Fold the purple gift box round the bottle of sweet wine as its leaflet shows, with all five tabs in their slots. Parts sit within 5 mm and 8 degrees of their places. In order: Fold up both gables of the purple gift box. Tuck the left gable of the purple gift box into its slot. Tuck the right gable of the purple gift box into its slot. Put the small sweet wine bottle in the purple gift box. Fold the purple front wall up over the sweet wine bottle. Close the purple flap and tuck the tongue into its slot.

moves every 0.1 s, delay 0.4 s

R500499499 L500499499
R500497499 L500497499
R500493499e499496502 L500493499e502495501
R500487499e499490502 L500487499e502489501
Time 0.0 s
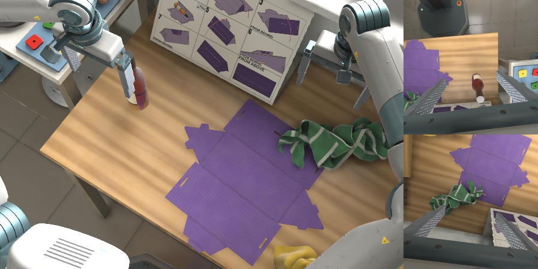C567 R569751379500600500412500547128e584696296 L443739380500600500412500547128e359686381

R499481498e499483502 L500481498e502482501
R499475498e499479502 L500475498e502478501
R500470498e498475503 L500470498e502475501
R500469499e498474503 L500469499e502474501
R500471499e498474503 L500472499e502474501
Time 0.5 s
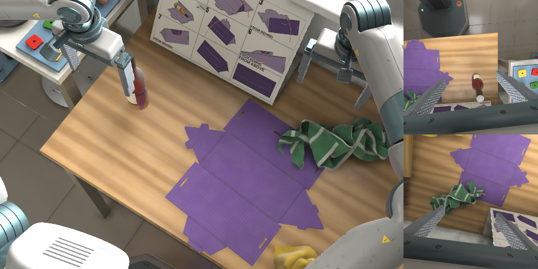C567 R569748379500600500412500547128e584692296 L443736380500600499412500547128e359682380

R500473499e499475503 L500474499e502475501
R500474499e499476503 L500474499e502475501
R500474499e499476503 L500473499e502475501
R499473499e499476503 L500473499e502475501
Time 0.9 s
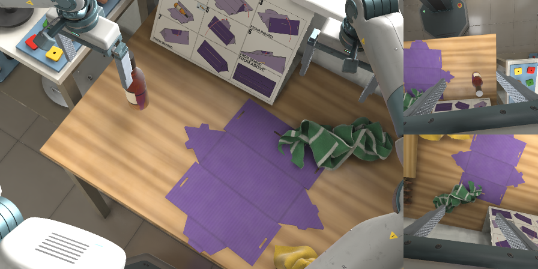C567 R569738379500600500412500547128e584683296 L443726380500600500412500547128e359673380

R499473498e499475503 L500473498e502475501
R500472498e499475502 L500473498e502475501
R500474498e499476502 L499474498e502476501
R500475499e499477503 L499474499e502476501
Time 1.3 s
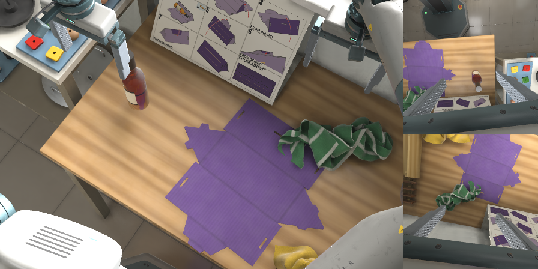C567 R569729379500600500412500547128e584674296 L443717380500600500412500547128e359664380

R500476499e499477503 L500475499e501476501
R500474499e499477503 L500474499e502476501
R500474499e499477503 L500474499e502476501
R500474499e499477503 L500475498e502476502
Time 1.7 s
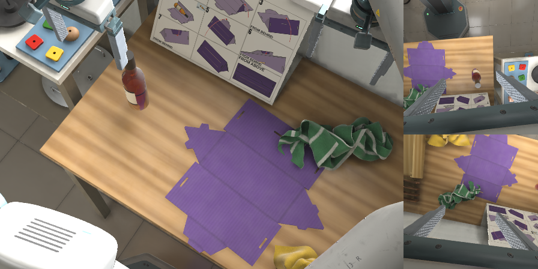C567 R569719379500600500412500547128e584665296 L443707380500600500412500547128e359655380

R500474498e499476503 L500474498e502475502
R499475498e499476502 L500476499e502475502
R500479498e500478502 L500479499e501477502
R500485499e500484503 L500485499e501483502
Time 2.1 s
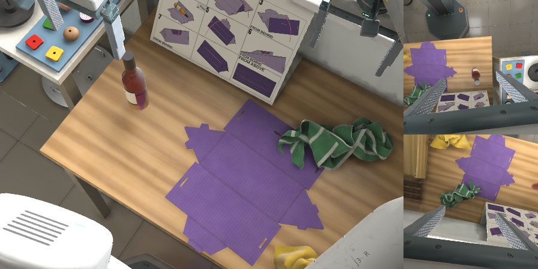C567 R569712379500600500412500547128e584658296 L443700380500600500412500547128e359648380

R500492499
L500496499
hold
hold
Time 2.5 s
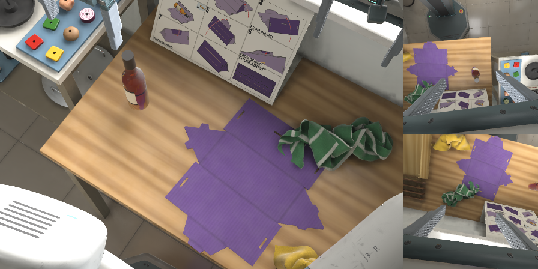C567 R569703379500600500412500547128e584649296 L443691380500600500412500547128e359639380

hold
hold
B494505494
B484515484
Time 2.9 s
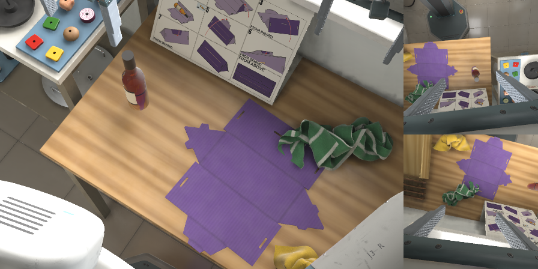C567 R569702379500600500412500547128e584647296 L443690380500600499412500547128e359637381

B474527472
B466535464
B462539460
B462539461
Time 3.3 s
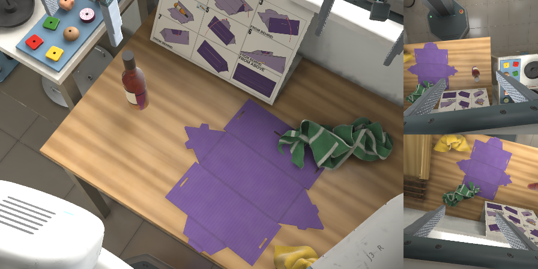C567 R569703376500600499413500549128e582647291 L444690379499600499413500549128e358637381

B467534466
B476525474
B488513485
hold
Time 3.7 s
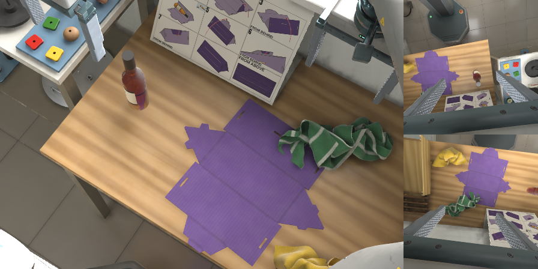C567 R559701354500600500419500558128e564647270 L434689371500600500419500558128e352637384

hold
hold
hold
hold
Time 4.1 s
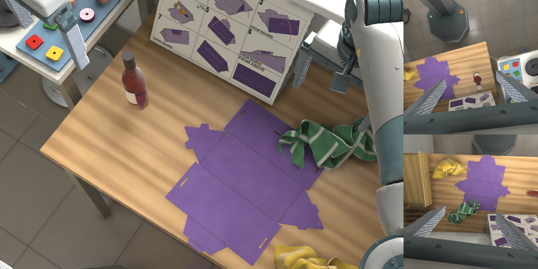C567 R555701346500600500422500562128e556647262 L432690370500600499422500562128e351637386

hold
hold
hold
hold
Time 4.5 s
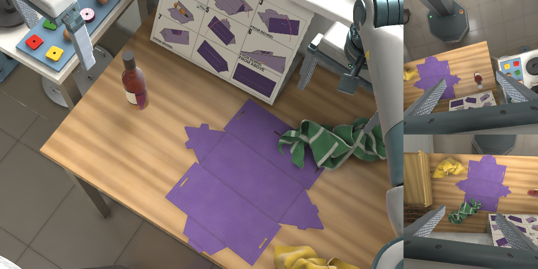C567 R556701346500600500422500562128e556647261 L433689370500600500422500562128e350637386

hold
hold
R499501498 L500501498
R500513496 L506511500
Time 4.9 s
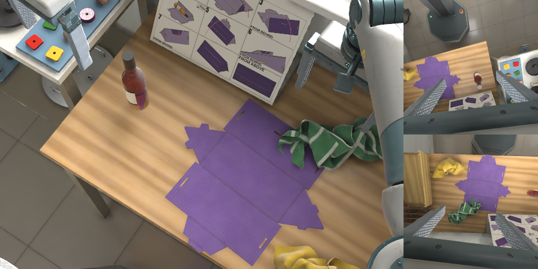C567 R556702346500600500422500562128e556647262 L433689370500600500422500562128e350637386

R502529492 L515525501
R505549488500500501500 L526543503
R507564485501500501500 L535556504500500499500e532519514
R507573482 L539563504e536523515
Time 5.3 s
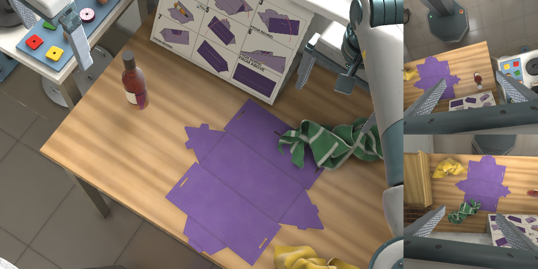C567 R556703346500600500422500562128e557648261 L433690370500600500422500562128e351637386

R506575481501500501500 L540565504e539526515
R505575480501500501500 L539566503499500498500e541529514
R505575481502500501500 L539567504e542531512
R505575481 L540567505e544532510
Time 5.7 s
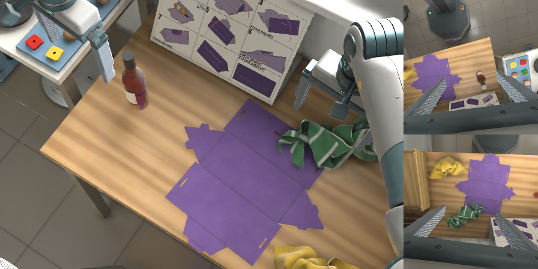C567 R558720342499600500422500563128e561655258 L442705372500600499422500562128e358641390

R505575482501500501500 L540566505
R505575482501500501500e506537491 L540566505500500498500
R506576482501500501500 L540566505
R506574482501500501500 L539567505
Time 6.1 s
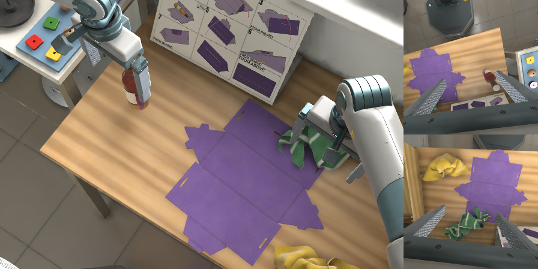C567 R560750335498600502422498563128e568672249 L458732374501600498422502562128e376653395

R505571483501500501500 L539566505500500498500e545541498
R504559485501500501500 L539567505
R503544489 L540566506
R501524493 L539566506501500498500
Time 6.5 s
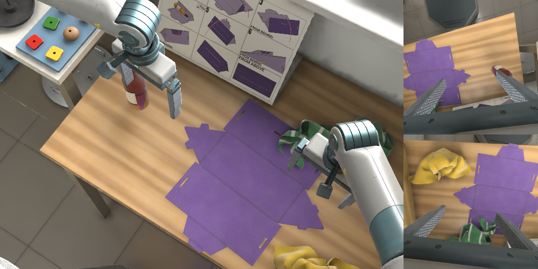C567 R562774330497600502422496562128e569681247 L471753375501600497422503562128e387663397

L537563506
L531552504500500498500
L523539503
L513521502
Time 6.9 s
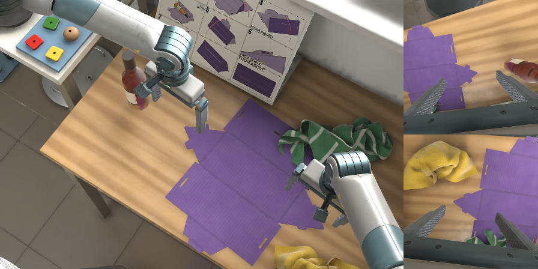C567 R564795325496600503422495562128e570694244 L485777377502600496422504562128e403678395

L505509501501500498500
hold
hold
hold
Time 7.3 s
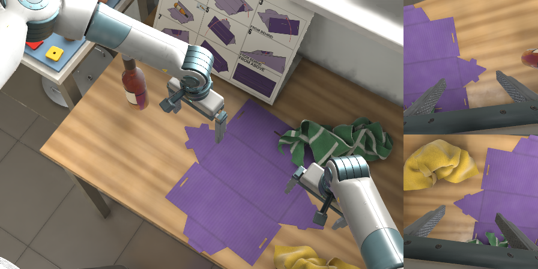C567 R564796325496600503422495562128e570695244 L496796379503600496422505562128e416694391

hold
R499499500
L499498500
R498498500
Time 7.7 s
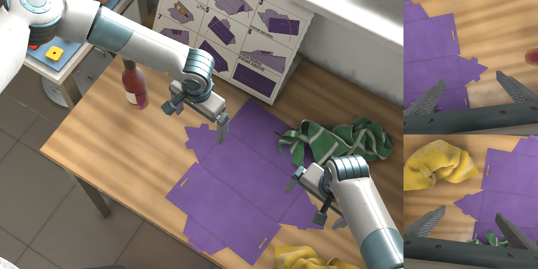C567 R564796325496600503422495562128e570695244 L496796379504600497422505562128e416694391

L498498500
hold
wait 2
R499507500 L499507499
R499517500 L500518499
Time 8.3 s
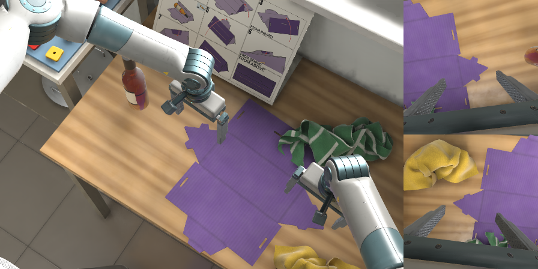C567 R564796325496600503422495562128e570695244 L496796379504600497422505562128e415694391

R499532500500500499500 L500532499500500501500
R499541500 L501541499501500501500e513526490
R499543500 L500542499e515527489
R499538500500500499500 L500537499
R499526500 L499526499501500500500
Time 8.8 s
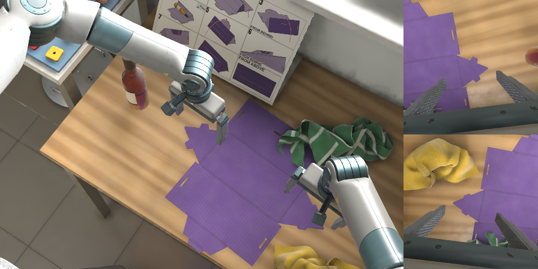C567 R564799325496600503422495562128e569698245 L496800379504600497422505562128e417698390

R499516500 L499516499
R498508500500500499500 L499509500
R499505500 L499506500
R499503500
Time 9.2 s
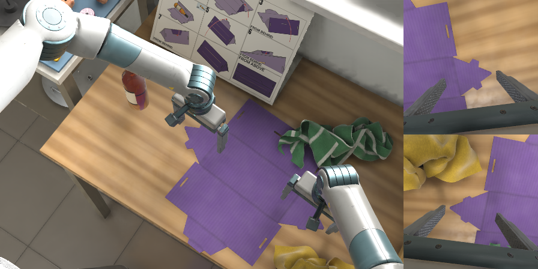C567 R564814325497600503422496562128e567706249 L497814379503600497422504562128e420706387

hold
hold
L499501499
L499502499
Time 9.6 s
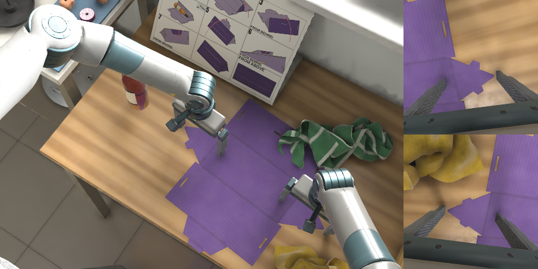C567 R564818325497600502422496562128e566708250 L497818379503600498422503562128e421708386

R499500499
hold
hold
R498499501 L500500499
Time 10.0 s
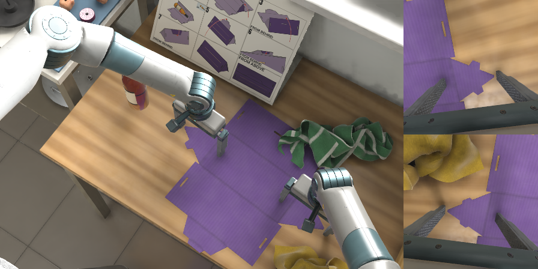C567 R564818325498600502422497563128e566708250 L497818379502600498422503562128e421708386

R496499502 L502498497
R493498504 L505498495
R491498506 L507498493
hold
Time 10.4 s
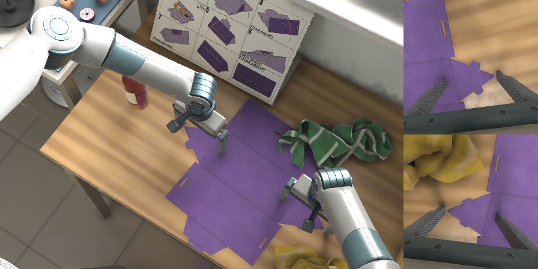C567 R564818325498600502422497562128e566708250 L497818379502600499422502562128e422708386

R494497503e498499507 L503497496
R494492503 L503492496
R494487504 L503487496
R493483504 L504483495
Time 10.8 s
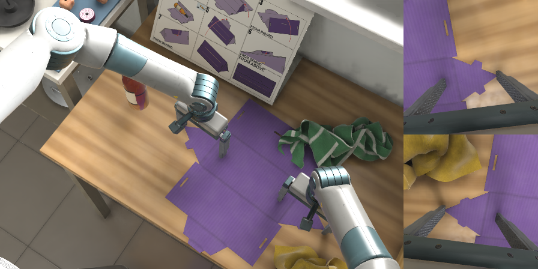C567 R563818326498600502422498563128e566708251 L498818378502600499422502562128e423708385

R492480505 L505480494
R491479506 L507479493
R491480507 L508480492
R491484506 L507484492
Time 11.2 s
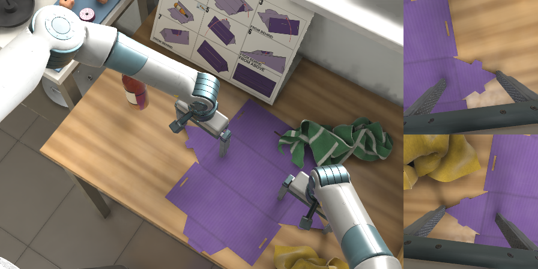C567 R563815326499600501422498563128e566705251 L498815378501600499422502562128e423706385

R492489505 L506488494498500498500
R500498499502499503500 L498498500
R507507493 L491508505497500497500
R511520490502500503500 L487520509
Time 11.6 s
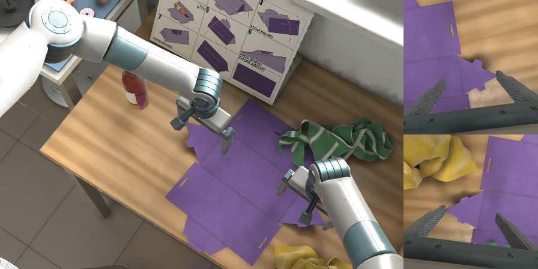C567 R561808328499600501422499563128e567701251 L499809377501600500422501562128e423702386

R509526491 L488526509
R505521494 L492521505
L496511501500500499500
hold
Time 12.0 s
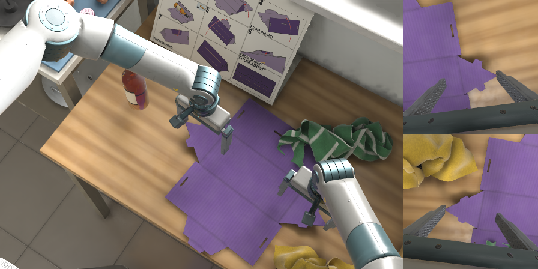C567 R563810326497600503422496562128e567703249 L498811378503600497422504562128e420704387

R499499499
hold
hold
R497501503 L502501498
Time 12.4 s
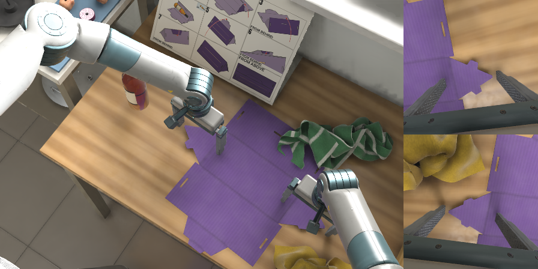C567 R565816325496600503422495562128e567706248 L496816379504600497422505562128e419707387

R495502505500499500500 L505502496
R493502506 L507502494
R493499505 L506499495
R494493504 L504493496
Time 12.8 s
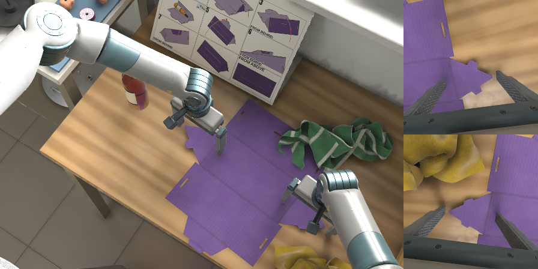C567 R565816325496600503422495562128e567707248 L496816379504600497422505562128e419707387

R495487502 L502487497
R494481503 L503481496
R493477504500500499500 L504477495500500500500
R491474506 L507475493
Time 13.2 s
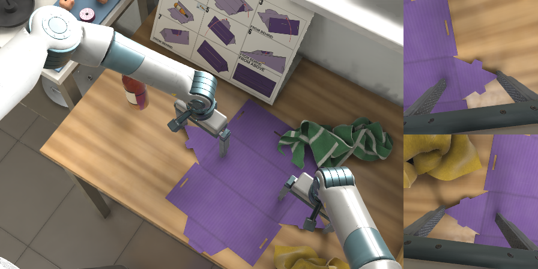C567 R563817327496600503421495562128e566707250 L498817378504600497422505562128e421708386

R490474507499500499500e500484508 L508475492501500501500
R488475509499500499500 L510476490e515485495
R486477510 L512477489501500501500e518486493
R484480511499500499500 L513480488501500502500
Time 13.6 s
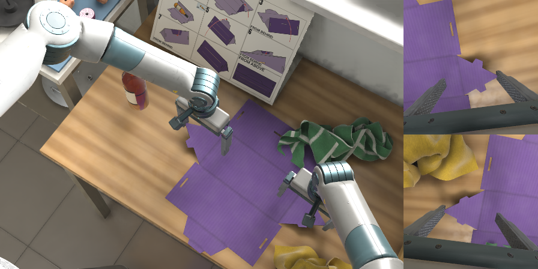C567 R561810328497600503421496562128e567703250 L500810377503600497422504562128e422703386

R485483511499500498460 L512482489501500502460
R491486507499500498460 L507486493501500501460
R498488500499500499460 L500489500501500501460
R501492496499500500460 L495492501501500500460
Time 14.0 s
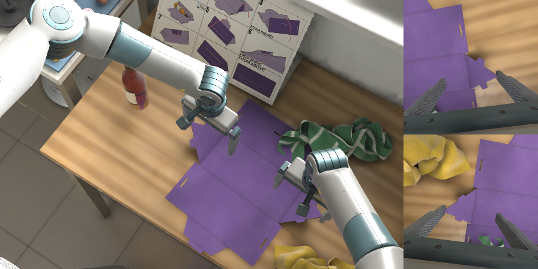C567 R557802331498600502421498562128e567698253 L504802373502600499422502562128e427698385

R501495495500500500460 L494495501500500500460
R498501494500500500460 L494501497500500500460
R496506494500500500470 L493509495500500500468
R496510495 L491523492
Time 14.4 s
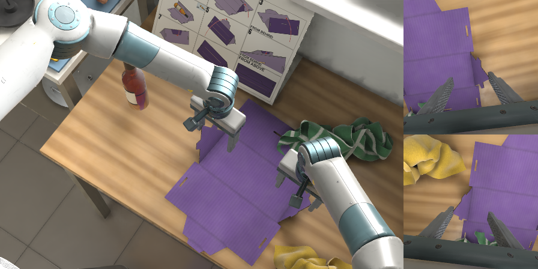C567 R555798333500600500421500562071e566696255 L506798372500600500422500562073e429696384

R497511497 L490535490
R498511499 L491540491
R499511500 L494539493
R499509500 L497528497
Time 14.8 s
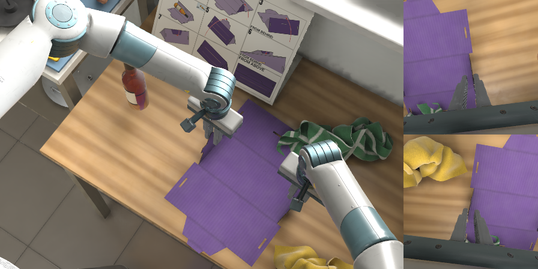C567 R555799331500600500421500562016e567696254 L504801371500600500422500562016e428697384

R499506500 L498517499
R499504499 L499507500
L499504500500500500484
L500503500
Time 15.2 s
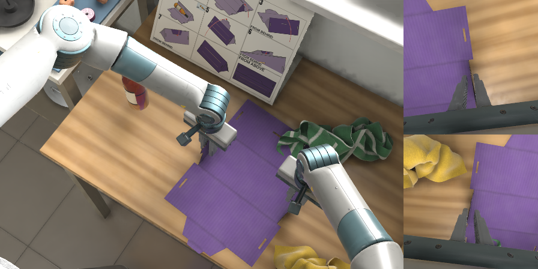C567 R555803331500600500421500562016e566698254 L502813368500600500422500562016e428703383

L500502500
hold
R498498501500500499503
R494498507
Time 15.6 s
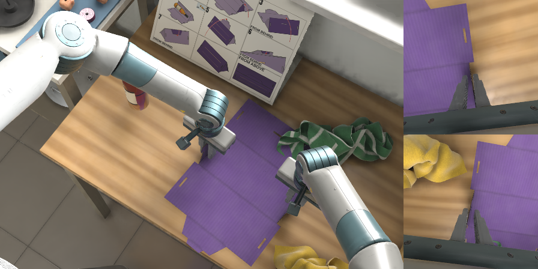C567 R555805330500600500421500562016e566699254 L502816368500600500422500562002e428707382

R490498514
R491498522500500500500
R496498527
R509497535504500497500
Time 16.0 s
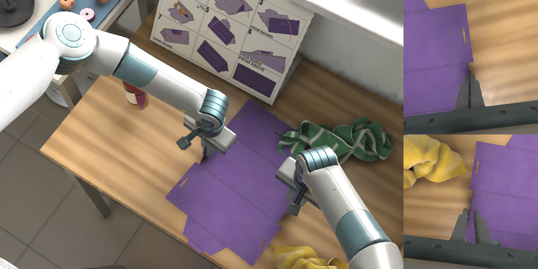C567 R555804331500600500421500562019e566699254 L502816368500600500422500562002e429707382

R519496541507500494500
R522497549511500492500
R520497555512500491540e484504529
R511499560513500490540
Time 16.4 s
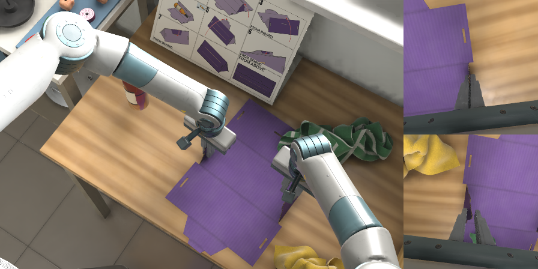C567 R553804338500600500421500562019e564700261 L502816368500600500422500562002e429707382

R504498560512500490540
R498499550511500491530
R496499538508500493500
R497499522
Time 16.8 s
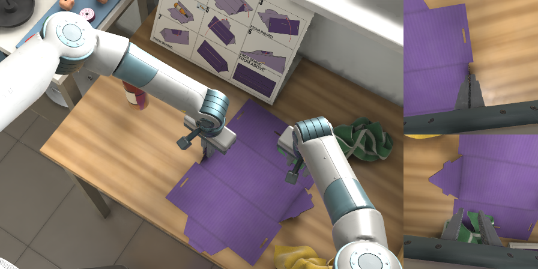C567 R561803359510599514421500562059e558701272 L502816368500600500422500562002e429707382

R499499510503500498500
hold
hold
hold
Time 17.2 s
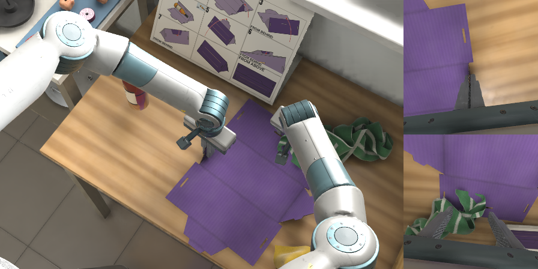C567 R560804374519596523421500562089e552704280 L502816368500600500422500562002e429707382

hold
hold
R499511499
R499522499
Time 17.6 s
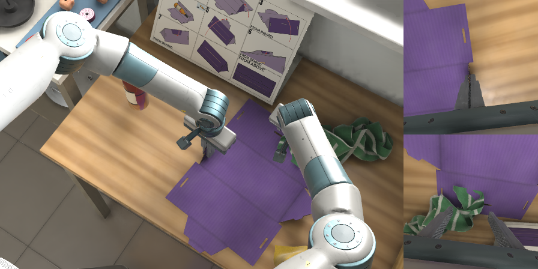C567 R560804374519595525421500562089e552704280 L502816368500600500422500562002e429707382

R499532499
R499530500
R499522500
R499511500
hold
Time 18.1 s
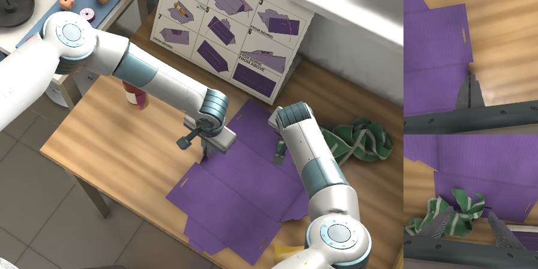C567 R560809374519595524421500562089e551706281 L502816368500600500422500562002e429707382

hold
hold
R499499499500500500460
R499499499500500500460
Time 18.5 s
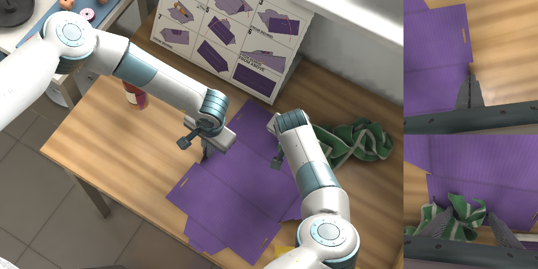C567 R560816374519595525421500562089e548712282 L502816368500600500422500562002e429707382

R499499499500500500460
R499499500500500500490
R499499500500500500490
R499499500500500500490
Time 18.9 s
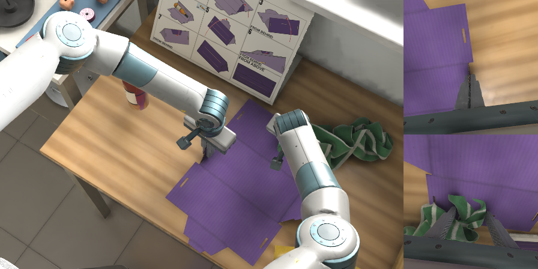C567 R560816374519595525421500562049e548712282 L502816368500600500422500562002e429707382

R500499499500500499490
R500499499500500499490
R499499499500500500490
R499499500500500500492
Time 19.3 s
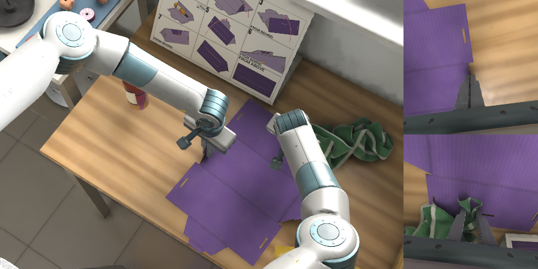C567 R560816374519595525421500562025e548712282 L502816368500600500422500562002e429707382

R499499500500500500490
R499499499500500500491
R500500499500500500495
R500500499500500500495
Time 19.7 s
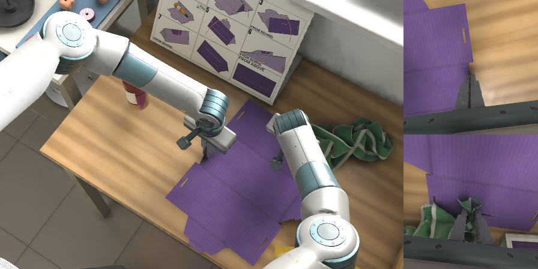C567 R560816374519595525421500562019e548712282 L502816368500600500421500562002e429707382

hold
hold
hold
hold
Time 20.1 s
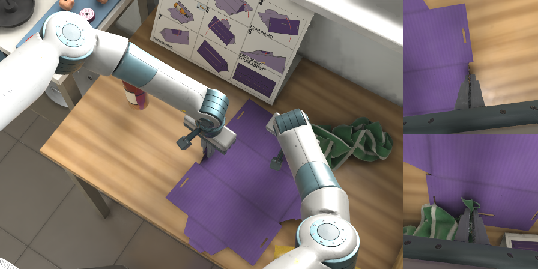C567 R560816374519595525421500561007e548712282 L502816368500600500421500562002e429707382

hold
hold
R500499499
R500497499
hold
hold
R500498500
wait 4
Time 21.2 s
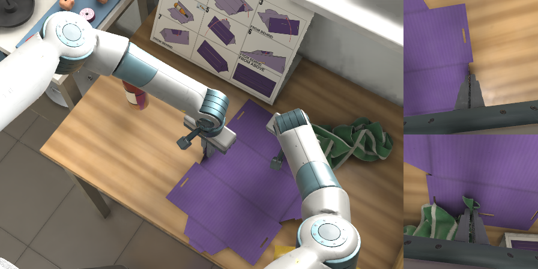C567 R560815374519595524421500561006e548712282 L502816368500600500421500562002e429707382

L498499499
R501498500 L496498499
R502498500 L489498498
L481498497
R504498499 L473498496
R506498499500501499500 L467499495
R510498499 L463501495
R515499499 L459503495
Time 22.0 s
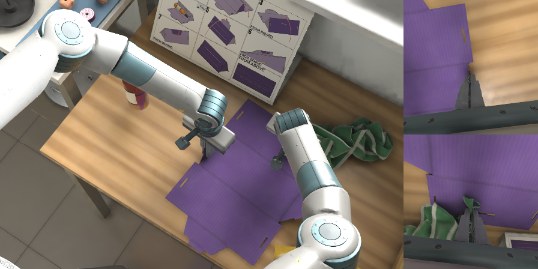C567 R560815375518595524421499561007e548711282 L500816368502600501421501562002e427706383

R520499498 L456504495
R522500497 L456503496
R526500496 L452505496
R525501496 L453504496
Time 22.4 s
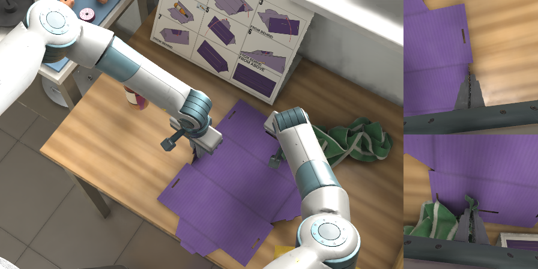C567 R557815375515596525421497561007e548712282 L493815367505600500422504562001e419704388

R528501496 L450505496e484497507
R529500496 L449505497e484494507
R526501496 L451505497
R504503500 L471498497
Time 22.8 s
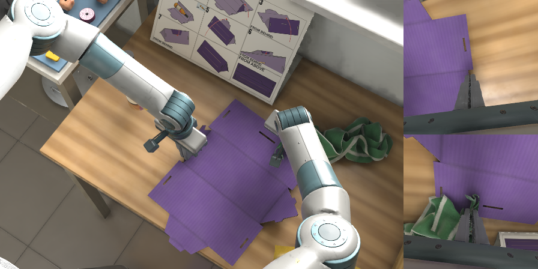C567 R557815375513596525421495561007e548712282 L485815365507600499422506563002e413703390

L481499497
hold
R501503498500500499490
R500503498 L499500499
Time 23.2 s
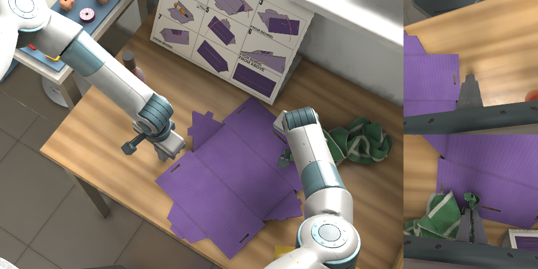C567 R563814375518595524422499562005e548712282 L469816364502600500422501562000e404701394

hold
R499499499500500500500 L500499499
hold
hold
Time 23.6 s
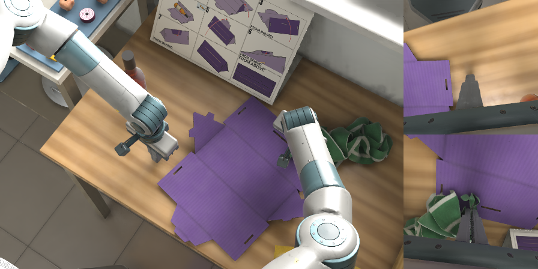C567 R564814375519595525422500562004e548712282 L467816364500600500422500562000e403701394

hold
hold
hold
hold
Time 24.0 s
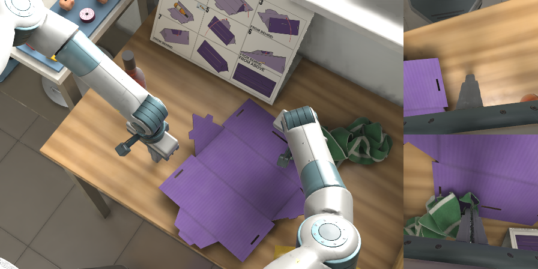C567 R564813375519595525422500562004e548711282 L467816364500600500422500562000e403701394

hold
hold
hold
R500501499
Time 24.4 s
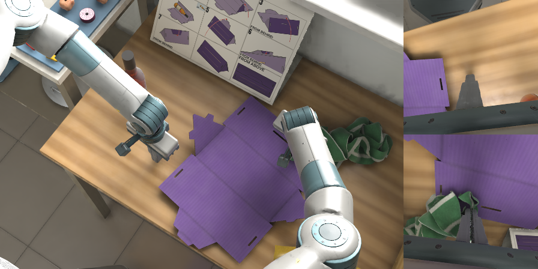C567 R564814375519595525422499562004e548711282 L467816364500600500422500562000e403701394

hold
hold
hold
hold
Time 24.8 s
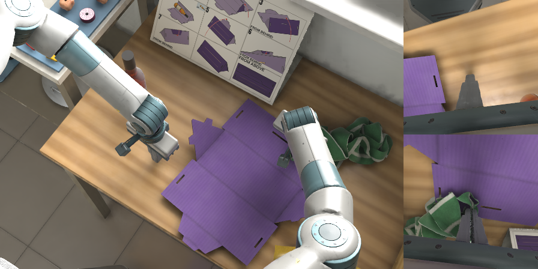C567 R564814375519595525422499562004e548711282 L467816364500600500422500562000e403701394

hold
hold
hold
hold
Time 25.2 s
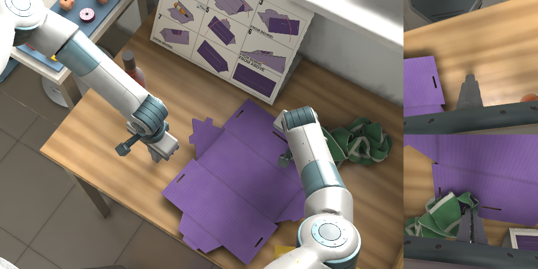C567 R564814375519595525422499562004e548711282 L467816364500600500422500562000e403701394

hold
hold
hold
hold
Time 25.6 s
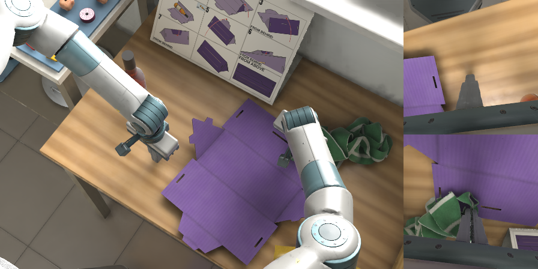C567 R564814375519595525422499562004e548711282 L467816364500600500422500562000e403701394

L505488496500500497500
L513475492500499493500
L527462490501498488500
L541457490501497485500
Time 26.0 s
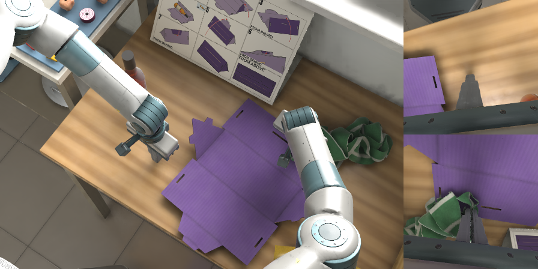C567 R564814375519595525422499562004e548711282 L467816364500600500422500562000e403701394

R500501498501500502500 L555463494501497484500
R500501498503500505500 L565473500501497483500
R501500498505500508500 L571484505501498483500e522506492
R500500498507500510500 L573491509501498484500e525511490
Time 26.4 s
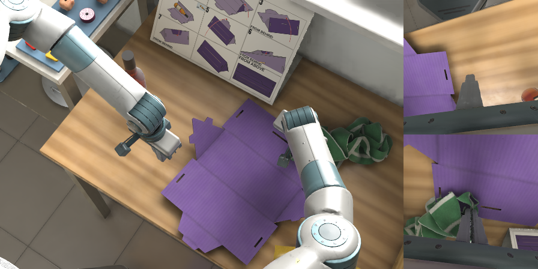C567 R564813375519595525422499562004e548711282 L475805361512599501421509561000e402696395

R500499498507501511500 L573496513501498484500e524516489
R500499498508501512500 L571501517501497483500e522523488
R500498498508501512500 L568507523501497483500e522528486
R500497499508500512500 L565511528501497483500e520530485
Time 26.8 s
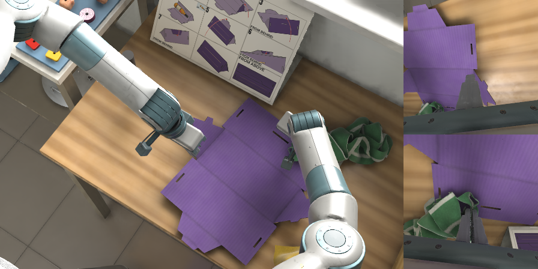C567 R564813375512595529422490562004e551712278 L499798362531595503422524558000e409697393

R501497499508500512500 L563515531501497483500e522534482
R500497499507500512500 L562518533501497483500e523535479
R500496499506501510500 L560520533502497483500
R499497499505500508500 L556522531502498485500
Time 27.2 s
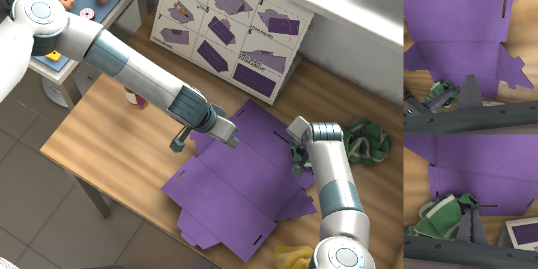C567 R565813375498593538425474561003e554716271 L524799370548588504426538556000e417705389

R499497499 L545524524502498489500
R499498499502500502500 L532523516501498492500
L517520508
L506515504
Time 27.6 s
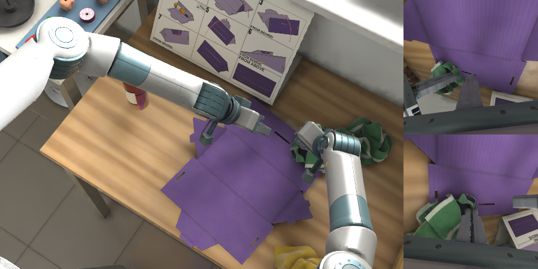C567 R565813375487588545430460559003e555721267 L546807381563577506433551554000e426716381

L500511502501500499500
L498508500
L497506499
hold
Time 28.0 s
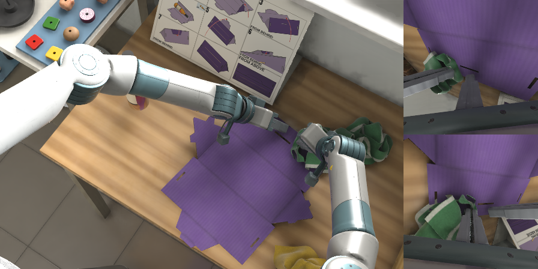C567 R565813375485587546431458558003e555721266 L555814385568573508436555553000e434724372

hold
L496505499
R499496499 L496506499
R500492498
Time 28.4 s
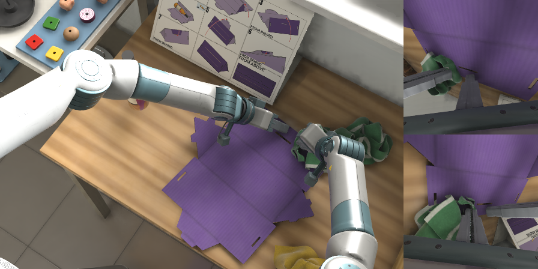C567 R565813375486588546430458558004e555722266 L555815385569572508436555554000e434725371

R502487497 L496507499
R504482496
R505480496
R505478496 L495508498
R505476496
R506472495
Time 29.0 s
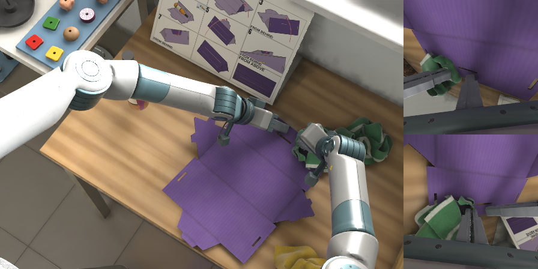C567 R566811374486588546430458558004e556720265 L556815386569572508437556554000e434725371

R507471496
R508472497
R507475499
R506479500
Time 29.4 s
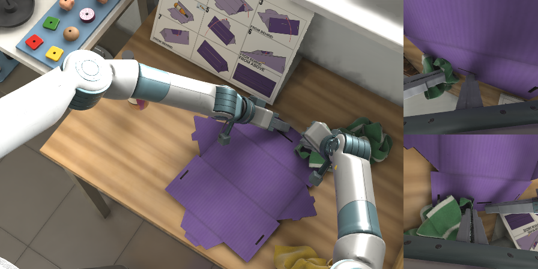C567 R567807373486588546430458558003e558717263 L556814386570571508437556554000e435725371

R505485501
hold
hold
hold
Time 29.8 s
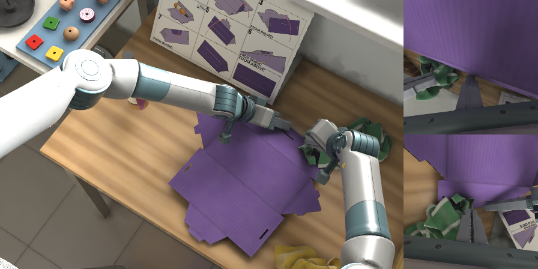C567 R568801371485588544430459558003e560714262 L557813387571570508438557554000e435724372

hold
hold
hold
hold
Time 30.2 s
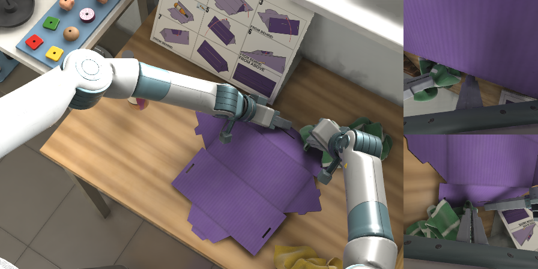C567 R569800371485588545430459559003e560713261 L557813387570570508437556554000e435725371

hold
hold
hold
hold
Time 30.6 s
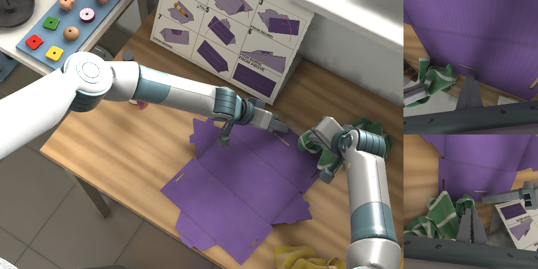C567 R570797371485587546431458558003e561713261 L556816386569571508437555554000e435725371

hold
hold
hold
hold
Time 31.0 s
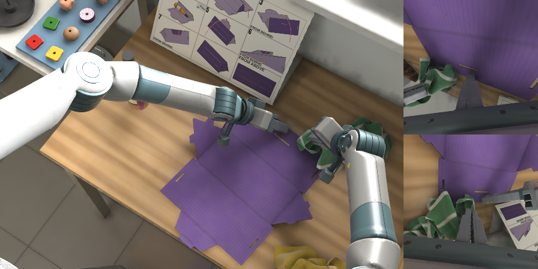C567 R570797371485587546431458558003e561713261 L555816386569572508437555554000e435725371

hold
hold
hold
hold
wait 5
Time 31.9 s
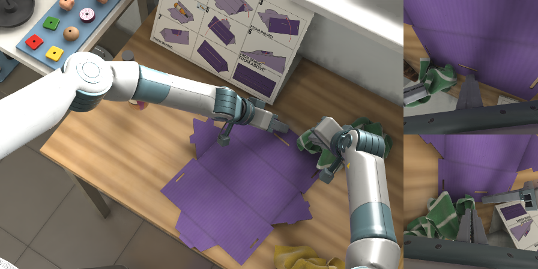C567 R570797371485587546431458558003e561713261 L556816386569572508437555554000e435725371

R503498502
R507497504501501499500
R510497506
R511497507501501498500
R512500508501501498500
R512500508502501498500
R511499507502501498500
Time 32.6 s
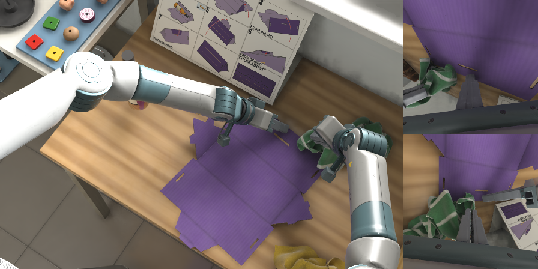C567 R572797373486587547431458558003e560713262 L556816386569572508437555554000e435725371

R510497506502501498500
R507496504
hold
hold
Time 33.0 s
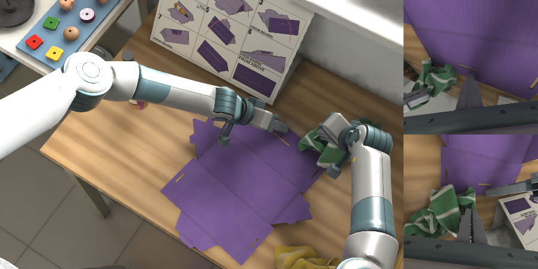C567 R576797375488587548431458558003e559714264 L556816386569572508437555554000e435725371

hold
hold
L487504497500500503500
L479505496501500505500
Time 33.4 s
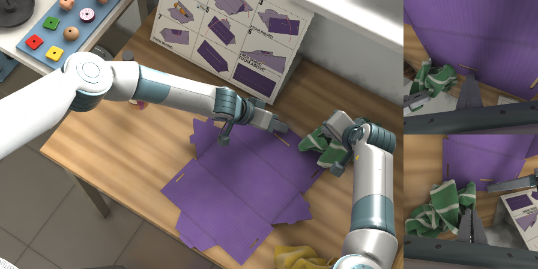C567 R579796377489586549430458558003e558714266 L556816386569572508437555554000e435725371

L470505496501500506500
L466505496501501507500
L464505496500501507500
L465505496500501507500
L466505496500501507500
L466505496500501508500
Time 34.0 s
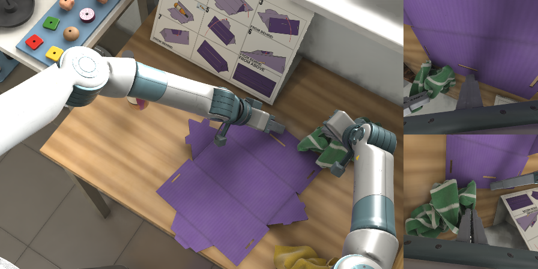C567 R579797377489586549430458558003e558714266 L552816385567574509435553555000e432724374

L466505496500501508500
L465506496501500508500
L465506496501500507500
L466505497501501507500
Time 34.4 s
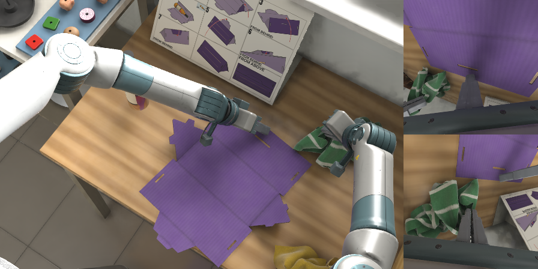C567 R579796377489586549430458558003e558714266 L540816384562578508432548556000e423720381

L466505497500501508500
L466505497500501508500
L467506497500501507500
L471505497500501506500
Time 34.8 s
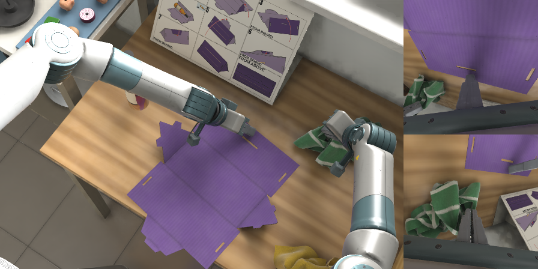C567 R579796377489586550430458558003e558714266 L530816383556582509429542557000e417718385

L479505498
hold
hold
hold
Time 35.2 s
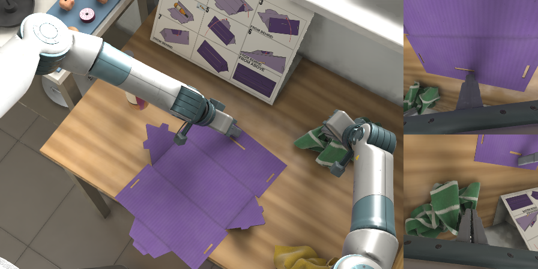C567 R579797377489586549430458558003e558714266 L520816383551586509427537558000e412715388

L495504499
R498500499
R493505499498500497500 L494504497
R487512498495500494500 L493504496
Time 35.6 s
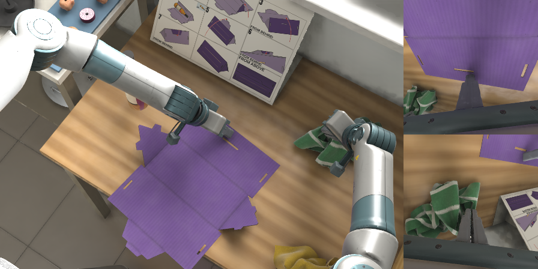C567 R579797377489586549430458558003e558714266 L517817382549587509427535558000e411714389

R481518498493499492500 L492504494
R477523497492499490500 L492504494
R475525497491498489500 L492504493
R476524497491499489500 L492504494
R479521497492499490500
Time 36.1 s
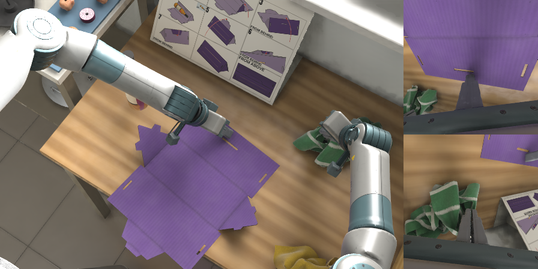C567 R576799376493588547429463559003e557713267 L516816382549587509427535558000e410714389

R482517497493499492500 L495504496
R488511498495499495500
R494504498498500497537 L496502497
L496494497
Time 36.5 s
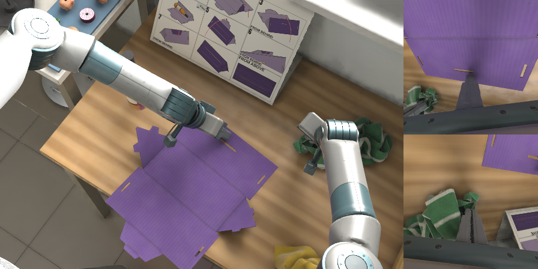C567 R568808376503593537424478561003e554713273 L514816381549587509427535558000e409715389

R499497498500500500500 L495484497500500502500e502485503
R497487496 L488473497500500504500
R494475492 L480465496499501506540
R485464481498500501500e515472488 L468467494498502508540
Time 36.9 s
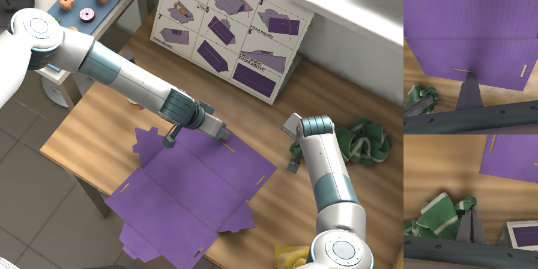C567 R565812375509594533423486562021e553713275 L514816380548587509427535558000e409714390

R476459469496500501540 L460471493498503510540
R466465457493500502540 L454476491498503512540
R460475449492500503540 L452478492498503513540
R456483445490500504540 L452479491498503513540
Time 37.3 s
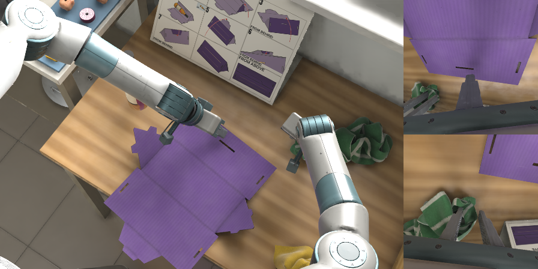C567 R563807374509594532423486562040e556707272 L509807379544589508425532558025e406704393

R456486444490501504530 L452478492498503513539
R455485444490501504500 L452478491497503513500e485473505
R455486444490500504500 L451479492497503513500e487474504
R454487444490500504500 L450484491497503514500
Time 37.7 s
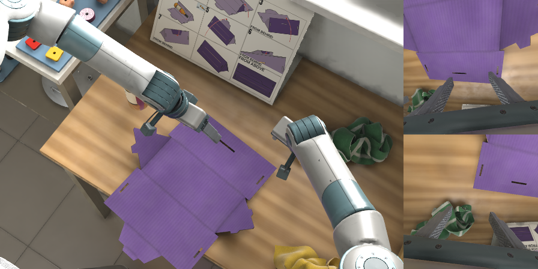C567 R554797361508596527423489563098e561699265 L496800377534594505424524560089e401696396

R455492444489500504500 L451492491498504514500
R458507449490500504500 L458509492498503513500
R464523456490500504500e499513501 L467525494498503510500
R475535470e497521504 L479534495498501507500
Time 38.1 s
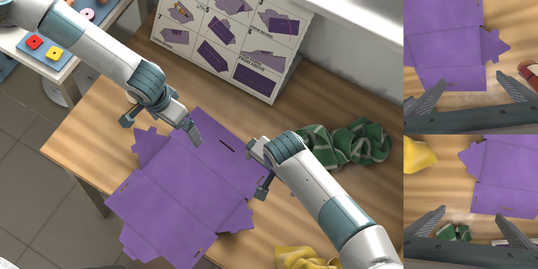C567 R537791340503599515424493564128e566692256 L478791374518598502423513562128e393684398

R486536484496500502500e496521506 L490532498
R495525494 L497520499
hold
hold
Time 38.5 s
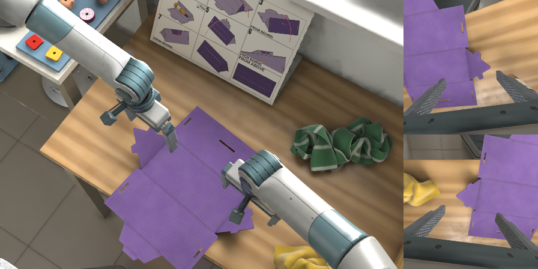C567 R523794323499600504424497565128e566695255 L464795371504600499424504565128e392687398

hold
R499499499
R498499500 L500499499
R492496506 L505497494501500501500
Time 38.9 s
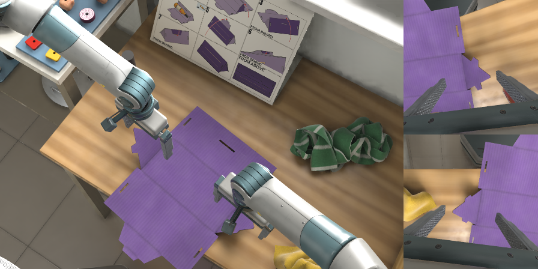C567 R521803321498600502424498565128e566699256 L463802371502600498424503565128e393690398

R486493513 L511495489
R482490516499500499500 L515491485501501501500e523495495
R483488514499500499460 L515489486501500501460
R489488507499500499460 L508488491501500501460
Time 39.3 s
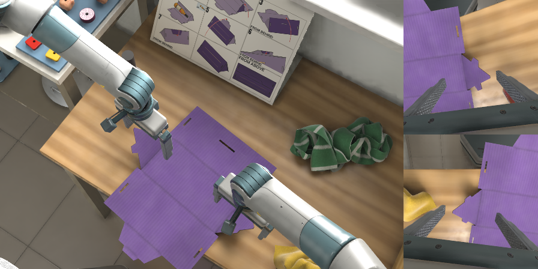C567 R521803321498600502424497565128e565699257 L462802371502600498424503565128e394690398

R497490499499500499460 L500490496501500501460
R500493495499500499460 L495492500501500500460
R501495494500500499460 L494495500500500500460
R499501494500500500468 L494501498500500500468
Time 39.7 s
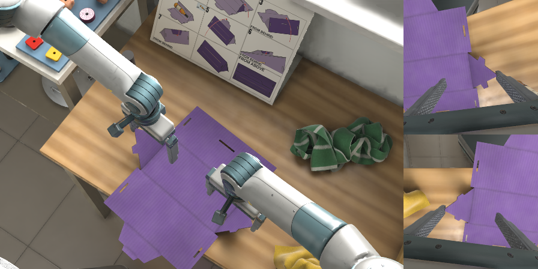C567 R515799326499600501424499565098e563697264 L467800367501600499424501565095e400688396

R498507494 L494509496
R498516496 L492524492
R499520498 L491536490
R499518499 L492542491
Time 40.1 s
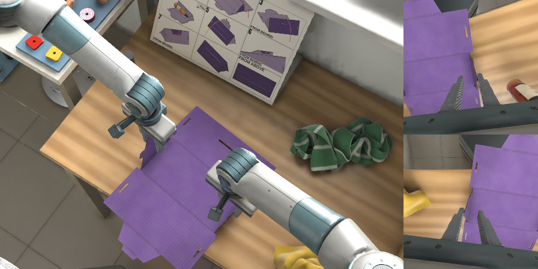C567 R515797325500600500424500565034e563696263 L467797367500600500424500565033e399686397

R499510500 L495540495
L497531497e507519496
R499501499 L499521498e508513496
L499511499e504507498
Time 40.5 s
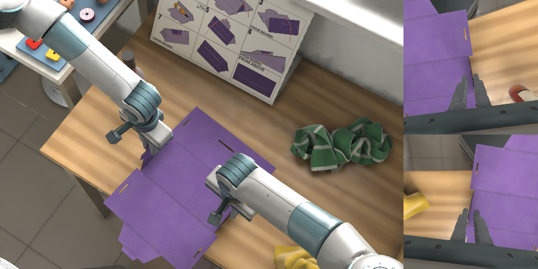C567 R515803323500600500424500565016e562700263 L464806364500600500424500565016e400694396

L499505499
hold
L499501500500500500484
L499502500
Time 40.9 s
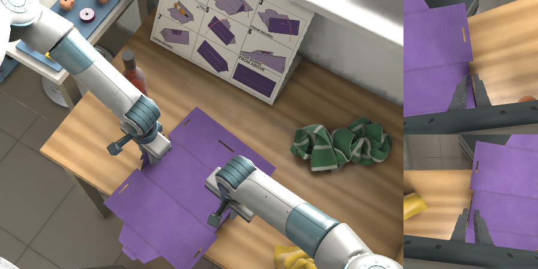C567 R515805324500600500424500565016e562701263 L463816363500600500424500565016e402699395

L499502500
hold
L499502500
hold
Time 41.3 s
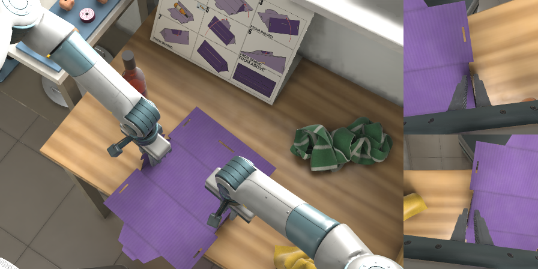C567 R514805324500600500424500565016e562701263 L463818363500600500424500565005e402700395

hold
hold
hold
R495498506500500500503
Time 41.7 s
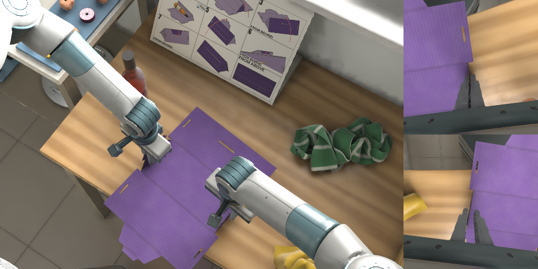C567 R515805324500600500424500565016e562701263 L463818363500600500424500565002e402700395

R491498513
R492498521
R498498526500501499500
R510498532499508499500
R519498535499516499500e488500521
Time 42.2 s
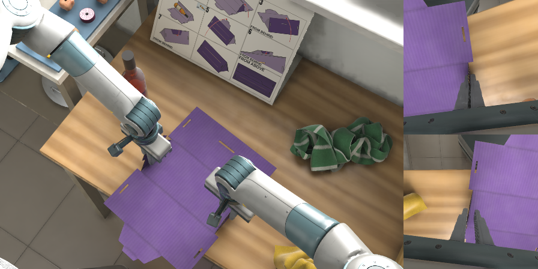C567 R513805325500600500424500565019e561701265 L463818363500600499424500565002e402700395

R525500540498523499500
R526502544498526498540
R525504547497527498540
R522506548497527497540
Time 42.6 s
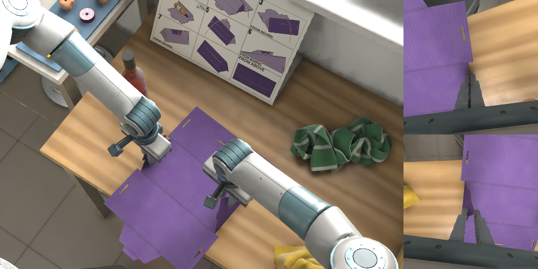C567 R515804336500600498430501571019e558702272 L463818363500600499424500565002e402700395

R519509549498527497540 L499501500504501498500
R516514547498526497540 L499499499506501496500
R511521536499521498538 L499498500508501494500
R506526522499514498500 L499497499507500494500
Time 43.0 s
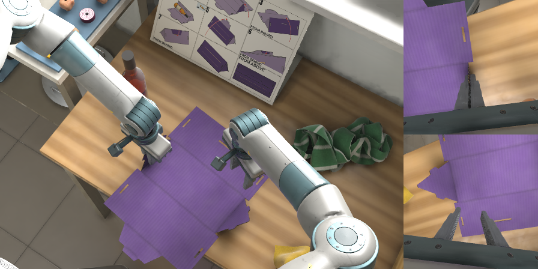C567 R525806352501600494456506590060e550704282 L463818363500600499424500565002e402700395

R502523508 L499498499505500496500
R498515500501502499500
R497506495
R496502493
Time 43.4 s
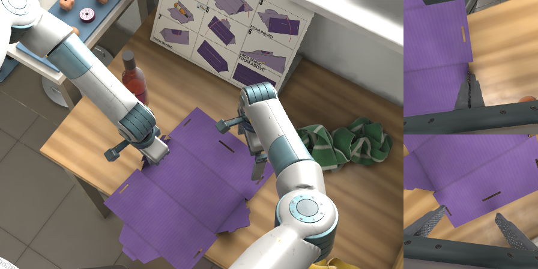C567 R529812366501600490482509598128e537712294 L463817363505600506424500565002e401700395

R495500492
R494498493
R494492494
R496485495
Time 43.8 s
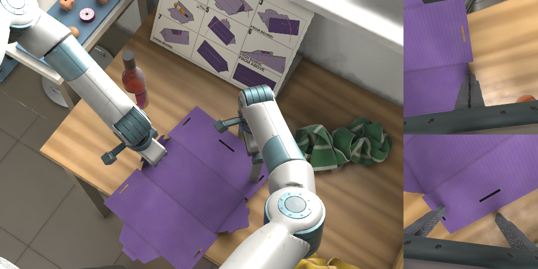C567 R528816366501600491484509598128e536714294 L463817363507599508424500565002e400701396

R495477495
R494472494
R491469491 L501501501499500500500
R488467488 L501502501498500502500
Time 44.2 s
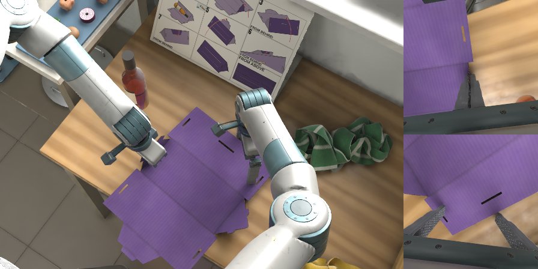C567 R527815364502600491485509598128e539712292 L463817363507599508424500565002e400701396

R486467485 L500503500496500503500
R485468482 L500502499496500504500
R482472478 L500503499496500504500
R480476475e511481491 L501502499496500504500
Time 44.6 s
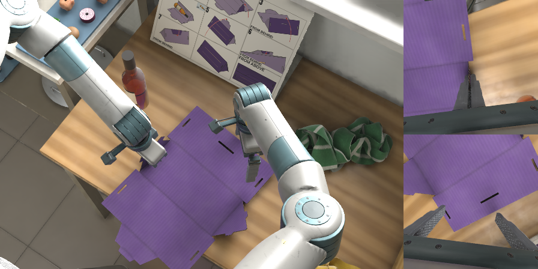C567 R525806362502600492484508598128e542708291 L463817363506600508425500566003e400701395

R477482472e509485492
R476487471 L500503500
R475493470
R476497470 L499504499498500501500
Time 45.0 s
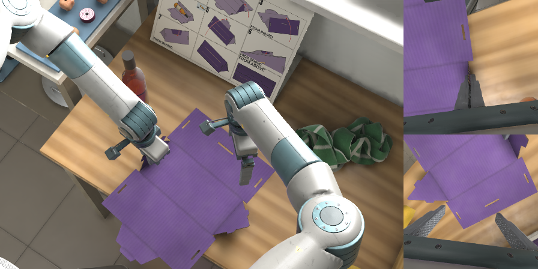C567 R519795356502600492484508598128e547700287 L463818363502600503425500566002e401700395

R477502472
R479504475 L498503499
R483506480
R486506484
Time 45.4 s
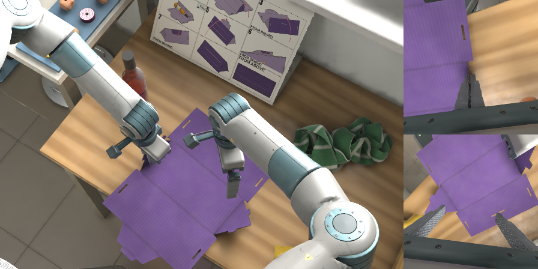C567 R510791344502600492484508598128e552695282 L463818363502600502424500566002e402700395

R489506488
R491505490
R494503493
hold
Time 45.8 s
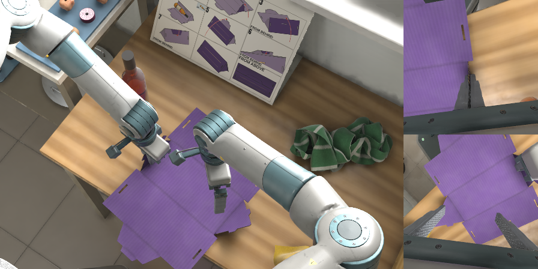C567 R504793337502600492484509598128e553696281 L463818363502600502424501565002e401700395

hold
hold
hold
hold
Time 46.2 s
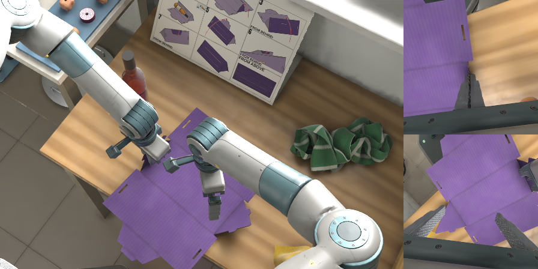C567 R501795334502600491484509598128e553697280 L463818363502600502424501565002e401700395

R500500500
hold
R500500499
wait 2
R510499510 L499502499500500501500
R520499522 L499500499501500499500
R532500536 L499497499503500498500
R538500544 L499493499504500496500
R541501548498500499500 L498488499507500495500
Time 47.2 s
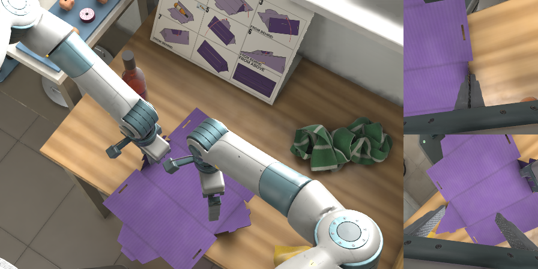C567 R501795334501600491484509598128e553698280 L463818363502600502424501565002e401700395

R542503548496500499500 L498487499508500494500
R539510545495500498500 L499487498507500494500e497497501
R535516541495500498500 L499489498506500494500e497497501
R526526529 L499492498504500496500
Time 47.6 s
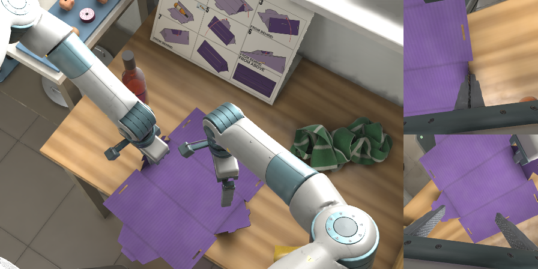C567 R513795347501600491484509598128e549698284 L463817364505600506424500565002e400700396

R515533516498500499500
R507530506
R502517501
hold
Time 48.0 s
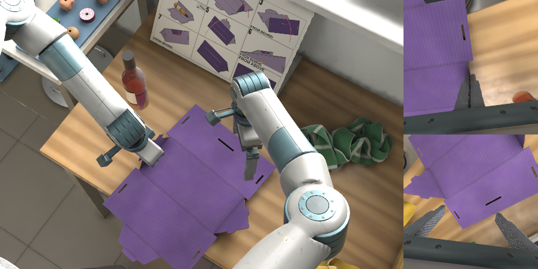C567 R526799363502599483484517597128e537704296 L463812363513598514424501565002e398698396

R499500499501500499500
hold
hold
hold
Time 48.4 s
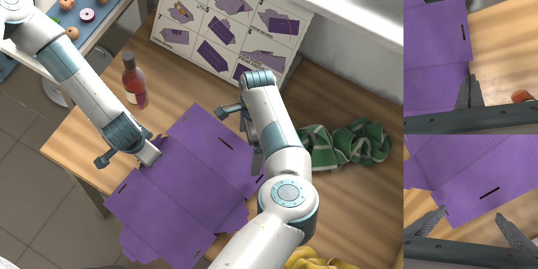C567 R529808366502598482484518597128e533710298 L463812363513598515424501565002e398698396

hold
L501500498
L501500498501500500500
R500499498
L500499499
hold
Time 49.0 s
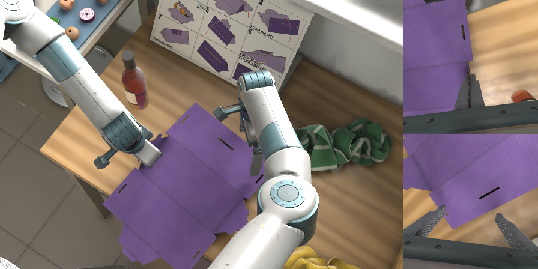C567 R529809366503598483484518597128e533710298 L463812363513598515424501565002e398698396

hold
R498497497 L499497499502500499500
R497495496 L499494498503500497500
R496493494 L499492498504500496500
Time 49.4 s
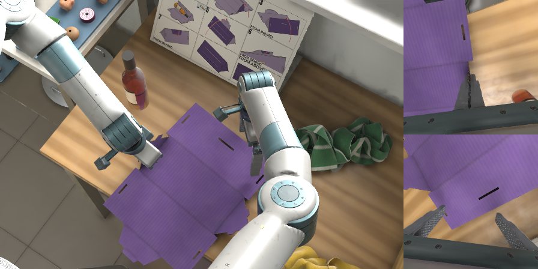C567 R529809366503598483484518597128e533710298 L463812363513598515424500565002e399699396

R495492493 L499492498504500496500
R495494493
R494496493 L500497498
R494498492
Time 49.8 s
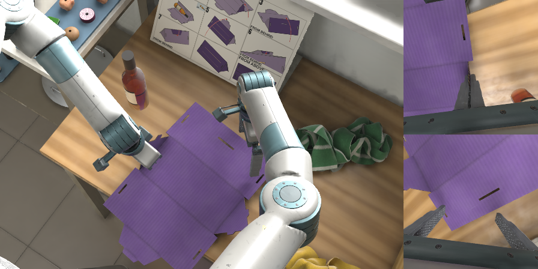C567 R528808365503598483484518597128e534709298 L463811363516597518424500565002e397699396

R494496492
R495490493
R496484495500500500500
R495477495
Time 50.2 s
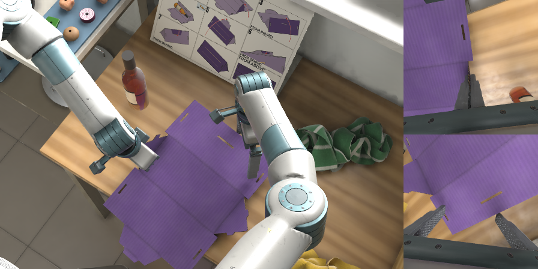C567 R526806363503598483484517597128e536708296 L462810362518596520424501565002e397699396

R495472495 L501499500
R493472493501499501500 L501502501499500501500
R491475491502499501500e511482492 L502506501496500504500
R489481487503499501500 L502510502493500506500
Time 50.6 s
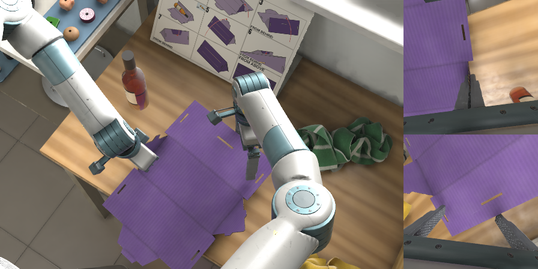C567 R525802362503599483485517597128e539704295 L462810362518596520425500566002e397699396

R487486483503499501500 L503513501491500507500
R483491479503499502500 L502514501491499508500
R479495476503500502500 L501513501492499508500e507509497
R477497473503500501500 L501511500493499506500e502512498
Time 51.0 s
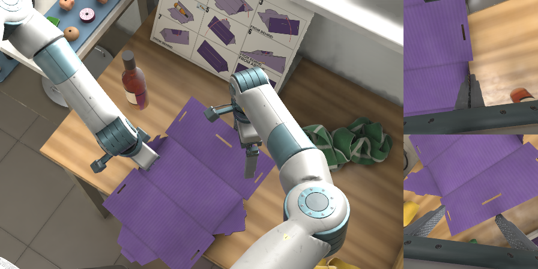C567 R523794360503599485485515598128e542699292 L462811363515597517425500566002e397699396

R475499470503500501500 L501509499494499504500e497514499
R474499469 L500505500
R474501469 L500503500
R476503471
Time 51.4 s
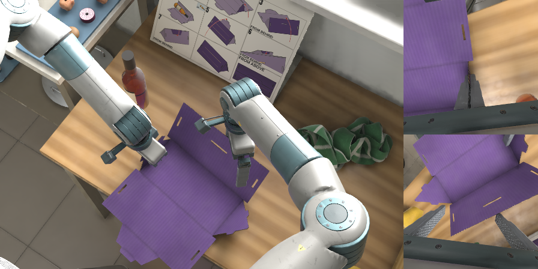C567 R516791351502599490485510598128e549695285 L463817363505600506425500566002e400701395

R479506475
R483506480
R486506484
R489505487
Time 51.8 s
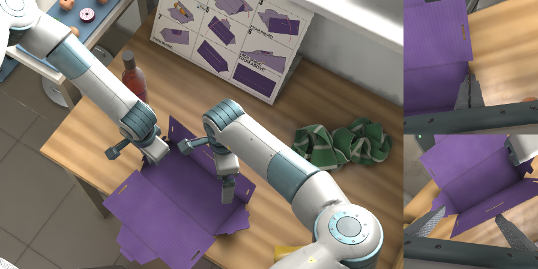C567 R507791341502600492485508599128e552695281 L463818363503600503425501566002e400702395

R491506489
R494504492
hold
hold
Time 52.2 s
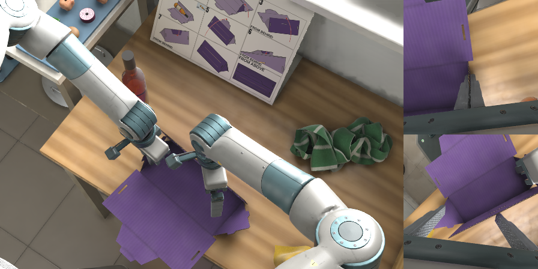C567 R503793336502600492485508599128e553696280 L463818363503600503425501566002e400702395

hold
R502488500
R506476500499498500500e504482497
R512466495501490501500
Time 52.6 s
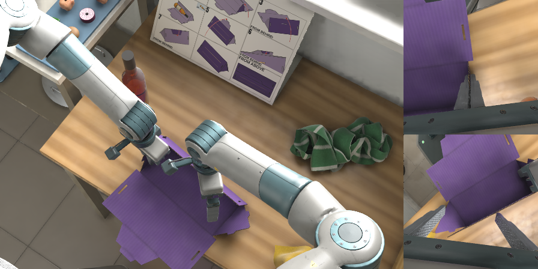C567 R501794333502600492485508599128e553697280 L463818363503600503425501566002e400702395

R517467488502481501500
R518478479503472502500
R518490474503467502500
R517500471503465502500
R516508471503466502500
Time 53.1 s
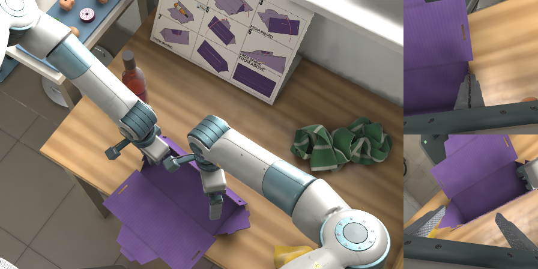C567 R503787333501600493478507597128e556690276 L463818363503600502425501566002e400702395

R514524476503473502500
R512541482502482501500e507521482
R509550490501491500500
R506547496500496500460
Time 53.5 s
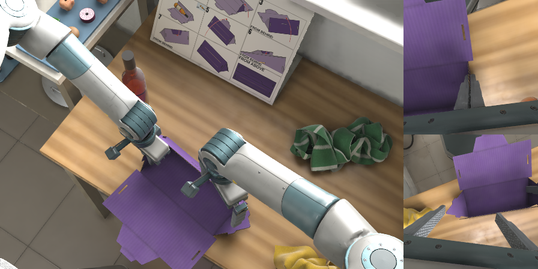C567 R510783324501600498442503581128e563688264 L463818363503600503425501566002e400702395

R502529502500499500460
R500509506500500500460
R496495507501500500460
R495491506501500500460
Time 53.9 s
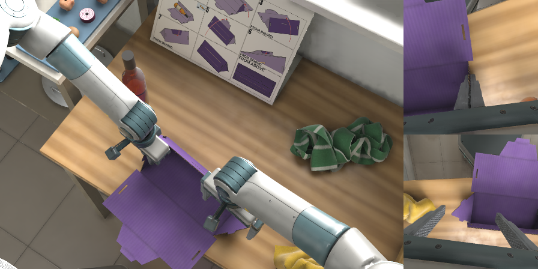C567 R514797318500600500426500567128e564697259 L463818363503600503425501566002e400702395

R495495504501500500462
R495501501
R494515497
R493527494
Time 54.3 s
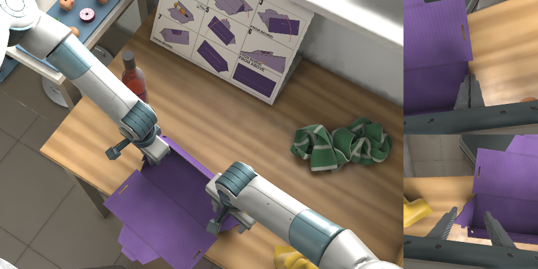C567 R514801320500600500426500567043e564698261 L463818363503600503424500565002e400702395

R494536494
R496537496
R498528498
R499517498
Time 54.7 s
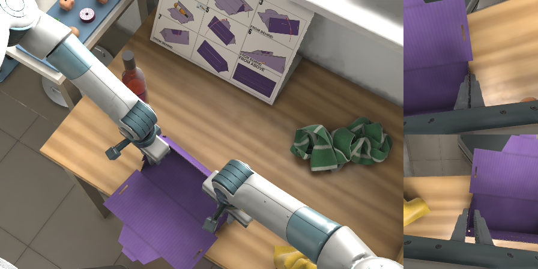C567 R512803320500600500426500567016e563701262 L463818363503600503424500565002e400702395

R500507499
R500502499500500500484 L499501499
R500501500
R499502500 L499500499500501500514
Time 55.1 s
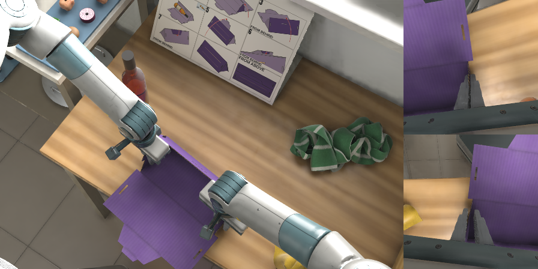C567 R511814319500600500426500567016e561708262 L463818363503600503424501565002e400702395

R500502499
hold
hold
L500497498
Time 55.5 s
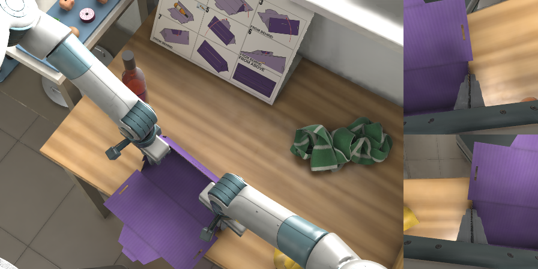C567 R511816319499600500425499566001e561709262 L463818363503600503424501565004e400702395

L499485498
L499470498
L499452499500500501500
L499441498
L503435498499501501500
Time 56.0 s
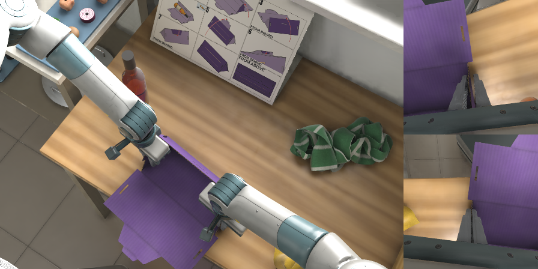C567 R511816319500600500425500566001e561709262 L463818363503600503425501566016e400702395

L510437497499501501500e502459500
Re499500503 L528452499e521469496
L546471500499500502500
L559492500
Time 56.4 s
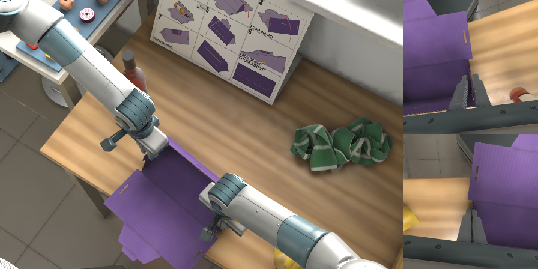C567 R511816319500600500425500566001e561709262 L463798363503600503425500566016e397689397

L561506498499501502500
L548521493499501501500
L532530489
L512527488
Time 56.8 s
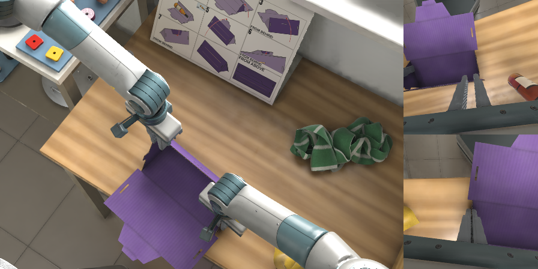C567 R511816319500600500425500566001e561708263 L477785363501600501425500566016e407682395

L499517488
L491509489
L490506489
L490506490
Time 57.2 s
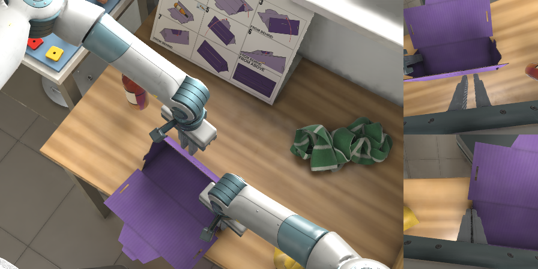C567 R511816319499600500425499566001e561708263 L490794360499600500426499567016e420689389

L492505491
L493505493e502501499
Le502501499
hold
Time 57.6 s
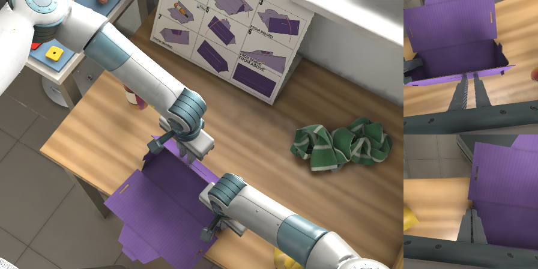C567 R511816319499600500425499566001e561708263 L488797357500600501426500567016e419691389

hold
L501498501
L504496504
L504495505
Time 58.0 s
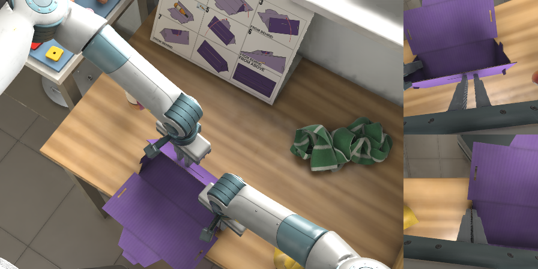C567 R511816319500600500424500565002e561708263 L487797355501600501425500567016e419690389

hold
hold
hold
hold
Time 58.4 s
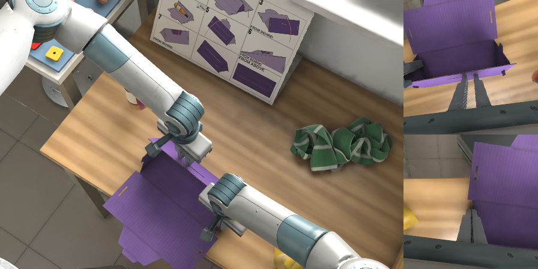C567 R511816319499600500425499566001e561708263 L488797356500600500426500567016e420690389

hold
hold
L499500501
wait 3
R499499500500500500500
hold
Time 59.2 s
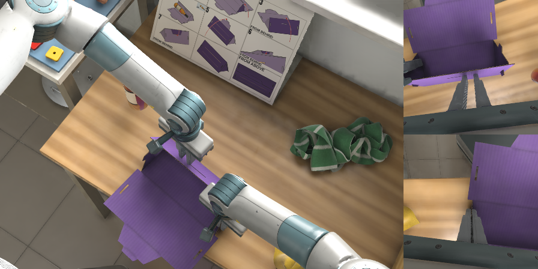C567 R511816319499600500425499566001e561708263 L488796357500600500426500567016e419690389

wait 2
R499499499500500500515 L502487501497494497500
R499497499 L504474504493487494500
R499488499499499500500 L502458507488478490500
R498474499498498501500 L497448508485473487500
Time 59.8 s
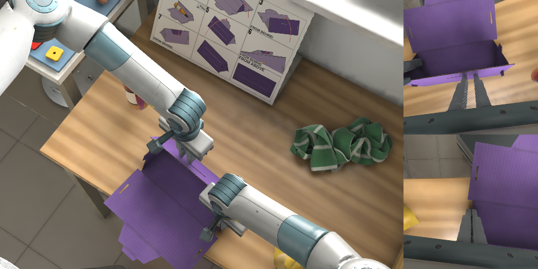C567 R511816319499600500425499566001e561708263 L488797357500600500426500567016e419690389

R497457498497495503500 L490441508483469485500
R498445497496493504500 L485440509483468485500
R506441498495491505500e504476497 L482447513483468485500e423491514
R516445501495490505540e507465492 L481456519482468485500e421498509
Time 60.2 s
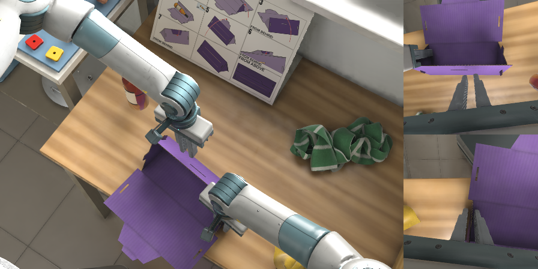C567 R511813319499600500424499565016e562706263 L489785359511599490413515548016e407686394

R533461506495490506540e506472491 L482467528482468485500e424507504
R548478512495491506540e504480493 L483477537482467485500e426515499
R556494515495492506540 L484489545482467485500e431521495
R558501516496492505540 L484497552482468484500e435524491
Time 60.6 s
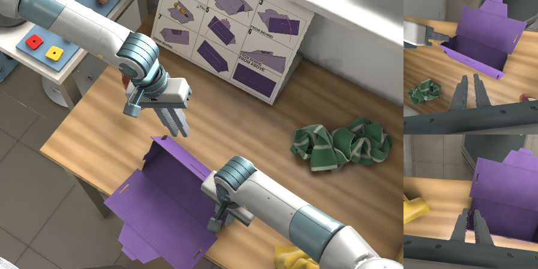C567 R512794318494600494418499558021e565695260 L483765364536591480408538506016e380683400

R549503514497493503537 L484503557483468484500e445524489
R538502510498495502500 L483507559483468484540
R522501505499497501500 L482511555483467485540
L480512549483468485540
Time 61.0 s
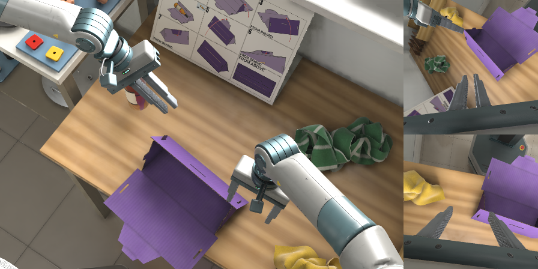C567 R528788323488599488413496550101e566690257 L478760377557580479419549466016e360686399

L480513537485471486540e468524486
L479514526487474488540e471527485
L480513517489477489533e473533483
L482512509491481491500
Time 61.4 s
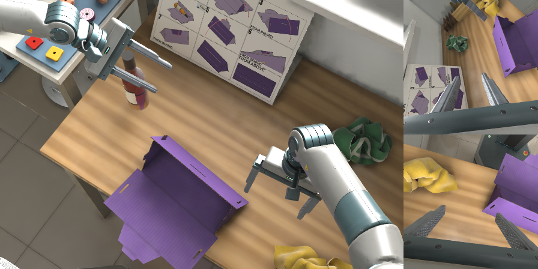C567 R541789326486598485411494545128e565692258 L472763399578562493455549425067e338696394

L484511503492484492500
L484510501493485493500
L485510500493486493500
L484510499493486493500
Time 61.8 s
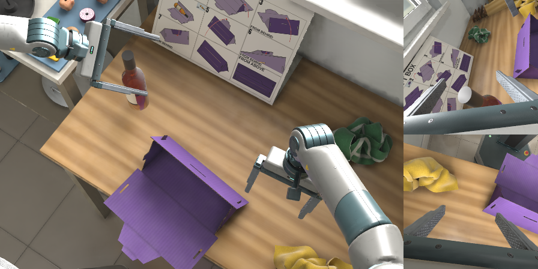C567 R541789326486598485411494544128e565692258 L465768407586551509485541410128e327706388

L484510496493486493500
L483511493493486494500
L482512492493487494500
L482512492494487494500
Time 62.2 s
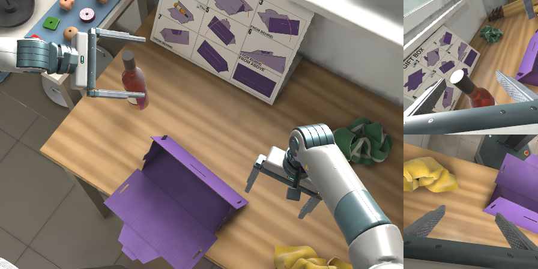C567 R541789326486598485411494544128e565692258 L459772407587545519504532406128e319720380

L483512491494487494500
L482513490494486494500
L481513489493486493500
L479514488493486493500
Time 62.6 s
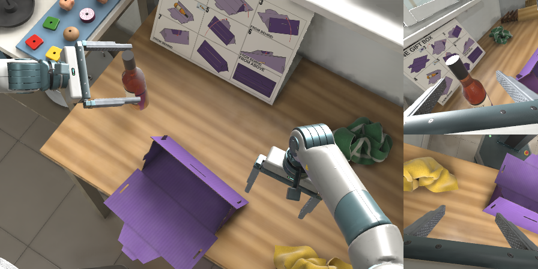C567 R541789326486598485411494544128e565692258 L453777405587541529521523405128e313733369

L479514488493486493500e498557430
L478515488493485493500e504556426
L478515488493484493500e509552423
L483512491494488495500e510538440
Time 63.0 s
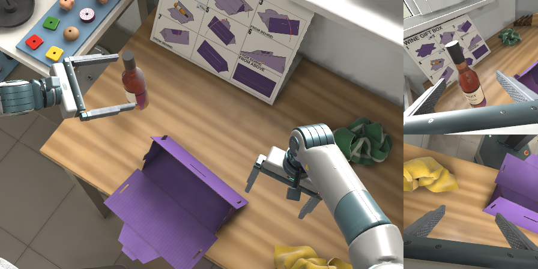C567 R541789326486598485411494545128e565692258 L446781402584537540538513408128e308749351

L491506494497493497500e509521465
hold
L500500499
hold
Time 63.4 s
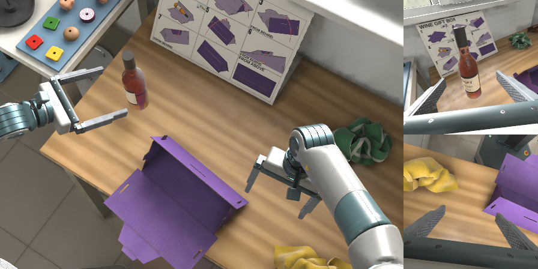C567 R541789326486598485411494545128e565692259 L439786398579535550553502415128e308763332

hold
hold
hold
L501498498
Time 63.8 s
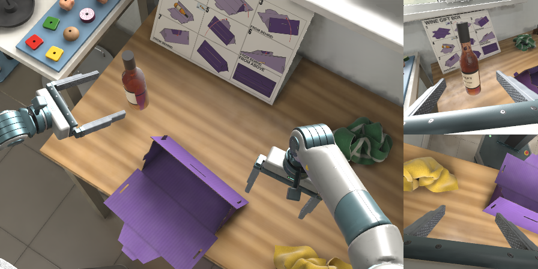C567 R541789326486598485411494544128e565692259 L438787398578534552556500417128e310768323

hold
hold
hold
hold
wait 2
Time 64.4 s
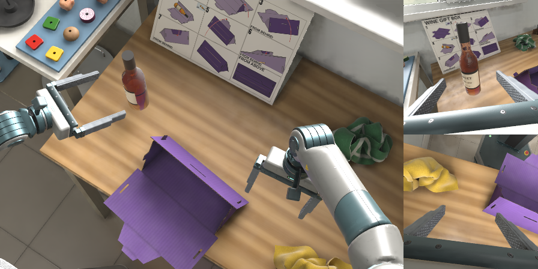C567 R541789326486598485411494544128e565692259 L438787398578534553556500417128e311768322

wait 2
L508503505e513509503
L517507512500500500472e525517504
L527511519e540524505
L532513523e547526505
L530512522e546524504
L525510517e539519502
L515505510e527513499
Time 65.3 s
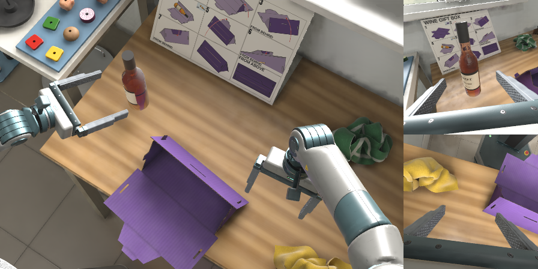C567 R541789326486598485411494544128e565692259 L441788399578534552556500417113e314771323

L507502505500499500485e518508497
Le509505497
hold
L500499499
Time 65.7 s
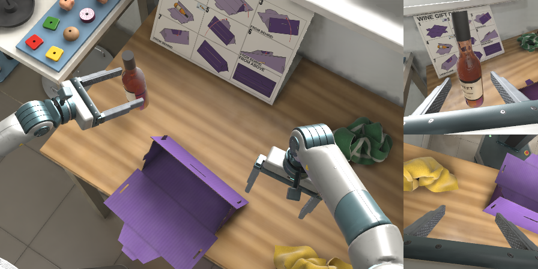C567 R541789326486598485411494544128e565692259 L452793408578534552556500417100e331780324

L500499499500500500460
L500499499500500500460
L500499499500500500460
L500499499500500500490
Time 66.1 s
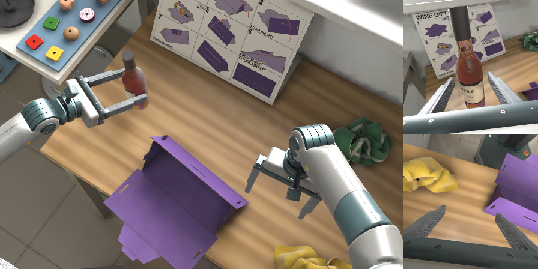C567 R541789326486598485411494544128e565692259 L453794409578534553556500417085e333781323

L500499499500500500490
L500499499500500500490
hold
L500496499e503501500
L500492499e506503498
L500481496500501502500e509504498
L501470491501503504500e507501505
L505464478503507511500
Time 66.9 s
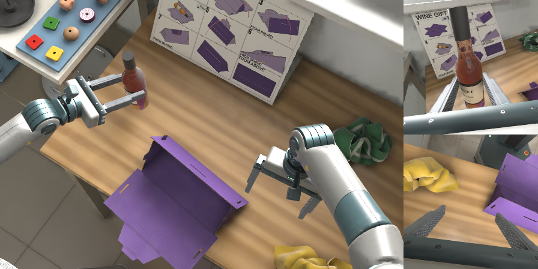C567 R541789326486598485411494544128e565692259 L453794409578534553556500417060e333781322

L508465465504511518500
L510470456505514523500
L510477453505515525500
L511483452505516526500
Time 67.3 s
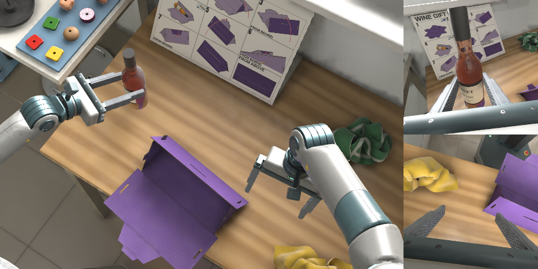C567 R541789326486598485411494544128e565692258 L454788407577538551555502416060e335782324

L512485452504516526500e534483554
L513486453504515526500e546482554
L514487454504515526500e558482551
L516488454504516527500e566477551
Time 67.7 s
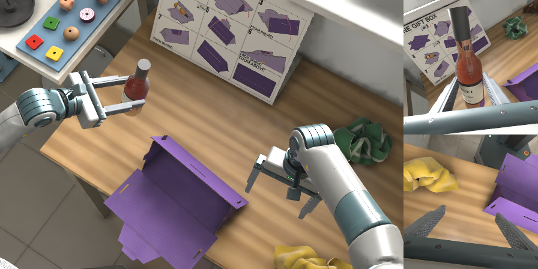C567 R541789326486598485411494544128e565692259 L457779392570558542537520409060e340778338

L517489455504516527500e571469552
L517492457504515526500e572463549
L516496459504515526500e570455547
L515501462504515525500e566444547
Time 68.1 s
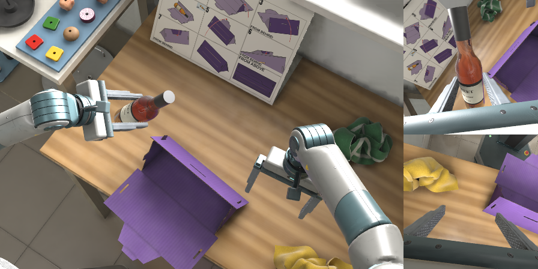C567 R541789326486598485411494544128e565692259 L461776378557575534515531406060e352773352

L513505465504514524500e561435545
L511510467504513524500e562435535
L510514466503513525500e566441521
L511518466504514526500e570451506
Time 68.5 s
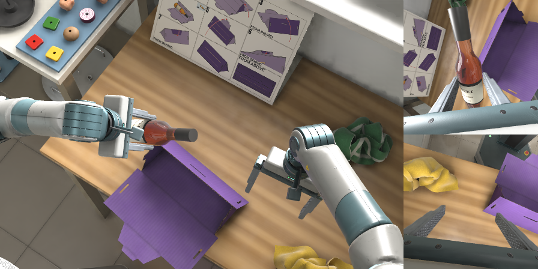C567 R541789326486598485411494544128e565692258 L468775361533590529483536408060e384757373

L511521465504515527500e571461493
L511521469504514524500e565469485
L508517474503511520500e554474483
L505511483502507513500e537481487
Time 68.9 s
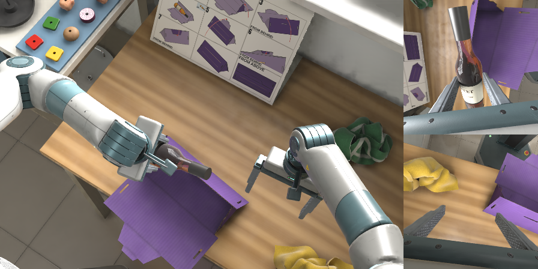C567 R541789326486598485411494544128e565692258 L472779349510595530458531415060e407736381

L502504491501504507500e519488494
R498499500 Le507495498
L499497499
hold
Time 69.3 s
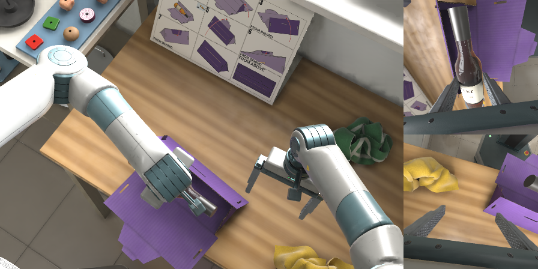C567 R541789326486598485411494544128e565692258 L476787339487593534438519424060e427727376

hold
hold
hold
L498498500
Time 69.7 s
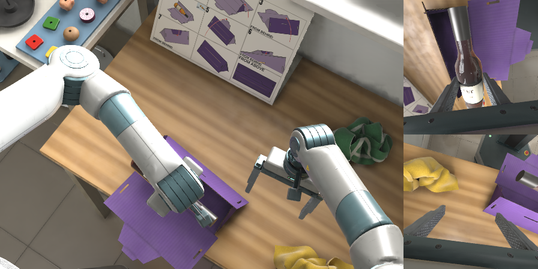C567 R541789326486598485411494544128e565692258 L477788337485593535435517426060e428726375

hold
hold
L498497500
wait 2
L500506500505500496500e503496500
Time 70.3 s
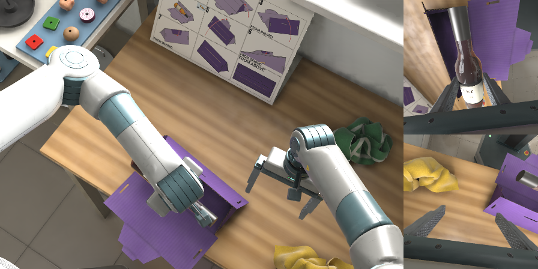C567 R541789326486598485411494544128e565692258 L477789338485593535435517426060e428726375

L501516502510500492500e507492499
L502526503514500489500e512489497
L504530506515500487500e517485495
L507532510515500488500e521484492
L511531514513500489500e521485491
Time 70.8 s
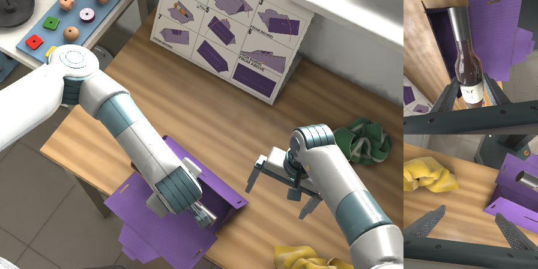C567 R541789326486598485411494544128e565692258 L477791338489591539436524427060e429725375

L514527517510500491500e515493491
L514522517507500494500e508500494
L511515513e503504496
L506509508502500498500e500504498
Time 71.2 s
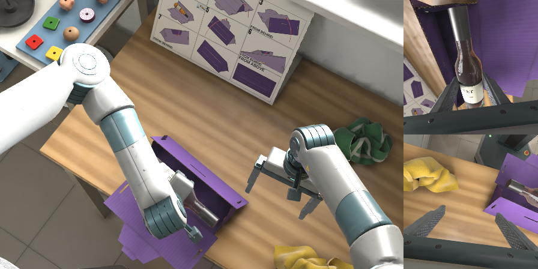C567 R541789326486598485411494544128e565692258 L479802341501584554440543432060e434722373

L502504503e499503499
L499501500e500501499
hold
L499500499500500500510
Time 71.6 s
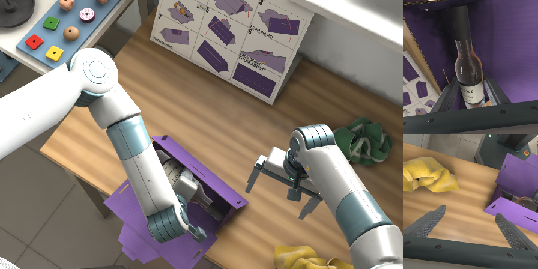C567 R541790326486598485411494544128e565692258 L484810346506580560444552436060e438721371

L499500499500500500505
hold
L498501499
L498500499
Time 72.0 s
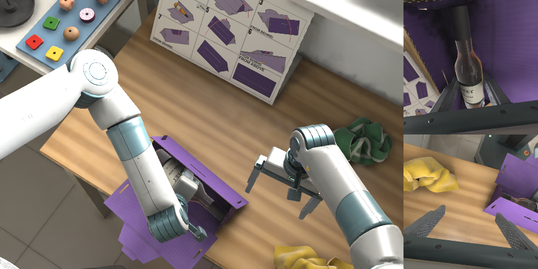C567 R541789326486598485411494544128e565692258 L484812347507579560444553436060e438722370

L496495497
L493488494
L489478489e504486503
L485473485e510476502
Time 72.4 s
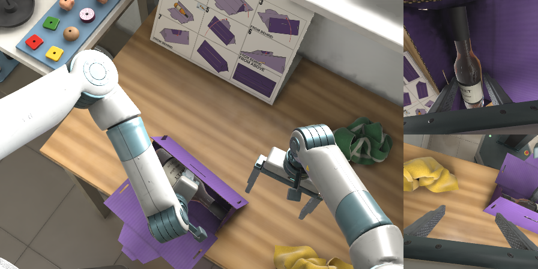C567 R541789326486598485411494544128e565692258 L484812347507579561444553436064e438722370

L472486478e509487498
L462503473
L467510479
L482506489
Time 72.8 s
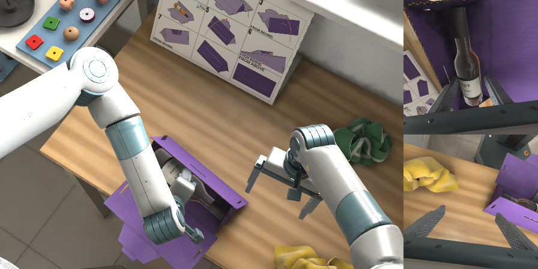C567 R541789326486598485411494544128e565692258 L482807344507580560444553436065e438720371

hold
L498500500500500501460
L499499500500500500460
L499499500500500500472
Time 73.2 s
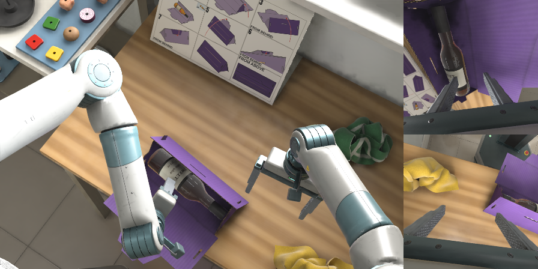C567 R541789326486598485411494544128e565692258 L472807337507579560444553437065e440719369

hold
hold
hold
L499500501
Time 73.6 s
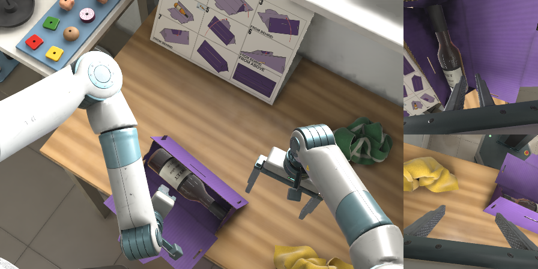C567 R541789326486598485411494544128e565692259 L471807336507579560444553437025e440720369

L503505505
L507510510
L508510510
L506505507
L503500504
L502497503
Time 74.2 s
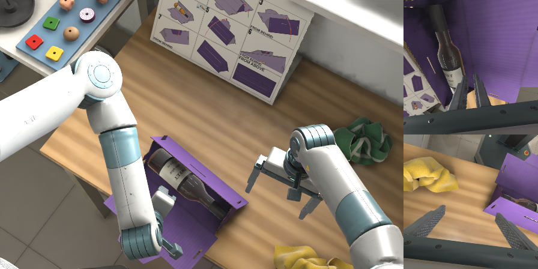C567 R541789326486598485411494544128e565692259 L472808337507579560444553436016e440720369

L502496503
L502496504
L502495504
L502496504
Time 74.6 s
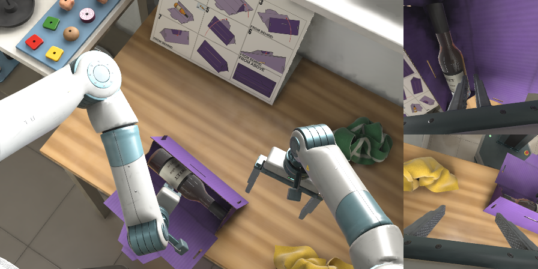C567 R541789326486598485411494544128e565692259 L474810340507579560444553436016e439720369

L502496503
L502496503
L502497503
L502497503
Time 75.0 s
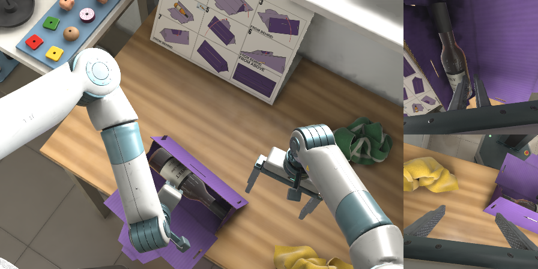C567 R541789326486598485411494544128e565692258 L475809341507579560444553436016e439719370

L501497502
L501497502
hold
L500498501
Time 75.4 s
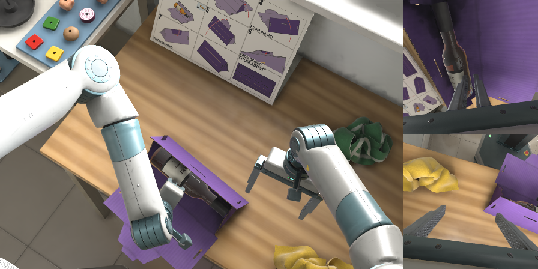C567 R541789326486598485411494544128e565692258 L476808342507579560444553436016e439718371

L500498501
hold
hold
hold
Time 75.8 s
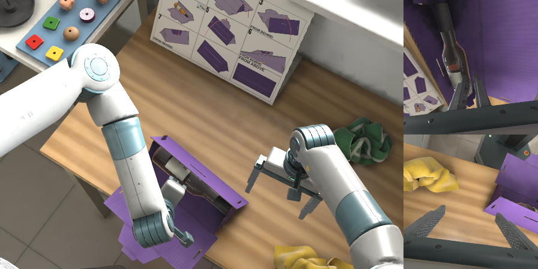C567 R541789326486598485411494544128e565692258 L477807343507579560444553436016e439717371

L502493503502500498484
L505486507504500496500
L510479512507500494500
L513478515508500492500
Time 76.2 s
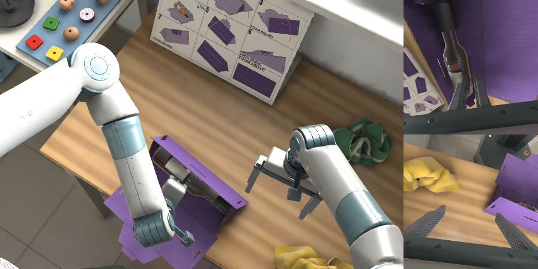C567 R541789326486598485411494544128e565692258 L477807343507579560444553436016e439717371

L513485515508500493500
L511494513507500494500
L507502509
L503504505
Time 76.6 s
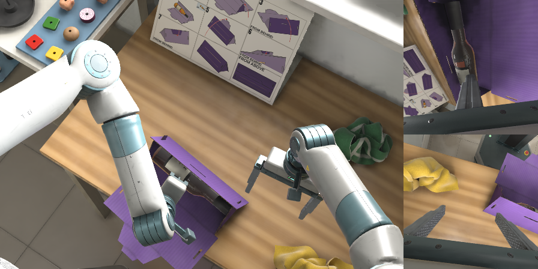C567 R541789326486598485411494544128e565692258 L480802346511576565447559439000e440715371

L500504502
hold
L498501499
hold
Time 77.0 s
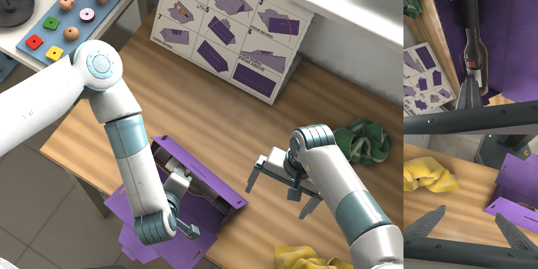C567 R541789326486598485411494544128e565692258 L484800351515570570451567444000e441713371

L497500498
L497500498
L497500497
hold
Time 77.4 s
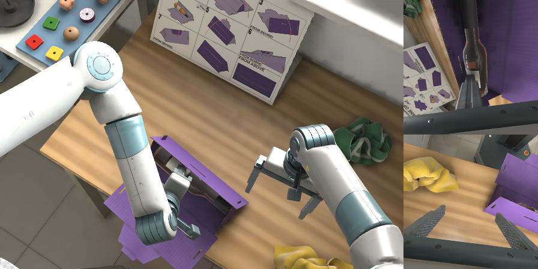C567 R541789326486598485411494544128e565692258 L484801351515570570451567444000e441714370

hold
L498499499
L498497499
L498496499
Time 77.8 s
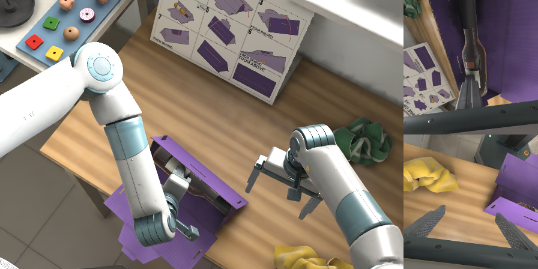C567 R541789326486598485411494544128e565692258 L483802350515570570451567444000e441715370

L498493499
L497493498
L497494499
L498497499
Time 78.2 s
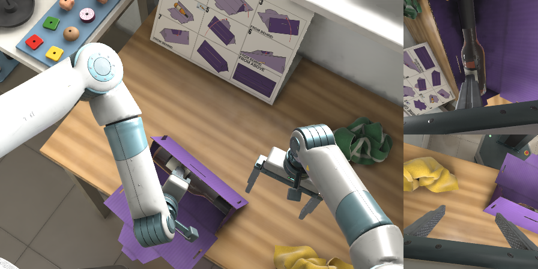C567 R541789326486598485411494544128e565692258 L483801350515570570451567444000e441714370

hold
hold
hold
L502501504
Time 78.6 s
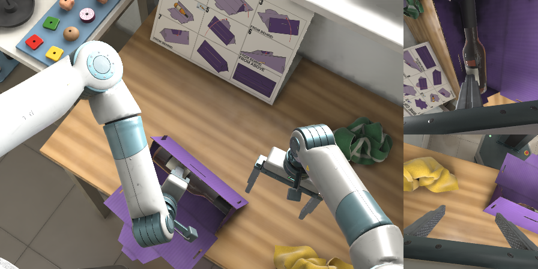C567 R541789326486598485411494544128e565692258 L483800349515570570451567444000e441714370

L505502508
L505503508
L502504504
L500504501
L499503500
L499502499
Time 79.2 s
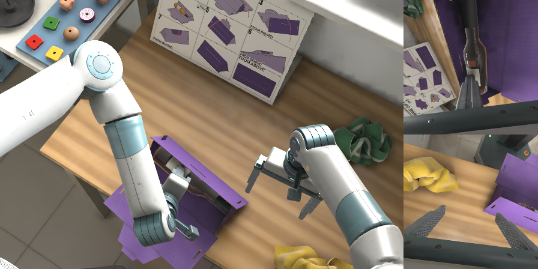C567 R541789326486598485411494544128e565692258 L484800350515570570451567444000e441713371

L498502499
L498502498
L497502497
L496503496
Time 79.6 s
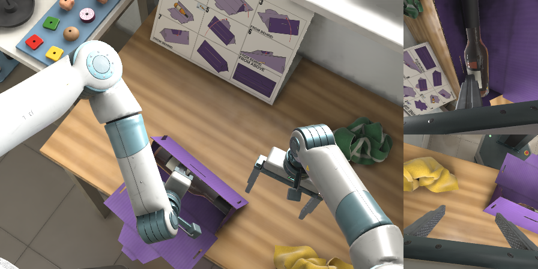C567 R541789326486598485411494544128e565692258 L484801352515570570451567444000e441714371

L496503496
L496503496
hold
hold
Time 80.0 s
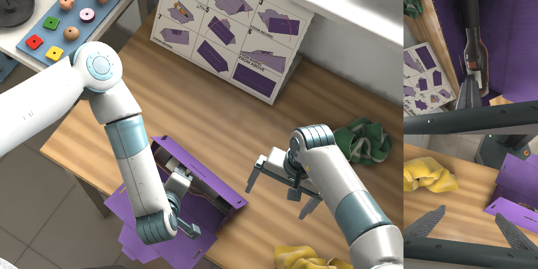C567 R541789326486598485411494544128e565692259 L484801351515569570451567444000e441714370

hold
L498502499
L498502498
L498502498
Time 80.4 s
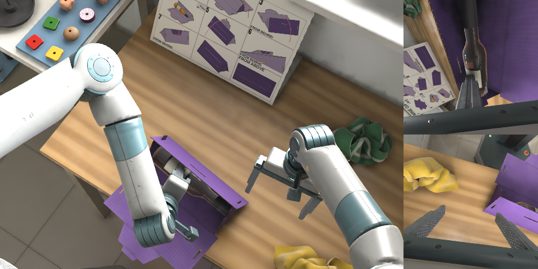C567 R541789326486598485411494544128e565692259 L483802350515569570451567444000e441715370

hold
L499501499
L499500499
L499499499
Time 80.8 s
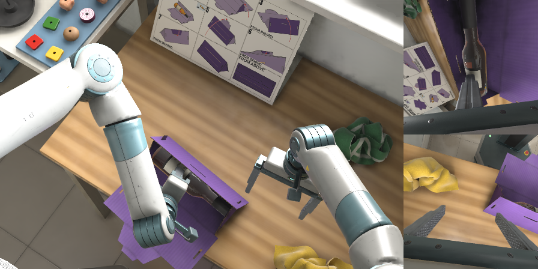C567 R541789326486598485411494544128e565692259 L483802349515570570451567444000e441715370

hold
L499497499
L498495499
L497493498e504491500
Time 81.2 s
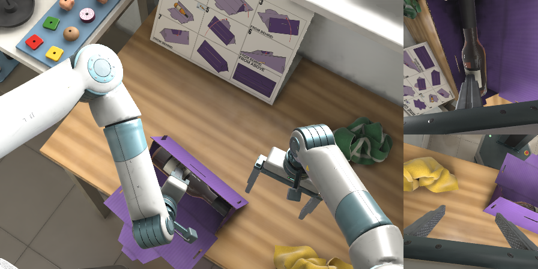C567 R541789326486598485411494544128e565692259 L482802349515570570451567444000e441715370

L497493498e506488499
L498494498e506488499
Le502495500
hold
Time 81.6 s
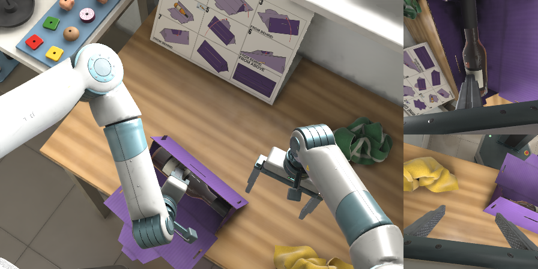C567 R541789326486598485411494544128e565692258 L482801349515570570451567444000e441715370

hold
hold
hold
hold
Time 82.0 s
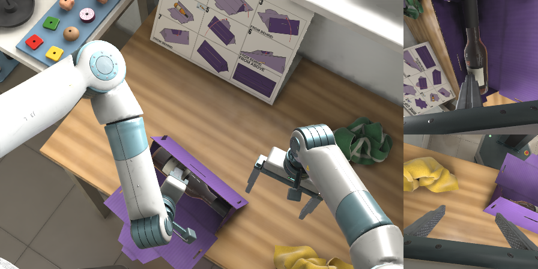C567 R541789326486598485411494544128e565692258 L482799348515570570451567444000e443711370

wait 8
R494499501496506501500 L495502496
R489500504493513503500 L492505492500500499500
R482500507488522506500 L489507489e504506494
R477501509486528508460 L489507489e506502494
R474500510484532509460
R472500511483534509460 L496501496500500500538
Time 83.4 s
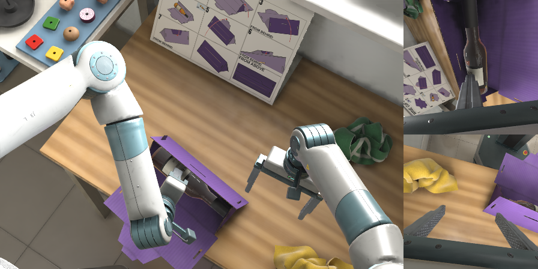C567 R540789327484597482414495550128e564692260 L481800347515570570451567444000e443713369

R472499512483534509460
R472500512483534509460
R473500513483534509460
R473500514483534509464
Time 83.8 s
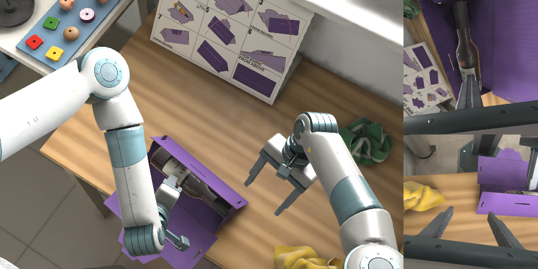C567 R532790330466590474438499579076e560698268 L479802344516570570451567444009e445713367

R473500514483534509500e492517508
R473500514483534509500
R474499515483534509500
R474500516483534509500
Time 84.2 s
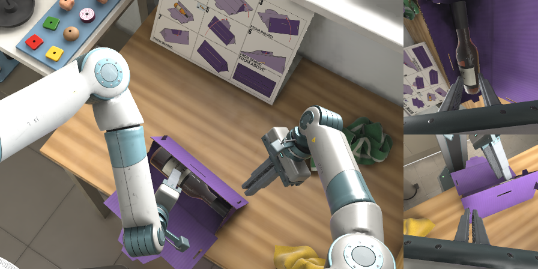C567 R523790334447581474470511595000e557703272 L478802344516570570451567444038e445714367

R475500517484534509500
R475500517484534509500
R475501516484534509500
R475502514484533509500e506510483 L499500500
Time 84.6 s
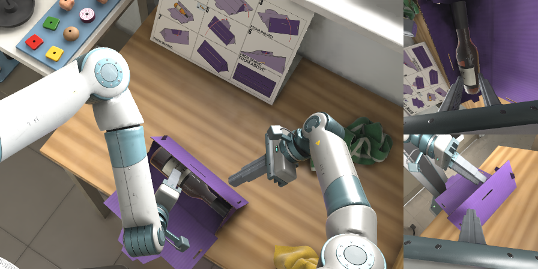C567 R513791340428568485513534593000e556710272 L478802344516570570451567444038e445714367

R477505506487527507500 L501503502
R479506500491519505500 L503506504
R485506496495510503500 L503507505
R490505495 L503506504
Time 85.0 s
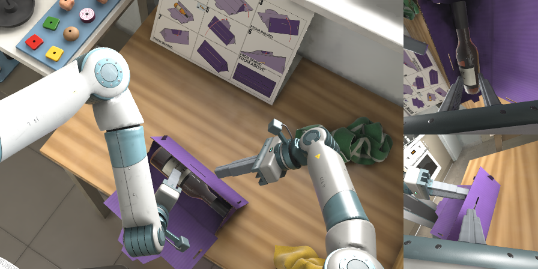C567 R505791346419559504543554572000e558714266 L478802344516570570451567444038e445714367

R495503496500501500500 L502505504
L501503503
L501502502
L501502502
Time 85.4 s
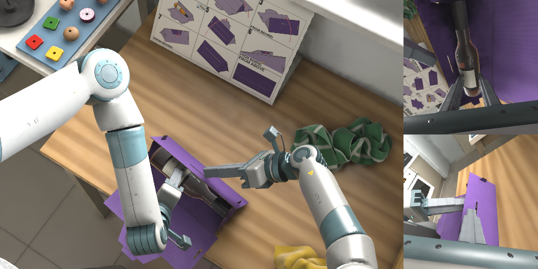C567 R499794346418555513551562559000e559716262 L480805346516570570451567444038e444714367

L501501502
L501501502
L501501502
L501501502
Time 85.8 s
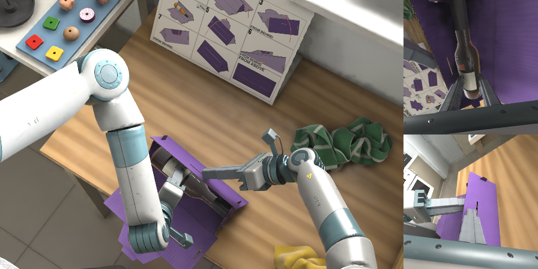C567 R499794345418556514552562559000e560716261 L480806347516570570451567444038e444715367

L501501502
L501501502
L501501502
hold
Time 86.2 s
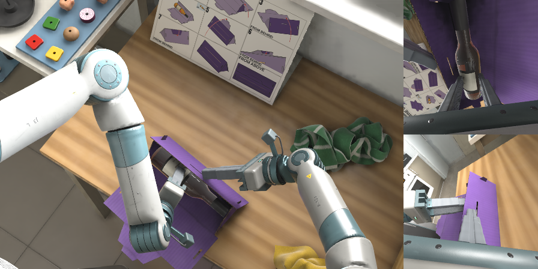C567 R499794345418556514552561559000e560716261 L481806347516570570451567444039e444715367

L500500501
L499499500
L498498499
L497496498
R499499499 L496494497
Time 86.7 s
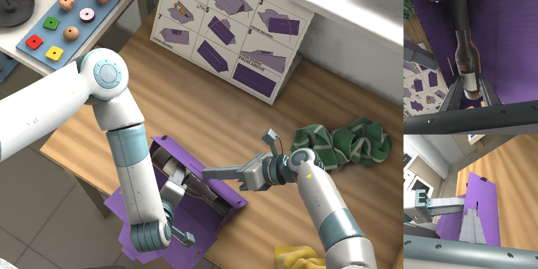C567 R499794345418556514552561559000e560716261 L481806348516570570451567444039e444714367

L495492495500500500505
L494491494
L493490493
L494492495
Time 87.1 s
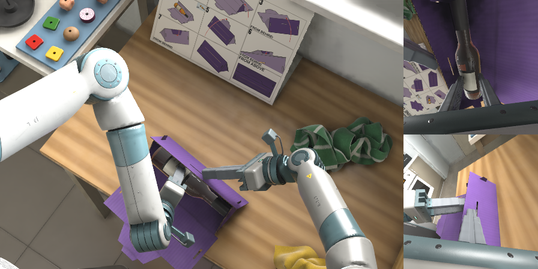C567 R499794345418555514552562559000e560716261 L481805347516570570451567444038e444714368

hold
L498498499
hold
hold
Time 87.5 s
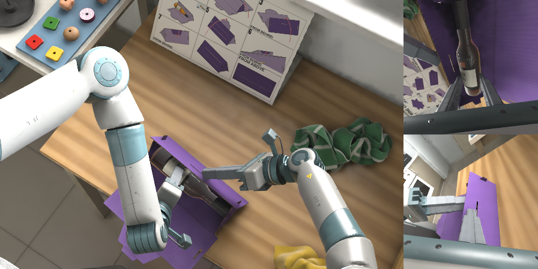C567 R499794345418556514552562559000e560716261 L479803346516570570451567444043e444713368

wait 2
L496495495498506503500
L494491490496513506500
L490487484493522510500
L488486478491528513500
L486487473489531515500
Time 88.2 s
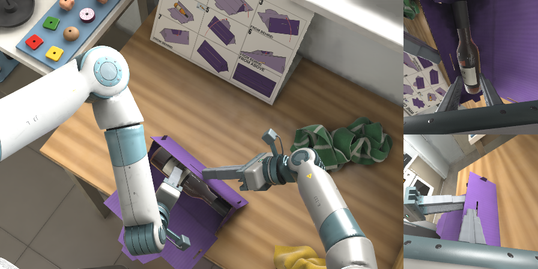C567 R499794345418556514552562559000e560716261 L479802345516570570451567444043e445712368

L486490469489533516540
L485496466489533516540e495466510
L485502464489533516540e497470507
L484508464488533517540e495478506
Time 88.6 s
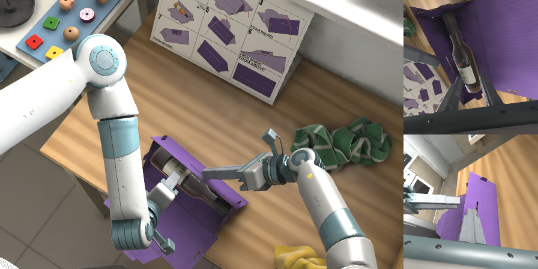C567 R499794345418556514552562559000e560716261 L476797339524578558429555455043e443702372

L483511465488533517527e487494511
L482514467488533516500e484501513
L480515468488533516500e482507515
L478513469488534516500e489502508
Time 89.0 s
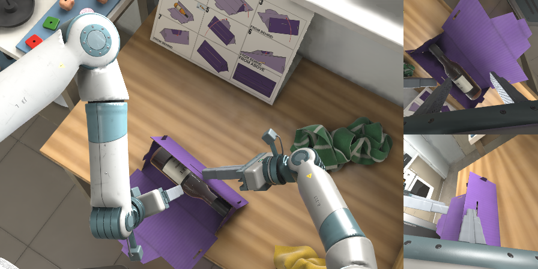C567 R499794345418556514552562559000e560716261 L471797327527589536408535483115e442692374

L475511469488534516500e495497504
L474509469489533516500e499501501
L474507471489531515500e502501498
L478505475491526513500
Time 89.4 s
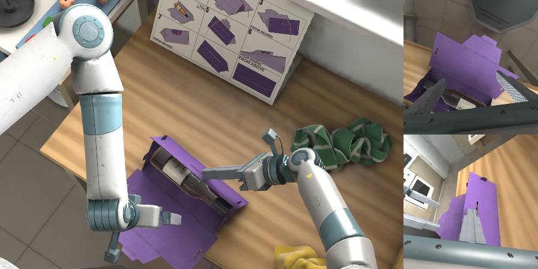C567 R499794345418556514552562559000e560716261 L465802316518597514403515519128e438693378

L483503482493520509500
L490501489496511505500
L495500496498505503500
L498499499499501501500
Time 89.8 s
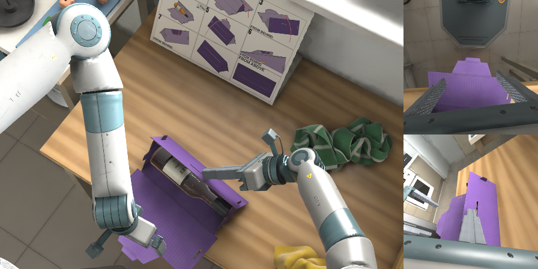C567 R499794345418556514552562559000e560716261 L457805306503600498414503551128e438693377

hold
hold
L499507501505500496500
R498499499 L501515504511500491500
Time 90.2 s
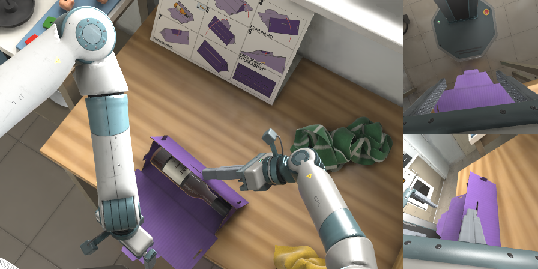C567 R499794345418556514552562559000e560716261 L453806301494599492425500566128e441692375

L502524506517500485500e507546487
L505529507521500481500e501569484
L507533507521500480500e496579480
L508534508520500482500e498569477
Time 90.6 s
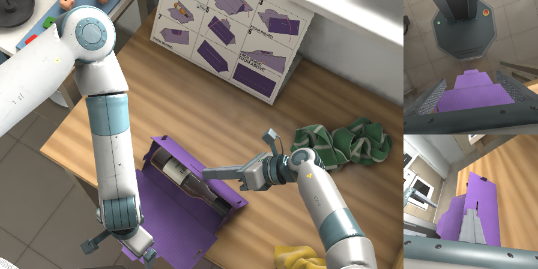C567 R499794345418556514552562559000e560716261 L453806302494600493425500566128e441693375

L509523511514500488500
L510509512
L510495512503500497500
L508488510
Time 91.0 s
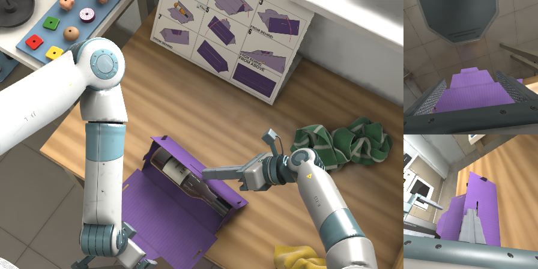C567 R499794345418556514552562559000e560716261 L455816304513598515425500566128e442713370

L508481510
L509477511
L511472513499500501500
L513469515497500502500
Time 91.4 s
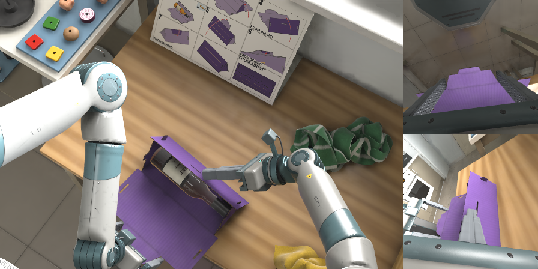C567 R499794345418556514552561559000e560716261 L458821308523594526425500566128e442721366

L517466519496500503500
L518466521495500503500
L522468525496500503500
L524472528496500502500
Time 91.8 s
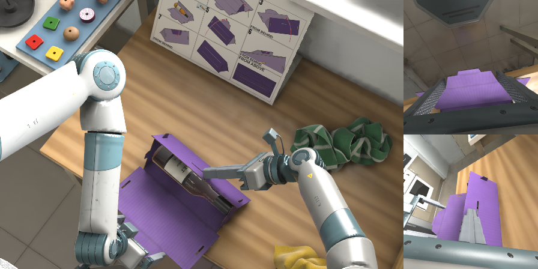C567 R499793346418556514552561559000e560715261 L460813311522594525425500566128e442711371

L527477531498499501500e485458516
L528482532
L528487532
L526490529
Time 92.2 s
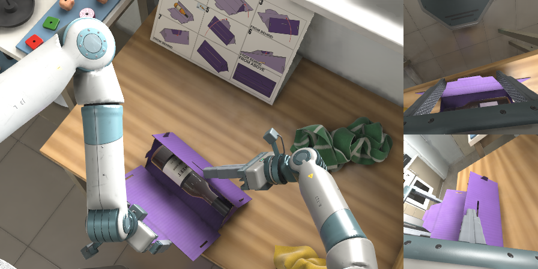C567 R499793346418556515552561559000e560715261 L465800317517597519425500566128e438694378

L523494527
L520498524
L516501520
L513503516
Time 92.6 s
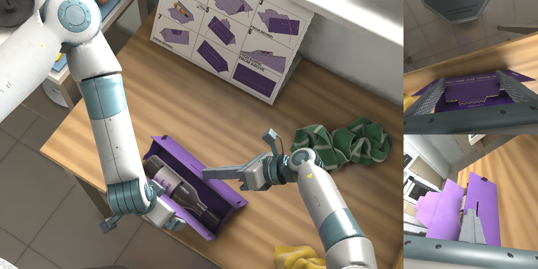C567 R499794345418555514552562559000e560716261 L475794328516597518425500566128e434684381

L510503512
L508503509
L506504508500500500500
L505504508
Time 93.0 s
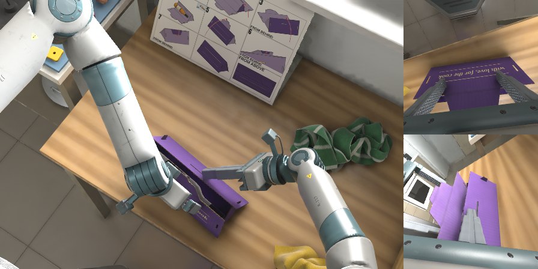C567 R499794345418556514552562559000e560716261 L482794335516597518425500566128e432682382

L505505508
L506505507
L505504505
L503502504
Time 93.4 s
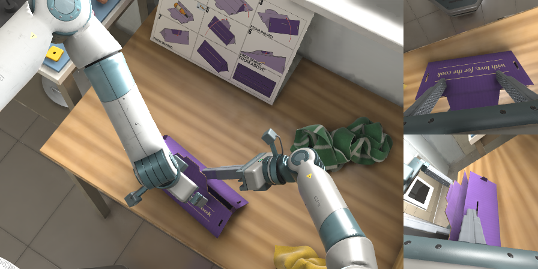C567 R499794345418556514552561559000e560716261 L486795339516597518425500566128e431683383

hold
hold
R504495499 L497498498
R510491499 L493493493500498499460e500495500
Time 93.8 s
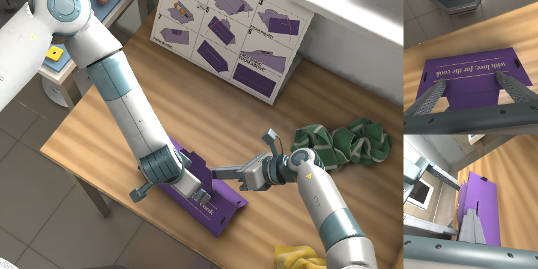C567 R499794345418556514552561559000e560716261 L487797341516597517425500566128e431684383

R521484497 L487485485495491497460
R527479495 L483476479490483494460
R527476492 L485473483485474491460
R521476490 L490474491482469489460
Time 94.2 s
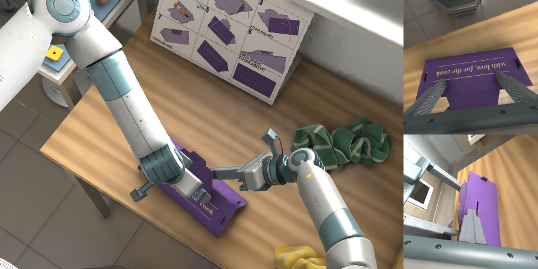C567 R499793345418556514552562559000e560715261 L487797341516597518425500566128e431683383

R510477490 L497477501480467489460
R500480491500501500536 L502479507479467488468e445516523
R494487494 L505481512479466488500e445517520
R491496497 L507483514479466488500e447520516
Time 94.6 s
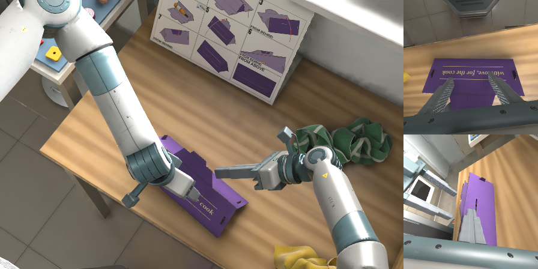C567 R509787343418556514552561559000e563710257 L483789335520597509413514547061e421683389

R488505500 L509485515479466488500
R484509502 L511487516479466488500
R482511502 L512491517479466488500
R483510502 L513493517480467488500
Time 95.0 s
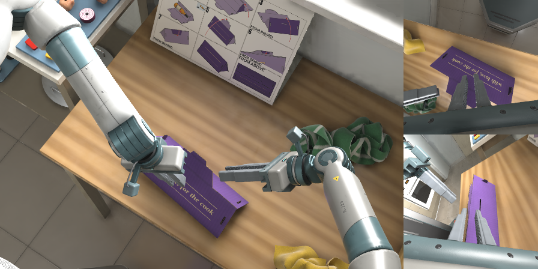C567 R509781341418556515553561559036e565707253 L483782338533594496406533502016e402689396

R486507501 L512497515483472490500e471532499
R490505501 L510499511487478492500e480525498
R494503500 L507500506493487495500
L503500502497494497500
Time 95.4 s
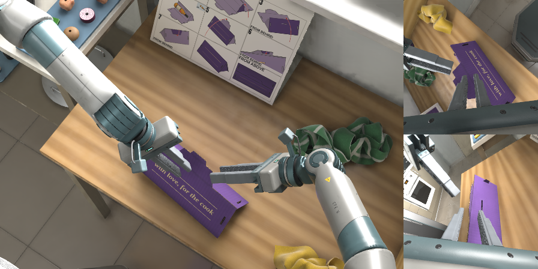C567 R504784341418556515552562559036e564710255 L488778344549587490420540455016e386701398

L501500500
hold
hold
hold
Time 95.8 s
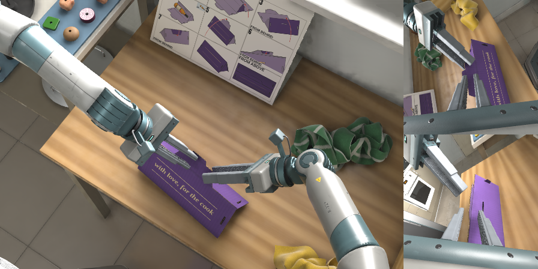C567 R501786342418556515552562559036e563711256 L491778348558581491438537431016e381707398

R499499500500499500464 L500500502502500499500
L502502505503499498500
L504504507
R499499500 L505505507
L505505506498500502500
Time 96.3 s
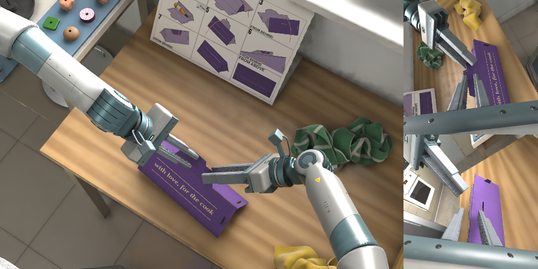C567 R501786342418556515552562559031e563711256 L491778348559580491438538431016e380708398

L504504505494500505500
L503503504489500509500
L502503503486500512500
L501504503484500514500e520479501
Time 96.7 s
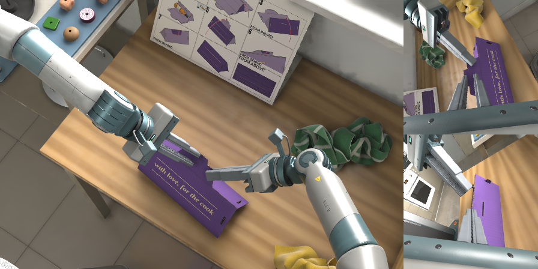C567 R501786342418556514552562559001e563711256 L493779350560579493440540431016e381709397

L500504501484500515500e521483500
L499504500485500514500
L498504499486500513500
L498503498487500512500
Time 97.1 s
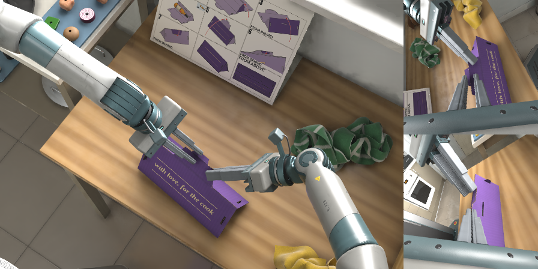C567 R501786342418556514552562559001e563711256 L494780351553583484436527428016e384704398

L497502497487500512500
L497500496487500512500
L496500496487500511500
L496500496487500511500
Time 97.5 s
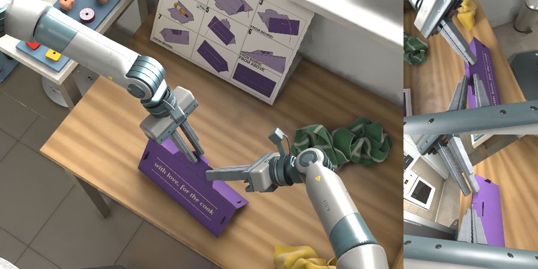C567 R501786342418556514552562559001e563711256 L494782352537587466434499425016e391701398

L496499496487500511500
L497498495488500511500
L497497496489500510500
L497497496489500510500
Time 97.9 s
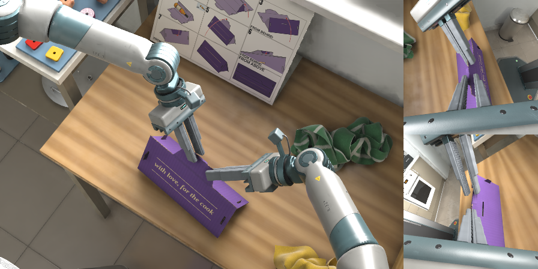C567 R501786342418556514552562559001e563711256 L494782352526585454435480426017e395703396

L497496497490500509500
L497497497493500506500
L498497497
hold
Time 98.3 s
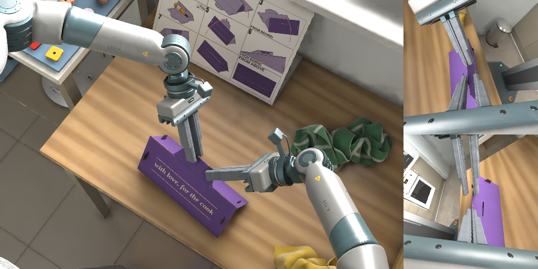C567 R501786342418556514552562559001e563711256 L493781351515579441440460431017e401707394

hold
hold
L499498498499501501509
L502501501
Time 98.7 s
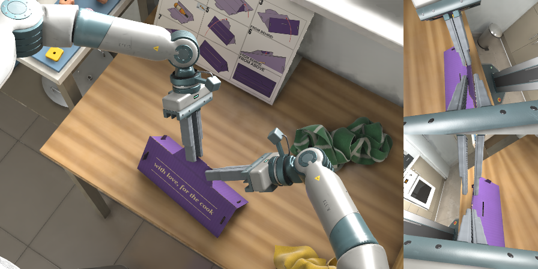C567 R501786342418556513552561560001e563711256 L493781351510575435443451434017e403709393

L505505505
L505507506500500500500
L504507506
hold
hold
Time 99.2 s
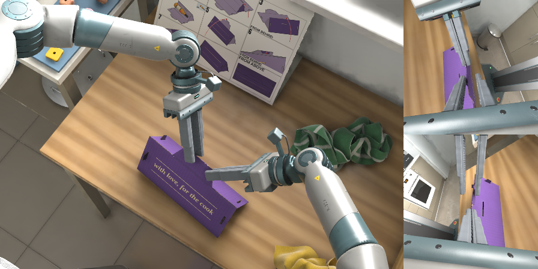C567 R501786342418556513552561560001e563711256 L493781351509575434443450435026e404709393

hold
hold
hold
hold
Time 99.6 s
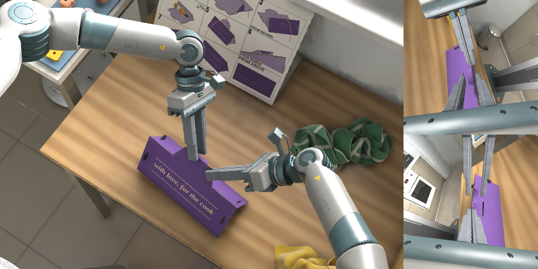C567 R501786342418556513552562559001e563711256 L495783353509575434443450435026e407710392

hold
R502497499500501500535 L501501501
R506495499 L502502502
R514489497 L503503503
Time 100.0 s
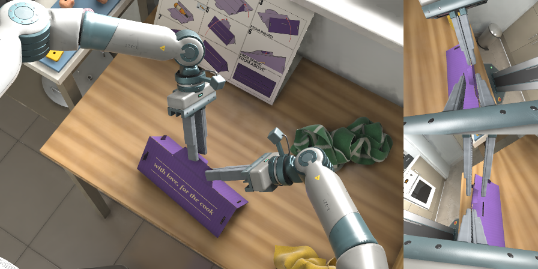C567 R501786342418556513552562559001e563711256 L495784353509575434443450435026e407710392

R522483495e504490497 L503504503
R530477494e506485493 L504507504
R533475493 L504510505
R529479494 L504514505
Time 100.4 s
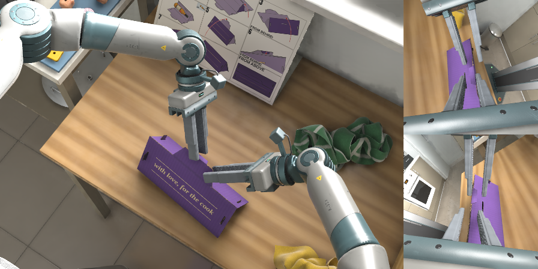C567 R503785342418556514552562559036e564710255 L496784354509575434443450435026e407711391

R522484496 L503516504
R511491497 L501517501
R505495498 L499518499
L498518499
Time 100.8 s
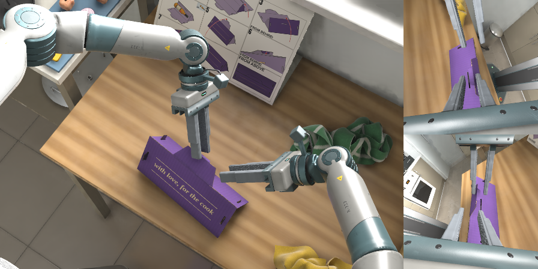C567 R513778340418556514552562559036e566706253 L497787355509575434443450435027e409712390

L499517499e507507494
L498514499e506506495
L497510497
L496508496
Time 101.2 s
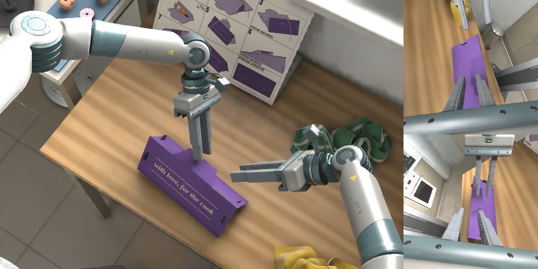C567 R517775339418556514552562559036e567704251 L498794356509575434443450435026e411717388

L496506496
L496505496
L496504496
hold
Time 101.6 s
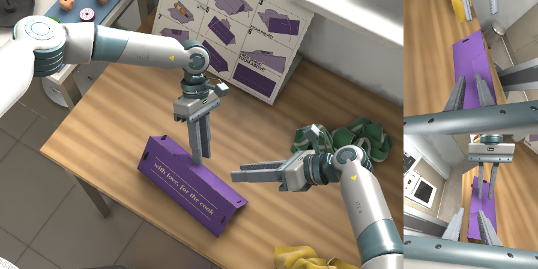C567 R518775339418556514552562559036e567704251 L497798355509575434443450435026e412718387

L497501497
hold
hold
R500497498501500499540 L498492504503501499500
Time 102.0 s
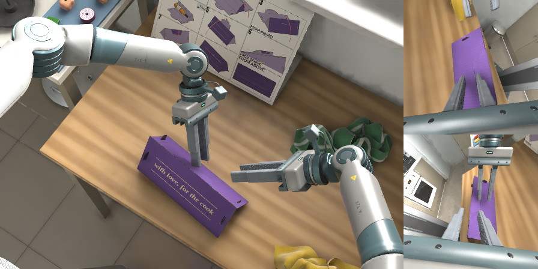C567 R517775339418556514552562559036e567704251 L497799354509575434443450435026e411719387

R501495495502499497540 L498481511505501498500
R504492492503498495539 L490467519508501497500
R506489489504498493500 L481459523509501496540
R507487486505498491500 L469457522510501495540
R508486485506498490500 L461459519510501495540
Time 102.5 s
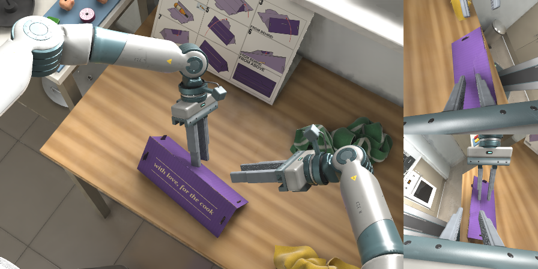C567 R518775339418556514552561559056e567703251 L496798355509576435442451435026e411718388

R508486485506497491500 L456462516509501496518
R508487487505498492500 L456464514509501496500
R506490490503498494500 L463470512507501497500e459475508
R504493493502499495500 L472477509505501498500e470480505
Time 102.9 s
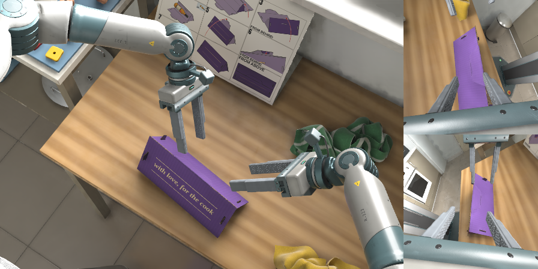C567 R521771335424563516557552564080e570697244 L488783363513583446439464429071e396705396

R502496495 L483487505503501499500
L492494502
hold
hold
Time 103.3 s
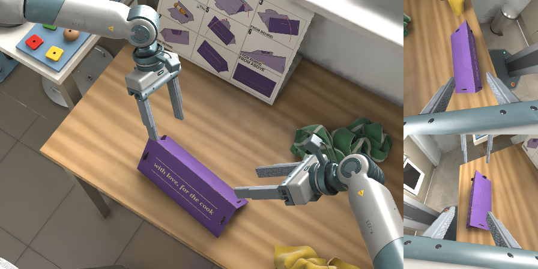C567 R523767331429569517559543568080e571692238 L474772368517587454437473427080e380695399

hold
hold
hold
hold
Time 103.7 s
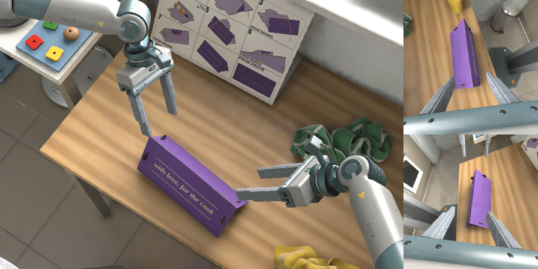C567 R524767330430569518560543568080e571692237 L472771369517588455437475427080e378693400

hold
hold
hold
hold
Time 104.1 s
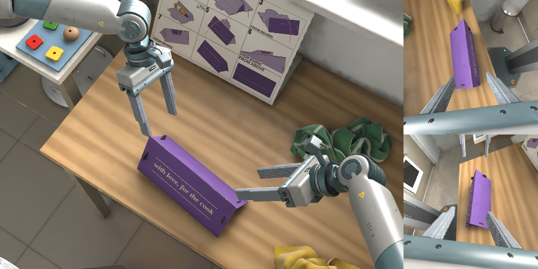C567 R523767330430569518559543568080e571691238 L472771369516588455437474427080e378693400

hold
hold
hold
hold
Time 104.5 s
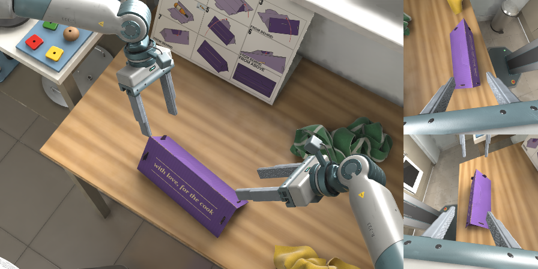C567 R523767330430569518559543568080e571692238 L472771369516588455437474427080e378693400

done
